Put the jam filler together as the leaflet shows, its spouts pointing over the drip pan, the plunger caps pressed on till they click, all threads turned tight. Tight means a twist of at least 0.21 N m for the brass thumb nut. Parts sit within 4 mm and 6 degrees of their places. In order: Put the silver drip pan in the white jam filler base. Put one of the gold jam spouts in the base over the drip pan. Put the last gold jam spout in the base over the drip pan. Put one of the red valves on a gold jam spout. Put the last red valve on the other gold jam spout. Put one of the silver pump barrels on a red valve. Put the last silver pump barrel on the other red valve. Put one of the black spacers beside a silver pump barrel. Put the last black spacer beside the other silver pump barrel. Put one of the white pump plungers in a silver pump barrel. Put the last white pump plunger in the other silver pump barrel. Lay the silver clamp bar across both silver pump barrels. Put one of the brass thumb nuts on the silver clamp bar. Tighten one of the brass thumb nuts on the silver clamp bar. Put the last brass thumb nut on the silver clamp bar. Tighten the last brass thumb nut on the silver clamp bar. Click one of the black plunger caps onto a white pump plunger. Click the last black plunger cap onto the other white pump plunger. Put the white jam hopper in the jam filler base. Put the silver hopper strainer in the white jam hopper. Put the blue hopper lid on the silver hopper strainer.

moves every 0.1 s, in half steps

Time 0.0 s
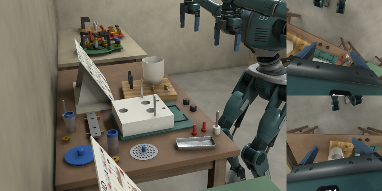C523 R555579648500600501549501413110e560537722 L586584574500600500548500413110e642546527

hold
R500494500 L500494500
R500480500e500482500 L500482500e500482500
R500464500e500464500 L500464500e500464500
R500452500e500454500 L500452500e500454500
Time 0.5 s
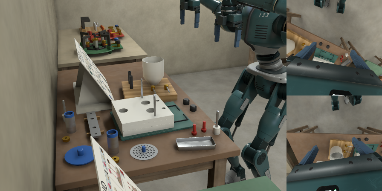C523 R555574648500600500549500413110e560533722 L586579574500600500548500413110e642542527

R500450500e501454499 L500448500e499454501
R500452500e501456499 L500452500e499456501
R500460500e500460500 L500460500e500458500
R500474500e499464501 L500474500e500464497
hold
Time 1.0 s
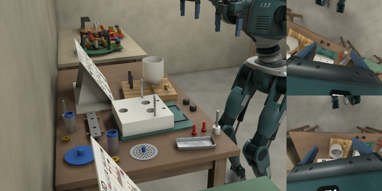C523 R555563648500600501549501413110e560522722 L586568574500600500548500413110e642531527

hold
hold
hold
hold
B502500498
B511502490
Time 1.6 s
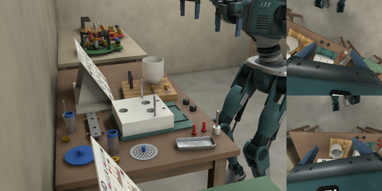C523 R555564648500600501549501413110e560521722 L585569574500600500548500412110e641531527

B526505479
B541507467
B552508458
B557509453
B558509452
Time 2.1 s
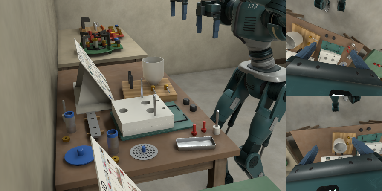C523 R538564648500600501537501407110e552521721 L559569570500600500537500407110e609531517

B554508455
B546507462
B533505472
B518503485
hold
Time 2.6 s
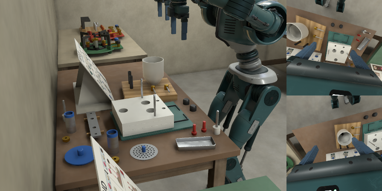C523 R521564650501600501526500403110e545521721 L532569570501600500525500403110e576531511

hold
hold
hold
hold
hold
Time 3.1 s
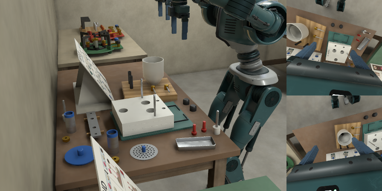C523 R522564650500600501526501403110e545521721 L533569570500600500526500403110e576531512

hold
L499494490500488500460
L500492477500474500460
L500508460500458500460
L500528449500444500460
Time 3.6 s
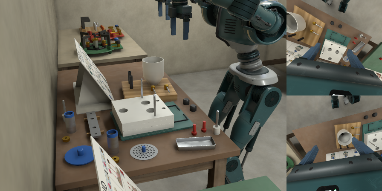C523 R522564650500600501526500403110e545521721 L533569565500600500547500412083e579531509

L498544441500434500460
L498550438500430500460
L499556439500430500460e538518468
L499558439500430500468
L499558436500428500500
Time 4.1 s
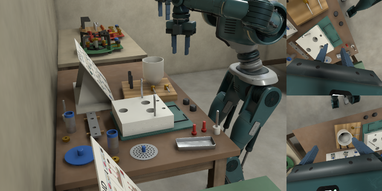C523 R522564650500600500526500403110e545521721 L533584548500600500591500458038e588537500

L499558436500428500500
L499558436500430500500
L499558439499430501500
L499560439499430501500
L498560438500430500500
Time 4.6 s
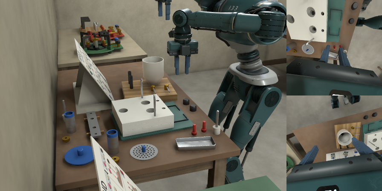C523 R522564650500600500526500403110e545521721 L532599532500600500598500522028e596545494

L499560436500430500500e524520487
L499558436500430500500e521514490
L499558439499430501500
L499560439499430501500
L499564436500430500500
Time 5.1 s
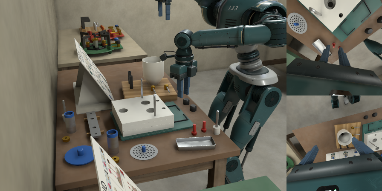C523 R522564650500600501526500403110e545521721 L532616515500600500564500577028e602550491

L499566436500430500500
L499572439499430501500
L499576439499430501500
L500582443500436500500
L500582452500446500500
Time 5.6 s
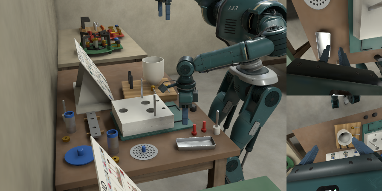C523 R522564650500600501526500403110e545521721 L532636499501600500507499600028e603558491

L499568470499464501500
L499548484499482501500e487510504
L499524496
hold
hold
hold
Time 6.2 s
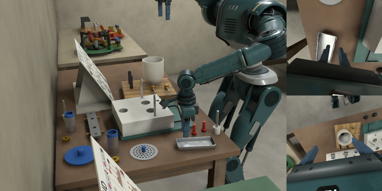C523 R522564650500600501526501403110e545521721 L531645496500600500495500600028e600561491

hold
hold
L500516500
L500530500500502500500
L500536500
L497530500
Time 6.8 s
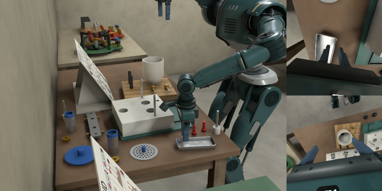C523 R522564650500600501526501403110e545521721 L531649496500600500496500600028e599563492

L500518500
L500506500
hold
hold
L500500500500500500472
hold
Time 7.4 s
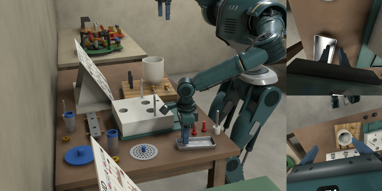C523 R522564650500600501526501403110e545521721 L531652496500600500496500600028e598564492

hold
hold
hold
hold
L500496500
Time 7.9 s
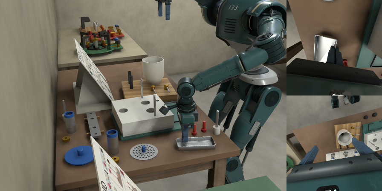C523 R522564650500600501526501403110e545521721 L531652496500600500496500600002e598564492

L500478500
L500454503500502500500
L498426513500508500500
L500410528500516500500
L500408554500532500500
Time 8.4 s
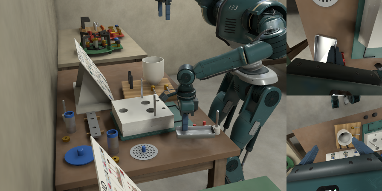C523 R522564650500600501526501403110e545521721 L531640498500600500500500600002e602559491

L501420578501546499500
L499440596501558499500e486476506
L499458607501566499500e472476511
L502474613500568500500
L502486613500568500500
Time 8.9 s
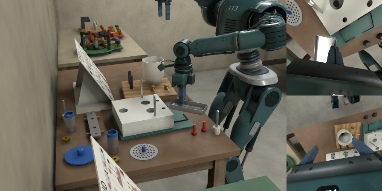C523 R522564650500600501526500403110e545522721 L532623524499600500552500585002e598553492

L502498613500568500500
L501510612501566499500
L501532609501564499500
L501554598500560500500e433514541
Re500500500 L502572574500544500500
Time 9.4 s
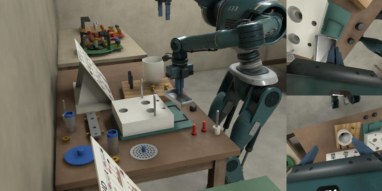C523 R522564650500600501526501403110e545522721 L532629553500600500591500541002e582554501

L501578547501528501500e460534525
L501566524501514501500
L500550508
L499524501
L500508500500500500500
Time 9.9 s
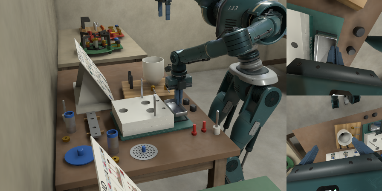C523 R522564650500600501526501403110e545521721 L532644560500600500596500528002e576561505

hold
hold
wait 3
L499500499
L497504497
L497506497
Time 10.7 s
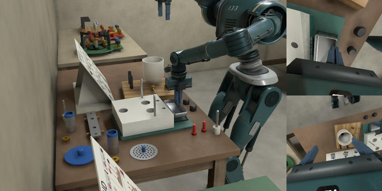C523 R522564650500600501526501403110e545521721 L532644559500600500596500528002e576561505

L499506499500498500500
L499508499
L499510499
L500510500
L500510500
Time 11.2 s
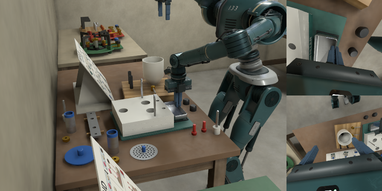C523 R522564650500600501526501403110e545521721 L531647559500600501596500529002e575562506

L500510500
L500508500
L500508500
L500510500
L500508500
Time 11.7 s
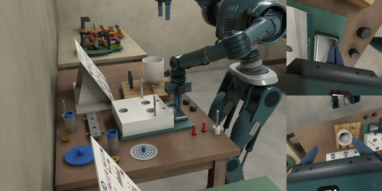C523 R522564650500600501526501403110e545521721 L531649559500600500596500529002e575564506

hold
L500500500
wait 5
L501500501500500500540
L501500501500500500540
L501500501500500500540
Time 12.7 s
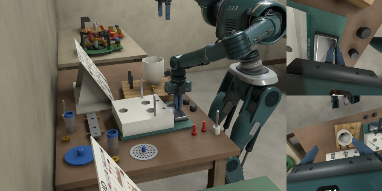C523 R522564650500600501526501403110e545521721 L531649559500600500596500529007e575564506

L500500500500500500532
hold
hold
hold
hold
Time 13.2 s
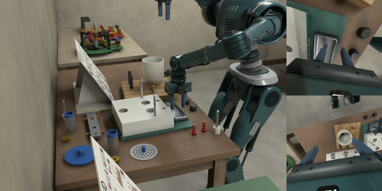C523 R522564650500600501526501403110e545521721 L531649559500600500596500529044e575564506

L500488500
L500464500
L489446520504502501500
L467438555513504504500
L450446586520508506500
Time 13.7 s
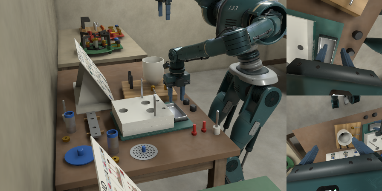C523 R522564650500600501526501403110e545521721 L528639564498600504596500527044e574560507

L438458606525510506500
L437470613528510506500
L434476616528510506500e450516560
L434484613528510506500e453520563
L437494607528510506500
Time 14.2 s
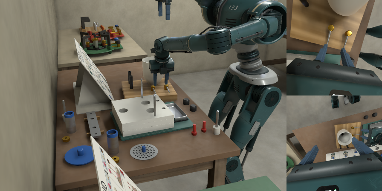C523 R522564650500600501526501403110e545521721 L512631593495596529598499518044e561563521

L453508586523508506500
L470518555514504503500
L484520527507502501500
L493512510
hold
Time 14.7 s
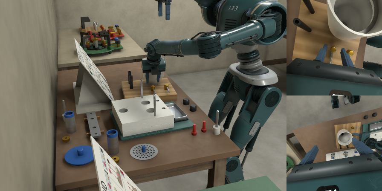C523 R522564650500600501526501403110e545522721 L504634607495592540599499514044e557570530

hold
hold
hold
L500520497501498501500
L501540496
L501548496
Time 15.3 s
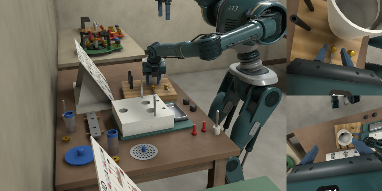C523 R522564650500600501526501403110e545522721 L504638606494591540599500515044e557572530

L499538499
L500524500
hold
hold
hold
L500500500500500500460
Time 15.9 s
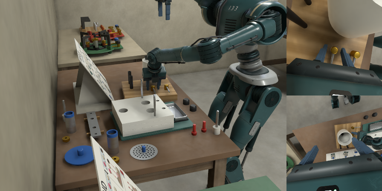C523 R522564650500600501526501403110e545522721 L504643606494591541599500515044e557575531

L500500500500500500460
L500500500500500500460
L500500500500500500466
hold
hold
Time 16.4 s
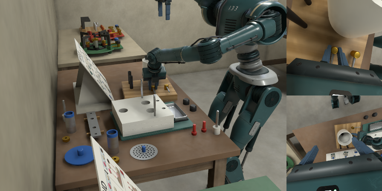C523 R522564650500600501526501403110e545522721 L504643606494591541599500515021e557575531

L500488500
L500470500
L500448497500496500500
L500434492500490500500
L500432475500474500500
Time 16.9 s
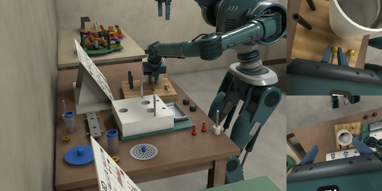C523 R522564650500600501526500403110e545522721 L504634605492591540598500518021e558570528

L499440450500452500500
L500452432500434500500
L502466425501428499500e537454444
L502476425501428499500e534464452
L502484425500428500500
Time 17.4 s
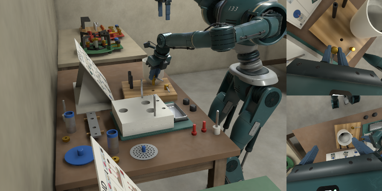C523 R522564650500600500526500403110e545522721 L504622588472591530573500568021e566559515

L503488424500426500500
L503490421500426500500
L503492421501426499500
L505496422500426497500
L506500424499430499500e516488487
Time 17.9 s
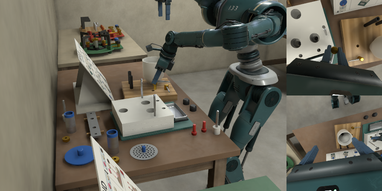C523 R522564650500600501526501403110e545521721 L505620568460591506515500599021e574556507

L508504428500434500500
L506512441500444500500
L505518459500462500500
L503520477500480500500
L503510492500492500500
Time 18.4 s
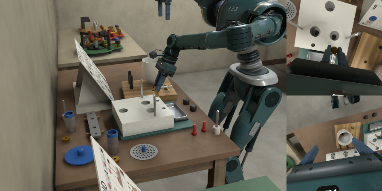C523 R522564650500600501526500403110e545522721 L507623554460591489474500596021e576557505

hold
hold
L499500501
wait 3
L500502500
L500506500
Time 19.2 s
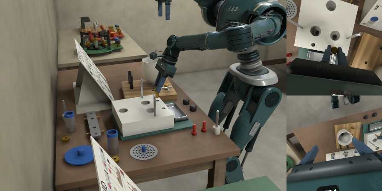C523 R522564650500600501526501403110e545522721 L507624554461591488472500596021e576557505

L501508499500498500500
L503510500
L503510500
L500510500
L500510500
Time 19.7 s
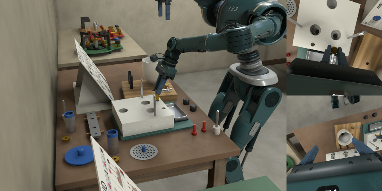C523 R522564650500600501526501403110e545522721 L507626554461591488471500596021e576558505

L500510500
L500510500
L500510500
L500512500
L500512500
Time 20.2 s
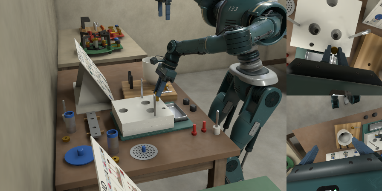C523 R522564650500600501526501403110e545522721 L507629554461591488471500596021e576560505

L500510500
L500510500
L500510500
L500512500
L500510500
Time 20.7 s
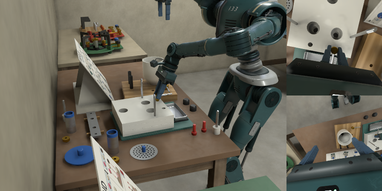C523 R522564650500600501526501403110e545522721 L507632554461591488471500596021e575561505

L500510500
L500510500
L500512500
L500510500
L500500500
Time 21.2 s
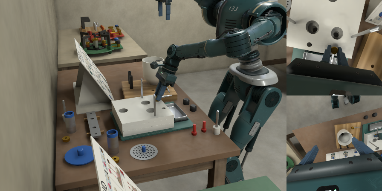C523 R522564650500600501526501403110e545522721 L507634554461591488471500596021e575562506

hold
hold
hold
hold
hold
L500500500500500500523
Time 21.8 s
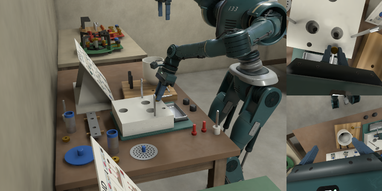C523 R522564650500600501526500403110e545522721 L507634554461591488471500596021e575562506

hold
hold
hold
hold
hold
L500496500
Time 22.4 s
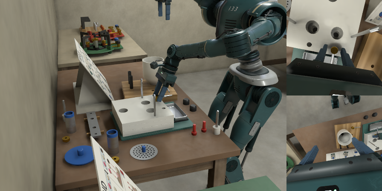C523 R522564650500600501526501403110e545522721 L507634554461591488471500596044e575562506

L500480500
L500460503500504500500
L504448521500520500500
L507448544500538500500
L512468564500552500500
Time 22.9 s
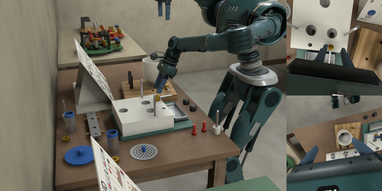C523 R522564650500600501526501403110e545522721 L508625557460591492480500598044e576558505

L515488575500562500500
Re500500500 L516500579500568500500e486494511
L515506578500568500500
L518508578501568499500
L521510578501568499500
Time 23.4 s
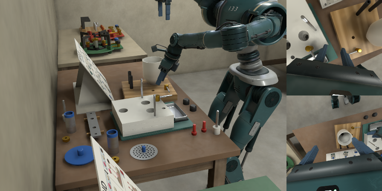C523 R522564650500600501526501403110e545522721 L512623577462591515538500593044e573557508

L519510577500568500500
L521512575500568500500
L521514575500568500500
L521518575500566500500
L521524569500562500500
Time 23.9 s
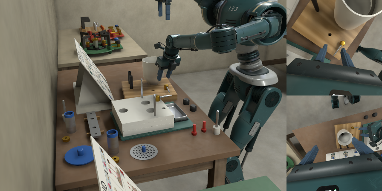C523 R522564650500600501526501403110e545522721 L517626597479592534585500553044e565561516

L519528560500556500500e471520539
L514530543501540501500e479518532
L508528526501524501500
L504518510500510500500
hold
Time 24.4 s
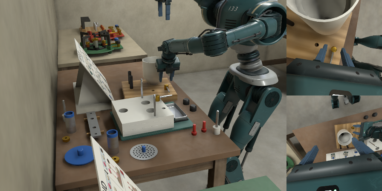C523 R522564650500600501526501403110e545522721 L521634609493591540598500518044e560566523

L500500500500500500500
hold
hold
L501520499500504500500
L504540499500506500500
L504548499
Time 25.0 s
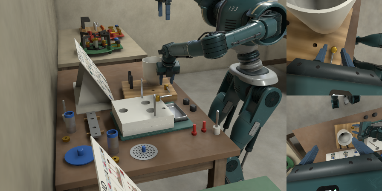C523 R522564650500600501526501403110e545522721 L521639609494591540599500515044e560568524

L500540500
L500524500
L500508500
hold
hold
L500500500500500500460
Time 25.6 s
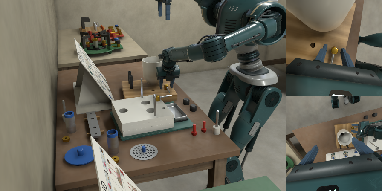C523 R522564650500600501526501403110e545522721 L521644609494591540599500515044e560571524

L500500500500500500460
L500500500500500500460
hold
hold
hold
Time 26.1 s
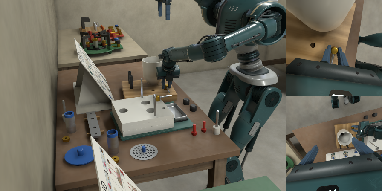C523 R522564650500600501526501403110e545522721 L521643609494591540599500515021e560571524

L500496500
L500480500
L499458499
L497440491500494500500
L497430477500484500500
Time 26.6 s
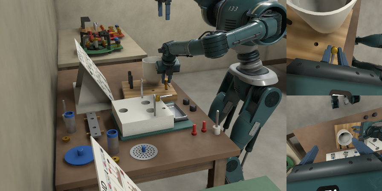C523 R522564650500600501526500403110e545522721 L521634607493591540598500518021e561567523

L492430446500464500500
L486438412500442500500
L482452394501430499500e558460434
L484464390501426499500e560464441
L484474390500426500500
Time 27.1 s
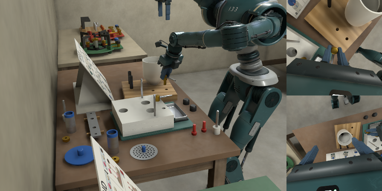C523 R522564650500600501526500403110e545522721 L518621586475591532578499563021e573557507

L485478388500426500500
L487484387499424499500
L485486385499424499500
L485492385500426500500
L487498387500426500500e534496480
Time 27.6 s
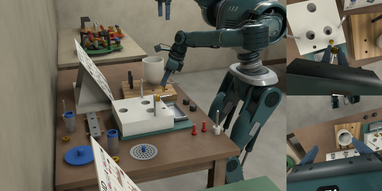C523 R522564650500600501526500403110e545522721 L514617553460591506513499599021e587555497

L491510391499430499500e524500487
L494524402499436499500e518504490
L495536432500456500500
L497534466499476501500
L500524489
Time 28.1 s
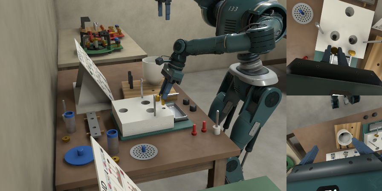C523 R522564650500600501526500403110e545522721 L512623535461591489473500596021e591556495

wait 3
L500500500
hold
hold
L500500500500500503500
L500498500499500507500
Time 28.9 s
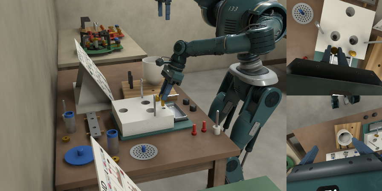C523 R522564650500600501526501403110e545522721 L512624534459591488472500596021e591557495

L501498501499498510500
L501500501499498510500
L501500499496500510500
L501498499496500510500
L500500500497500508500
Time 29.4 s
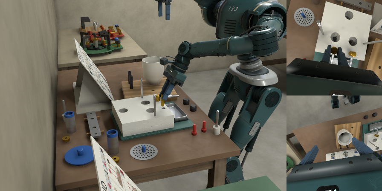C523 R522564650500600501526501403110e545522721 L512624534452587486471500596021e593558494

L500506500
L500510500
L500512500
L500512500
L500510500
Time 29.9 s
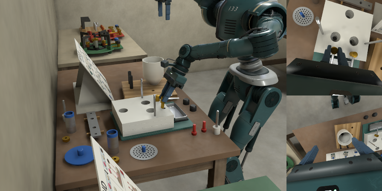C523 R522564650500600501526501403110e545522721 L512627534451586485471500596021e593559494

L500510500
L500510500
L500514500
L500500500
hold
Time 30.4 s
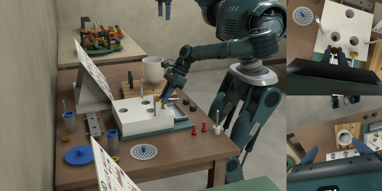C523 R522564650500600501526501403110e545522721 L512627534451586485471500596021e593560494

hold
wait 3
L503502497
hold
L504502499
L504502501
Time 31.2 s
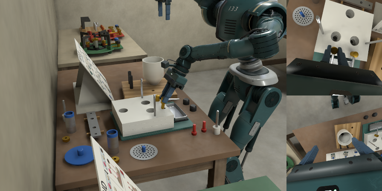C523 R522564650500600501526501403110e545522721 L513627534450586485471500596021e594560494

L501502504
L499502504
L494502503
L493502501
L494502497
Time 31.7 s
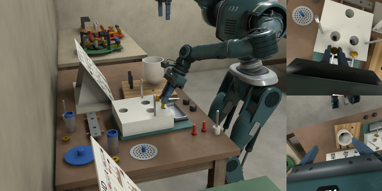C523 R522564650500600501526501403110e545522721 L513627535451586485471500596021e593560494

L496502496
L499502493
L501504493
L501504499
L501504501500498500500
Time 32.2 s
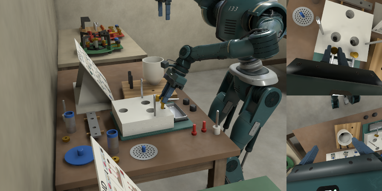C523 R522564650500600501526500403110e545522721 L512627534450585485471500596021e594560494

hold
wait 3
L501506501
L501510501
L501514501
L501520501
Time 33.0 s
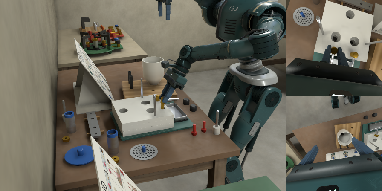C523 R522564650500600501526500403110e545522721 L512627534450585484470500596021e594561494

L500500500501500499500
hold
hold
hold
hold
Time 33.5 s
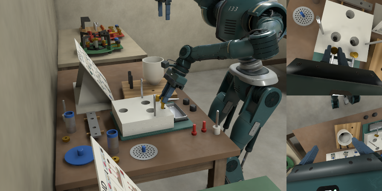C523 R522564650500600501526500403110e545522721 L512627534450585485470500596021e594561494

hold
L501500501
L501498501501500499500
hold
L499496501
L499500501
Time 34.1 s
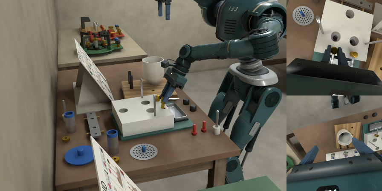C523 R522564650500600501526501403110e545522721 L512627534451586485470499596021e594560494

L499506501
L500510500
L500500500
hold
hold
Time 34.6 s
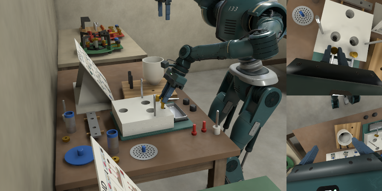C523 R522564650500600501526501403110e545522721 L512627534451586485470499596021e594561494

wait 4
L501502501
L501506501
L501508501
L500508500
hold
L500510500
L501508501
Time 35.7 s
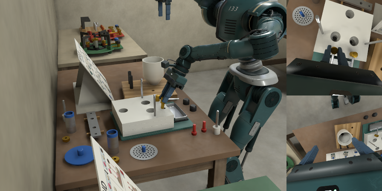C523 R522564650500600501526501403110e545522721 L512627534450585485470499596021e593561494

L501508499
hold
L499508499
hold
L499508501
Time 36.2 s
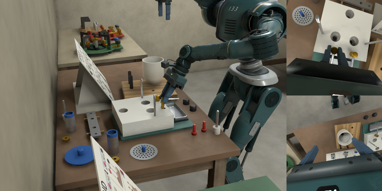C523 R522564650500600501526500403110e545522721 L512627534450585485470499596021e594561494

hold
hold
L500508503
hold
L503508503
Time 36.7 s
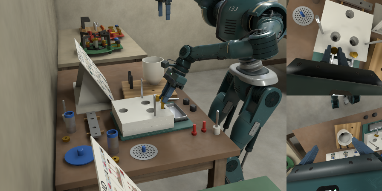C523 R522564650500600501526501403110e545522721 L512627535450585485470500595021e593561494

L504508501
hold
L503508497
L503508494500500497500
hold
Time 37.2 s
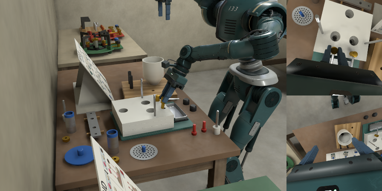C523 R522564650500600501526500403110e545522721 L513627535450585485471499596021e594561494

L501510493
L500510492
L497510491
L494508491
hold
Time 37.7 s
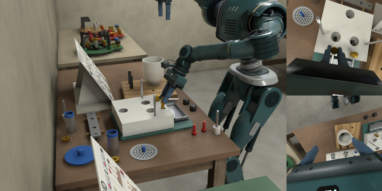C523 R522564650500600500526500403110e545522721 L512627534450586485471499596021e594561494

L496510496
L494508500
L494508503
L496508504
L499508504
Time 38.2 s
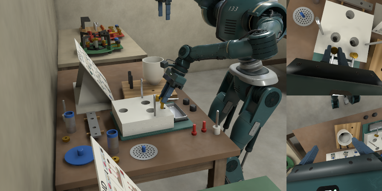C523 R522564650500600501526501403110e545522721 L512627534451585484470500595021e593561494

L501508507
L501508510
L503508509
L506508506
hold
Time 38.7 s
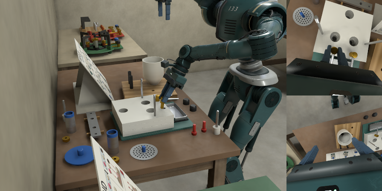C523 R522564650500600501526501403110e545522721 L512627535450585484470500595021e593561494

L508508506
hold
L504508504
L501508501
L501510501
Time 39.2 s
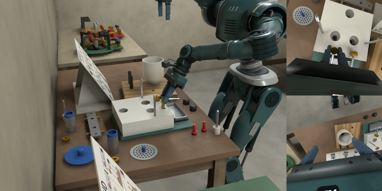C523 R522564650500600501526500403110e545522721 L513627535450585484470500596021e593561494

hold
L501508501501498499500
hold
L503510500
L503510497
L503508497
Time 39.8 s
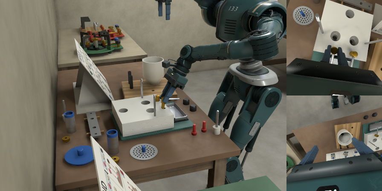C523 R522564650500600501526500403110e545522721 L513627535450585484470500595021e594562494

hold
L503510494
L503510492
L503508489
L501510490
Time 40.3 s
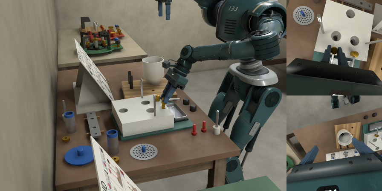C523 R522564650500600500526500403110e545522721 L513627534450585485470499595021e595562494

L497510491500498497500
L496510493
L494508491
L492508491
L492508491
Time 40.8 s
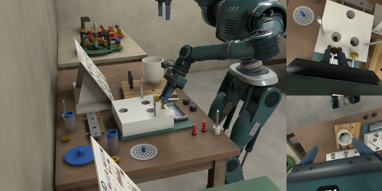C523 R522564650500600500526500403110e545522721 L512627534450586485470499595021e594561494

L494510494
hold
L497508497
L496508499
hold
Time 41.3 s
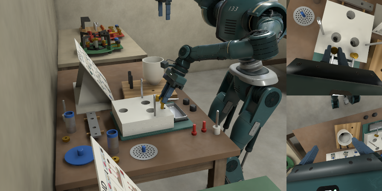C523 R522564650500600501526500403110e545522721 L512627534451586484469500595021e593561494

L496508501
L496508504
L494508506
L496508507
L501508507
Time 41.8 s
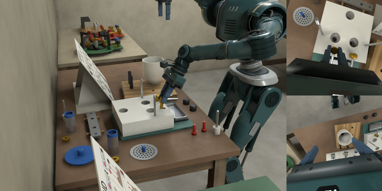C523 R522564650500600501526501403110e545522721 L511627534451585484469500595021e592561495

L503508506
L504508504
L506508506
L508508506
L508508506
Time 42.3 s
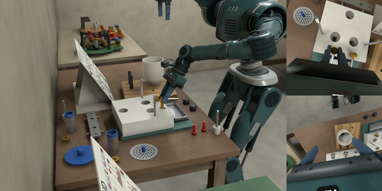C523 R522564650500600501526501403110e545522721 L512627535450585483469500595021e593562495

L507508507
L506510506
L506510506
hold
L507508504
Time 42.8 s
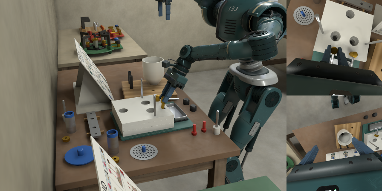C523 R522564650500600501526501403110e545522721 L513627535450585483469500595021e593562494

L503508506
L500508503503500497500
hold
L499508501501498499500
L500508500
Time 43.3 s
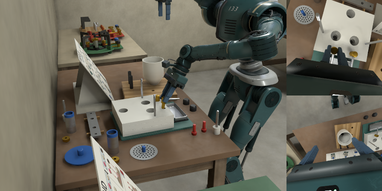C523 R522564650500600501526501403110e545522721 L513627535451585483468500595021e593562494

hold
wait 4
L500508497
hold
L501508496
L501510493
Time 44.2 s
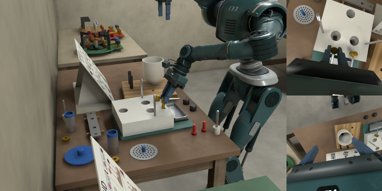C523 R522564650500600501526500403110e545522721 L513627535450585484468500595021e593562494

L500508492
L500508489
L500510489
hold
L497508491
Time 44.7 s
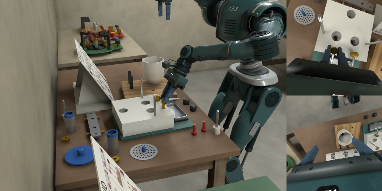C523 R522564650500600500526500403110e545522721 L513627534450585484468499595021e594562494

hold
L496510490
L494510491
L493508490
hold
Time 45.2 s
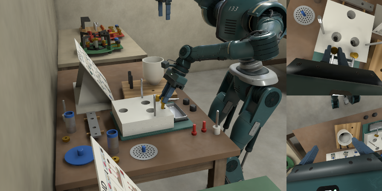C523 R522564650500600500526500403110e545522721 L512627534451586484468499595021e594562494

L494510494
L496510496
L497508497
L497508500
L499508501
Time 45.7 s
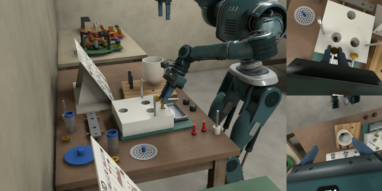C523 R522564650500600501526500403110e545522721 L512627534451586483468500595021e593562494

L500508503
L501508504
L503508506
L501508507501504499500
L501508504
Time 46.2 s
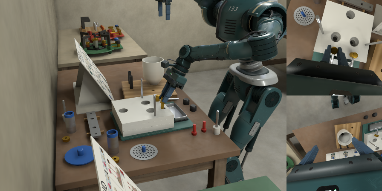C523 R522564650500600501526500403110e545522721 L512627534450585484469500595021e593562494

L503508503501498499500
L504508499501492499500
hold
L501510499500502497500
L501510499500508497500
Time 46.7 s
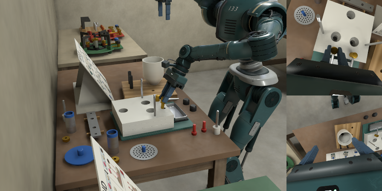C523 R522564650500600501526500403110e545522721 L512627535450585483468500595021e593562494

L501508496
L501508496500498497500
L500510494500492497500
hold
L500508494
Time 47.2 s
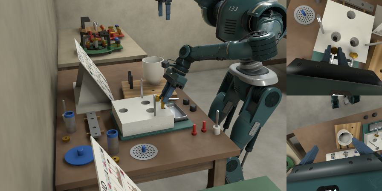C523 R522564650500600500526500403110e545522721 L512627534451585483467499594021e593562494

L500508494500504497500
L499508496500506497500
L499510496499502499500
L499508496499494499500
L500508497500492500500
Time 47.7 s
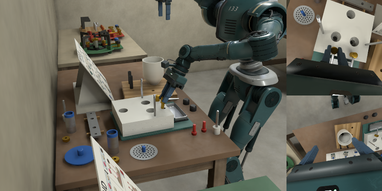C523 R522564650500600500526500403110e545522721 L512627534451586484468499595021e593562494

L500508497500496500500
L500508497499504499500
L500508497500508497500
L501508499501504499500
L501508499500496500500
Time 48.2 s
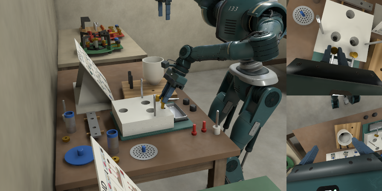C523 R522564650500600501526500403110e545522721 L512627534450585485469499595021e594562494

L503508497499492499500
hold
L501510496500502497500
L501510496500506497500
hold
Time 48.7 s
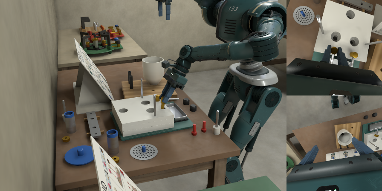C523 R522564650500600500526500403110e545522721 L513627534450585484469499595021e594563494

L500508494500498497500
L497508494500492497500
L499510496
L497510497500500500500
L497508497500506500500
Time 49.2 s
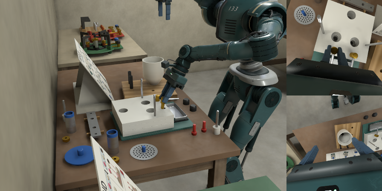C523 R522564650500600500526500403110e545522721 L512627534451585484467499595021e593563494

L497508500499506499500
L497508503499500499500
L497508503500494500500
L499508501503494500500
L500508503501500499500
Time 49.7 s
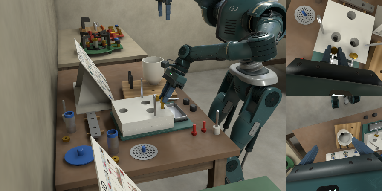C523 R522564650500600501526501403110e545522721 L512627534451585483466500594021e593563495

L501508504501506499500
L503508506501508499500
L506508503501502499500
L507508499501496499500
L506510497501492499500
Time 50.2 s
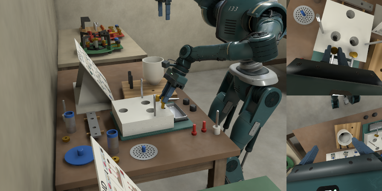C523 R522564650500600501526500403110e545522721 L513627535450585483467499594021e593563494

L503508497500496497500
L501510499
hold
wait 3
L501510496501504499500
L500508494501506499500
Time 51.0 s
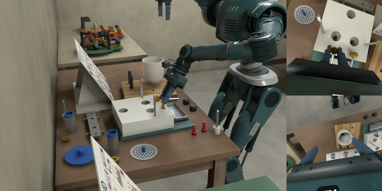C523 R522564650500600500526500403110e545522721 L513627535450585484467499595021e594563494

L500508492
L499510490500496497500
L497510491499492499500
L496510493
L494508494499502499500
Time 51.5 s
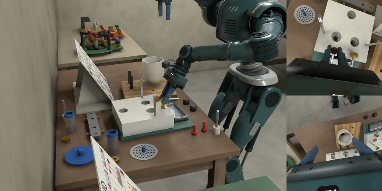C523 R522564650500600500526500403110e545522721 L513627534451585483466499594021e594563494

L496510496499506499500
hold
L497510497500502500500
hold
hold
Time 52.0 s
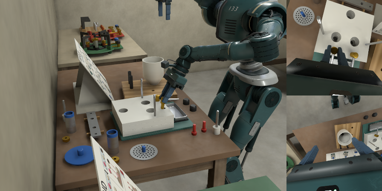C523 R522564650500600500526500403110e545522721 L512627534450585485469499595021e594563494

L497496497500498500500
L497488497500496500500
L497482497500496500500
L500482500
L500486500
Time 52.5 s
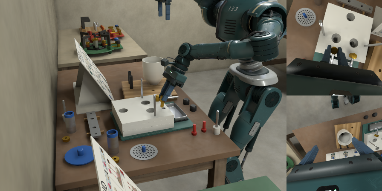C523 R522564650500600501526500403110e545522721 L512624533451586484467500595021e594562494

hold
hold
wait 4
L501502501500502500500
L501502504500506500500
L503504506
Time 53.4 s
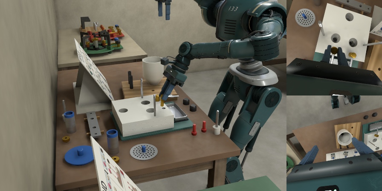C523 R522564650500600501526501403110e545522721 L512624534451586485470500595021e594562494

L501508504
L501510501500502500500
L500510500
L500512500
L500512500
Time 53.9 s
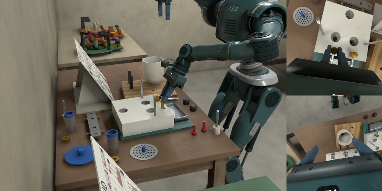C523 R522564650500600501526501403110e545522721 L512627534451586485471500596021e594563494

L500510500
L500510500
L500514500
L500500500
hold
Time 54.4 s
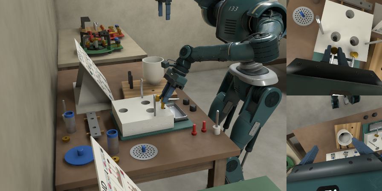C523 R522564650500600501526500403110e545522721 L512627534450585485471500596021e594564494

hold
hold
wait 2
L499502496
L500502494
L501502496
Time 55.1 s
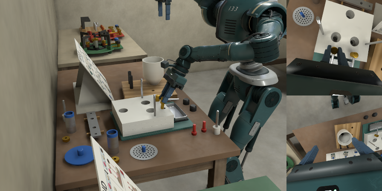C523 R522564650500600501526500403110e545522721 L512627534450586485471499596021e595564494

L504502499
L504502501
L501502504
L499502504
L496502504
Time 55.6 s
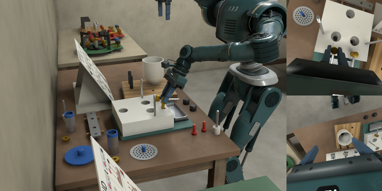C523 R522564650500600501526501403110e545522721 L513627534450585485471500596021e595564494

L494502503
L493502499500500500500
L496504496
L499504493
L501504496
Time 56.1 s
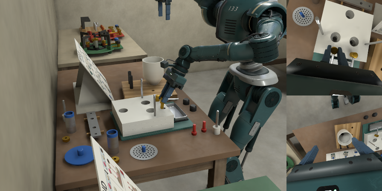C523 R522564650500600501526500403110e545522721 L512627534450585485471500596021e594564494

L503504500
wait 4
L501506501
L501508501
L501512501
L501518501
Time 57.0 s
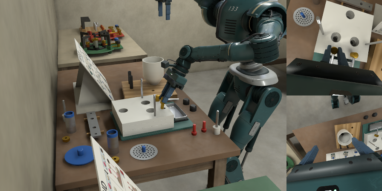C523 R522564650500600501526500403110e545522721 L512627534450585484470500595021e594564494

L500500500500500500500
L500500500501500499500
hold
hold
hold
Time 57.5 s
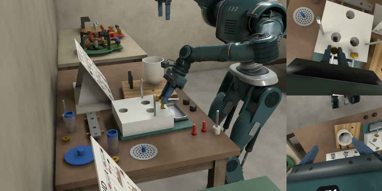C523 R522564650500600501526500403110e545522721 L512627534450585485470500595021e595564494

hold
L500502500
L500504500501500499500
L500506500
hold
L501508501
hold
L500508500
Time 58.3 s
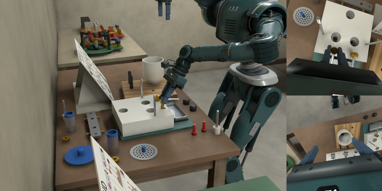C523 R522564650500600501526501403110e545522721 L512627534450585485470500595021e595564494

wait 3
L499508501
hold
L501508501
hold
L503508500
hold
L503508497
L503508497500500497500
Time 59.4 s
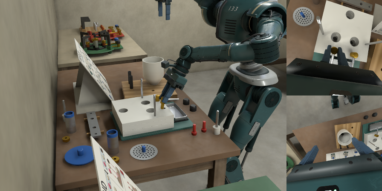C523 R522564650500600501526500403110e545522721 L512627534450585485470499596021e595564494

L501510496
L499510496
hold
L497508494
hold
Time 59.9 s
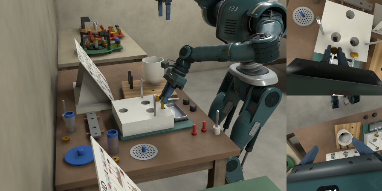C523 R522564650500600500526500403110e545522721 L512627534450585485471499596021e595564494

L494508497
hold
L497508500
L497508503
hold
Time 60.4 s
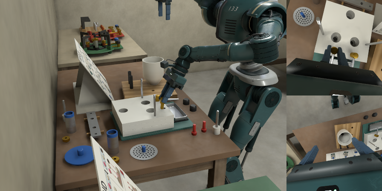C523 R522564650500600501526501403110e545522721 L512627534451586484470500595021e594564494

L500508506
L501508504
L504508504
L506508503
L507508501
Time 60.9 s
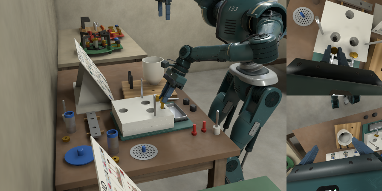C523 R522564650500600501526500403110e545522721 L512627534450585484470500595021e594564494

L507508499
L503508497
L500508497
hold
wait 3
L500508494
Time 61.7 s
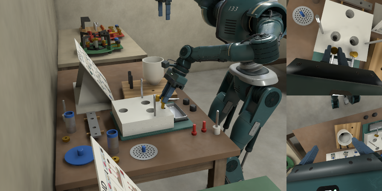C523 R522564650500600501526500403110e545522721 L513627534450585485470500596021e595564494

L501508490
hold
L500508492
L499510490499500499500
hold
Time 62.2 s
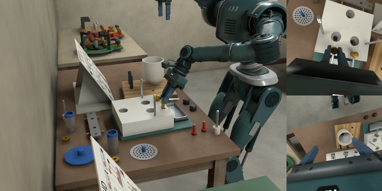C523 R522564650500600500526500403110e545522721 L513627534450585486471499596021e595564493

L497508489
L496508487
L493508487
L494510486
L494508489
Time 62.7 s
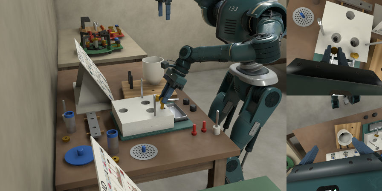C523 R522564650500600500526500403110e545522721 L512627533450585486471499596021e595564493

hold
L499510499
L499508501
L499508504
L499508507
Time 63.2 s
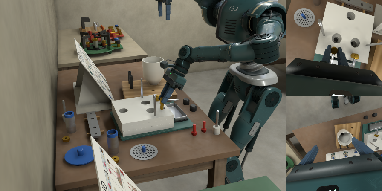C523 R522564650500600501526501403110e545522721 L512627533450585484470500596021e595564494

L499508510
L500508508
L501508507
L501508507
L503508506
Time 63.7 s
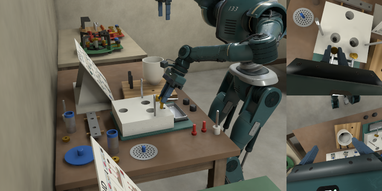C523 R522564650500600501526501403110e545522721 L511627534450585484470500596021e594565494

hold
L503508503
L506508503
hold
hold
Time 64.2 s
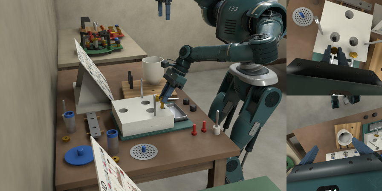C523 R522564650500600501526500403110e545522721 L512627535450585484471500596021e594565494

hold
hold
L501508499
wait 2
L504508499
L506508497
L506508497
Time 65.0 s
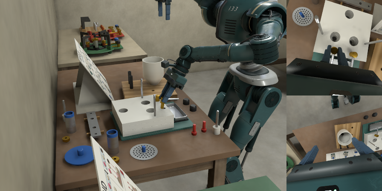C523 R522564650500600501526500403110e545522721 L512627535449585485471500596021e595565494

L501508499
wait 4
L501508499
L504508496
L503508494
L503508494
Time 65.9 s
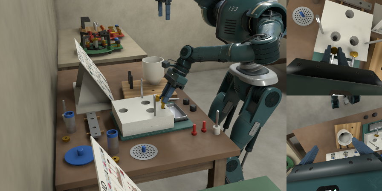C523 R522564650500600501526500403110e545522721 L513627534449585485471500596021e595565494

L504508493
L503508492
L500508492
L501508496
L501508499
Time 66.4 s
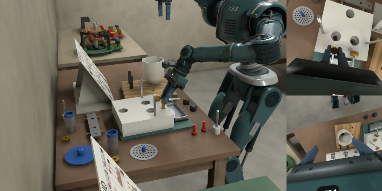C523 R522564650500600500526500403110e545522721 L513627534450585485471499596021e596565493

L501508499500500497500
L501508499500502497500
hold
L501508496
L499508493
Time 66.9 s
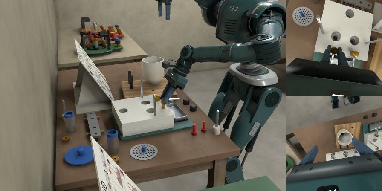C523 R522564650500600501526500403110e545522721 L513627534450585486472500596021e596565493

hold
L497508491
L494508489
L493508487
L493508487
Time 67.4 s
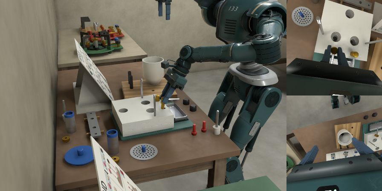C523 R522564650500600500526500403110e545522721 L512627533450586487473499596021e596565493

L494508489
hold
L497510494
L499508496
L499508499
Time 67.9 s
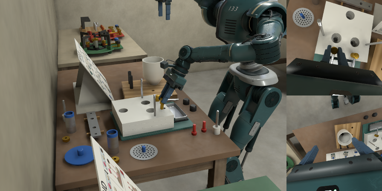C523 R522564650500600500526500403110e545522721 L512627533450585486472499596021e595565493

L499508501
L499508504
L497508506
L499508507
L501508507
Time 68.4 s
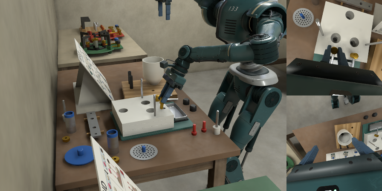C523 R522564650500600501526501403110e545522721 L511627533450585485472500596021e594565494

L503508509
hold
L504506504
L506508500
L507508499
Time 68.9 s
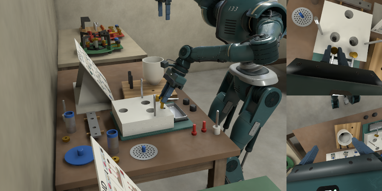C523 R522564650500600501526500403110e545522721 L512627534450585485472500596021e594565494

L503508497
L499508499
hold
hold
L500508500
hold
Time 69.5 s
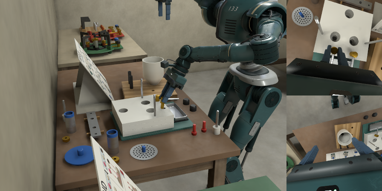C523 R522564650500600501526500403110e545522721 L512627534450585485472500596021e595565494

L499508496
L500508494
L500508494500504500500
L499508493
L499508490499498499500
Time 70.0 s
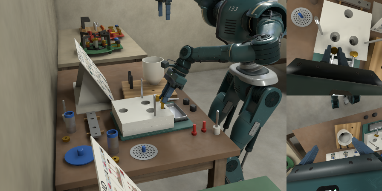C523 R522564650500600500526500403110e545522721 L512627534449585487474499597021e596565493

L500508492500492497500
hold
L499508499499500499500
L500508500499506499500
L501508499
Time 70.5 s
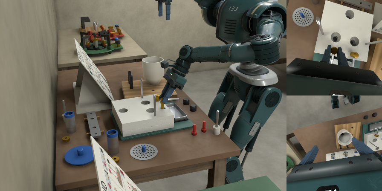C523 R522564650500600501526500403110e545522721 L512627534450585485472500596021e595565494

L501508499500500500500
L500508500500494500500
hold
L500510503
L500508503501504499500
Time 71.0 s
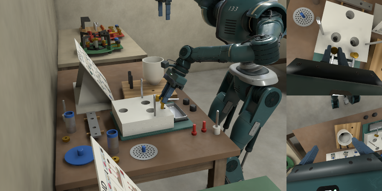C523 R522564650500600501526500403110e545522721 L512627534450585485471500596021e595565494

L500508503501508499500
L501508501501504499500
L503508503501496499500
L501508504501492499500
L501508501
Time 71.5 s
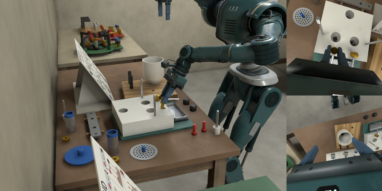C523 R522564650500600501526500403110e545522721 L512627534450585484471500596021e595566494

L503508500501504499500
L501508499500508497500
hold
L501510496500496497500
L500510494501492499500
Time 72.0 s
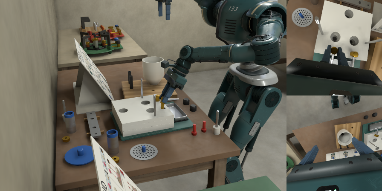C523 R522564650500600500526500403110e545522721 L512627534449585486473500596021e595566494

hold
L497508494500502497500
L497508494499506499500
L497508497499504499500
L499510499499498499500
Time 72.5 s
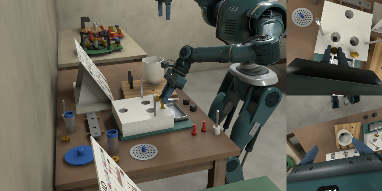C523 R522564650500600501526500403110e545522721 L512627534450585486473500596021e596565493

L499508499499494499500
L497508500500494500500
L500508503501500499500
L501508501501506499500
L503508503501506499500
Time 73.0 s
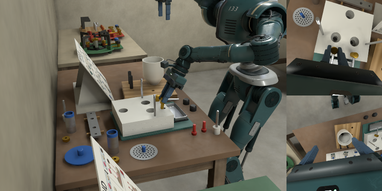C523 R522564650500600501526501403110e545522721 L512627534450585485472500596021e595566494

L501508504501502499500
L504508504501496499500
L506508503501494499500
L506508500501498499500
L501508499501504499500
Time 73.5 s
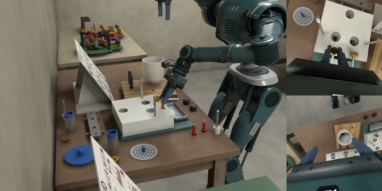C523 R522564650500600501526500403110e545522721 L513627534449585485471500596021e595566494

L499508499
L497508500500502497500
hold
L500508500
hold
L499508499501502499500
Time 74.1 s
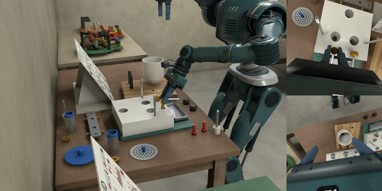C523 R522564650500600501526500403110e545522721 L513627534450585486473500596021e595566494

L497508494501500499500
L499508493501496499500
hold
hold
L497496497500500494500
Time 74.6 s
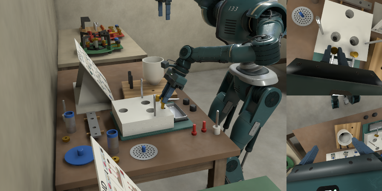C523 R522564650500600500526500403110e545522721 L512627534450586486472499596021e596566493

L496494496502498487500
L496492499503498483500
L501496501504498482500
L500496503503500489500
hold
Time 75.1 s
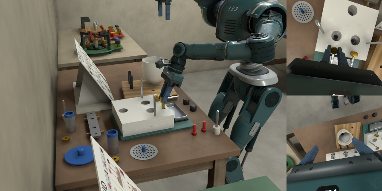C523 R522564650500600501526501403110e545522721 L512626534462592488471500596021e592564495

hold
hold
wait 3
L503500500
L504502504500504500500
L504504504
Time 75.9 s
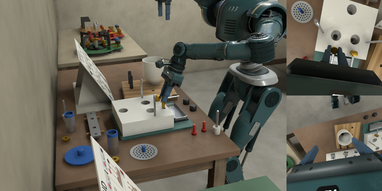C523 R522564650500600501526501403110e545522721 L513626534461592489473500596021e592564495

L503508503
L501510501
L500510500
L500510500
L500510500
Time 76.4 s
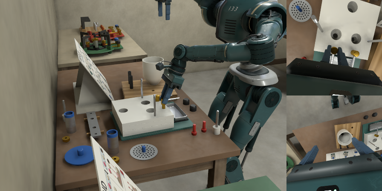C523 R522564650500600501526501403110e545522721 L513629534461592489473500596021e592565495

L500510500
L500510500
L500512500
L500512500
L500510500
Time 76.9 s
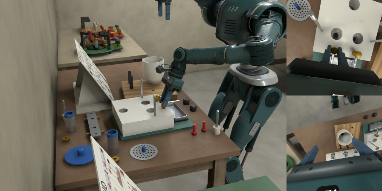C523 R522564650500600501526501403110e545522721 L513632534461592489473500596021e592567495

L500508500
L501510501
L501510501
L500510500
L500510500
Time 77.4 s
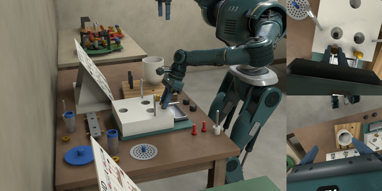C523 R522564650500600501526500403110e545522721 L513634534461591489473500596021e592567495

L500512500
L500500500
hold
hold
hold
hold
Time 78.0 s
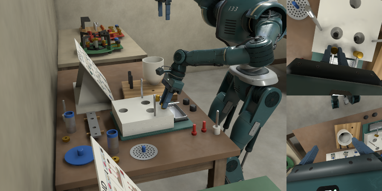C523 R522564650500600501526500403110e545522721 L513634534461592489473500596021e592568495

hold
L500500500500500500513
hold
hold
hold
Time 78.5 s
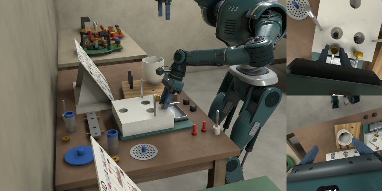C523 R522564650500600501526501403110e545522721 L513634534461592489473500596034e592568495

L500492500
L500476500
L501462499501502499500
L504458496501506499500
L513464487501514496500
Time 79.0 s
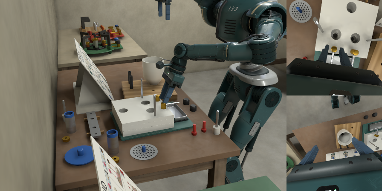C523 R522564650500600501526500403110e545522721 L513626534462592491476500597034e593565495

L524482479501526490500
L533496473503536486500
L536506471502538484500
L538510468499540484500
L546514464499546482500
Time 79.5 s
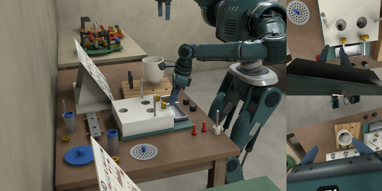C523 R522564650500600501526500403110e545522721 L523626526473596502510500600034e602563491

L553518457496554479500
L560524450493562476500
L564530445490566476500
L563534444487564479500
L551534452487554482500
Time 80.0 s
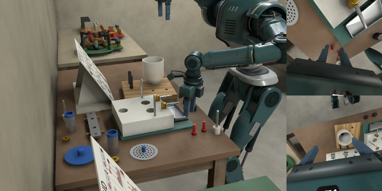C523 R522564650500600501526500403110e545522721 L539633513495600503561500579034e610563489

L534532466490538487500e507500499
L520526480494522494500e500496500
L507514493e500498500
L501504499
hold
hold
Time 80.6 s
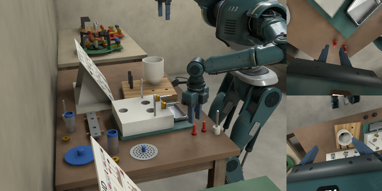C523 R522564650500600501526500403110e545522721 L542638509500600500571500570034e612563489

hold
L501516501499500499500
L501530504
L500534503
L500528500
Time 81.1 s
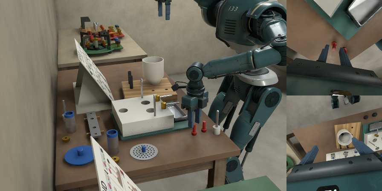C523 R522564650500600501526501403110e545522721 L542643510500600500571500570034e610565489

L501518499
hold
L500500500
hold
L500500500500500500466
L500500500
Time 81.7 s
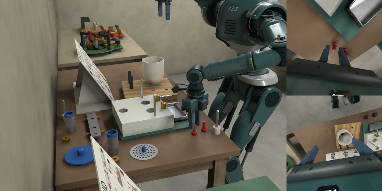C523 R522564650500600501526501403110e545522721 L542645510500600500571500570024e610565489

hold
hold
hold
hold
L500496500
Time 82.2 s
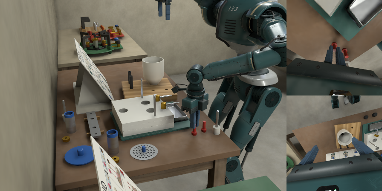C523 R522564650500600501526501403110e545522721 L542645510500600500571500570011e610565489

L500478500
L497454503
L487426510
L474406520501502499500
L454406536500506500500
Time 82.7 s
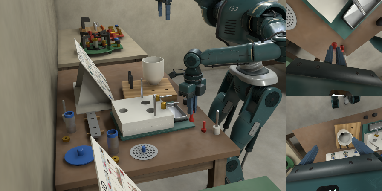C523 R522564650500600501526501403110e545522721 L539628513500600500572500569011e610562489

L437420550500510500500
Re500500500 L423440565500512500500e412476528
L413458572500512500500
L409474576500512500500
L408486577500512500500
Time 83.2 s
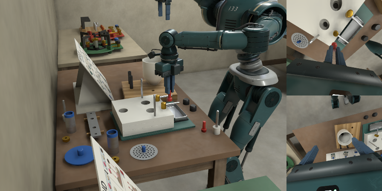C523 R522564650500600501526501403110e545522721 L517615531501600500579499561011e587557497

L408496577500512500500
L408506577500512503500
L415522570500512503500
L429534559500510503500
L454540536
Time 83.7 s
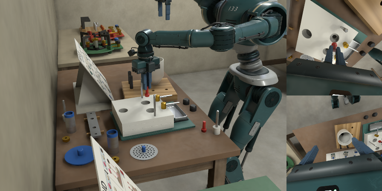C523 R522564650500600501526501403110e545522721 L496619549501600500585499553011e565559516

L479538515499504501500
L493526501
hold
hold
hold
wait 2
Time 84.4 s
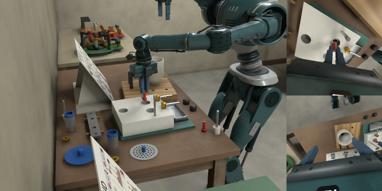C523 R522564650500600501526501403110e545522721 L494624550500600500585500552011e562562520

hold
L501502501
L503504500
L504508501
L504508501
L504510501
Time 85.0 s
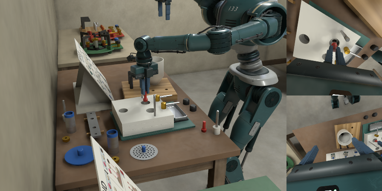C523 R522564650500600501526500403110e545522721 L495625550500600500585500552011e563562519

L503510500
L500512500
L500512500
L500512500
L500512500
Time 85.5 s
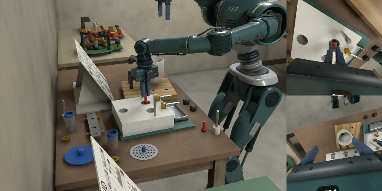C523 R522564650500600501526501403110e545522721 L495628550500600500585500552011e563564519

L500512500
L500512500
L500510500
L500510500
L500512500
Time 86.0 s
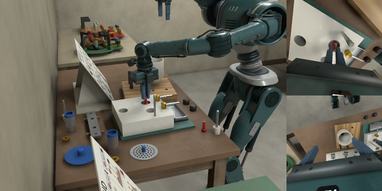C523 R522564650500600501526501403110e545522721 L495631550500600500585500552011e563565519

L500512500
L500514500
L500512500
L500512500
L500512500
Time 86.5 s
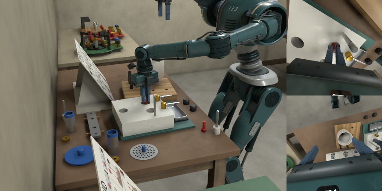C523 R522564650500600501526501403110e545522721 L495634550500600500585500552011e562567520

L500508500
L500504500
hold
hold
hold
L500500500500500500523
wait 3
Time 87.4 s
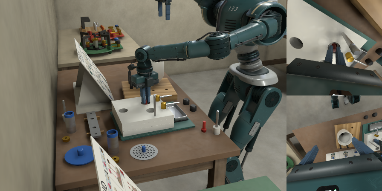C523 R522564650500600501526501403110e545522721 L495636550500600500585500552011e562568520

hold
hold
hold
hold
L500488500
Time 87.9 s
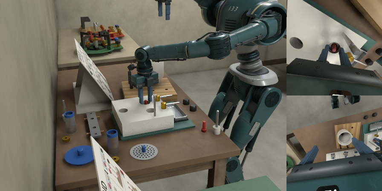C523 R522564650500600501526501403110e545522721 L495636550500600500585500552034e562568520

L501468499
L514452492501490501500
L538444476501474499500
L567454459501458499500e553470437
L587476448500446500500e573480426
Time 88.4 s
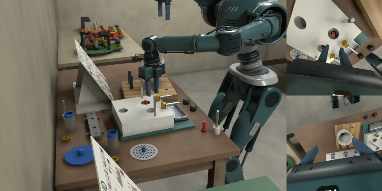C523 R522564650500600500526500403110e545522721 L505624544500600500572500570034e569562511

L598498443500440500500e584488426
L599510441501438499500e591498433
L599516441501436499500
L599520441501436499500
L599524441501438499500
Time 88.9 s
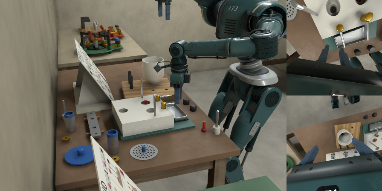C523 R522564650500600501526500403110e545522721 L531627529499600501522500597034e594561494

L599526441500438497500
L592530445500442497500
L582536452501448499500
L562538464500460500500
L537536478500476500500
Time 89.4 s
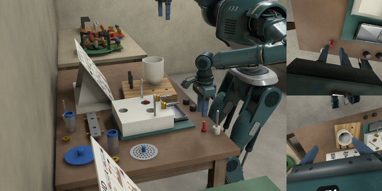C523 R522564650500600501526500403110e545522721 L552636516499600501477499597034e618563488

L516524490499490499500
L506512497
L501502499500500500500
hold
hold
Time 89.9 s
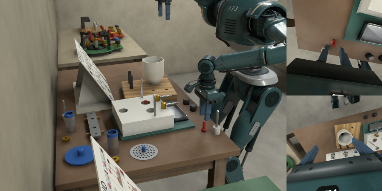C523 R522564650500600501526501403110e545522721 L553638515500600500474500597034e620563488

hold
L499514499
L499530496
L500534494499500499500
L500528497
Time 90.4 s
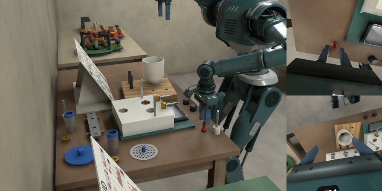C523 R522564650500600501526501403110e545522721 L553643515500600500474500597034e619564488

L501516501
L501506501
hold
hold
L500500500500500500466
hold
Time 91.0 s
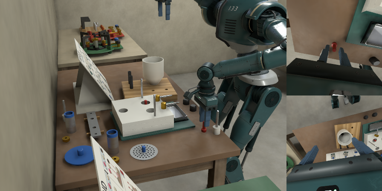C523 R522564650500600501526501403110e545522721 L553645515500600500474500597027e618565488

hold
hold
hold
hold
L500488500
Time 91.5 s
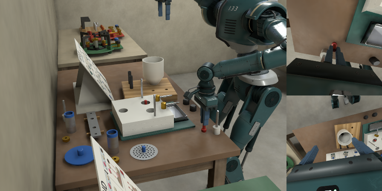C523 R522564650500600501526501403110e545522721 L553645515500600500474500597011e618565488

L499468499
L489444503500492500500
L470424510500480500500
L449418517500464500500e458478503
L426426522500448500500
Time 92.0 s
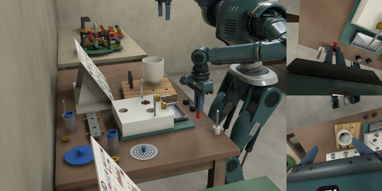C523 R522564650500600501526501403110e545522721 L545628517500600500456500590011e615562488

L412442525500438500500
L408458529500434500500
L408468529500432500500
L408474529500432500500
L406482528500432503500
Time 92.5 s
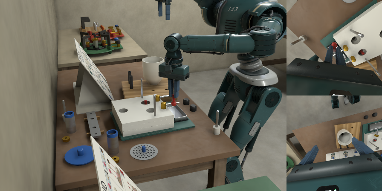C523 R522564650500600501526501403110e545522721 L521618525501600500412500548011e592559495

L408488529500434503500
L412502528499436501500
L418518525499440501500e430504552
L439530518499456501500e449504542
L466536508499476501500e470514527
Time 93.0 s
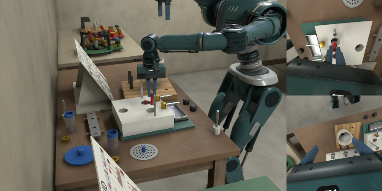C523 R522564650500600501526501403110e545522721 L501621531500600500400500501011e573559508

L487530501501490501500e491512508
L497516500e499506501
Le501502499
hold
hold
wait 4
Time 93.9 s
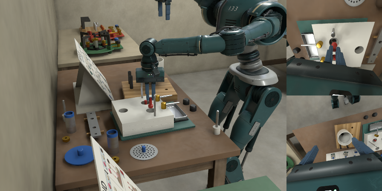C523 R522564650500600501526500403110e545522721 L500624531500600501400500498011e572561509

L500504500
L501508499
L501508499
L500508500
L500510500
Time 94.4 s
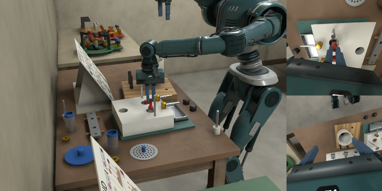C523 R522564650500600501526501403110e545522721 L500625531500600501400500498011e572562509

L500510500
L500510500
L500510500
L500510500
L500510500
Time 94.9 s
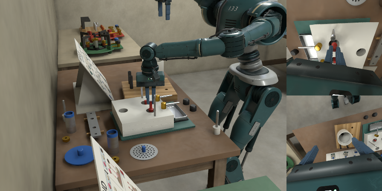C523 R522564650500600501526501403110e545522721 L500628531500600501400500498011e572563509

L500512500
L500512500
L500510500
L500510500
L500510500
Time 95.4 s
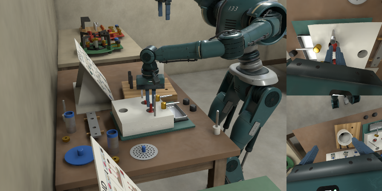C523 R522564650500600501526501403110e545522721 L500631531500600501400500498011e571564509

L500510500
L500510500
L500510500
L500510500
L500510500
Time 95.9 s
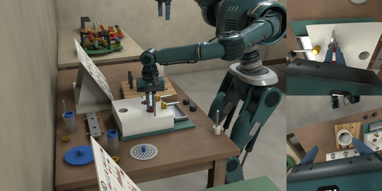C523 R522564650500600501526501403110e545522721 L500634531500600501400500498011e571566509

L500512500
L500508500
hold
hold
L499500501500500500512
hold
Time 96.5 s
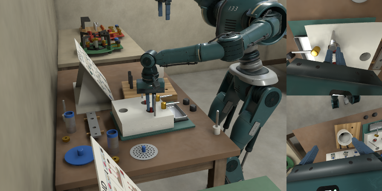C523 R522564650500600501526501403110e545522721 L500635531500600501400500498014e571566510

hold
hold
L500496500
L500478500
L501454499
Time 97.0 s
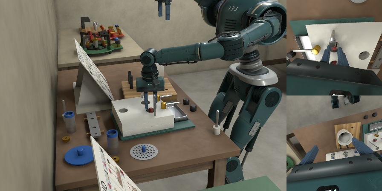C523 R522564650500600501526501403110e545522721 L500632531500600501400500498023e571566510

L506424494499498501500
L510404487500496500500
L521398470500490500500
L537406452499486499500
L551432430499480499500
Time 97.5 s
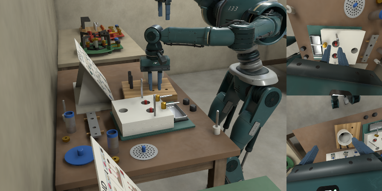C523 R522564650500600501526500403110e545522721 L506608523499600500401499490023e577556504

L563458416501476499500
L569488407501474499500
L571506404500474500500
L571522404500474500500
L569530407500474500500
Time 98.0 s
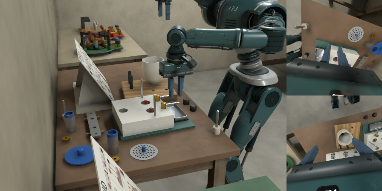C523 R522564650500600500526500403110e545522721 L525608499499600500406499467023e598555492

L566544410499476499500
L563556416499478499500
L551566430500480500500
L539572448500484500500e530512493
L521564470
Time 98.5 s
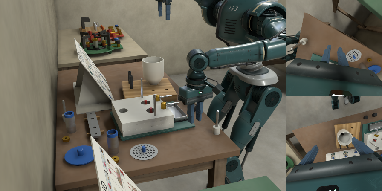C523 R522564650500600501526501403110e545522721 L538624480500600500413500450023e612560488

L509546489
L503524497
hold
hold
L500500500500498500500 B500500499
B502502492
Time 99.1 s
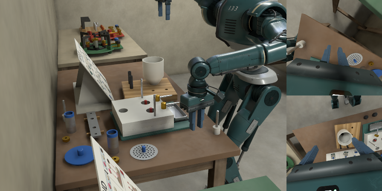C523 R522564650500600501526501403110e545522721 L539628480500600500413499450023e612561488

B505507480
B508512465
B511516451
B514519440
B516521432
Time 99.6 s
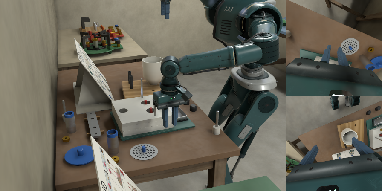C523 R524564658500600500509500400110e556522723 L512628487499600500406499465023e590561484

L499500501 B518523427
B518524425
B518523427
B516521432
B514519440
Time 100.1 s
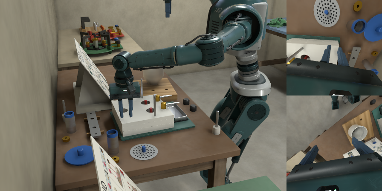C523 R530564669500600500483500401110e578522724 L473628507500600500400500491023e547561484

B511515451
B509511464
B505507478
hold
hold
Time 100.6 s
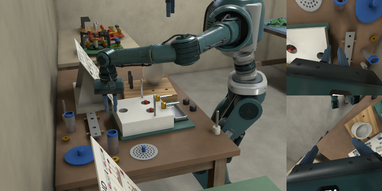C523 R532564672500600500474500404110e588522722 L461628517500600500400500500023e529561488

hold
hold
hold
hold
L502488482500492500539
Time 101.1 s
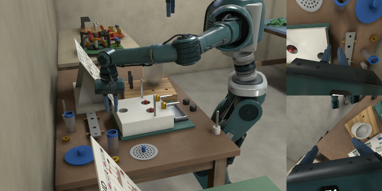C523 R532564672500600500474501403110e588522722 L462628517500600500400500499023e530561487

L503476458500480500500
L506476424500466500500
L509486395500454500500
L511498383500448500500
L509508390500450500500
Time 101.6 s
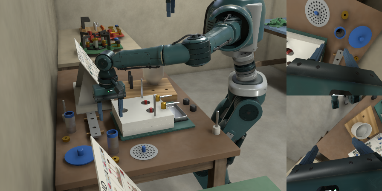C523 R532564672500600500474501403110e588522722 L463625493500600500407500463062e537560482

L506518421500464500500
L505522453499480499500
L502514479499492499500
L500506494
hold
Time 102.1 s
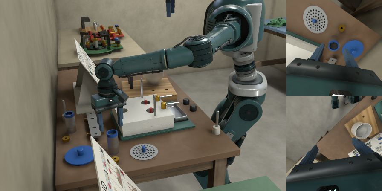C523 R532564672500600500474500403110e588522722 L464628484500600500413500451062e538561481

hold
hold
L501514501
L503528503501498501500
L501538501
L501540499
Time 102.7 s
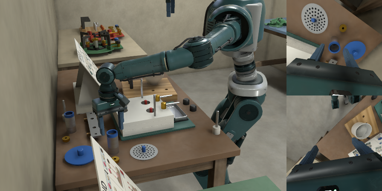C523 R532564672500600500474500403110e588522722 L464633484500600500413500450062e538562481

L500536500
L500528500
L500516500
hold
hold
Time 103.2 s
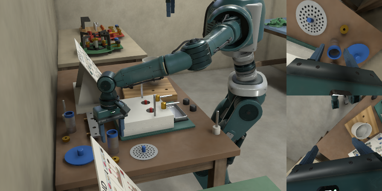C523 R532564672500600500474501403110e588522722 L464639484500600500413500450062e537564482

hold
L500500500500500500460
L500500500500500500460
L500500500500500500460
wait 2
L500500500500500500460
L500500500500500500460
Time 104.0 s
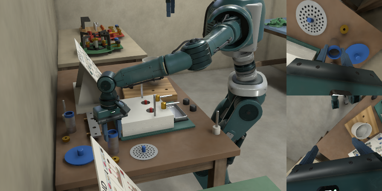C523 R532564672500600500474501403110e588522722 L464639484500600500413500450039e537564482

L500500500500500500461
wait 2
L500486500
L500464503
L504434513500506500500
L513408530500512500500
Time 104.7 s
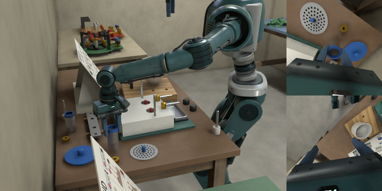C523 R532564672500600500474501403110e588522722 L465632485500600500413500452039e538562481

L524402552500522500500
L536416579500534500500
L543440601499544499500
L549462612500550497500
L552480618501552499500
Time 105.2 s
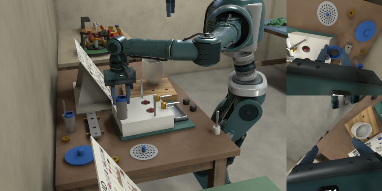C523 R532564672500600500474501403110e588522722 L474613506500600499402500482039e544559478

Re500500500 L554492618501552499500e493492504
L556498619501554499500
L554500621501554499500
L553508619501552499500
L550516611501548499500
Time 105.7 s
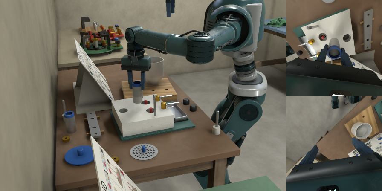C523 R532564672500600500474501403110e588522722 L488613537500600499404500529039e538558481

L540524587501538499500
L526528555501524499500
L513524527501512499500
L504512510
hold
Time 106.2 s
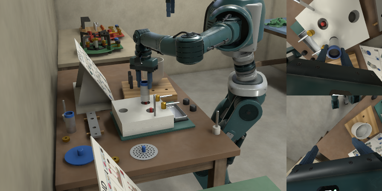C523 R532564672500600500474501403110e588522722 L494618550500600500412500548039e532560486

hold
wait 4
L501502499
L501506499
L503508497
L501510499
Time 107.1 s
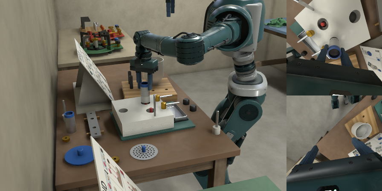C523 R532564672500600500474501403110e588522722 L495620550500600500412500548039e532560485

L500510500
L500508500
L500508500
L500510500e497492500
L500510500e499494501
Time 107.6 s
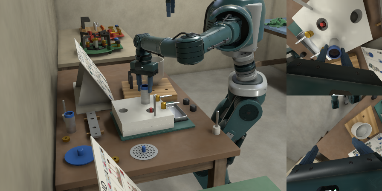C523 R532564672500600500474501403110e588522722 L495623550500600500412500548039e532560486

L500508500
L500508500
L500508500
L500510500
L500510500
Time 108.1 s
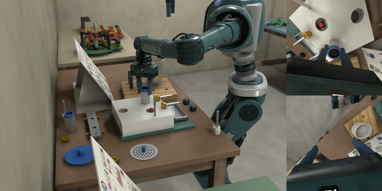C523 R532564672500600500474500403110e588522722 L494625550500600500412500548039e532560486

L501506499
L500500500
hold
hold
hold
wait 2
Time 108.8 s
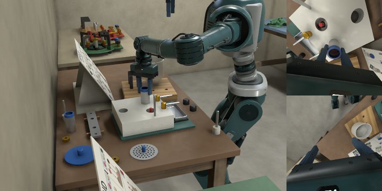C523 R532564672500600500474501403110e588522722 L494625550500600500412500548039e532561486

L501500499500500500523
hold
hold
hold
L501498501
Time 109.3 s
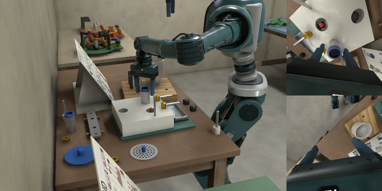C523 R532564672500600500474501403110e588522722 L495625550500600500412500548062e532561486

L501482501
L499460501
L493448499499502501500
L486446494499504501500
L468460487496510501500
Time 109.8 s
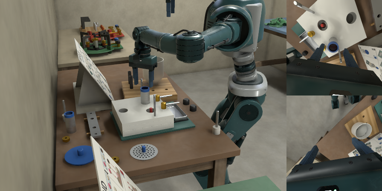C523 R532564672500600500474501403110e588522722 L493615549499600499413500549062e532558485

L449476483493516504500
L434492478491520506500
L422500473490522507500
L407506465489526508500
L394512461487532513500
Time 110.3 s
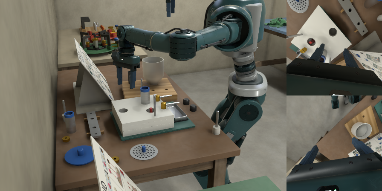C523 R532564672500600500474501403110e588522722 L472613542493599491426500567062e527558490

L383516458486534514500e470498529
L380518458487536515500e471494531
L377516458489536517500e470500532
L377516458489536517500
L379516460490536518500
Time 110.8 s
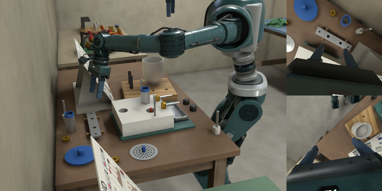C523 R532564672500600500474501404110e588522722 L441617531476596486451500587062e518558499

L380520461490536518500
L389526464493534518500
L400532470494530517500
L429536477496520513500
L460534488499510507500
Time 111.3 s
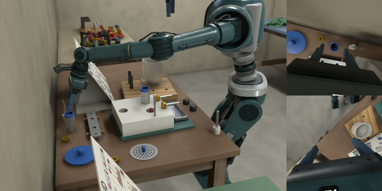C523 R532564672500600500474501403110e588522722 L416625523462592489474500596062e510564512

L482520496499504504500
L493508499500502503500
hold
hold
hold
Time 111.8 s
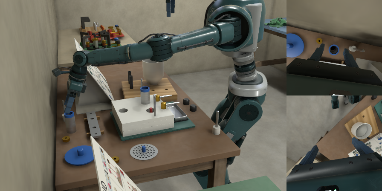C523 R532564672500600500474501403110e588522722 L415627523461591490475500597062e509566514

L500514503
L501530504
L501540504
L500540500
L500536500
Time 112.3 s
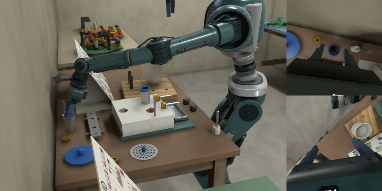C523 R532564672500600500474501403110e588522722 L415635523461591490475500597062e509569515

L500528500
L501516501
hold
L500500500
hold
L500500500500500500460
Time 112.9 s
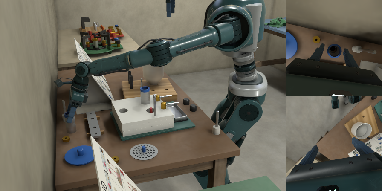C523 R532564672500600500474501403110e588522722 L415638524461591490475500597062e509571516

L500500500500500500460
L500500500499500501460
L500500500500500500460
L499498499500500500460
L500498500500500500490
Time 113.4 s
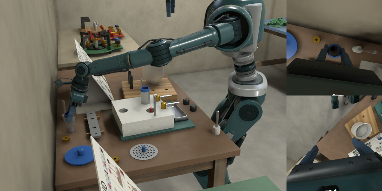C523 R532564672500600500474501403110e588522722 L415638524460591490475500597039e509571516

L500494500500500500490
L501474501500500500490
L507450501500504500500
L531432503500514500500
L559424506500526500500
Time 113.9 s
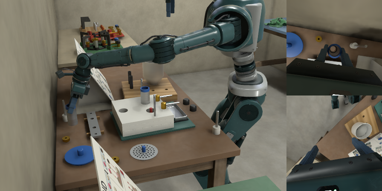C523 R532564672500600500474500403110e588522722 L419628524460591492481500598039e511566510

L590430509500538500500
L610446512501548499500
L622462515501554499500
L624472515500556497500
L629480514500556497500
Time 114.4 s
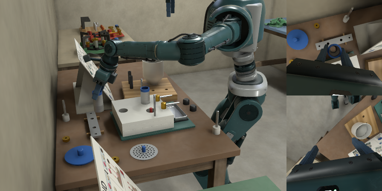C523 R532564672501600500474500403110e588522722 L449616527460591510526501596039e533561485

L631484514501558499500
L631486514501558499500
L629488514500556497500
L614492514500550497500
L598494511501544499500
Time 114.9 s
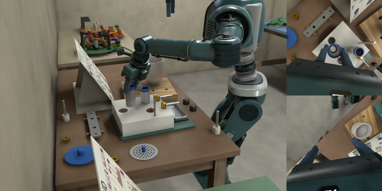C523 R532564672500600500474500403110e588522722 L481613530470591527568501573039e557559473

L578498508501534499500e557502486
Re500504500 L561502505500526500500e544506490
L551506506500522500500
L545508506500522500500
L540518503501518499500
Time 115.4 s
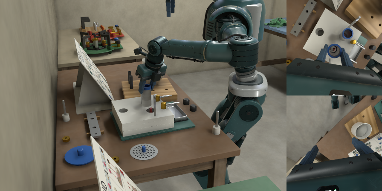C523 R532564672500600500474500403110e588522722 L496614532477591533583501555039e569559470

L527522502501512499500
L516518502
hold
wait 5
L500500500
L501502499
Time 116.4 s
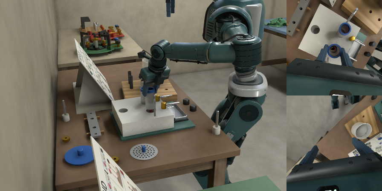C523 R532564672500600500474501403110e588522722 L499617532479591535585500553039e572559470

L501506499
L503506500
L503506500
L501508499
L500510500
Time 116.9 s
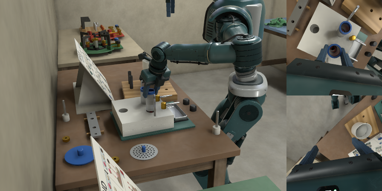C523 R532564672500600500474501403110e588522722 L500619532479591535585500553039e572559470

L500510500
L500508500
L500508500
L500508500
L500510500
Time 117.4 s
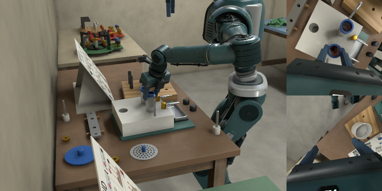C523 R532564672500600500474501403110e588522722 L499622532479591535585500553039e571559470

L500510500
L500510500
L500508500
L500508500
L500506500
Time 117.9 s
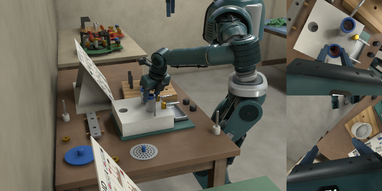C523 R532564672500600500474500403110e588522722 L499624532479591535585500553039e571558470

L500500500
hold
hold
hold
hold
hold
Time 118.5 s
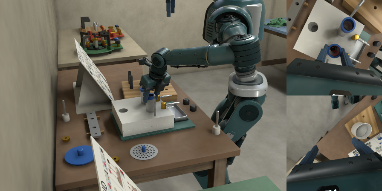C523 R532564672500600500474500403110e588522722 L499624532479591535585500553039e571558470

L500500500500500500512
hold
hold
hold
hold
L500482500
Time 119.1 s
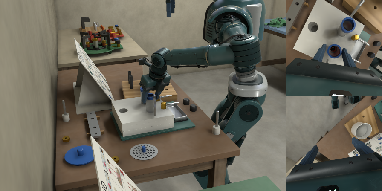C523 R532564672500600500474500403110e588522722 L499624532479591535585500553051e571558470

L500458503
L494440523497506500500
L487436552494516497500
L478452586489524494500
L472476609484530493500
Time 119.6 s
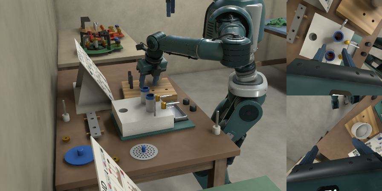C523 R533564672500600500474501403110e588522722 L498612539482593533589501546051e560559472

L468494619483534494500
L468502621483534494500e350502581
L468504621484534496500e361498598
L467504623483534497500e375496609
L468506621483534500500e390496622
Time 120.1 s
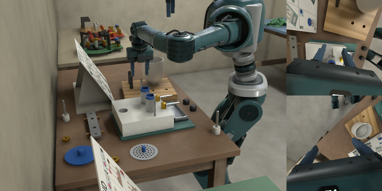C523 R532564672500600501474501404110e588522722 L488611574497598520599500514051e522560495

L468506621483534500500e407496631
L467512620483534500500e425492641
L467518620483534503500e440498644
L467528611484532504500e458504637
L470542600487528504500
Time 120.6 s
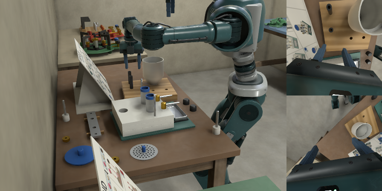C523 R532564672500600501474501403110e588522722 L480615605501600504599500483051e503559531

L478546572491520503500
L490546538496512501500
L494532511
hold
L499502501501500501500
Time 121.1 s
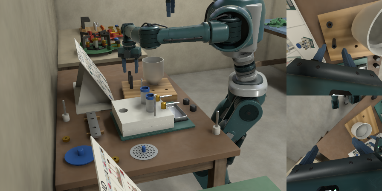C523 R532564672500600500474501403110e588522722 L477624615500600500596500473051e502563545

hold
L500500500
hold
hold
hold
L501514499500500500489
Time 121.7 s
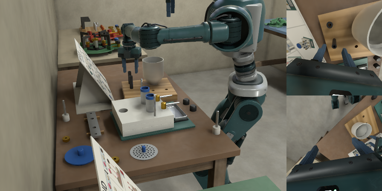C523 R532564672500600500474500403110e588522722 L476624615500600500596500473051e502563545

L500528497
L500536497
L499536499
L500534500
L500528500
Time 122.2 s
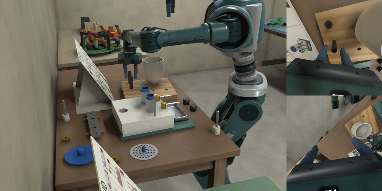C523 R532564672500600500474500403110e588522722 L476631615500600500596500473040e502567545

hold
L500504500
hold
hold
L500500500500500500460
hold
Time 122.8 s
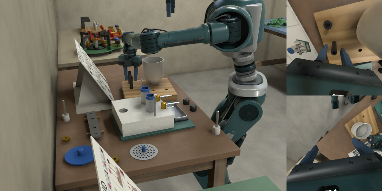C523 R532564672500600500474501403110e588522722 L476634615500600500596500473040e502568545

hold
hold
hold
hold
L500496500
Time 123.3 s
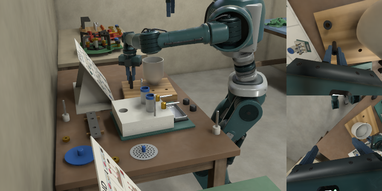C523 R532564672500600500474501403110e588522722 L476634615500600500596500473016e502568545

L500480500
L500458497
L503438486
L509428466499498499500
L517426438
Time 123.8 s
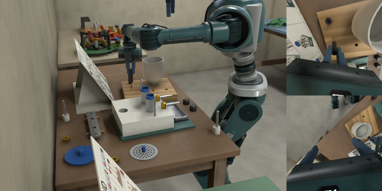C523 R532564672500600500474500403110e588522722 L477622612500600500596500474016e502562541

L523426412
L528430397501498499500
L530434391
L530438391499498499500
L530440391497498497500
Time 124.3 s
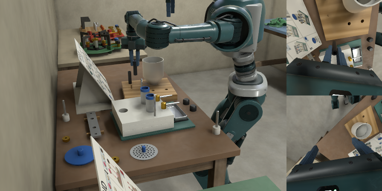C523 R532564672500600500474500403110e588522722 L484604585499600500597501475016e509554514

L530448394499498499500
L528462400499498499500
L519486425499498499500
L513506453
L506512480
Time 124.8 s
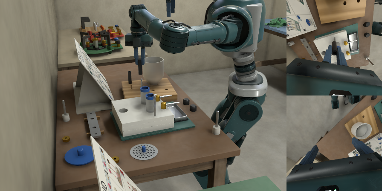C523 R533564672500600500474500403110e588522722 L490596564500600500597500477016e521553496

hold
hold
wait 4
L501502499
L503506497
L503510497
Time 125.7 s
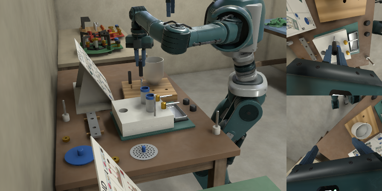C523 R532564672500600500474501403110e588522722 L491598563500600500597500476016e522554495

L501510499
L501510499e503498497
L500512500e501498499
L500510500e501498499
L500512500
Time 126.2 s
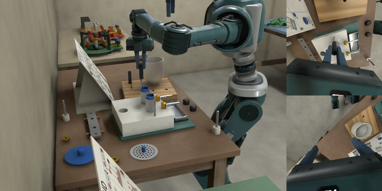C523 R532564672500600500474500403110e588522722 L491601562500600500597500477016e522554495

L500512500
L500512500
L500510500
L500510500
L500510500
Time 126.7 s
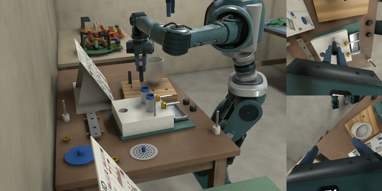C523 R532564672500600500474501403110e588522722 L491604562500600500597500477016e522555495

L500510500
L500510500
hold
hold
hold
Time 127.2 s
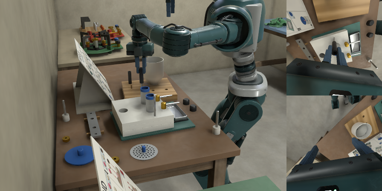C523 R532564672500600500474501403110e588522722 L491606562500600500597500477016e522556495

L500516500
L500534500
L501544499
L501544499
L501546501
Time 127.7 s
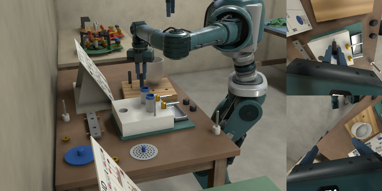C523 R532564672500600500474500403110e588522722 L491614562500600500597500477016e522558494

L501546501
L500538500
L501530501
L501522501
L501516501
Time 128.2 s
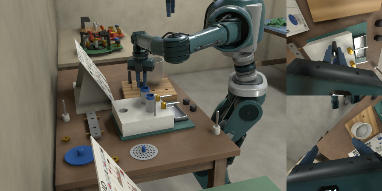C523 R532564672500600500474501403110e588522722 L491623562500600499597500477016e522562495

hold
hold
hold
L501500499500500500524
hold
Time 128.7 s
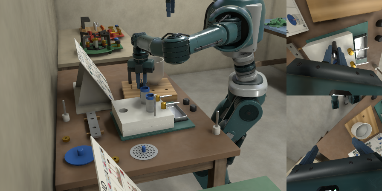C523 R532564672500600500474501403110e588522722 L491624562500600500597500477020e522562495

L500500500
hold
hold
hold
L500486500
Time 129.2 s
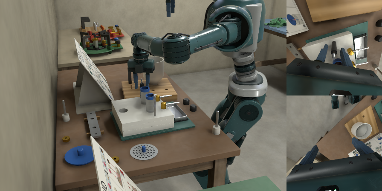C523 R532564672500600500474501403110e588522722 L491624562500600499597500477040e522562495

L500462500
L499434507500502500500
L494412520500506500500
L487424549500516500500e467464541
L477462590500530500500e443478576
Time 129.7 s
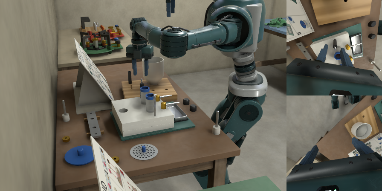C523 R533564672500600500474501404110e588522722 L490608567500600500596500471040e519556498

L471498619500540500500e433492603
L471518627500542500500
L471524624500542500500
L469524626500542500500
L468526624501542501500
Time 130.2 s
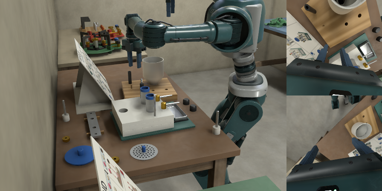C523 R532564672500600501474501403110e588522722 L482611599501600499579499438040e504557528

L468528624501542501500
L469534620501542501500
L472540612501538501500
L478542589501530501500
L485542554501518501500
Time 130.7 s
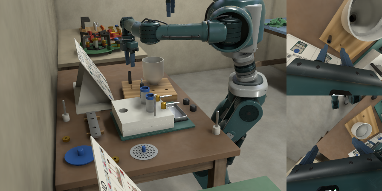C523 R532564672500600501474501403110e588522722 L476618627501600499555499416040e502562560

L493532524501510501500
L496518507
hold
hold
hold
hold
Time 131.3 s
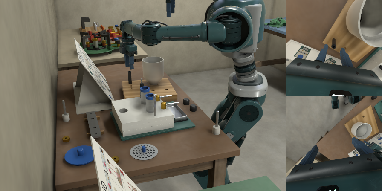C523 R532564672500600500474501403110e588522722 L474624632501600500549500413040e503564563

L497514500
L496528501501498501500
L497538500
L499538499
L499534499
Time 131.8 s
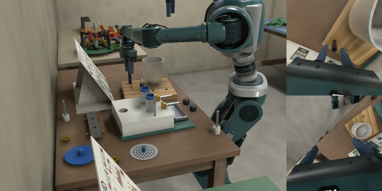C523 R532564672500600500474501403110e588522722 L474630632500600501550501413040e504567564

L500528500
L500516500
hold
hold
hold
L500500500500500500460
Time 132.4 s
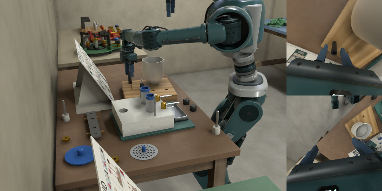C523 R532564672500600500474501403110e588522722 L474634632500600501550501413040e504569564

hold
hold
hold
hold
hold
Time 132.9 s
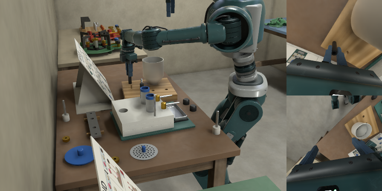C523 R532564672500600500474501403110e588522722 L474634632500600501550501413016e504569564

L500488500
L500468500
L500444500
L503424494
L506410477500496500500
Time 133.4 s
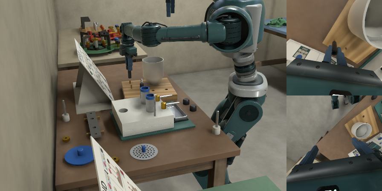C523 R532564672500600500474500403110e588522722 L474624632500600501550501413016e503564562

L512400455499494499500
L517404429499490499500
L525416408499488499500
L529436393499484499500
L532452384499484499500
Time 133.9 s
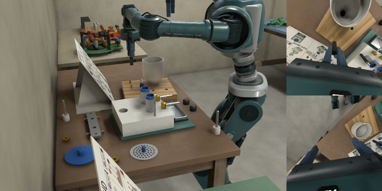C523 R532564672500600500474500403110e588523722 L479601612499600500558501418016e502553541

L532464379499482499500
L532474376499482499500e533488380
L533482374500482497500e545492380
L535488373500484497500
L533492372499482499500
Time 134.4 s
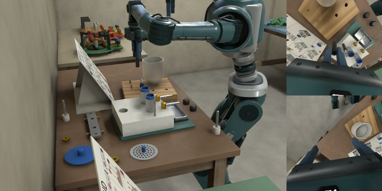C523 R532564672500600500474500403110e588522722 L488594580499600501570501428016e512551509

L533494372499482499500
L535496373499482499500
L535496373499482499500
L533496372499482499500
L533496372499482499500
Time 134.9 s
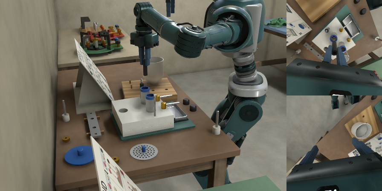C523 R532564672500600500474500403110e588522722 L496592550499600500580501440016e535555484

L532502376499484499500
L531512383499484499500
L525522405499488499500
L516528439499492499500
L507524470
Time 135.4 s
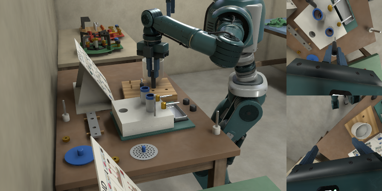C523 R533564672500600500474500403110e588522722 L504596520500600500587500451016e559559472

L501512490
hold
L500500500
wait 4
L500502500
L501506499
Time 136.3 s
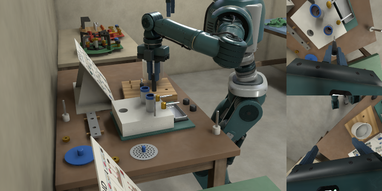C523 R532564672500600500474501403110e588522722 L504598519500600500587500451016e560559472

L500508497
L500510497
L501510499
L501510499
L500510500
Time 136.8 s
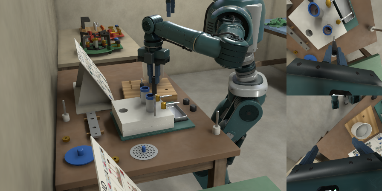C523 R532564672500600500474501403110e588522722 L504600518500600500587500451016e561559472

L500512500
L500512500
L500510500
L500510500
L500512500
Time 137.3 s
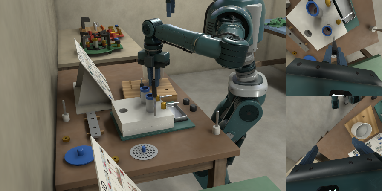C523 R532564672500600500474501403110e588522722 L504603518500600500587500451016e562559472

L500512500
L500512500
L500510500
L500510500
L500510500
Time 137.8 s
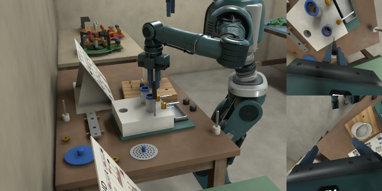C523 R533564672500600500474500403110e588522722 L504606518500600500587500451016e562559471

L500500500
hold
hold
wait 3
L500500503
L499502504
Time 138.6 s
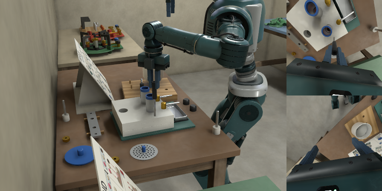C523 R532564672500600500474500403110e588522722 L504605518500600500587500451016e562559471

hold
L497500500
L497500497
L500500494
hold
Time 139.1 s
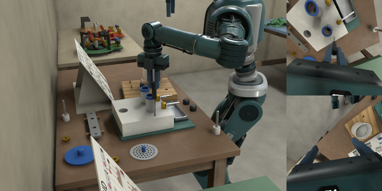C523 R532564672500600500474500403110e588522722 L504605518500600500587499451016e562559472

L504500496
L504500499
L504500501
L503500503
L501502504
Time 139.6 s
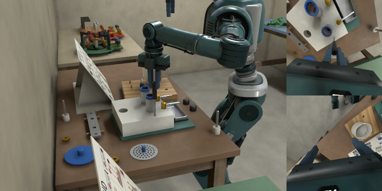C523 R532564672500600500474501403110e588522722 L504605518499600500587500451016e562559471

L501502501
L499500499
hold
hold
L500500500
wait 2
L500502500
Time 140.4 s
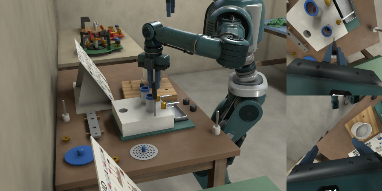C523 R532564672500600500474501403110e588522722 L504606518500600500587500451016e562559471

L500504500
L500506500
L500506500
L500506500
L500506500
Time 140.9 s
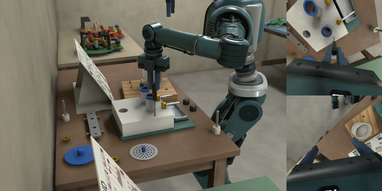C523 R532564672500600500474501403110e588522722 L504607518500600500587500451016e562559471

hold
hold
hold
L500520500
L500540500
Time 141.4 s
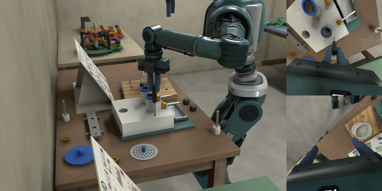C523 R532564672500600500474500403110e588522722 L504610518500600500587500451016e562559471

L501552499
L501554499
L501550499
L500542500
L500532500
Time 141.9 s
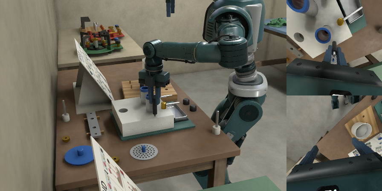C523 R532564672500600500474500403110e588522722 L504623518500600500587500451016e562559471

L500522500
L501510499
hold
hold
L500502500500500500518
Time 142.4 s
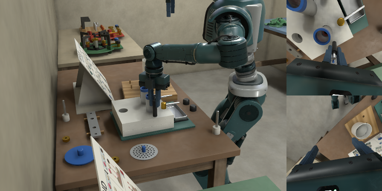C523 R532564672500600500474500403110e588522722 L504625518500600500587500452016e562559471

hold
hold
hold
L501488501
L500466500
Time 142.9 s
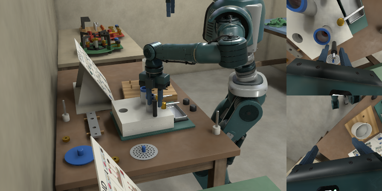C523 R532564672500600500474501403110e588522722 L504623518500600500587500451034e562559471

L500446500
L500436500
L507446507506506494500
L524468521514520486500
L539492531521532482500
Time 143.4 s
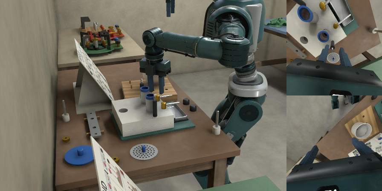C523 R532564672500600500474501403110e588522722 L508611521506600506582498443034e563559471

L554510534526538480500
L568522529524540479500
L580528519523538478500e530504493
L596534501523536475500e545502492
L612538480520532472500e562500492
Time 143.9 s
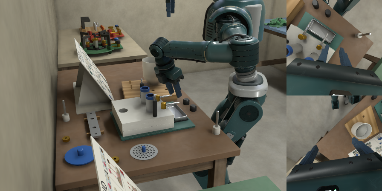C523 R532564672500600500474500403110e588523722 L529618525531593521558499418034e570559470

L620540463517528472500e575490496
L622540453514524472500e578488499
L619530450510526476500e579486503
L615514451507530484500
L595498462506530492500
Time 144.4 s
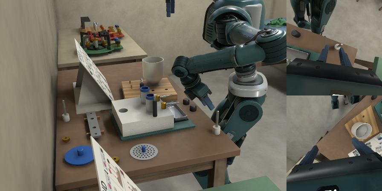C523 R532564672500600500474500403110e588522722 L560625513554582520535499406034e591556471

L567484479503526497500
L535482490501518501500
L514490494
hold
hold
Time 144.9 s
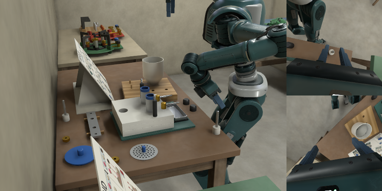C523 R532564672500600500474501403110e588522722 L567623511555582515525501403034e600552473

hold
hold
L500516500497500500500
L499530499
L497540497
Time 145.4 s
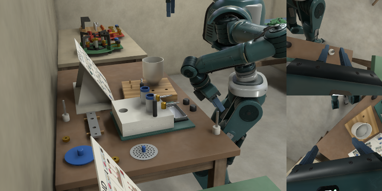C523 R532564672500600500474501403110e588522722 L566627511556582514526499403034e598552472

L499540499e482512496
L500536500
L500530500
L500518500
hold
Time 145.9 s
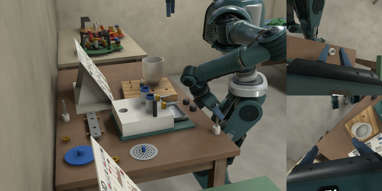C523 R532564672500600500474501403110e588522722 L566634511556582514525499403034e594554471

hold
hold
L500500500500500500466
hold
hold
hold
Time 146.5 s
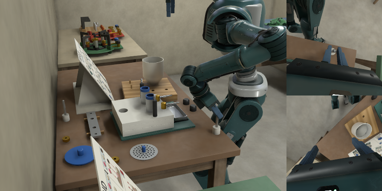C523 R532564672500600500474501403110e588522722 L566634511556582514526499403014e594554471

hold
hold
L497492503
L490476510501500499500
L470464524503498500500
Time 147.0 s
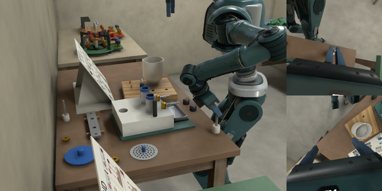C523 R532564672500600500474501403110e588522722 L566632512556582514526500403009e594554471

L446458542506496500500
L426452556506496500500
L418446559504496499500
L416440557503496500500
L418436553501496501500
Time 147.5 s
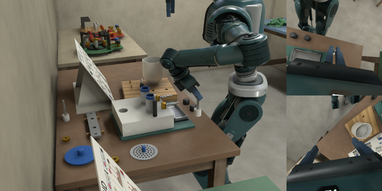C523 R532564672500600500474501403110e588522722 L547619525555581519529503404009e575558470

L418434550500496503500
L415434547499494501500
L413436549499490501500
L412440550500484500500
L409448553500476500500
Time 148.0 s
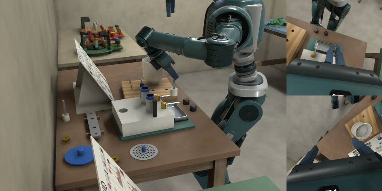C523 R532564672500600500474501403110e588522722 L524601538553582522536502407009e550560475

Re501500501 L403458556500468500500e425488535
L402468554499460499500e436484535
L403480550499454499500
L421496536500456500500
L446510517500468500500
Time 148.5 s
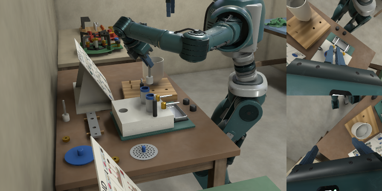C523 R532564672500600500474501403110e588522722 L500594551543581539566501425009e535557484

L472514503497480500500
L490510499
hold
hold
hold
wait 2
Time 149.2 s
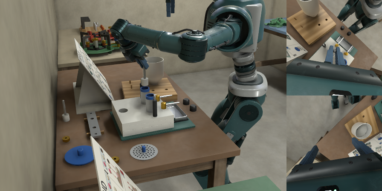C523 R532564672500600500474500403110e588522722 L496595552540582541572500431009e534558484

hold
L499502499
L499506499
L499510499
L500512500
L500512500
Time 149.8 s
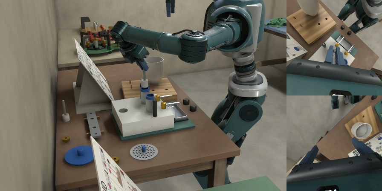C523 R532564672500600500474500403110e588522722 L496598552540582541572500431009e534558484

L500510500
L500510500
L500512500
L500512500
L500510500
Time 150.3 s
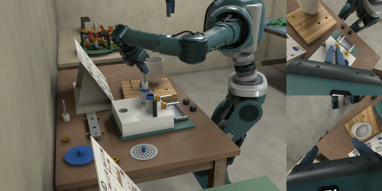C523 R532564672500600500474501403110e588522722 L496601552540582541572500431009e534559484

L501508499
hold
hold
hold
L500520500
L500540500
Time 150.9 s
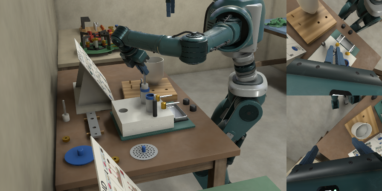C523 R532564672500600500474500403110e588522722 L496603551540582541572500431009e534559484

L500546500
L500540500
L500530500
L500522500
L500510500
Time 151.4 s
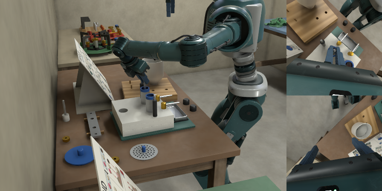C523 R532564672500600500474501403110e588522722 L496612552540582541572500431009e534562484

hold
hold
L500500500500500500525
hold
hold
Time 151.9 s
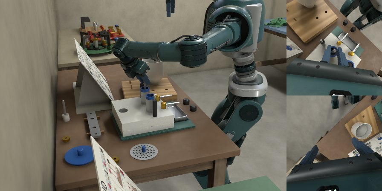C523 R532564672500600500474501403110e588522722 L496613552540582541572500431021e534562484

hold
hold
hold
L500496500
L500478500
L500456500
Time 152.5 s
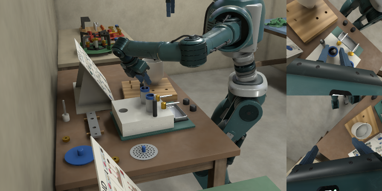C523 R532564672500600500474501403110e588522722 L496611552540582541572500431034e534561484

L493444501500496500500
L482444501501488499500
Re499500499 L460462503501474499500e496486504
L441482502503462497500
L426498502504454499500
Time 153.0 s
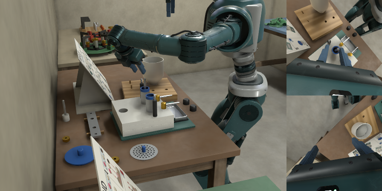C523 R532564672500600500474501403110e588522722 L488600552533581549583500444034e533559485

L419508504504448499500
L405514504504438499500
L391518503506430500500
L383522501507428501500
L381522499507426501500e480502514
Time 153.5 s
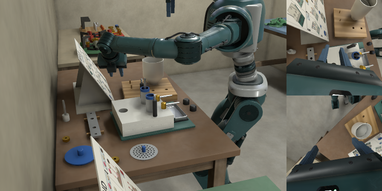C523 R532564672500600500474501403110e588522722 L465603553505578562600500492034e530560487

L383524498506426503500e480500517
L383522495504426504500e476500521
L383524492504424504500
L383522492506424506500
L383524492506426506500
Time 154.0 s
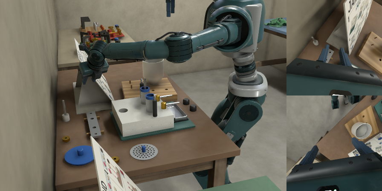C523 R532564672500600500474501403110e588522722 L431610551459575553579499562034e523561494

L386528492504426507500
L393534491501428507500
L404536491501436507500
L431536492501456507500
L462534495500474506500
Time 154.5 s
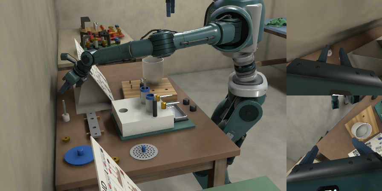C523 R532564672500600500474501403110e588522722 L406619549434571523533499594034e510562511

L483522497500488503500
hold
hold
hold
hold
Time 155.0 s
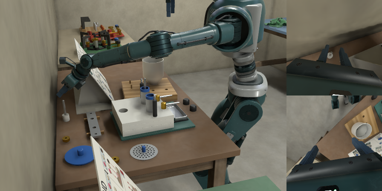C523 R532564672500600500474501403110e588522722 L403621549432570520528500596034e509563514

L499516496499500499500
L497530494
L499540496
L499542499
L500536500
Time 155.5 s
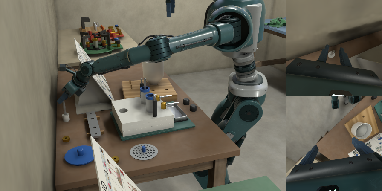C523 R532564672500600500474501403110e588522722 L403630548432571520528500596034e509567516

L500530500
L501518499
hold
hold
hold
L500500500500498500466
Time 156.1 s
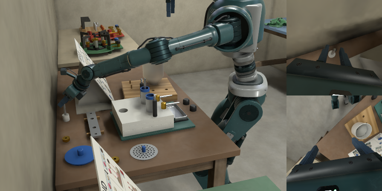C523 R532564672500600500474500403110e588522722 L403633548432571519527500596034e508570517

hold
hold
hold
hold
hold
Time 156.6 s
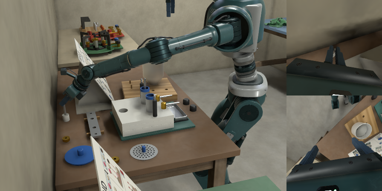C523 R532564672500600500474501403110e588522722 L403633548432571519527500596009e508569517

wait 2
L500488500
L503468500499502501500e504474487
L524448496500508500500e516458459
L557440492500518500500
L586440488500526500500
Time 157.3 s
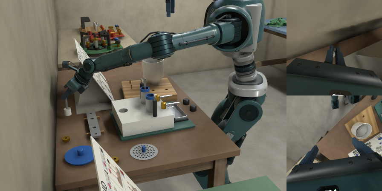C523 R532564672500600500474500403110e588522722 L409624547433571523533501595009e512562508

L603444485501532499500
L610450487500534497500
L613454487500536497500
L615456485500536500500
L616458484500536500500
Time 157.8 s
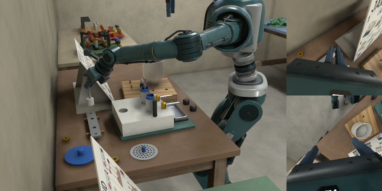C523 R532564672500600500474500403110e588522722 L437611543443571541559501581009e533558485

L615458485501536499500
L616456487501536499500
L616456484501536499500
L616456484500536500500
L616456484500536500500e586516477
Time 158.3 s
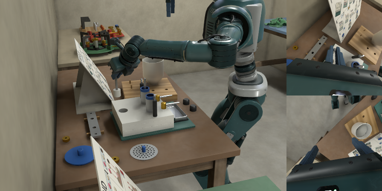C523 R532564672500600500474500403110e588522722 L468599539458571557581501558009e557560473

L618458482500536497500e582522484
L615464482501536499500e576526489
L610474484501534499500e572522493
L589492488501528499500e559522498
L558510491500518500500e540510500
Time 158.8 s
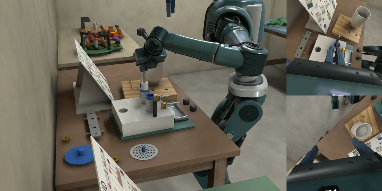C523 R533564672500600500474500403110e588522722 L496592535477571567595500533009e577566470

L530514496500510500500e518504502
L513510499
hold
hold
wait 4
L499502499
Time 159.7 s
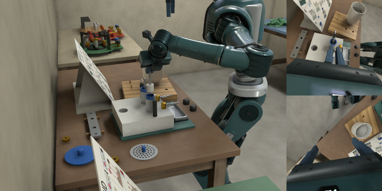C523 R532564672500600500474501403110e588522722 L500594534480571567596500528009e580567470

L499506496
L500510494
L501512496
L501512496
L500510497
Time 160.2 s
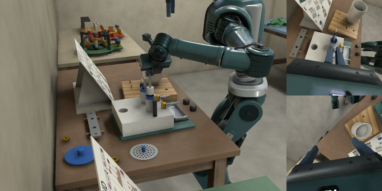C523 R532564672500600500474501403110e588522722 L500597533480571568596500528009e581567470

L499510499
L500510500
L500510500
L500512500
L500512500
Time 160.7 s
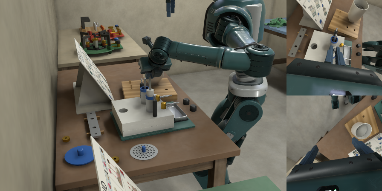C523 R532564672500600500474501403110e588522722 L500600533480571568596500528009e581566470

L500512500
L500510500
hold
hold
L500504500
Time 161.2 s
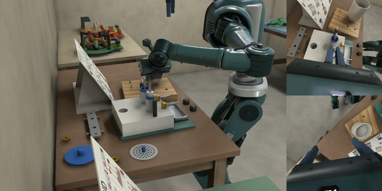C523 R532564672500600500474501403110e588522722 L500601533480571567596500528009e581566470

L501520501
L503538500
L500544500
L500540500
L500530500
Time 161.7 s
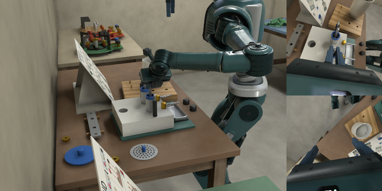C523 R532564672500600500474501403110e588522722 L500611533480571568596500528009e581566470

L501520499
L501510499
hold
L500506500
hold
L500500500500500500500
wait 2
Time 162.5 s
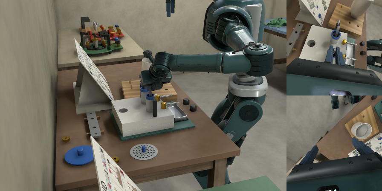C523 R532564672500600500474501403110e588522722 L500612533479570568596500528009e581566470

hold
L500500500500500500540
L500500500500500500540
L500500500500500500540
L500500500500500500540
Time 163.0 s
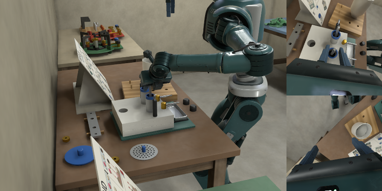C523 R532564672500600500474500403110e588522722 L500612533479570568596500528035e581566470

L500500500500500500533
hold
hold
hold
hold
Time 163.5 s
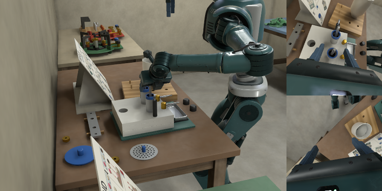C523 R532564672500600500474501403110e588522722 L500612533479570568596500528064e581566470

L500486500499500499500
L497468500
L482452501494502497500
L459446501487502496500
L429472500475502491500
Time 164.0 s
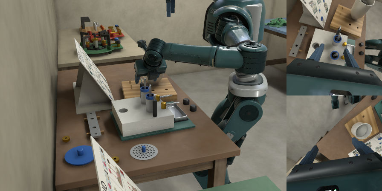C523 R533564672500600500474501403110e588522722 L496603533482574564596500528064e576564470

L402508498465500490500
L391534498462502490500
L390542496462502490500
L393546496459500490500
L394548495459500490500e376480574
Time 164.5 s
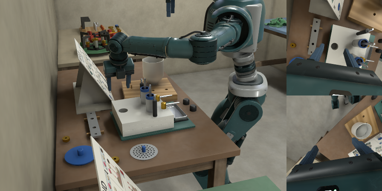C523 R532564672500600501474501403110e588522722 L466611532492594533596499527064e541558480

L397556495462502490500e388486583
L401562494465502493500e395496593
L414578495466502494500e407512597
L424586494470500496500e422522600
L443592494477500497500e439538589
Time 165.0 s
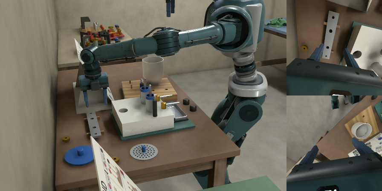C523 R532564672500600500474501404110e588522722 L443630531500600505597499526064e514559504

L460592494484500498500
L480578494492502500500
L492554494496502501500
L499528496
L499512499
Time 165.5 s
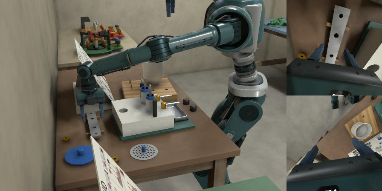C523 R532564672500600500474501403110e588522722 L439645531501600500597499525064e508568516

hold
hold
hold
L500512497500498500500
L497526497500496500500
L499532499
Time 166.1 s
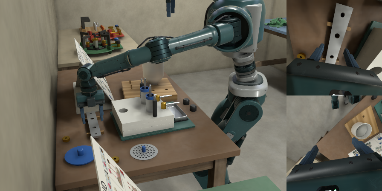C523 R532564672500600500474501403110e588522722 L439648530501600500596499527064e508569517

L499526501
L500514500
hold
hold
L500500500501500501460
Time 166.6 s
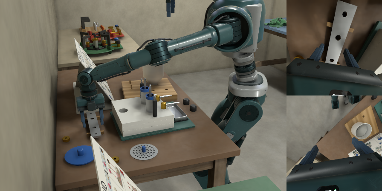C523 R532564672500600500474501403110e588522722 L438651530501600500596500527064e508571519

L500500500501500501460
L500500500500500500460
L500500500500500500460
L500500500500500500460
L500500500500500500490
L500496500500500500490
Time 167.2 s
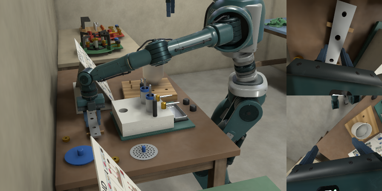C523 R532564672500600500474501403110e588522722 L438651530500600500596500527040e508571518

L503480500500500500490
L508458500
L530436504
L555424510
L575420513
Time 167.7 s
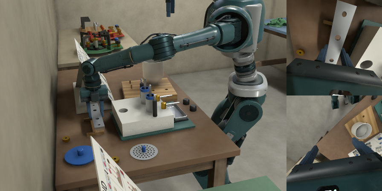C523 R532564672500600500474500403110e588522722 L444639531500600500596500527040e512563507

L588424515
L593428518
L595430519501498499500
L593430518
L595430516
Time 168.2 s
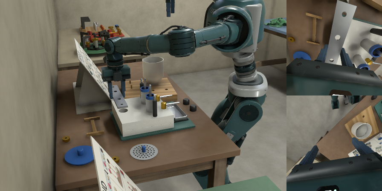C523 R532564672500600500474500403110e588522722 L466622535499600500596501527040e527555490

L596432518e553482459
L596434518
L592442516
L583456516
L562482512501500499500
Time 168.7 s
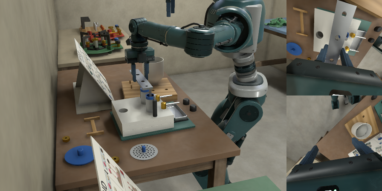C523 R532564672500600500474501403110e588523722 L493605540499600500596501527040e539553481

L538502507
L517508503
hold
hold
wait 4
L500502500
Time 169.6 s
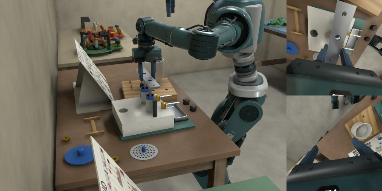C523 R532564672500600500474501403110e588523722 L498605541499600500596500527040e541554480

L501506499500498500500
L501508499
L503508500
L501510501
L500510500
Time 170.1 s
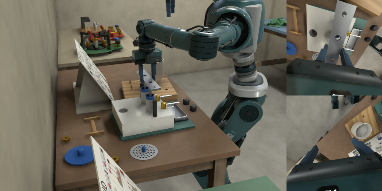C523 R532564672500600500474501403110e588523722 L498608541500600500596500528040e542555479

L500510500
L500510500
L500510500
L500510500
L500510500
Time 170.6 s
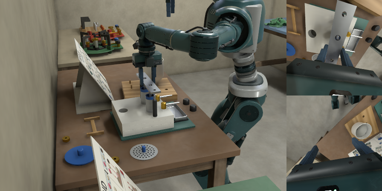C523 R532564672500600500474501403110e588523722 L498611540500600500596500528040e542555479

L500508500
L500508500
L500510500
L500512500
L500510500
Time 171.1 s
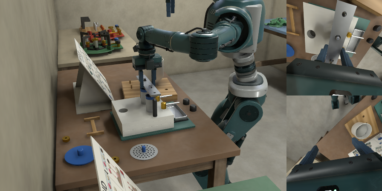C523 R532564672500600500474501403110e588523722 L498613540500600500596500528040e542556479

L500510500
L500510500
L500510500
L500508500
L500510500
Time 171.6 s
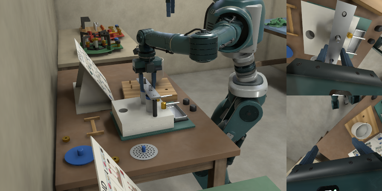C523 R532564672500600500474501403110e588523722 L498616540500600500596500528040e541556479

L500510500
L500510500
L500508500
L500510500
L500510500
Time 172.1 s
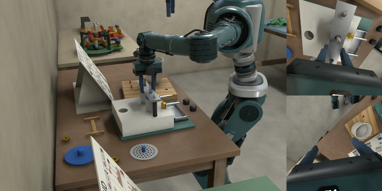C523 R532564672500600500474501403110e588523722 L498619540500600500596500528040e541557479

L501508501
L500500500
hold
hold
hold
hold
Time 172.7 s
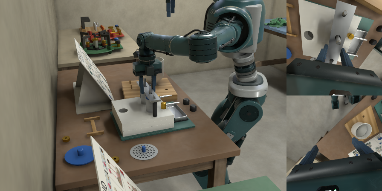C523 R532564672500600500474501403110e588523722 L498619540500600500596500528040e541557480

hold
L500500500500500500512
hold
hold
hold
hold
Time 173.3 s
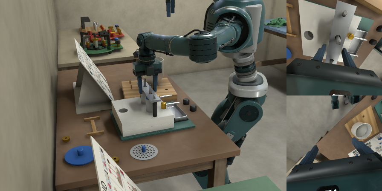C523 R532564672500600500474501403110e588523722 L498619540500600500596500528052e541557480

L500482500
L500458500
L494432486500486500500
L486414466500468500500
L476430445499450499500
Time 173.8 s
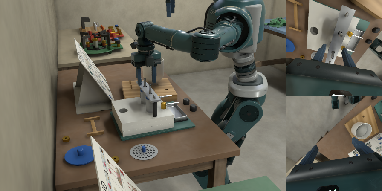C523 R532564672500600500474500403110e588523722 L496606537499600500592501539052e543556478

L469464429499434499500
L465496422500426500500
L465512419500426500500
L467524418500426500500
L465530419499426501500
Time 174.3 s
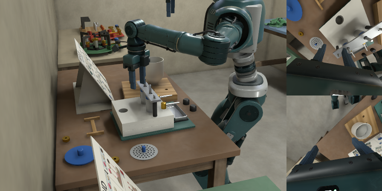C523 R532564672500600500474500403110e588523722 L489603519500600500556500583052e550558475

L465538419497426500500
L465540419499426499500
L465544419500426500500
L467546418499426501500
L468550419499426501500
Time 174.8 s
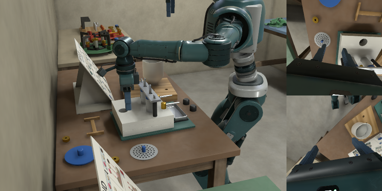C523 R532564672500600500474500403110e588523722 L479615496501600500483500599052e550559475

L467554421499426501500
L465562422499426501500
Re500500500 L464568421499426501500e463496517
L468578428499432501500
L471584436497442503500
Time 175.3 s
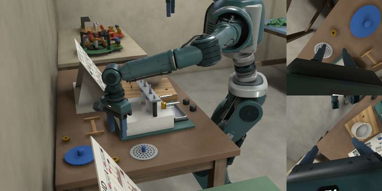C523 R532564672500600500474500403110e588523722 L471630476501600501429500571052e542560479

L482580456499462501500
L489560477499480501500
L494534494
L497514500
hold
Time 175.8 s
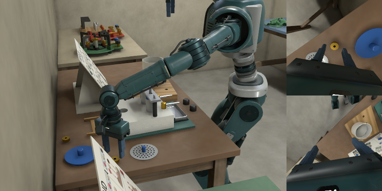C523 R532564672500600500474500403110e588523722 L467646468500600500414501551052e535563483

hold
hold
Re500492503 L500514500e491496506
L499528501
L499534501
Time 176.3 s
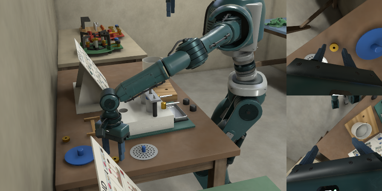C523 R533564672500600500474501403110e588521722 L467650469500600500414500551052e533563485

L500530500500498500500
L500516500
hold
hold
L500500500500500500460
L500500500500500500460
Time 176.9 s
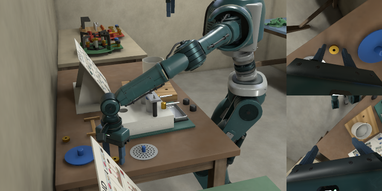C523 R532564672500600500474500403110e588522722 L467653469500600500413500550050e532565486

L500500500500500500460
L500500500500500500460
hold
hold
L500496500
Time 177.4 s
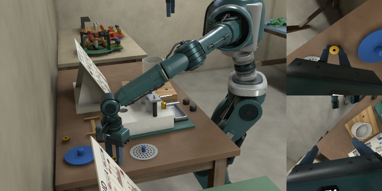C523 R532564672500600500474501403110e588522722 L467653469500600500413500550029e532565486

L500478500
L500454503
L506426517
L510408535501498501500
L515406555501494501500
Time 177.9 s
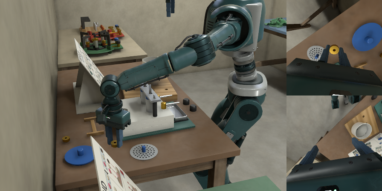C523 R532564672500600500474501403110e588522722 L468636474499600500413499549029e539560481

L519414574501492499500
L521426589500492497500
L525434599501492499500
L528444605501492499500
L528450608501490499500
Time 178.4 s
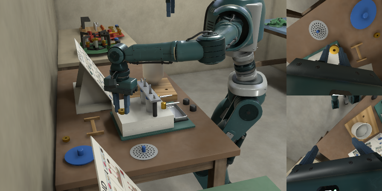C523 R532564672500600500474501403110e588522722 L474619495499600500410499543029e547557477

L528456611501490499500
L529460612501490499500
L530464613501490499500e477482514
L529466615501490499500
L529466615501492499500
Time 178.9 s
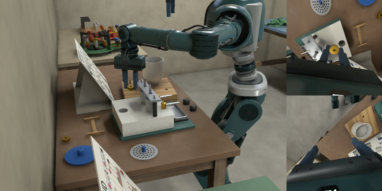C523 R532564672500600500474501403110e588522722 L482607527499600499406499534029e542554479

L530470616503492497500
L529474615501490499500
L530480613501490499500e445468546
L529496606501490499500
L525512594503492500500
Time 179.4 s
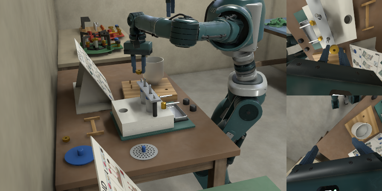C523 R532564672500600500474501403110e588522722 L490603557500600499403500526029e528547490

L517526562503494500500
L507530530
L503522509
hold
hold
hold
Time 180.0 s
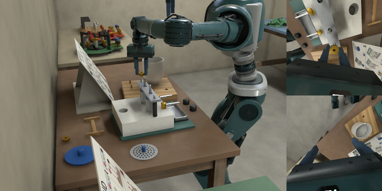C523 R532564672500600500474501403110e588522722 L492608563500600501403500524029e523548494

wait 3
L499500499
L499504499
L499508499
L499508499
L499508499
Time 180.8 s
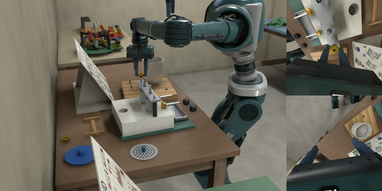C523 R532564672500600500474501403110e588522722 L491609562500600501403500524029e523548494

L500510500
L501510501
L501510501
L499510501
L500510500
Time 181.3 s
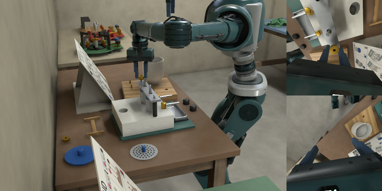C523 R532564672500600500474501403110e588522722 L491612562500600501403500524029e523549495

L500510500
L500510500
L500510500
L500510500
L500508500
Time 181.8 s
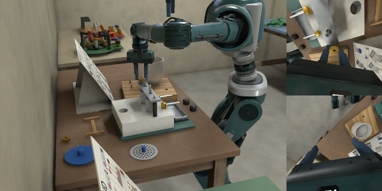C523 R533564672500600500474500403110e588522722 L491614563500600501403500524029e523550495

hold
L500500500
hold
hold
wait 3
L499500499499528501500
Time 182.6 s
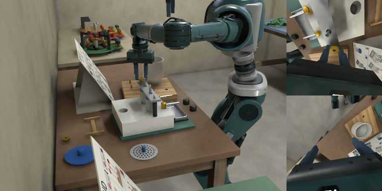C523 R532564672500600500474500403110e588522722 L491614563500600501403500524029e523550495

L499500499499558501500
L499500499499584501500
L499500499499602501500
L499500499499610501500e500500500
L499500499499612501500
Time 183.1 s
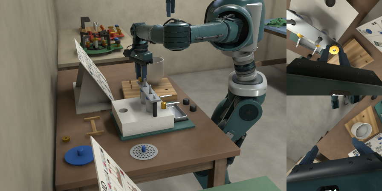C523 R532564672500600500474500403110e588522722 L491614563500600500447500585029e522551495

L500500500499612501500
L500500500499612501500e500498500
L500500500500612500500
L499500499499614499500
L499500499499612501500
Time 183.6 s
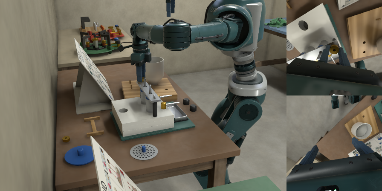C523 R532564672500600500474501403110e588521722 L491614563500600501536500593029e522551495

L499500499499612501500e501496499
L500500500499612501500
L500500500499612501500
L499500499499612501500
L499500499499612501500
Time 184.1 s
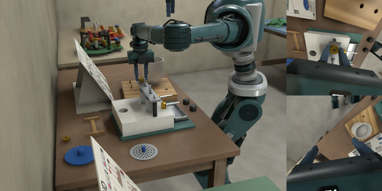C523 R532564672500600500474500403110e588522722 L491614563500600500600500507029e522552495

L499500499499612501500e500498500
L499500499499612501500
L500500500499612501500
L500500500499614501500
L500500500500614500500e501498499
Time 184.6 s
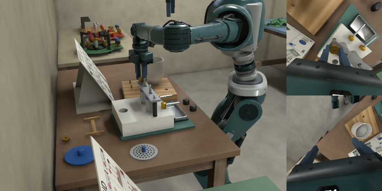C523 R532564672500600500474501403110e588522722 L491614563499600500558500418029e522552495

L499500499500612500500
L499500499500612500500
L499500499500612500500
L500500500499612501500e500496500
L500500500499610501500
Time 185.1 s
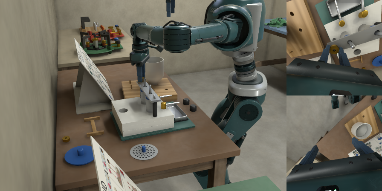C523 R532564672500600500474500403110e588522722 L491614563500600500460500408029e522552494

L500500500499594501500
L499500499497572500500
L499500499497542500500
hold
hold
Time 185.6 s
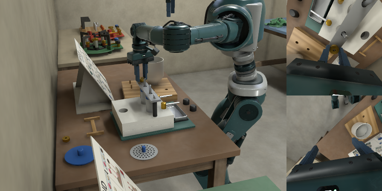C523 R532564672500600500474500403110e588522722 L491614563500600500418500443029e522553495

hold
L500500500500500500510
L500500500500500500508
hold
hold
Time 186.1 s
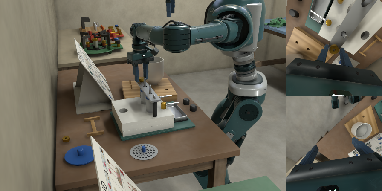C523 R532564672500600500474501403110e588522722 L491614562500600500418500443037e522553495

L500500500500486500500
L500500500500458500500
L500500500500428500500e501492499
L501500499500406500500
L500500500500392500500
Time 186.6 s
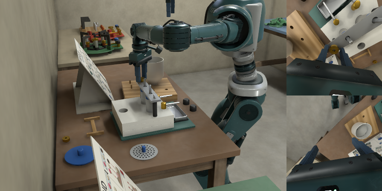C523 R532564672500600500474500404110e588522722 L491614562500600500453500412037e522552495

L500502500500388500500
L500500500500386500500
L500500500501386501500e501498499
L500500500501386501500
L500500500500386500500
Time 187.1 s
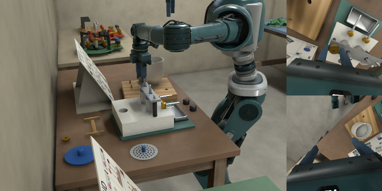C523 R532564672500600500474501403110e588521722 L491614562499600500552500415037e522552495

L500500500501386499500e501494499
L500500500501388499500
L500498500500388500500
L500500500500386500500
L500500500501386501500
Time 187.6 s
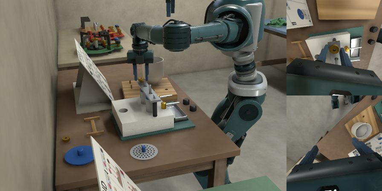C523 R532564672500600500474500403110e588522722 L491614562500600500600500502037e522552495

L500500500500386500500e501492499
L500500500500386500500
L499500501500386500500
L500500500500388500500
L500500500500386500500
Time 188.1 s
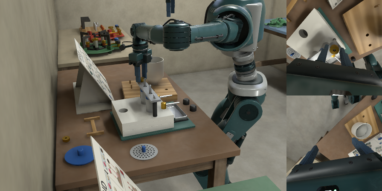C523 R532564672500600500474500403110e588522722 L491614562500600500549500587037e522551495

L500500500500386500500e500494500
L500500500500386500500
L500500500500386500500
L500502500500386500500
L500500500500386500500e501496499
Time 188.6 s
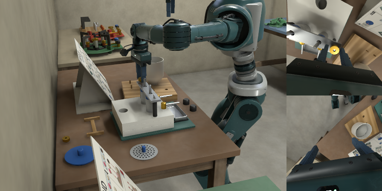C523 R532564672500600500474501403110e588521722 L491614562500600500449500586037e522551495

L500500500500388500500
L500498500500398500500
L500500500500414500500
L500500500500442500500
L500500500500472500500
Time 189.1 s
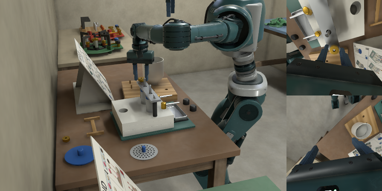C523 R532564672500600500474500403110e588522722 L491614562500600500402500521037e522551495

hold
hold
L500500500500502500463
hold
hold
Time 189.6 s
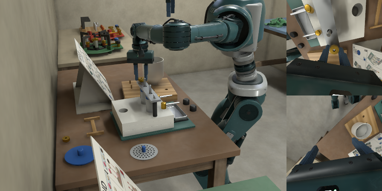C523 R532564672500600500474501403110e588522722 L491614562500600500402500518030e522551495

hold
L500500500500504500500
L500500500500528500500e501492499
L500500500500556500500
L500500500500584500500
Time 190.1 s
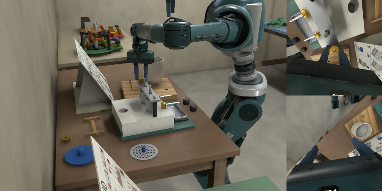C523 R532564672500600500474501403110e588522722 L491614562500600500407500537029e522550495

L500500500500602500500
L500500500500612500500
L500500500500614500500e500500500
L500500500500614500500
L500500500500614500500
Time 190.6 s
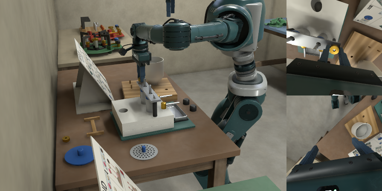C523 R532564672500600500474500403110e588522722 L491614563500600500481500598029e522551495

L501500499500614500500e501500499
L501500499499614501500
L501500499499614501500
L501502499500614500500
L501502499499614499500e500496500
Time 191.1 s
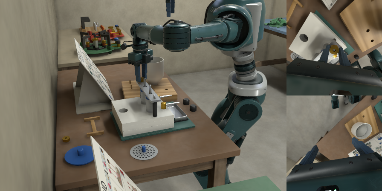C523 R532564672500600500474501403110e588521722 L491614563500600501575500566029e522552494

L500502497497614500500
L500502497499614501500
L500502497499614501500
L500502497499614501500
L499502499499614501500e500496500
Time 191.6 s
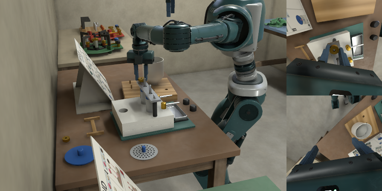C523 R532564672500600500474500403110e588522722 L491614563500600500595500468029e522552494

L499502499500614500500
L499502499499614501500
L499502499499614501500
L499502499499614501500
L499502499500614500500e501494499
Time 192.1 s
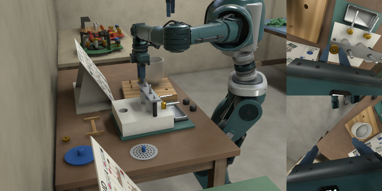C523 R532564672500600500474500403110e588522722 L491614563500600500520500402029e522553494

L499502499500614500500
L499502499499614501500
L499502499499610501500
L499502499499594501500
L499500499499574501500
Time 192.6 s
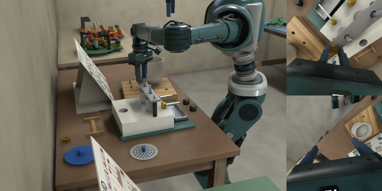C523 R532564672500600500474500403110e588522722 L491614562500600501430500429029e523553494

L499500499499542501500
L500500500499516501500
hold
hold
L500500500500500500510
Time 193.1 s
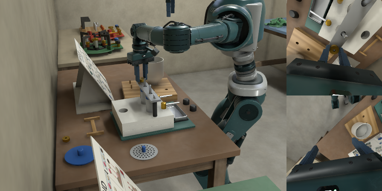C523 R532564672500600500474500403110e588522722 L491614562500600500417500444029e522553494

L500500500500500500508
hold
hold
L500500500499494501500
L500500500500472500500
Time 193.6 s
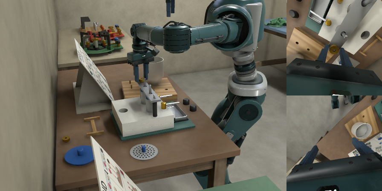C523 R532564672500600500474501403110e588522722 L491614562499600500418500443037e522553494

L500500500500444500500e500496500
L499500499500416500500
L500500500500398500500
L500502500501388499500e501494499
L500502500501386499500
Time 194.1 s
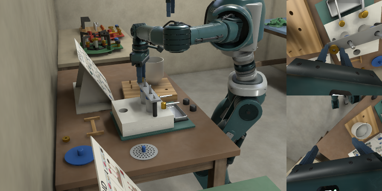C523 R532564672500600500474501403110e588522722 L491615562500600500481500402037e522552494

L499498501500386500500
L500500500500386500500
L500500500500386500500
L500500500500386500500e500494500
L500500500500388500500
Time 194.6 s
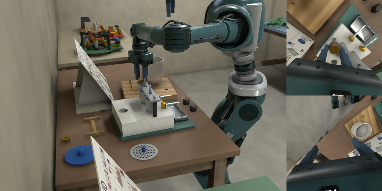C523 R532564672500600500474501403110e588522722 L491615562500600500575500434037e522552495

L500500500501388501500
L500500500501386501500
L500500500500386500500e500496500
L500500500501386499500
L500500500500386500500
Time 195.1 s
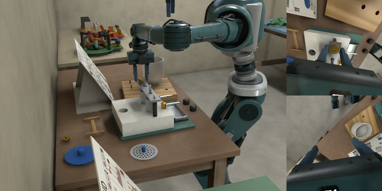C523 R532564672500600500474500403110e588522722 L491615562500600500595500532037e522551495

L500500500500386500500
L500500500500388500500e500496500
L500500500500386500500
L500500500500386500500
L500500500500386500500e500498500
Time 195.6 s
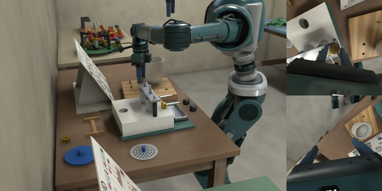C523 R532564672500600500474500403110e588522722 L491615562500600500521500598037e522552495

L500500500501386501500
L500500500501386501500
L500500500500388500500e500496500
L500500500501388499500
L500500500500390500500
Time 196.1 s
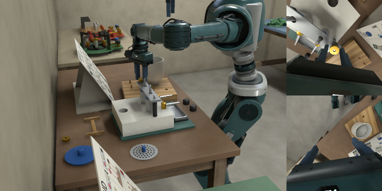C523 R532564672500600500474501403110e588522722 L491615562500600500426499568037e522551495

L500500500500404500500e500498500
L500500500500426500500
L500500500500458500500
hold
L500500500500498500500
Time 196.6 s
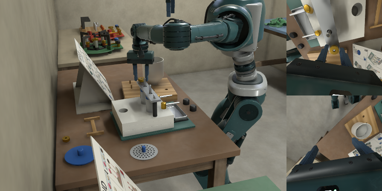C523 R532564672500600500474500403110e588522722 L491615562499600500402499519037e522551495

hold
L500500500500500500463
hold
hold
L500500500
L500500500500504500500
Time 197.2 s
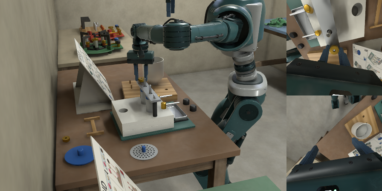C523 R532564672500600500474501403110e588522722 L491615562499600500402499519029e522551495

L500500500500528500500
L500500500500556500500
L500500500500584500500e501496499
L500500500500604500500
L500500500499612499500
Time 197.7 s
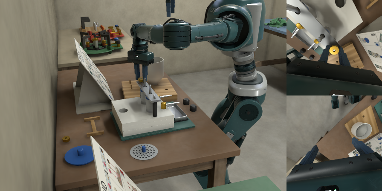C523 R532564672500600500474500403110e588522722 L491615562499600500428499569029e522551495

L500500500500612500500
L500500500500614500500e500498500
L501500499499614501500
L501500499499614501500
L501500499499614501500
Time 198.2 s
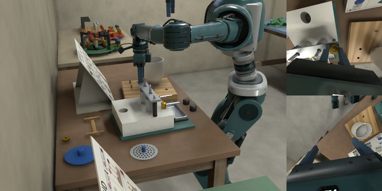C523 R532564672500600500474501403110e588521722 L491615563499600500523500597029e522551495

L501500499499614499500e500496500
L501500499497614500500
L501500499497612500500
L500500497499614501500
L500500497499614501500
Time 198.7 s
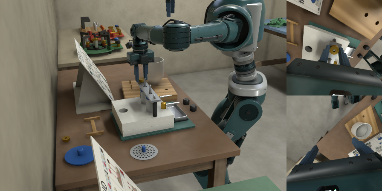C523 R532564672500600500474500403110e588522722 L491615563500600500596500530029e522552495

L500500497499614501500e501496499
L500500497499612501500
L500500497499614501500
L500500497499614501500
L499500499499614501500
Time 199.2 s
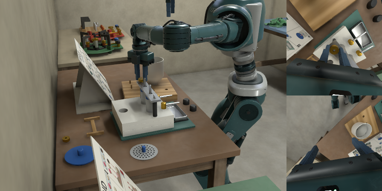C523 R532564672500600500474500403110e588522722 L491615563500600500574500432029e522552495

L499500499499614501500e500498500
L499500499499612501500
L499500499499612501500
L499500499500614500500
L499500499500614500500e499496504
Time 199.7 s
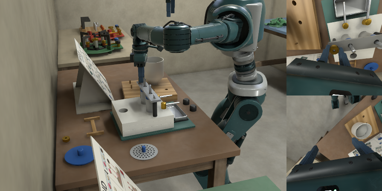C523 R532564672500600500474500403110e588522722 L491615562500600500479500402029e522553494

L499500499499610501500
L499500499499594501500
L499500499499574501500
L499500499499542501500
L500500500499516501500
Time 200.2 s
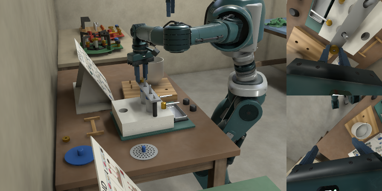C523 R532564672500600500474500403110e588522722 L491615562500600501418500442029e523553494

hold
hold
L500500500500500500510
L500500500500500500508
hold
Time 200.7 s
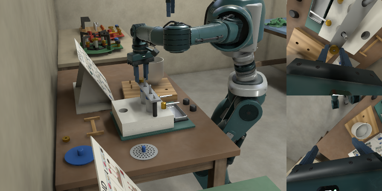C523 R532564672500600500474501403110e588522722 L491615562500600501418500443037e523553494

hold
L500500500499496501500
L500500500500472500500
L500500500500444500500
L500500500500416500500e500492500
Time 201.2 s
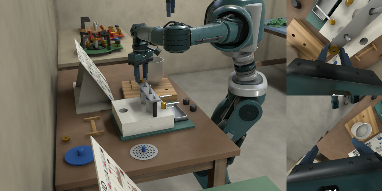C523 R532564672500600500474501403110e588522722 L491615562500600500436500423037e522553494

L500500500500396500500
L499500501500388500500
L500502500501386499500
L500500500501386499500
L500500500500386500500e500494500
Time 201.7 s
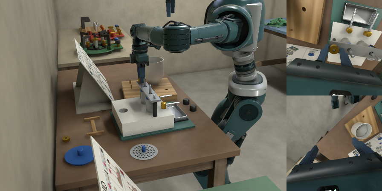C523 R532564672500600500474501403110e588522722 L491615562500600500533500406037e522553495

L500500500500386500500
L500498500501388501500
L501500499500388500500
L500500500500386500500e500496500
L499500501500386500500
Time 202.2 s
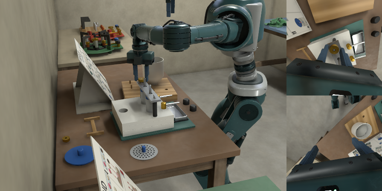C523 R532564672500600500474501403110e588522722 L491615562500600500598500481037e522552495

L500500500500386500500
L500500500500386500500
L500500500501386501500e503492497
L500500500501388501500
L500500500500386500500
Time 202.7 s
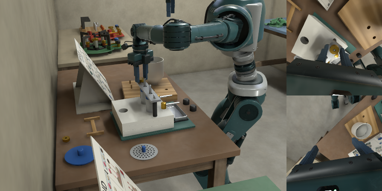C523 R532564672500600500474500403110e588522722 L491615562499600500574500567037e522551495

L500500500501386499500
L500500500500386500500
L500500500500386500500e500496500
L500500500500388500500
L500500500500388500500
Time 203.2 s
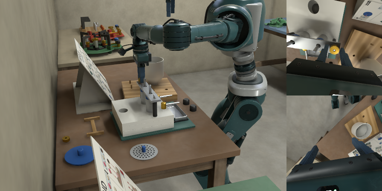C523 R532564672500600500474501403110e588522722 L491615562500600500479500598037e522551495

L500500500500386500500
L500500500500386500500e500494500
L500500500500390500500
L500500500500404500500
L500500500500426500500
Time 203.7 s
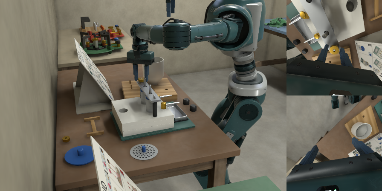C523 R532564672500600500474501403110e588521722 L491615562500600500405500530037e522551495

L500500500500458500500
hold
hold
hold
L500500500500500500463
hold
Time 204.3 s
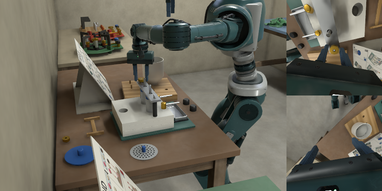C523 R532564672500600500474500403110e588521722 L491615562500600500402500518035e522551495

hold
hold
hold
hold
L500500500500516500500
L500500500500542500500
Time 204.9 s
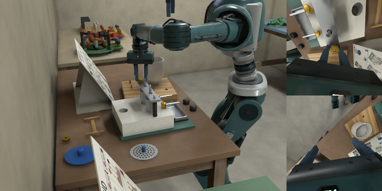C523 R532564672500600500474501403110e588521722 L491615562500600500402500519029e522551495

L500500500500570500500e501496499
L500500500500594500500
L500500500500608500500
L500500500500612500500
L500500500500614500500e501496499
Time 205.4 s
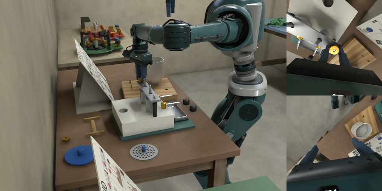C523 R532564672500600500474500403110e588522722 L491615562500600500452500587029e522551495

L500500500500614500500
L500500500500614500500
L501500499500614500500
L501500499499614501500
L501500499499614501500e501496499
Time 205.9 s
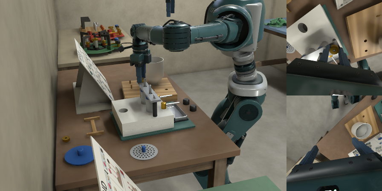C523 R532564672500600500474500403110e588522722 L491615563500600500551500586029e522552495

L501500499500614500500
L501500499499614499500
L500500497497614500500
L500500497499614501500e500500500
L500500497499614501500
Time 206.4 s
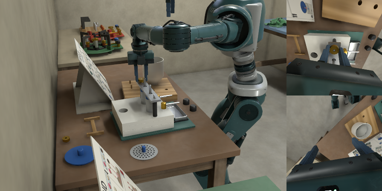C523 R532564672500600500474500403110e588522722 L491615563500600500600500499029e522552495

L500500497499614501500
L499500499499614501500
L499500499500612500500e501494499
L499500499500612500500
L499500499499614501500
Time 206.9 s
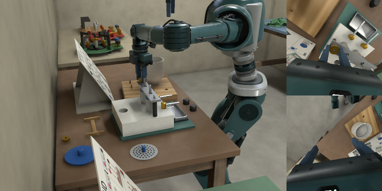C523 R532564672500600500474500404110e588522722 L491615563500600500550500413029e522552495

L499500499499614501500
L499500499499614501500
L499500499499614501500e500500500
L499500499499614501500
L499500499499602501500
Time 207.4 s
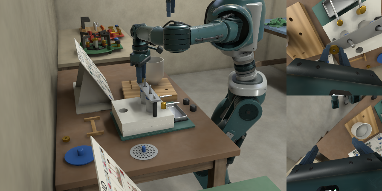C523 R532564672500600500474501403110e588521722 L491615562500600500450500413029e522553494

L499500499499586501500
L499500499499558501500e499494504
L500500500499526501500
hold
hold
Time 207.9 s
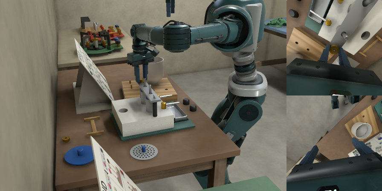C523 R532564672500600500474500404110e588522722 L491615562500600500418500443029e522552495

hold
L500500500500500500510
L500500500500500500508
hold
hold
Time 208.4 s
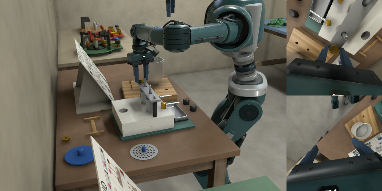C523 R532564672500600500474501403110e588522722 L491615562500600500418500443037e522552495

L500500500500486500500
L500500500500462500500
L500500500500436500500
L500500500500412500500
L500500500500400500500
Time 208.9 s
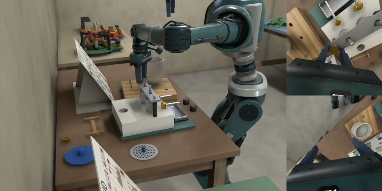C523 R532564672500600500474501403110e588522722 L491615562500600500458500409037e522553495

L500500500500396500500e500494500
L500500500500394500500
L500500500500394500500
L500500500501396499500
L500500500503394500500e503498497
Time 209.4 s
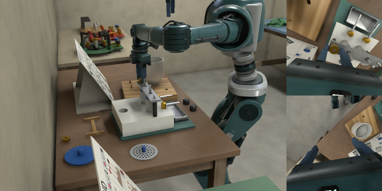C523 R532564672500600500474501403110e588522722 L491615562500600500550500414037e522552495

L500500500500394500500
L500500500500396500500
L500500500500396500500
L500500500500394500500e500494500
L500500500500394500500
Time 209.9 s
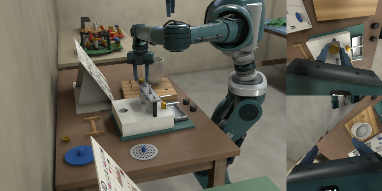C523 R532564672500600500474501403110e588522722 L491615562500600500600500493037e522552495

L500500500500396500500
L500500500500396500500
L500500500500394500500e501494499
L500500500501394501500
L500500500501394501500
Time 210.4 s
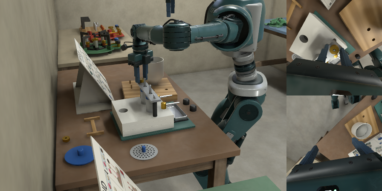C523 R532564672500600500474500404110e588522722 L491615562499600500563500578037e522551495

L500500500500394500500
L500500500500396500500
L500500500500396500500e500494500
L500500500501394499500
L500500500501404499500
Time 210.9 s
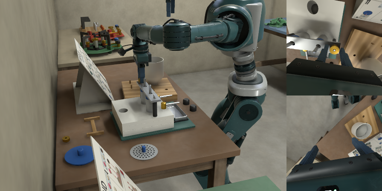C523 R532564672500600500474501403110e588522722 L491615562500600500472500596037e522551495

L500500500500420500500
L500500500500446500500
L500500500500476500500
L500500500500494500500
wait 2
L500500500500500500463
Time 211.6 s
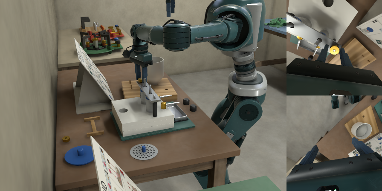C523 R532564672500600500474501403110e588522722 L491615562500600500443500582037e522551495

hold
hold
hold
hold
hold
L500500500500514500500
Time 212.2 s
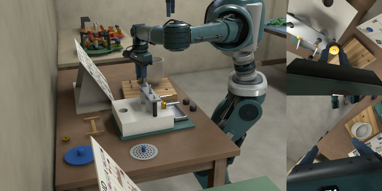C523 R532564672500600500474500403110e588522722 L491615563500600500443500582029e522552495

L500500500500538500500
L500500500500564500500e501492499
L500500500500586500500
L500500500499598501500
L500500500499602501500
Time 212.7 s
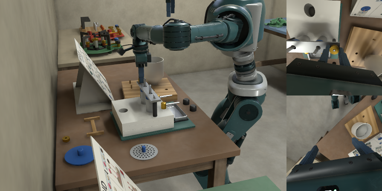C523 R532564672500600500474500403110e588522722 L491615563500600500501500600029e522551495

L500500500500604500500
L501500499500604500500
L501500499499602501500e501496499
L501500499499602501500
L500500500497602500500
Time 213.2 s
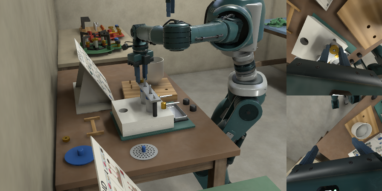C523 R532564672500600500474500403110e588522722 L491615563500600501575500566029e522551494

L499500499497602500500
L499500499499604501500
L499500499500604500500e501496499
L499500499500594500500
L499500499500578500500
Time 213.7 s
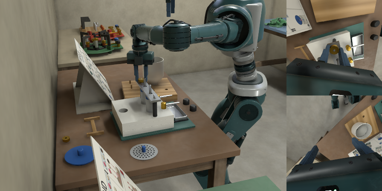C523 R532564672500600500474500403110e588522722 L491615563500600500595500470029e522552495

L499500499500560500500
L499500499500546500500
L499500499500538500500
L499500499499536501500
L499500499499536501500
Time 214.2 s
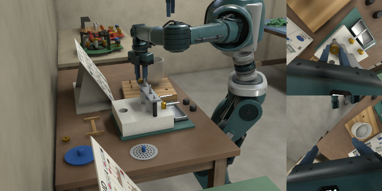C523 R532564672500600500474500403110e588522722 L491615563500600500573500432029e522552495

L499500499500536500500
L499500499500536500500
L499500499500536500500
L499500499500534500500e501492499
L499500499500534500500
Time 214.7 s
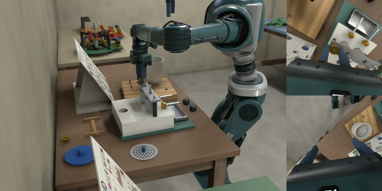C523 R532564672500600500474500403110e588522722 L491615563500600500548500412029e522552495

L499500499500536500500
L499500499499538501500
L499500499499532501500
L501500499500522500500
L503500500500514500500
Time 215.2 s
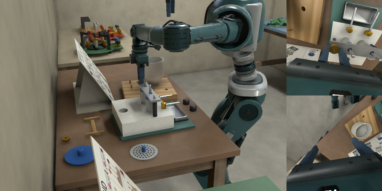C523 R532564672500600500474500403110e588522722 L491615562500600500521500402029e522552495

L503500500500512500500
L501500499500512500500
L501500499500512500500
L501500499500518500500
L501500499499526499500
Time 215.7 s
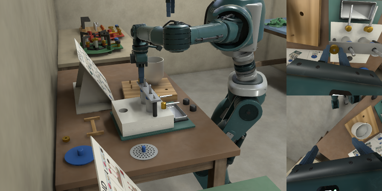C523 R532564672500600500474500403110e588522722 L491615563499600500508500400028e522552494

L500500500499532499500
L499500499500536500500
L499500499500538500500
L499500499500538500500
L500500500500488500500
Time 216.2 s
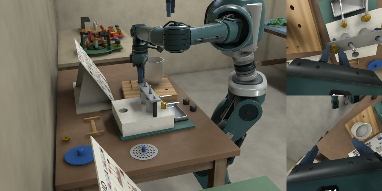C523 R532564672500600500474500403110e588522722 L491615562500600500477500403027e522553495

hold
hold
hold
hold
L500500500500512500500
L500500500500522500500
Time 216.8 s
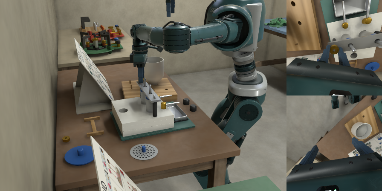C523 R532564672500600500474500403110e588522722 L491615563500600500488500401027e522553495

L500500500500520500500
hold
hold
L500500500500504500525
hold
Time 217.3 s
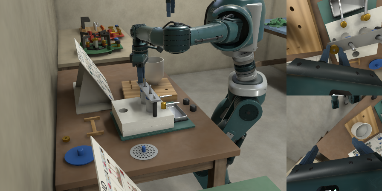C523 R532564672500600500474500403110e588522722 L491615563500600500478500402027e522553495

hold
hold
hold
hold
L500496500
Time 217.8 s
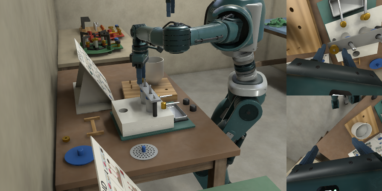C523 R532564672500600500474501403110e588522722 L491615562500600500477500403052e522553495

L499476499500498500500
L494456494500490500500
L479462481500468494500
L463482469499444490500e503492497
L454502461499430487500e500498500
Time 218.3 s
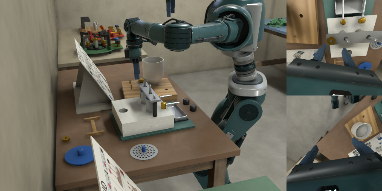C523 R532564672500600500474501403110e588522722 L486608558504600501506500400052e523551494

L451512461502426487500e500502500
L451518461503426489500e500504500
L451520461504426490500
L449522463507426490500
L449524463509426492500
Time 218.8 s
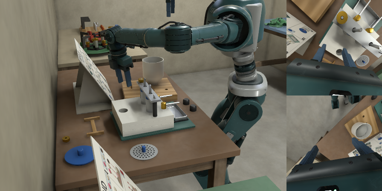C523 R532564672500600500474500403110e588522722 L472613548512599511568500427052e523553494

L447526463510426493500
L447524463510426493500
L445524464510426496500
L445524464511426497500
L444524463513428499500
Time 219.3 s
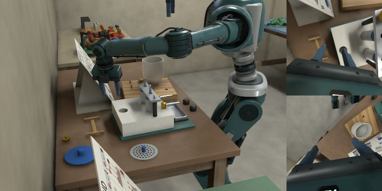C523 R532564672500600500474500403110e588522722 L458620538504596527599500487052e523557493

L444524463513428502500e507506496
L442524461511426503500
L441522460511426506500
L442524459511426506500
L442524459511426509500
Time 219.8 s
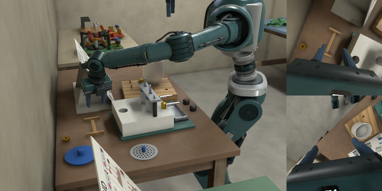C523 R532564672500600500474501403110e588522722 L442626528480592533585500552052e524560492

L441524457510426510500
L439522456510426510500
L442524456507426510500
L441524454506426511500
L442528453504426513500e480502522
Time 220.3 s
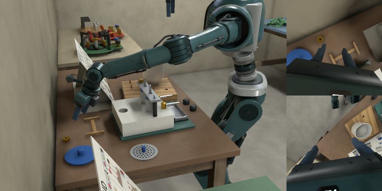C523 R532564672500600500474500403110e588522722 L427633516454587516533500594052e523562494

L445530453503428514500e470498532
L447532454500430514500e464506544
L451536459498436513500
L465538470499452510500
L479534481497470506500
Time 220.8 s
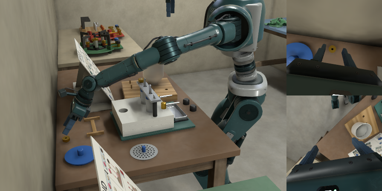C523 R532564672500600500474501403110e588522722 L415642505444582488479499598052e514566505

L492522491
L497508497499496501500
hold
hold
hold
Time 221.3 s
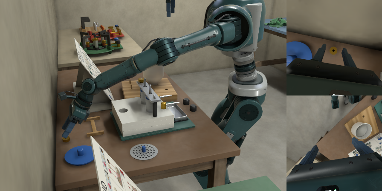C523 R532564672500600500474501403110e588522722 L414644504444582486475500597052e513568507

L500516500
L501530501500500497500
L501536501
L500530500
L500518500
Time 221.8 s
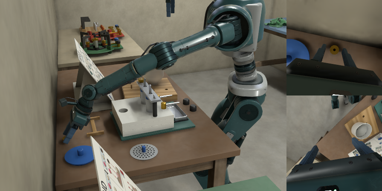C523 R532564672500600500474501403110e588522722 L415651504445582486475500597052e512572510

hold
hold
hold
L501500499500500500460
L501500499500500500460
L500500500500500500460
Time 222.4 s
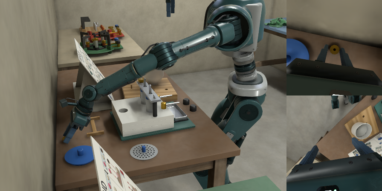C523 R532564672500600500474501403110e588522722 L415651504445582486475500597034e512573511

L500500500500500500462
L500500500
hold
L503488500
L506466500500498500500
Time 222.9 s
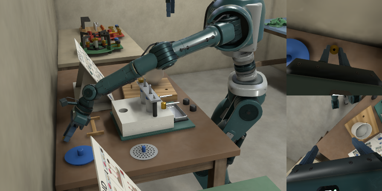C523 R532564672500600500474501403110e588522722 L415650504445582485475500597027e512572510

L523444503500494500500
L552438507500486500500
L578438510500480500500e549444427
L597440513503474500500e564458425
L607440515503470500500e568470430
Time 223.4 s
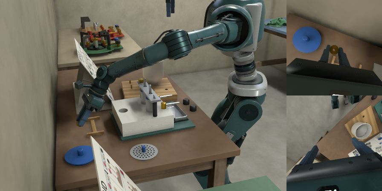C523 R532564672500600500474501403110e588522722 L433634507448582477459500591027e522558494

L614442516500468500500
L616444518499468499500
L617444516500468500500
L617446516501468499500
L620446516500468497500
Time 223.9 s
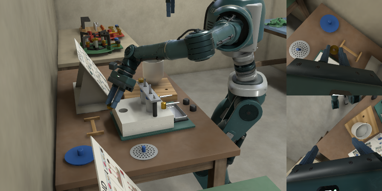C523 R532564672500600500474500403110e588522722 L464618511456582463435499576027e539556481

L619446518499468499500
L619446518499468499500
L620448516500466497500
L617458516500468497500
L605470515499472499500
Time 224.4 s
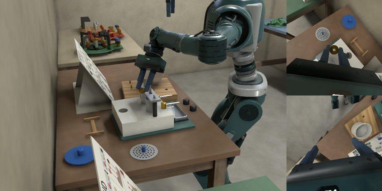C523 R532564672500600500474501403110e588522722 L495606516467582452417499555027e548557476

L578492510499478499500
L547510505500486497500
L521514502
hold
hold
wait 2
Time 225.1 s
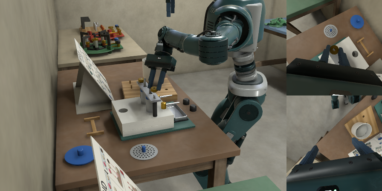C523 R532564672500600500474501403110e588522722 L503607517472582450412500548027e548557476

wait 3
L501504501
L501508504
L500510503
L500510500
L500510500
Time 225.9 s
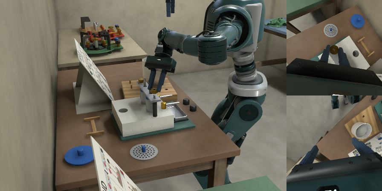C523 R532564672500600500474500403110e588522722 L504608517472582450412500548027e548558476

L500510500
L500510500
L500510500
L500510500
L500510500e499496501
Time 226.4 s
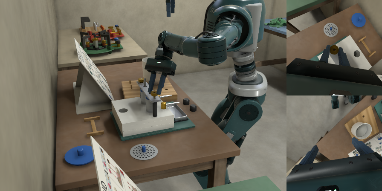C523 R532564672500600500474501403110e588522722 L504611517472582450412500548027e548558476

L501510501e497496503
L500510500e497498503
L500506500e500500503
L500500500
hold
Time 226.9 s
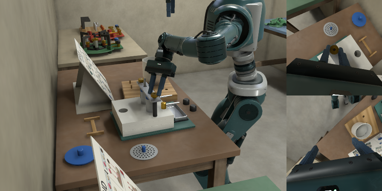C523 R532564672500600500474501403110e588522722 L504613518472582450412500548027e547557476

hold
hold
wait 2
L500500500500500500512
hold
hold
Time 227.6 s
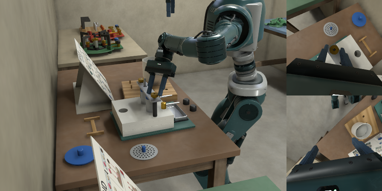C523 R532564672500600500474500403110e588521722 L504613518472582450412500548039e547557476

hold
hold
L500502500506500497500
L500502500513500493500
L501504501521500490500
L501504501524500487500
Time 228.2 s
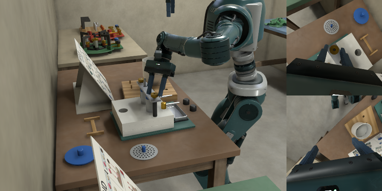C523 R532564672500600500474500403110e588521722 L504613518476587457412500548039e551558475

L501504501527500485500
L500502500530500485500
L500502500530500485500
L501502501530500485500
L500504503527500485500
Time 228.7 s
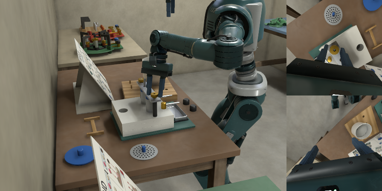C523 R532564672500600500474500403110e588521722 L504614518489598482412500548039e560560472

L499504501527500485500
L500502500524500487500
L501500501517500492500
L501500501509500494500
hold
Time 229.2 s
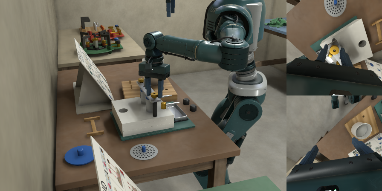C523 R532564672500600500474500403110e588521722 L504614518499600500412500548039e563561471

hold
hold
hold
L500500500500498500461
hold
hold
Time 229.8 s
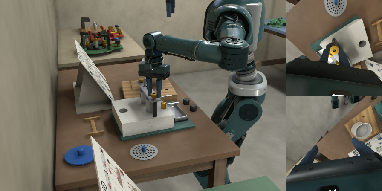C523 R532564672500600500474501403110e588521722 L504614518500600500412500548028e563561471

hold
hold
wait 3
L501500499500508500500
L501500499500532500500
L500500500500558500500
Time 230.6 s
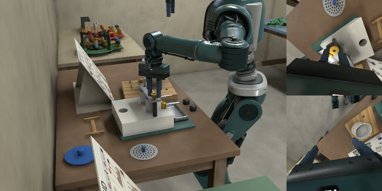C523 R532564672500600500474500403110e588521722 L504615518500600500417500556027e563561471

L500500500500582500500
L500500500500598500500
L501500499500604500500
L501500499500606500500
L501500499500606500500e501504501
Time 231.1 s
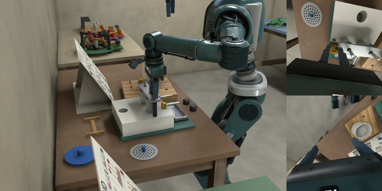C523 R532564672500600500474500403110e588521722 L504615518500600500489500599027e563561471

L501500499500606500500
L500500497499604501500
L500500497499604501500
L500500497497604500500
L500500497497606500500
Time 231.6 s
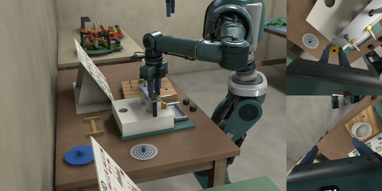C523 R532564672500600500474500403110e588522722 L504615518500600500575500566027e563561471

Re499500501 L500500497499606501500e500506500
L500500497499606501500
L500500497499604501500
L500500497499604501500
L500500497499606501500
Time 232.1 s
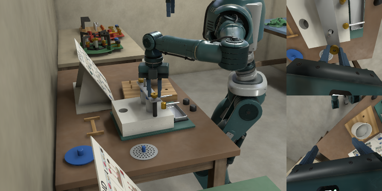C523 R532564672500600500474500403110e587522723 L504615518500600501597500476027e563561471

L500500497499606501500
L500500497499606501500
L500500497499606501500e501504501
L499500499499606501500
L499500499499604501500
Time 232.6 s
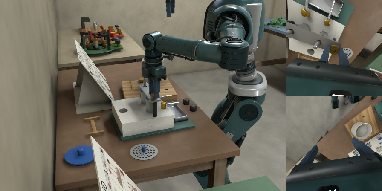C523 R532564672500600500474500404110e587522722 L504615518500600500535500406027e562561471

L499500499499604501500
L500500497499600501500
L500500497500586500500
L499500499500564500500
L499500499499532501500
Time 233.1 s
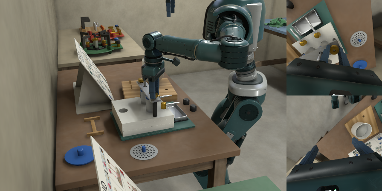C523 R532564672500600500474500403110e588522722 L504615518500600500456500410027e563560471

L499500499500510500500
hold
hold
L499500499500498500510
hold
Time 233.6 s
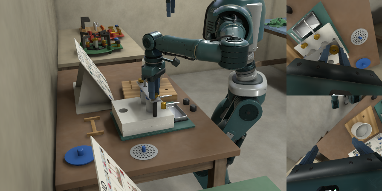C523 R532564672500600500474500403110e587522722 L504615518500600500452500412034e562560471

hold
L501500501500500500500
L501500501500492500500
L500500500500468500500
L501500499500438500500
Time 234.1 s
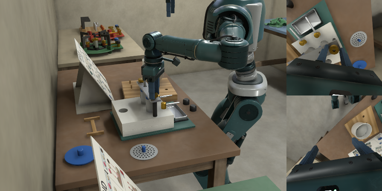C523 R532564672500600500474500403110e587522722 L504615518500600500467500406037e562560471

L500500500500410500500
L500500500500394500500
L500500500500388500500
L500500500501386501500
L500500500501386501500
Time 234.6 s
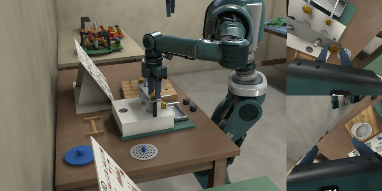C523 R532564672500600500474500403110e587522722 L504615518500600500560500420037e563560471

L500500500500388500500
L500500500500388500500e500504503
L500500500500386500500
L500500500500386500500
L500500500500386500500
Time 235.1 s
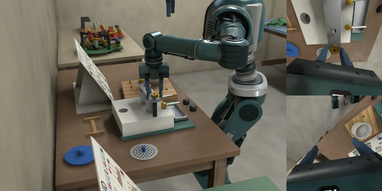C523 R532564672500600500474500403110e588522722 L504615518500600500599500511037e563560471

L500500500501386501500
L500500500501386501500
Re499500501 L500500500501386499500e500506500
L500500500501388499500
L499500501500388500500
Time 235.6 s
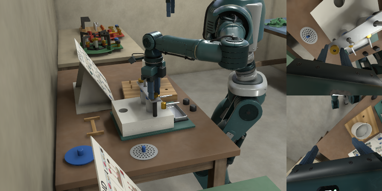C523 R532564672500600500474501403110e587522723 L504615518500600500541500591037e563560471

L503502500500386500500
L500500500500386500500
L500500500500386500500
L500500500500386500500
L500500500500386500500
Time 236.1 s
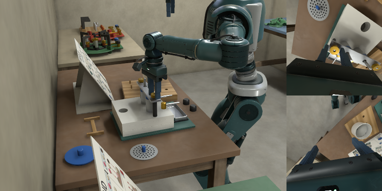C523 R532564672500600500474500403110e587522723 L504615518500600500442500581037e563560471

L500500500500388500500e501504501
L500500500500388500500
L500500500500386500500
L500500500500392500500
L500500500500408500500
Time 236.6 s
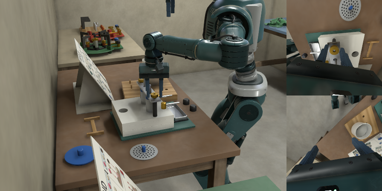C523 R532564672500600500474500404110e587523722 L504615518500600500400500495037e563560471

L500500500500432500500
L500500500500464500500
hold
hold
L500500500500500500463
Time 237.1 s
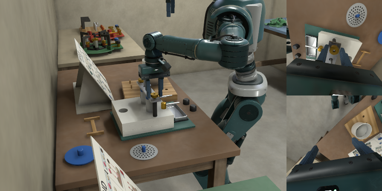C523 R532564672500600500474500403110e587523722 L504615518500600500404500472037e563560471

hold
hold
hold
L500500500500502500500
L500500500500520500500
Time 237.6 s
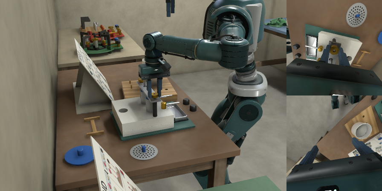C523 R532564672500600500474500403110e587523722 L504615518500600500404500473027e563560471

L500500500500548500500
L500500500500578500500
L500500500500598500500
L500500500500610500500
L500500500500614500500
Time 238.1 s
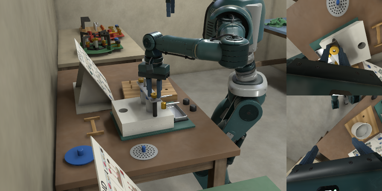C523 R532564672500600500474500403110e587523722 L504615518500600500414500551027e563559471

L500500500500614500500
L500500500500614500500
L501500499500614500500
L501500499500614500500e500504500
L501500499499612501500
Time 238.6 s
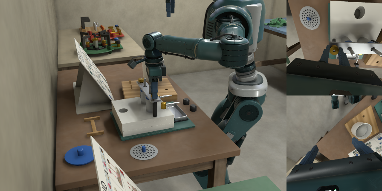C523 R532564672500600500474500404110e587523722 L504615518500600500501500600027e563559471

L501500499499614501500
L501500499497614500500
L501500499497614500500
L501500499499614499500
L500500497499614501500
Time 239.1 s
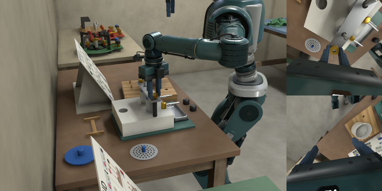C523 R532564672500600500474500403110e587523722 L504615519500600500587500549027e562559471

Re499500501 L500500497499612501500e503506500
L500500497497612500500
L500500497499614501500
L500500497499614501500
L500500497499614501500
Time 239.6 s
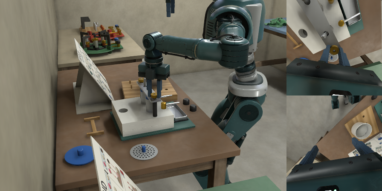C523 R532564672500600500474500403110e587523723 L504615519500600501591500459027e563559471

L500500497499614501500
L500500497499614501500
L499500499499614501500
L499500499499614501500
Re500498500 L499500499499614501500e501506499
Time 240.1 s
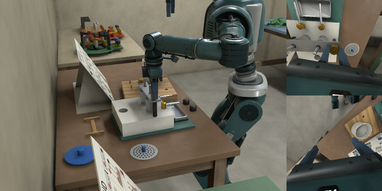C523 R532564672500600500474500403110e587523723 L504615518500600500500500400027e563559471

L499500499499600501500
L499500499499582501500
L499500499499552501500
hold
hold
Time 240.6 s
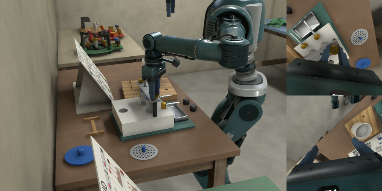C523 R532564672500600500474500403110e587523723 L504615518500600500452500412027e563560471

L499500499500500500510
hold
hold
hold
hold
L500500500500480500500
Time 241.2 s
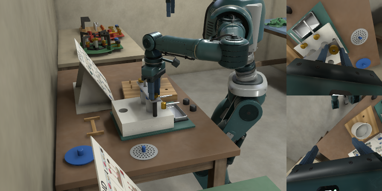C523 R532564672500600500474500403110e587523723 L504615518500600500452500412037e562560471

L500500500500452500500
L500500500500424500500
L500500500500402500500
L500500500501390501500
L500500500501386501500
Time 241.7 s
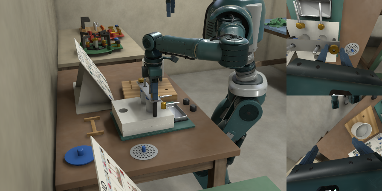C523 R532564672500600500474500403110e587523723 L504615518500600500511500401037e563559471

L500500500500386500500
L500500500500388500500
L500500500500388500500e500504500
L500500500500386500500
L499500501500386500500
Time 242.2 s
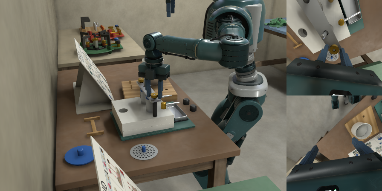C523 R532564672500600500474501404110e587523722 L504615518500600500595500469037e563559471

L500500500500386500500
L500500500501386501500
L500500500501386501500
L501500501501386499500
Re499500501 L500500500501386499500e500506500
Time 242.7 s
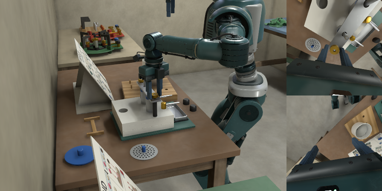C523 R532564672500600500474501403110e587523722 L504615518500600500581500558037e563559471

L500500500500388500500
L500500500499388501500
L500500500500386500500
L500500500501386501500
L500500500500386500500
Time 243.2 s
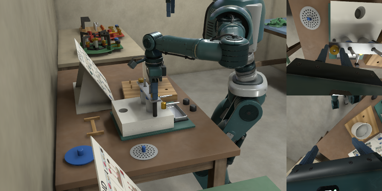C523 R532564672500600500474500403110e587523723 L504615518500600500491500600037e563559471

L500500500500386500500
L500500500500386500500
L500500500500386500500
Re501500501 L500500500501388499500e500506500
L500500500501388499500
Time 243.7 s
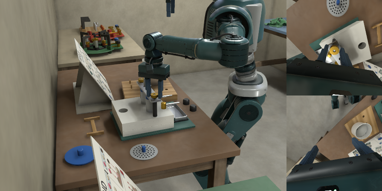C523 R532564672500600500474500403110e587523723 L504615518500600500406500533037e563559471

L500500500500400500500
L500500500500418500500
L500500500500448500500
L500500500500478500500
hold
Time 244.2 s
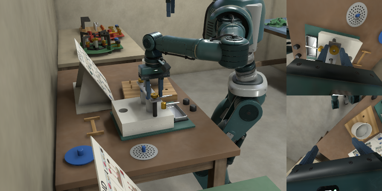C523 R532564672500600500474500403110e587523723 L504615518500600500404500472037e563559471

hold
L500500500500500500463
hold
hold
hold
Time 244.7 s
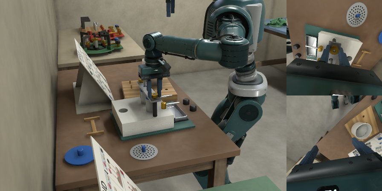C523 R532564672500600500474500403110e587523723 L504615518500600500404500472027e563559471

L500500500500510500500
L500500500500534500500
L500500500500562500500
L500500500500588500500
L500500500500606500500
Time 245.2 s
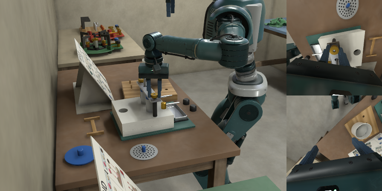C523 R532564672500600500474500403110e587523723 L504615518500600500403500523027e563559471

L500500500500612500500
L500500500499612501500e500504500
L500500500499614501500
L500500500500614500500
L501500499500614500500
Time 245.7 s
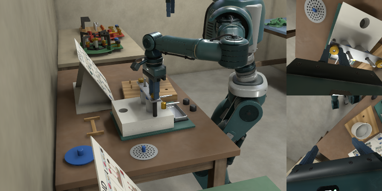C523 R532564672500600500474500403110e587523722 L504615518500600500470500596027e562559471

L501500499500614500500
L501500499500614500500
L501500499499614501500
L501500499499614501500
Re499500501 L501500499500612500500e501506499
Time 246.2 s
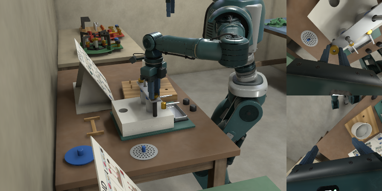C523 R532564672500600500474500403110e587523722 L504615519500600500568500574027e563559471

Re503492500 L500500497500612500500
L500500497499614501500
L500500497499614501500
L500500497499614501500
L500500497499614501500
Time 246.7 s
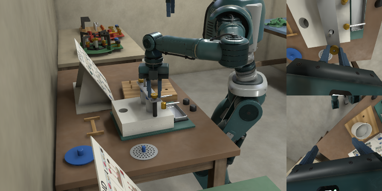C523 R532564672500600500474500403110e587522722 L504615519500600501598500479027e563559471

L500500497499614501500
L500500497499612501500e500504500
L500500497499612501500
L500500497499614501500
L499500499499614501500
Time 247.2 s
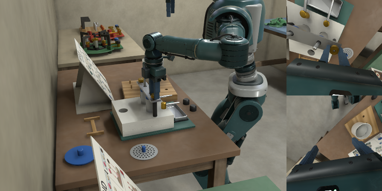C523 R532564672500600500474501403110e587523722 L504615518500600500541500409027e563559471

L499500499499614501500
L499500499499608501500
L499500499499592501500
L499500499499568501500
L499500499499536501500
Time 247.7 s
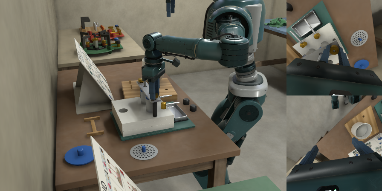C523 R532564672500600500474500403110e587523722 L504615518500600500453500412027e562559471

hold
hold
L499500499499500501510
hold
hold
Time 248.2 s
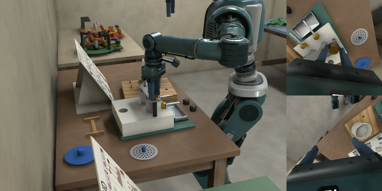C523 R532564672500600500474501403110e587523722 L504615518500600500452500413037e562559471

hold
L500500500500498500500
L500500500500480500500
L500500500500452500500
L501500501501424501500
L501500501501402501500
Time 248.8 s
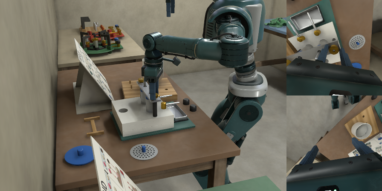C523 R532564672500600500474500403110e587523722 L504615518500600500473499404037e563559471

L500500500501390499500
L500500500501386499500
L500502500500386500500
L500500500500388500500
L500500500500388500500
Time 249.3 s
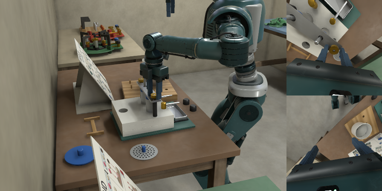C523 R532564672500600500474500403110e587523722 L504615518500600500574500433037e563558471

L500500500500386500500
L500500500501386501500e500504497
L500500500501386501500
L500500500500386500500
L500500500500386500500
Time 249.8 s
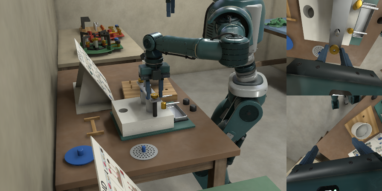C523 R532564672500600500474501403110e587523722 L504615518500600500595500531037e563558471

L500500500500386500500
L500500500500386500500
L500500500501386501500
L500500500501388501500
Re500498500 L500500500500388500500e500506500
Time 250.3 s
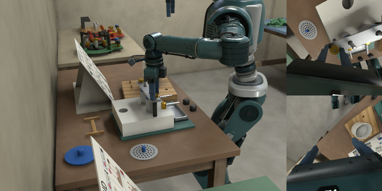C523 R532564672500600500474501403110e587523722 L504615518499600500522500598037e563558471

L500500500500386500500
L499500501500386500500
L501500499501386499500
L500500500500386500500
L500500500500386500500
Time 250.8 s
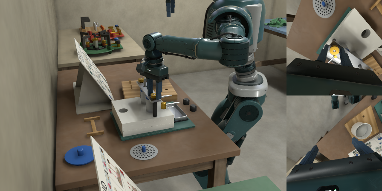C523 R532564672500600500474501403110e587523722 L504615518500600500427500568037e563558471

L500500500500388500500
L500500500500388500500
L500500500500398500500
L500500500501418501500
L500500500501448501500
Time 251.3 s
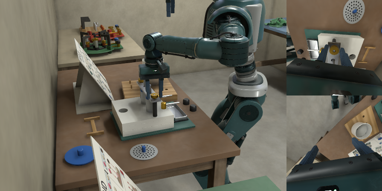C523 R532564672500600500474500403110e587523722 L504615518500600500401500488037e563558471

hold
hold
L500500500500500500463
hold
hold
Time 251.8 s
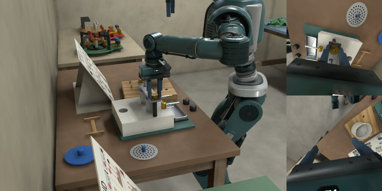C523 R532564672500600500474500403110e587523722 L504615518499600500404499472028e563558471

hold
L500500500500502500500
L500500500500520500500
L500500500500548500500e496506499
L500500500499576499500
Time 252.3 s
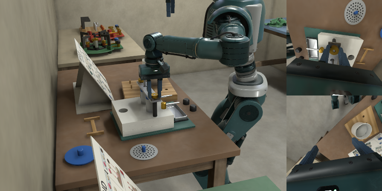C523 R532564672500600500474500404110e587523722 L504615518499600500401499488027e563558471

L500500500499598499500
L500500500500610500500
L500500500500614500500
L500500500500614500500
L500500500500614500500
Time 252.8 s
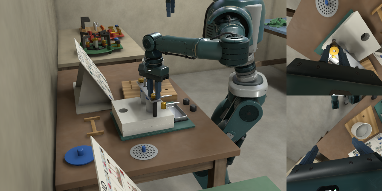C523 R532564672500600500474500403110e587523722 L504615518500600500434500575027e563558471

L501500499499614501500
L501500499499614501500
L501500499499612501500e500506500
L501500499499612501500
L501500499497614500500
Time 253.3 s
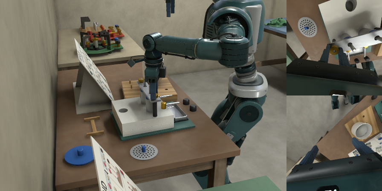C523 R532564672501600500474501404110e587523722 L504616518500600501531500595027e563559471

L501500499497614500500
L503500497497614500500
L501500496499614501500
L501500496499614501500
L500500497499614501500
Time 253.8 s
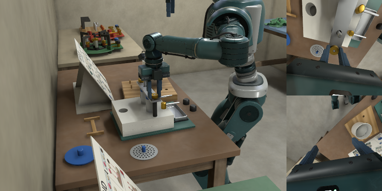C523 R532564672500600500474500403110e587523722 L504616519500600501598500520027e563558471

L500500497499614501500
L500500497499612501500
Re499500501 L499500496499612501500e501506499
L499500496499614501500
L499500496499614501500
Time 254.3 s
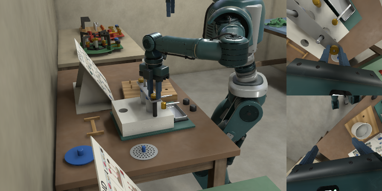C523 R532564672500600500474500403110e587523722 L504616519501600501575500433027e562559471

L499500496499614501500
L497500497500614503500
L497500497500612503500
L499500499500600503500
L499500499500582503500
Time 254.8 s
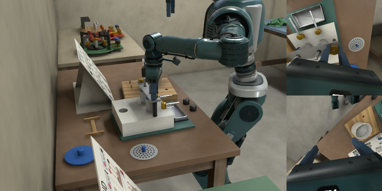C523 R532564672500600500474500403110e587523722 L504616518500600500473500404027e563558471

L499500499499552501500
hold
hold
L499500499500500500510
hold
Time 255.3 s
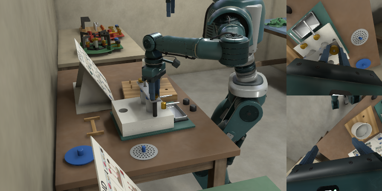C523 R532564672500600500474500403110e587523722 L504616518500600500452500412032e563558471

hold
hold
hold
L500500500500480500500
L500500500500452500500
L500500500500424500500
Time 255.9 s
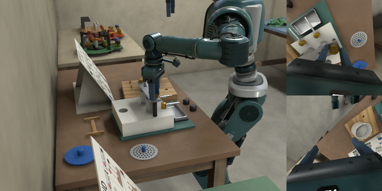C523 R532564672500600500474501403110e587523722 L504616518500600500467500406037e563558471

L500500500500402500500
L500500500500390500500
L500500500500386500500
L500500500500386500500
L500500500500386500500
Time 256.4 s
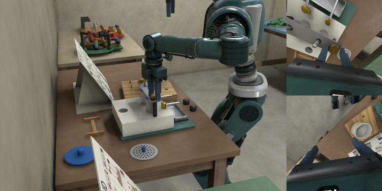C523 R532564672500600500474501403110e587523722 L504616518500600500560500420037e563558471

L499500501501388501500
L499500501501386501500
L500500500500386500500
L500500500500386500500e499504499
L500500500500388500500
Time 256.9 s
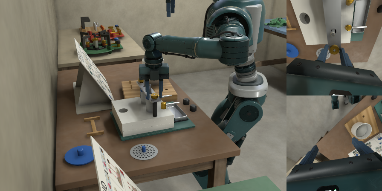C523 R532564672500600500474500404110e587523722 L504616518500600500599500511037e563558471

L500500500500386500500
L500500500500386500500
L500500500501386501500
L500500500501386501500
L500500500500388500500
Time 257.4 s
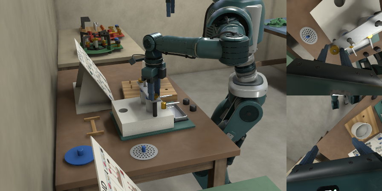C523 R532564672500600500474500403110e587523722 L504616518499600500541500591037e563557471

L501500501501388499500e499504499
L500500500500386500500
L500500500500386500500
L500500500500386500500
L500500500500386500500
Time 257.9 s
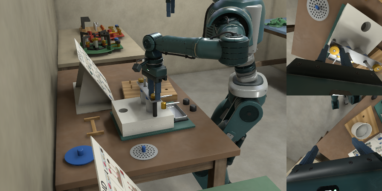C523 R532564672500600500474500403110e587524722 L504616518500600500442500582037e563558471

L500500500500386500500
L500500500500388500500
L500500500500388500500
L500500500501400501500e501506499
L500500500501418501500
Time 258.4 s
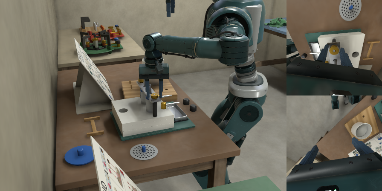C523 R532564672500600500474501404110e587524722 L504616518500600500400500495037e563558471

L500500500500448500500
hold
L500500500500496500500
hold
L500500500500500500463
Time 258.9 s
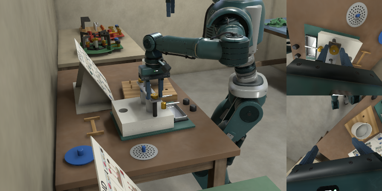C523 R532564672500600500474501403110e587524722 L504616518499600500404499472037e563558471

hold
hold
hold
hold
L500500500500518500500
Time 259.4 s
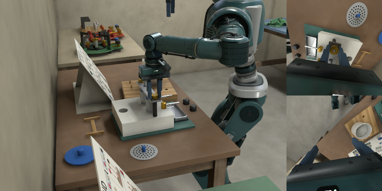C523 R532564672500600500474501403110e587524722 L504616518500600500404500472027e563558471

L500500500500542500500
L500500500500568500500
L500500500500588500500
L500500500500600500500
L500500500500602500500
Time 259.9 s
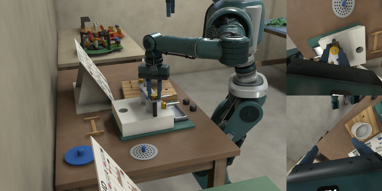C523 R532564672500600500474501403110e587524722 L504616518500600500406500535027e563558471

L500500500500602500500
L500500500500602500500
L501500499499602501500
L501500499499602501500
L501500499499602501500
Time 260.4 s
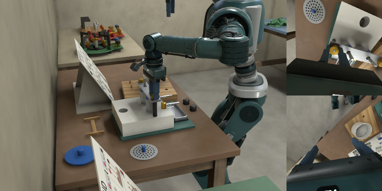C523 R532564672500600500474500404110e587524722 L504616518500600500473500596027e563557471

L501500499499602499500
Re499500501 L501500499497602500500e500508500
L501500499499602501500
L501500499499602501500
L501500499497602500500
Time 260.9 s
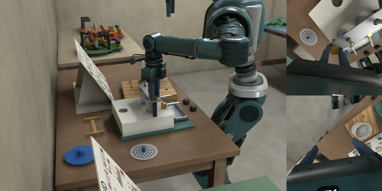C523 R532564672500600500474500403110e587524722 L504616519500600501561500579027e563558471

L500500497497602500500
L500500497499602501500
L500500497499590501500
L500500497499572501500
L500500497499556501500
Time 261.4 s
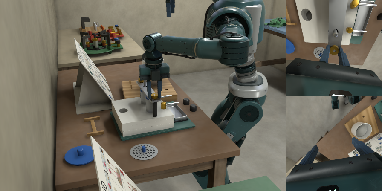C523 R532564672500600500474500403110e587524722 L504616519500600500600500507027e563558471

L500500497499544501500
L500500497499540501500
L500500497499538501500
L500500497499536501500
L500500497499536501500
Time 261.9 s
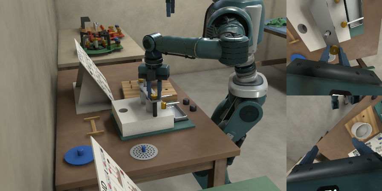C523 R532564672500600500474500403110e587524722 L504616519500600500595500470027e563558471

L500500497499536501500
L500500497499536501500
L500500497499538501500
L500500497499538501500
L500500497499538501500
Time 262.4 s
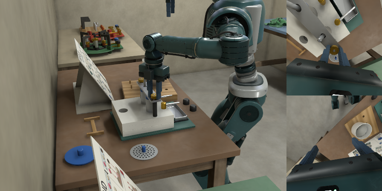C523 R532564672500600500474500403110e587524722 L504616519500600500580500440027e563557471

L500500497499536501500
L500500497499530501500
L500500497500522500500
L500500500500492500500
hold
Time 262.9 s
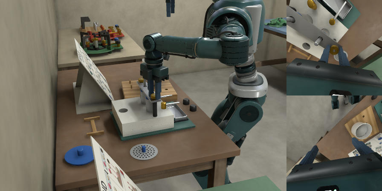C523 R532564672500600500474500403110e587524722 L504616518500600500567500426027e563557471

hold
hold
hold
L500500500500512500500
L500500500500522500500
L500500500500520500500
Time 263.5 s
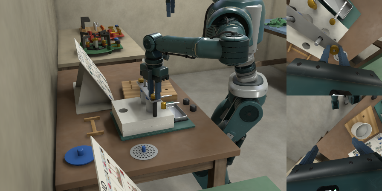C523 R532564672500600500474500403110e587524722 L504616518500600500565500424027e563557471

hold
hold
L500500500500502500513
hold
hold
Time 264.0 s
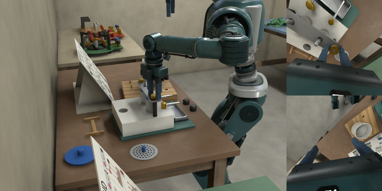C523 R532564672500600500474500403110e587524722 L504616518500600500562500421039e563557471

L500500500500502500500
L500498500
L500484500
L500466500
L503458503
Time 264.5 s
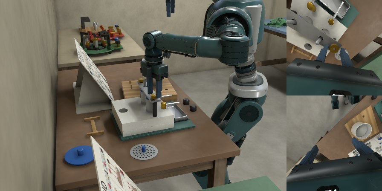C523 R532564672500600500474501403110e587524722 L504612518500600500561500421040e563557471

L506458509501504499500
L511464517501508496500
L515472527503512494500
L520484534503514494500
L524496538504516493500
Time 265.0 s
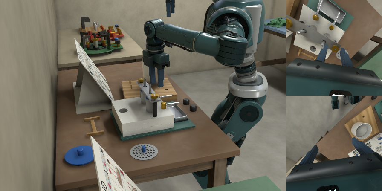C523 R532564672500600500474501403110e587524722 L508604524503600502555500416040e560558472

L525504540504516493500
L525508540504516493500
L525512540504516493500
L528518543504518493500
L538528555504524490500
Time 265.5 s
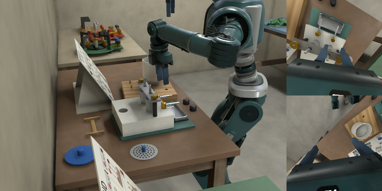C523 R532564672500600500474501403110e587524722 L514607534510599504541500409040e555559473

L548538571504530487500
L553548582504536484500
L557554587506538483500
L560558590504538482500e413546555
L562560588502538482500e409552570
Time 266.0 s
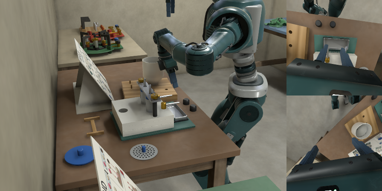C523 R532564672500600500474501403110e587524722 L527618553523597503514500401040e537569483

L557560587500538483500
L556562582500538483500
L550564574500534486500
L545564563499528487500
L529554541500518492500
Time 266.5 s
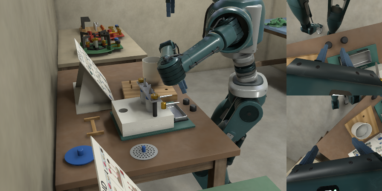C523 R532564672500600500474501403110e587524722 L542636576538592491478499402040e518586506

L515540521501510496500
L506522509
hold
L500500500500500500500
hold
hold
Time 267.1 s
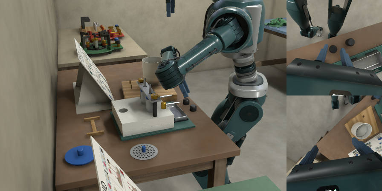C523 R532564672500600500474501403110e587524722 L545642579539591489473500404040e518590510

L499500499500500500514
hold
hold
hold
L500502500
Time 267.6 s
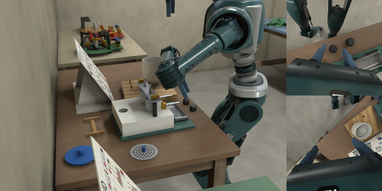C523 R532564672500600500474500403110e587524722 L544642579539591489473500404054e518590510

L499512501
L499526501
L500534500
L501536499
L500532500
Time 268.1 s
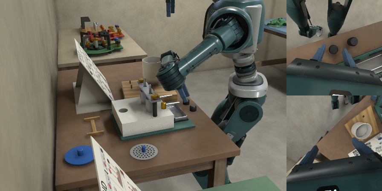C523 R532564672500600500474500403110e587524722 L544648579539591489473500404054e519593510

L500526500
L500514500
L500504500
hold
hold
L500500500499500501460
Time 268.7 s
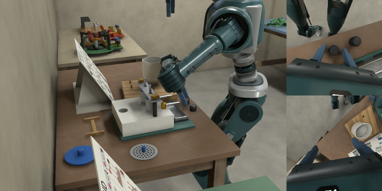C523 R532564672500600500474500403110e587524722 L544652579539591489473500404054e519594510

L500500500499500501460
L500500500500500500460
L500500500500500500460
L500500500500500500467
hold
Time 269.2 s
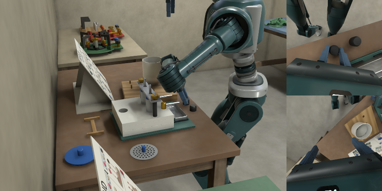C523 R532564672500600500474500403110e587524722 L544652579539591489473500404031e519594511

L499488499500498500500
L497468500
L484446493500488500500
L466428480500472500500
L448420467500456500500
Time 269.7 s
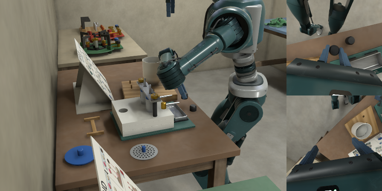C523 R532564672500600500474500403110e587524722 L541641577539592493483500401031e519588506

L437420461500448500500
L428422458500442500500
L424424457500440500500
L423424456500440500500
L420426456499438499500
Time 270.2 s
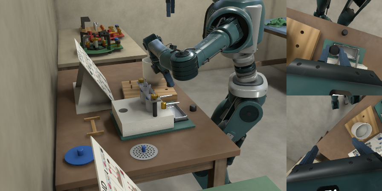C523 R532564672500600500474500403110e587524722 L522620566537592514535500406031e530574489

L420426456500438500500
L418428454500438500500
L421434454500440500500
L424444457500442500500
L437464464500452500500
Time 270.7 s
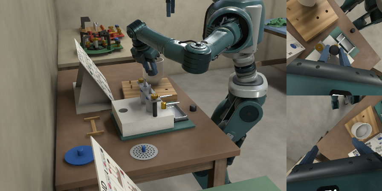C523 R532564672500600500474500403110e587524722 L503603555526591531576500435031e537566482

L458492474500470500500
L477508486499484501500
hold
hold
hold
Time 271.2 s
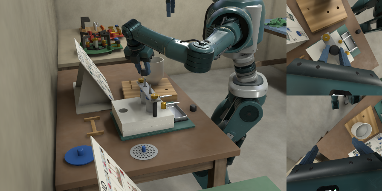C523 R532564672500600500474500403110e587524722 L495601551519592535588500452031e539565481

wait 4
L500502500
L500506500
L501508501501500499500
L501508501
L500508500
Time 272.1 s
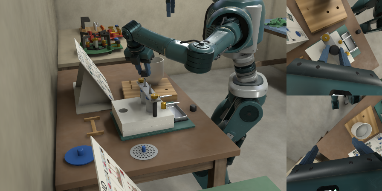C523 R532564672500600500474500403110e587524722 L495603551519591536588500452031e539566481

L500510500
L499512501
L499512501
L500512500
L501512499e503494497
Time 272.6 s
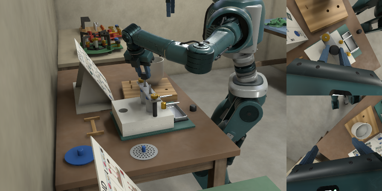C523 R532564672500600500474500403110e587524722 L495606551519591536588500452031e539566481

L501512499
L499510501
L500512500
L500512500
L500514500
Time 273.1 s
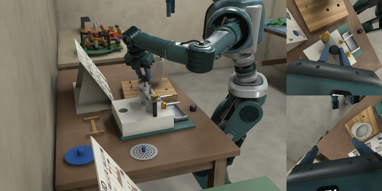C523 R533564672500600500474500403110e587524722 L495608551519591536588500452031e540566481

L500520500
L500524500
L497500500500500500500
L499500501
hold
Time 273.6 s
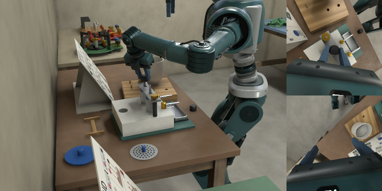C523 R532564672500600500474500404110e587524722 L495608551519591536588501452031e540566481

hold
hold
hold
L501500499500500500523
hold
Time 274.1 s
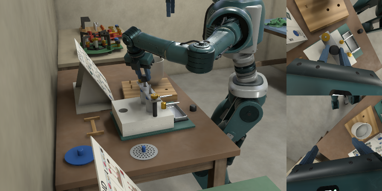C523 R532564672500600500474500403110e587524722 L495608551519591536588501452035e540566480

hold
hold
L500498500
L500482500
L501464501
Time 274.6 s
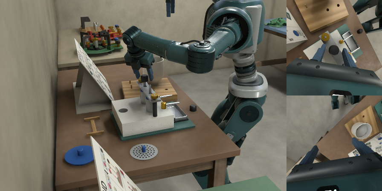C523 R532564672500600500474501403110e587524722 L495607551519591536588501452054e540565480

L510456504499508499500
L523462506499518499500
L537486509500530500500
L549510510500540500500
L556526512501546499500
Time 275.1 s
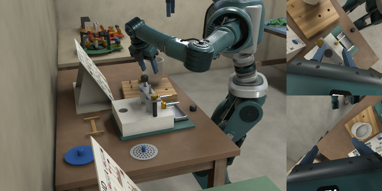C523 R532564672500600500474501403110e587524722 L503601553526592531576500436054e538565481

L558532510501546499500
L561538510500548500500
L564542510500550500500
L572550513499558499500
L578556516499564499500
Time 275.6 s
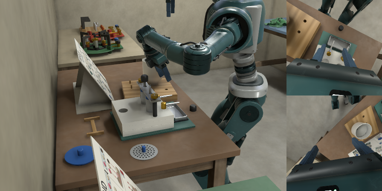C523 R532564672500600500474501403110e587524722 L520612556538591516539500408054e537568483

L580560516500568500500
L581560513500568500500e472526525
L581562513500568500500
L578564513500568500500
L572568513501562499500
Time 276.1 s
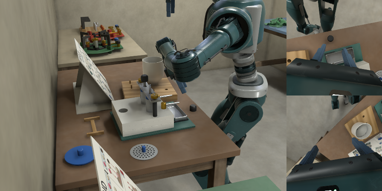C523 R532564672500600500474501403110e587524722 L541629559540591490477499403054e529577491

L562568512501554499500
L542558509500538500500
L524542504500520500500
L510524501
L503508500500502500500
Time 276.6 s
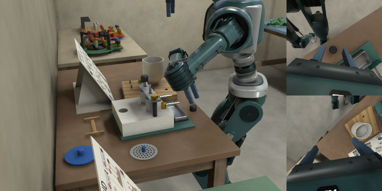C523 R532564672500600500474501403110e587524722 L551642561535591479449500414054e525588498

hold
hold
hold
Re500490503 L496514501501498501500e506494500
L494528503
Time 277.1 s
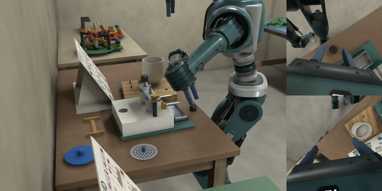C523 R532563672500600500474500404110e587523722 L550643562535591479449500414054e525587498

L496536501
L499538499
L499532499
L500526500
L500516500
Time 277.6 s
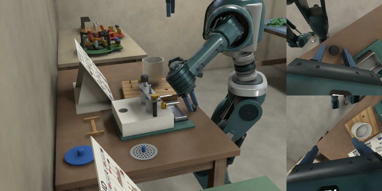C523 R532564672500600500474500403110e587523723 L550652562535591479450500414054e527590499

hold
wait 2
L500498500500500500460
L500500500500500500460
L500500500500500500460
L500500500500500500460
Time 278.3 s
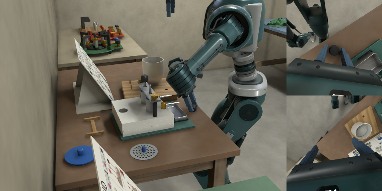C523 R532564672500600500474500403110e587523723 L550652562535591479450500414036e527590499

L500500500500500500464
hold
L500488500
L497468500500498500500
L485446490500488500500
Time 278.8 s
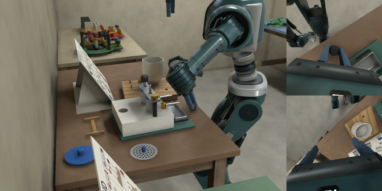C523 R532564672500600500474500403110e587523723 L550649562535591480450500413031e527589498

L466428477500472500500
L448420467500458500500
L435420460501448499500
L428422456501442499500
L424424454499440499500
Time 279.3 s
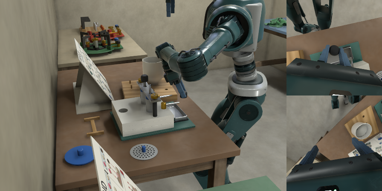C523 R532564672500600500474500403110e587523723 L536629553540592495486501401031e536572484

L423424453499438499500
L421426451500438500500
L421426451500438500500
L420428450499438499500
L420434453500440500500
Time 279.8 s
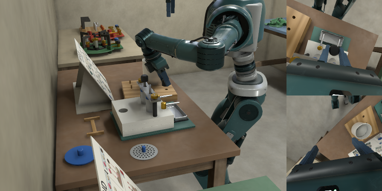C523 R532564672500600500474500403110e587523723 L517611541538591516537501407031e547562477

L424444454500444500500
L438466463500452500500
L458494474499468501500
L476508487499484501500
hold
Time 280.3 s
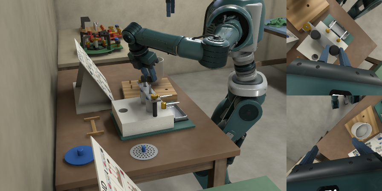C523 R532564672500600500474500403110e587523723 L501602532528591530572501430031e549560476

L499502499500498500500
hold
hold
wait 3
L500502500
L501508501
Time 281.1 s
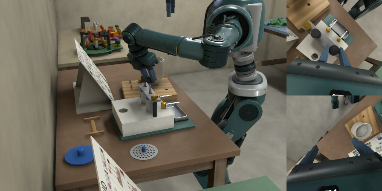C523 R532564672500600500474500403110e587523723 L501602532528591530572501431031e549560476

L501512501
L500512500
L500510500
L500510500
L500512500
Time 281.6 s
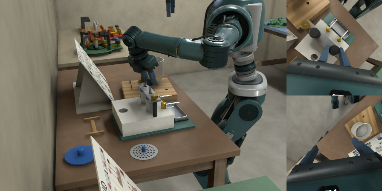C523 R532564672500600500474500403110e587523723 L501605532528591530572501431031e549561476

L500512500
L500512500
L501516501
L500512500
L500510500
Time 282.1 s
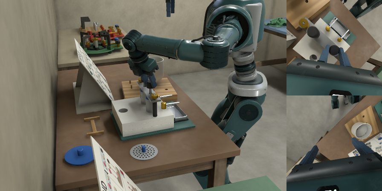C523 R532564672500600500474500403110e587523723 L501608532528591530572501431031e549561475

L500512500
L500518500
L500522500
L501526501
L500502500
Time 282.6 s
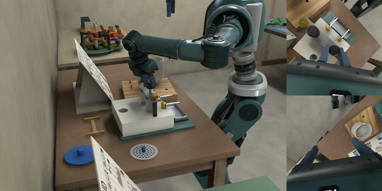C523 R533564672500600500474500403110e587523723 L501609532527591530572501431031e549561475

hold
hold
L501500501
hold
hold
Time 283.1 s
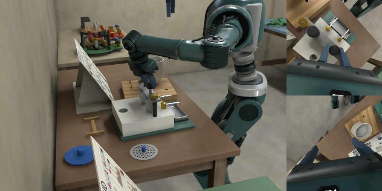C523 R532564672500600500474500403110e587523723 L501609532528591530572501431031e549561475

L501500501500500500512
hold
hold
hold
L500490500
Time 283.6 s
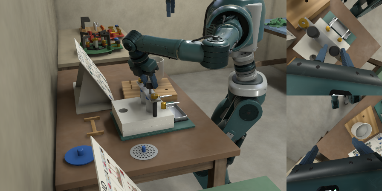C523 R532564672500600500474500403110e587523723 L501609532528591530572501431043e549561475

L500474500
L499460501500502500500
L500454506
L501460516499506501500
L503472528497510503500
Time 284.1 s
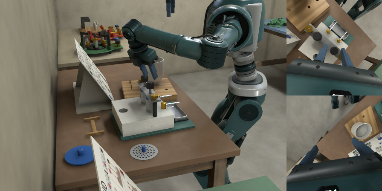C523 R532564672500600500474501403110e587523723 L502599534528592528570501429043e548561476

L501482541496514504500
L501490544496516504500
L502494551496520504500
L502498559494522506500
L502502576494528508500
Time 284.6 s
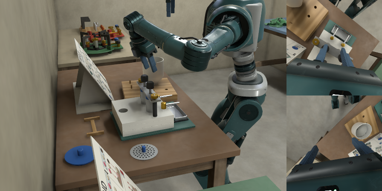C523 R532564672500600500474501403110e587523723 L502596546528594520558500419043e537564482

L502504599493536513500
L503506617493544516500e409512584
L505508624493546516500e412490593
L502510624494546517500e420474598
L502510624497546517500e430476606
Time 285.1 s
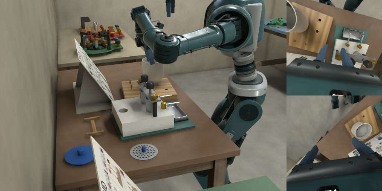C523 R532564672500600501474501404110e587523723 L503599579518598503519499402043e514564505

L502510627500546517500e440472613
L502510627501546518500e451474616
L501516623501544518500e462484616
Re499504501 L501524617503540517500e475500609
L501530592504532513500
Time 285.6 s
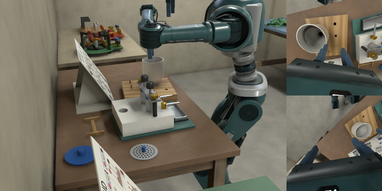C523 R532564672500600500474500403110e587523723 L503603611503600498480499402043e502560535

L500534557504522507500
L498528527503510503500
L499514510
L499504501501500501500
hold
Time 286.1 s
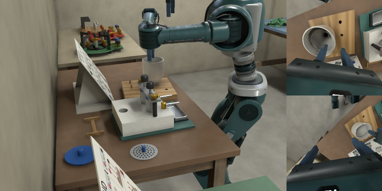C523 R532564672500600500474500403110e587523723 L503607616500600500473500404043e502562542

hold
hold
L497514497500500500487
L493528496
L494538497
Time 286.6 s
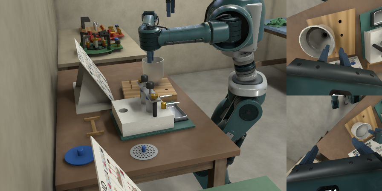C523 R532564672500600500474500403110e587523723 L502611616500600500473500404030e502563542

L497540500
L500536500
L500528500
L501516499
hold
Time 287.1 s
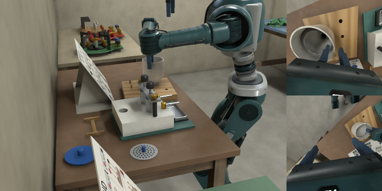C523 R532564672500600500474500403110e587523723 L502619616500600500473500404030e502567541

L500500500
hold
L500500500500500500470
hold
L500500500
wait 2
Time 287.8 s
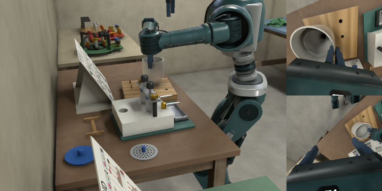C523 R532564672500600500474500403110e587523723 L502619616500600500473500404005e502567541

hold
L500496500
L500480500
L500462500
L501452501501508501500
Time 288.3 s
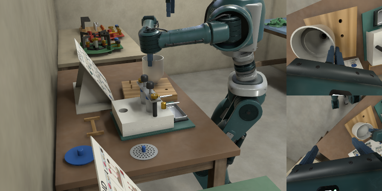C523 R532564672500600500474500403110e587523723 L502616616500600500473500404005e502566541

L504448501500518503500
L506444494501538504500
L500442483501552507500
L481444452501546507500
L458448423501528504500
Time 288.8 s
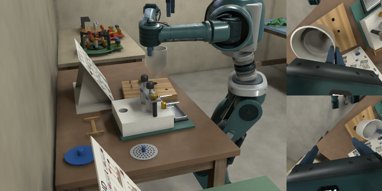C523 R532564672500600500474500403110e587523723 L501600611495600501443498418005e502558537

L441462403503502500500
L434476399501482499500
L431488399500466497500
L431494399499460496500
L434496396500456494500
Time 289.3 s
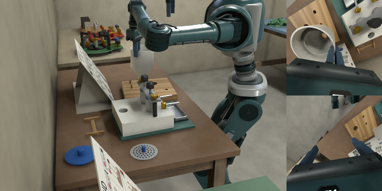C523 R532564672500600500474500403110e587523723 L484594585497600501457500410005e509557515

L436494395500454494500
L437492393500452494500
L444490392500450497500
L463488388500444497500
L485488383500438500500
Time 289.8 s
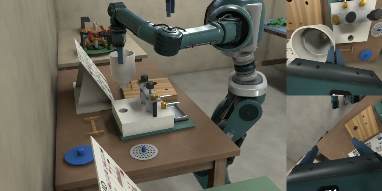C523 R532564672500600500474500403110e587523723 L470592556501600501502501400005e517557501

L509500381500442500500e561494431
Re501496499 L528516386500448500500
L538526396499456499500
L537528407497466500500
L530526431499476501500
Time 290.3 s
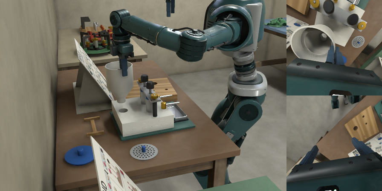C523 R532564672500600500474500403110e587523723 L475596530500600501543500410005e535557483

L519516456500484500500
L510508479
L503502494500498500500
L500498500
L500498500
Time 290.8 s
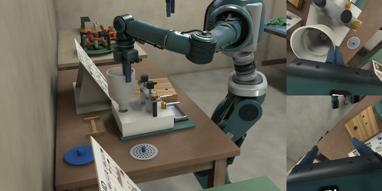C523 R532564672500600500474500403110e587523723 L479599521500600500552500415005e540558480

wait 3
L500500500
L499504501
L499508501
L500510500
L500510500
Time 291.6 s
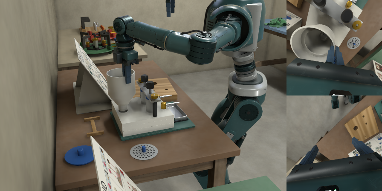C523 R532564672500600500474500403110e587523723 L479600521500600500552500415005e540558480

L500510500
L500512500
L500512500
L500510500
L500508500
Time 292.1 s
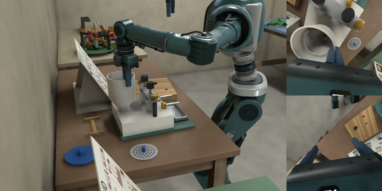C523 R532564672500600500474500403110e587523723 L478604521500600500552500415005e540559480

L500510500
L500510500
L500510500
L500510500
L501512501
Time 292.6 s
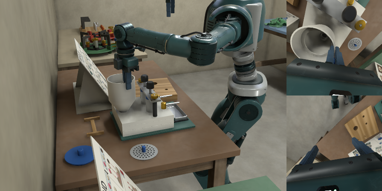C523 R532564672500600500474500403110e587523723 L478606521500600500552500415005e541559480

L501512501
L500510500
L500510500
L500508500
L500500500
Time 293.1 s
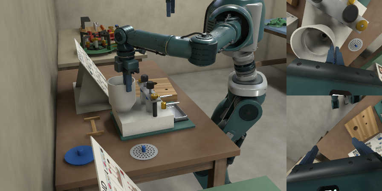C523 R533564672500600500474500403110e587523723 L479609521500600500552500415005e541559480

hold
hold
hold
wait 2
L500500500500500500531
hold
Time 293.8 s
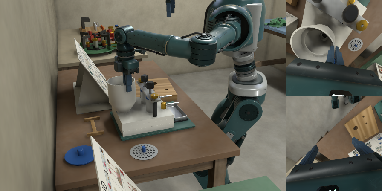C523 R532564672500600500474500403110e587523723 L479609521500600500552500415007e541560480

hold
hold
hold
hold
hold
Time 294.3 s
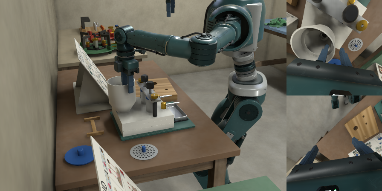C523 R532564672500600500474500403110e587523723 L479609521500600500552500415036e541559480

L500488500
L500470500
L500456500
L501454499
L504464487501494496500
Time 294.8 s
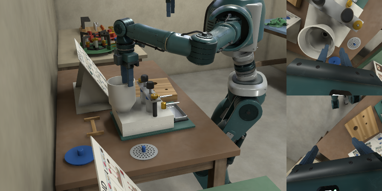C523 R532564672500600500474500403110e587523723 L479602521500600500552500415036e540558480

L510480470506488492500
L514494461507486490500
L517506458507486490500
L519512456509484489500
L519516453509482489500
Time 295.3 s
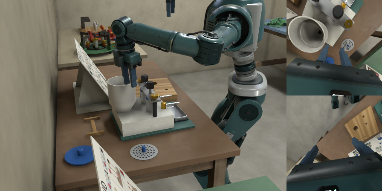C523 R532564672500600500474500403110e587523723 L482599513507600506561500421036e545558477

L520524444511480486500
L525532431514476483500
L529548421517470483500
L533566417520468483500
L530588425517472486500
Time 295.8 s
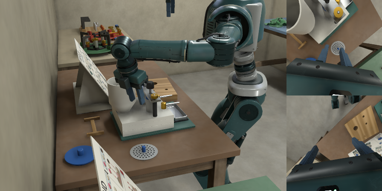C523 R532564672500600500474500403110e587523723 L489610493519595525579500439036e554559474

L522604439514478489500
L513610459510486493500
L509608475506492497500
L506590489501496499500
L503564494
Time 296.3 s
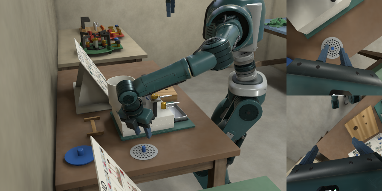C523 R532564672500600500474500403110e587523723 L493638483521591535586500449036e551562475

L501534499
L501514499
L500502500
hold
hold
L496516501
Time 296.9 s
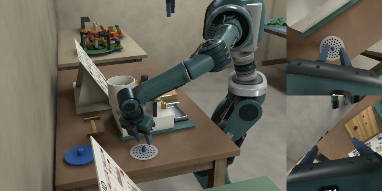C523 R532564672500600500474500403110e587523723 L493642483521591535586500449036e550563475

L494534503
L497542503
L499538501
L500522500
L500508500
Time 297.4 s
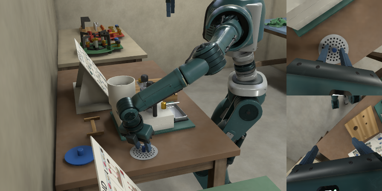C523 R532564672500600500474500403110e587523723 L492651484521591535586500449036e546566477

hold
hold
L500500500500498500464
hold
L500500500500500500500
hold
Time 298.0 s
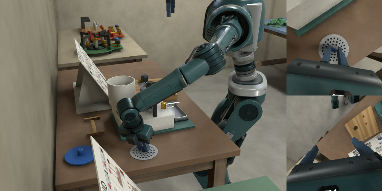C523 R532564672500600500474500403110e587523723 L492651483520591535586500450016e546566477

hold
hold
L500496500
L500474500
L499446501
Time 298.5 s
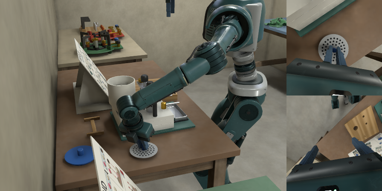C523 R532564672500600500474501403110e587523723 L492649483521591535586500450013e547565477

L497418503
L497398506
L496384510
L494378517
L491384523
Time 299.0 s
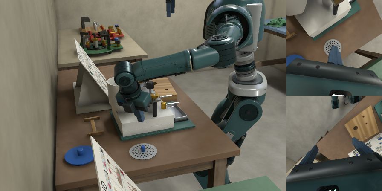C523 R532564672500600500474501403110e587523723 L491618486520592535586500449000e554559474

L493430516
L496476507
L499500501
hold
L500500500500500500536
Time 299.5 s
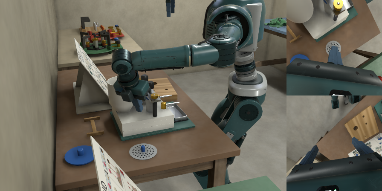C523 R532564672500600500474501403110e587523723 L490612487520591535586500449000e554559474

L504510490
L509526480
L509558477
L506586483
L504600490
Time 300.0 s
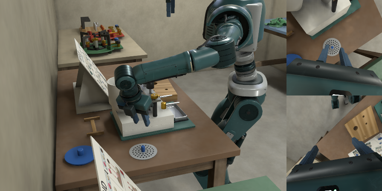C523 R532564672500600500474500403110e587523723 L492627483521591535586500449036e554560474

L504598496
L501578499
L500554500
L500528500
L500508500
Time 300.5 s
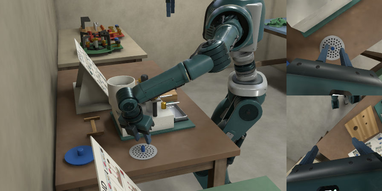C523 R532564672500600500474500403110e587523723 L492642483520591535586500450036e550563476

hold
hold
L500500500
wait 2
L499518504501502499500
L497538506
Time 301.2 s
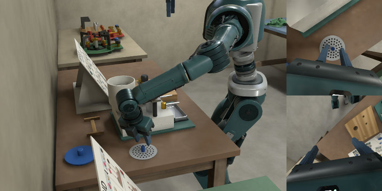C523 R533564672500600500474500403110e587523723 L492643483521591535586500449036e549564476

L496544504
L499538501
L500522500
L500508500
hold
hold
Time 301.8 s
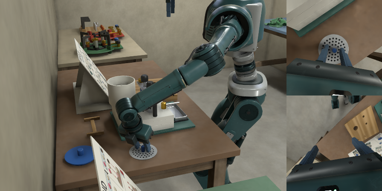C523 R532564672500600500474500403110e587523723 L492651484521591535586500449036e546567478

L500500500500500500464
hold
hold
hold
hold
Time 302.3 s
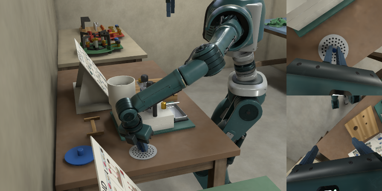C523 R532564672500600500474500403110e587523723 L492651484521591535586500449013e546567478

hold
L500496500
L500474500
L500448500
L500418503
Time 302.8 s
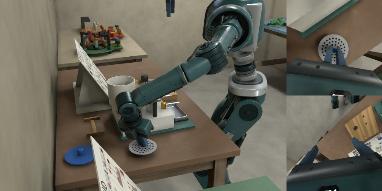C523 R532564672500600500474501403110e587523723 L492643484521591535586500449013e548565476

L497398506
L496382510
L493378516
L490378524
L486382534500498500500
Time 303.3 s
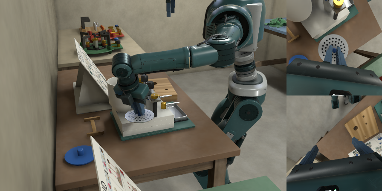C523 R532564672500600500474501403110e587523723 L490612488521591535586500449013e553559474

L481388549
L476398563
L467420583501498499500
Re500500500 L458446600e445498526
L455472611500498500500
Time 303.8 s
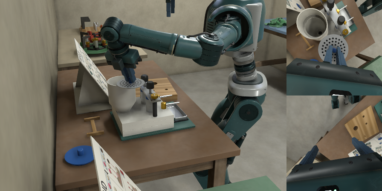C523 R532564672500600500474501403110e587523723 L482591509520591535587500450013e544559478

L454490616
L458508611501498501500
L461518600
L473526569501498501500
L484528538
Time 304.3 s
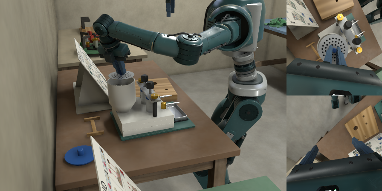C523 R532564672500600500474501403110e587523723 L473594533520592535588500452013e530560487

L494518514
L499506501
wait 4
L500500500
hold
hold
L500502500
L500504500
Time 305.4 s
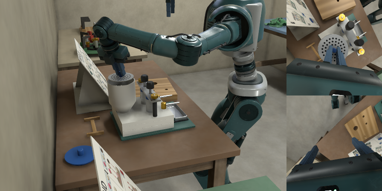C523 R532564672500600500474500403110e587523723 L472596534519592535588500452013e530561487

L499506499
L500508497
L500508497
L500510500
L500510500
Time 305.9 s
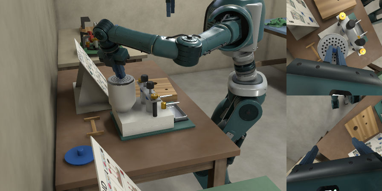C523 R532564672500600500474500403110e587523723 L472598533519592536588500452013e530562487

L500510500
L500510500
L500510500
L500510500
L500510500
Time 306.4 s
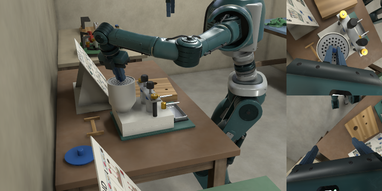C523 R532564672500600500474500403110e587523723 L472601533519592535588500452013e530562487

L500512500
L500512500
L500510500
L500510500
L500510500
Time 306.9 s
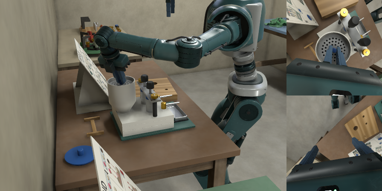C523 R532564672500600500474500403110e587523723 L472604533519592535588500452013e531563487

L500510500
L500510500
L500510500
L500510500
L500510500
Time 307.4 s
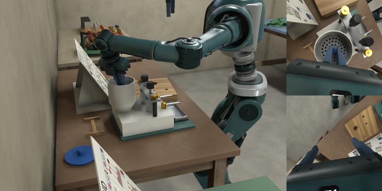C523 R532564672500600500474500403110e587523723 L472607533519592535588500452013e531564487

L500510500
L500512500
L500510500
L500500500
hold
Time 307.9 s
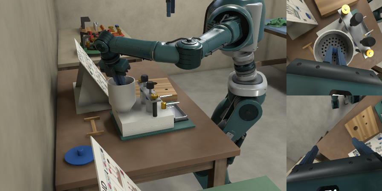C523 R533564672500600500474500403110e587523723 L472608534519591536588500452013e531564487

hold
hold
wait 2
L500500500500500500531
hold
hold
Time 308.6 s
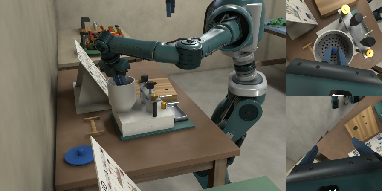C523 R532564672500600500474500403110e587523723 L472608534519591536588500452023e531564487

hold
hold
hold
hold
L500482500
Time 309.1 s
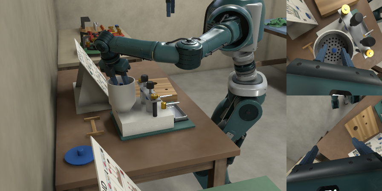C523 R532564672500600500474500403110e587523723 L472608533519591536588500452044e531564487

L500460500499498499500
L489444489500482500500
L478442472500462500500
L468458456500446500500
L461480449500436500500
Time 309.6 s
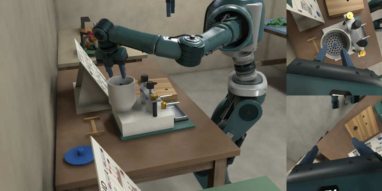C523 R532564672500600500474500403110e587523723 L469597530513592538595500469044e532561485

L458498446500430500500
L458506443500430500500
L458512443500430500500
L458514443499430501500
L458516440499428501500
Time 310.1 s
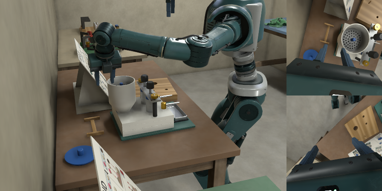C523 R532564672500600500474500403110e587523723 L457597514485592537593499538044e537561482

L459518439499428501500
L459520439500430500500
L461524440500430500500
L461530440499430501500
L462536439499430501500
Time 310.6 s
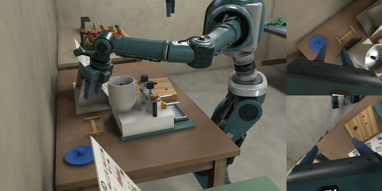C523 R532564672500600500474500403110e587523723 L446603497466592520550500586044e539562481

L464546438499430501500
L464558438499430501500e483506511
L466576440499434501500
L469590446499438501500
L479602459500452500500
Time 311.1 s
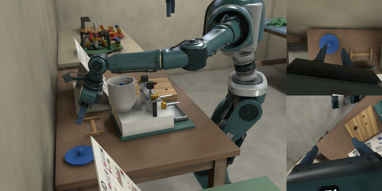C523 R532564672500600500474500403110e587523723 L437621481460592496491500600044e533565485

L487600473500468500500
L494582486499484501500
L497558494499494501500
L500532497
hold
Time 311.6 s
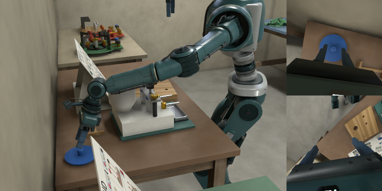C523 R532564672500600500474500403110e587523723 L435640477461592490475500597044e529572490

hold
hold
hold
L499520501
L497538503
L497546503
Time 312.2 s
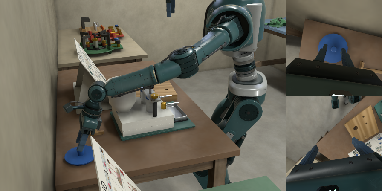C523 R532564672500600500474500403110e587523723 L434644477461592490475500597044e528574491

L499540501
L500524500
hold
hold
hold
L501498499500500500460
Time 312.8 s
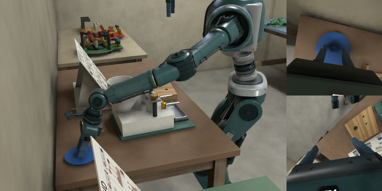C523 R532564672500600500474500403110e587523723 L434649478461592490475500597044e527576493

L500498500500500500460
L500500500500500500461
hold
hold
hold
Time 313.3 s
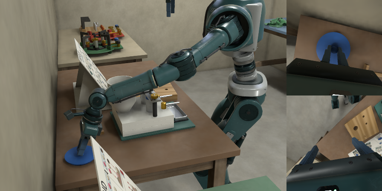C523 R532564672500600500474500403110e587523723 L434649478461592490475500597020e527576493

L500488500
L500464500
L500434500
L503410503
L504394507501502501500
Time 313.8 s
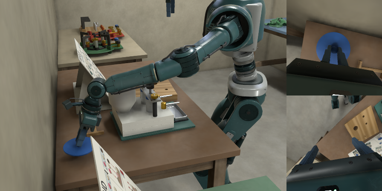C523 R532564672500600500474501403110e587523723 L434639478461591490475500597020e529571489

L507386513501504501500
L511382520500508500500
L515382527500510500500
L522388537500514500500
L532396550501520499500
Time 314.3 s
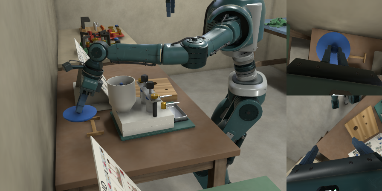C523 R532564672500600500474501403110e587523723 L438606484459591493483500599020e535562483

L541410567501526499500
L549428581501530499500
L559450594500536500500
L564472602500540500500
L567488608501542499500
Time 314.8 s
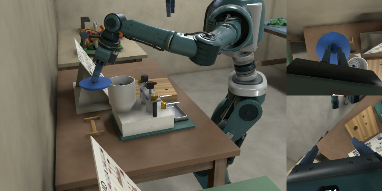C523 R532564672500600500474501403110e587523723 L452589505458591504512501599020e543559478

L569498609503542497500
L567508605501540499500
L563516598501538499500
L549524578501530499500
L532530550501520499500
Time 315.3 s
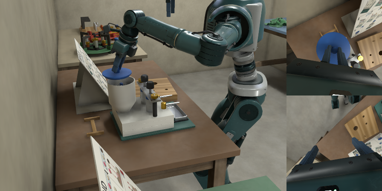C523 R532564672500600500474500403110e587523723 L469591530463591517544501590020e547559477

L515526524501510499500
L506514509
hold
hold
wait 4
L500502500
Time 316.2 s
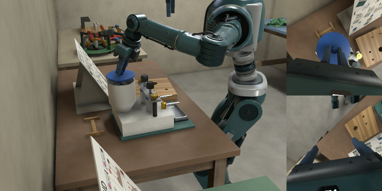C523 R532564672500600500474500403110e587523723 L470594533464591519548500588020e547559476

L499506499
L500510497
L500510497
L500510500
L500512500
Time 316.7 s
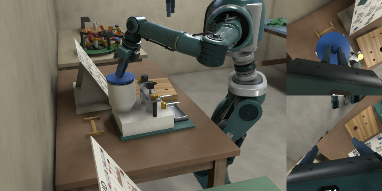C523 R532564672500600500474500403110e587523723 L470596533464591519548500588020e548559476

L500512500
L501512499
L501510499
L500510500
L500508500
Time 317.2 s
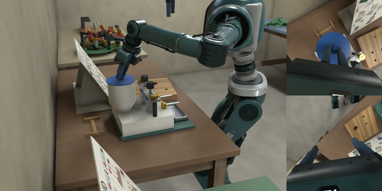C523 R532564672500600500474500403110e587523723 L470599533464591519548500588020e548559476

L500506500
hold
hold
L500500500500500500500
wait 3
L499500499500500500540
L500500500500500500540
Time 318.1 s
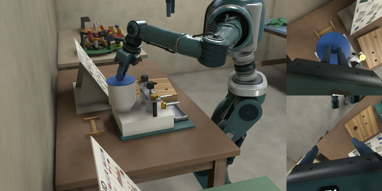C523 R532564672500600500474500403110e587523723 L470599533464591519548501588020e548559476

L500500500500500500540
L500500500500500500538
hold
hold
hold
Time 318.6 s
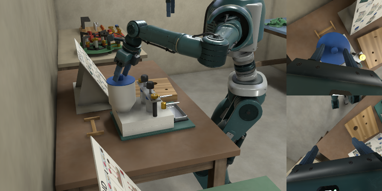C523 R532564672500600500474500403110e587523723 L470599533464591519548500588065e548559476

hold
L500496500
L500480500
L500460500
L499432501
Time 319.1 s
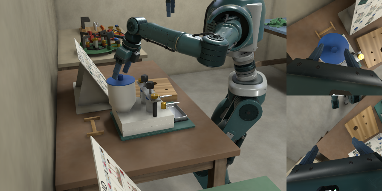C523 R532564672500600500474500403110e587523723 L470595533464591519548501588067e548559476

L499414501
L499410501
L500420500
L500440500
L500464500
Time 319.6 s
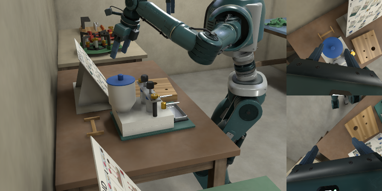C523 R532564672500600500474500403110e587523723 L470574533464591519548500588067e542557479

L499484499
hold
hold
hold
hold
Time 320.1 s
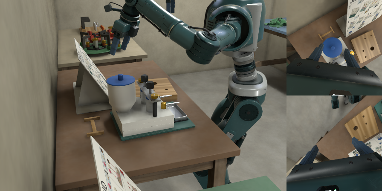C523 R532564672500600500474500403110e587523723 L470572533464591519548500588067e541557479

hold
hold
hold
hold
hold
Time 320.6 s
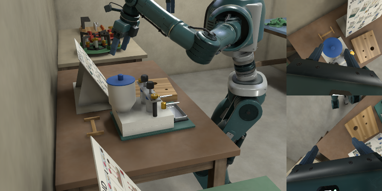C523 R532564672500600500474500403110e587523723 L470572533464591519548500588067e541557479

done
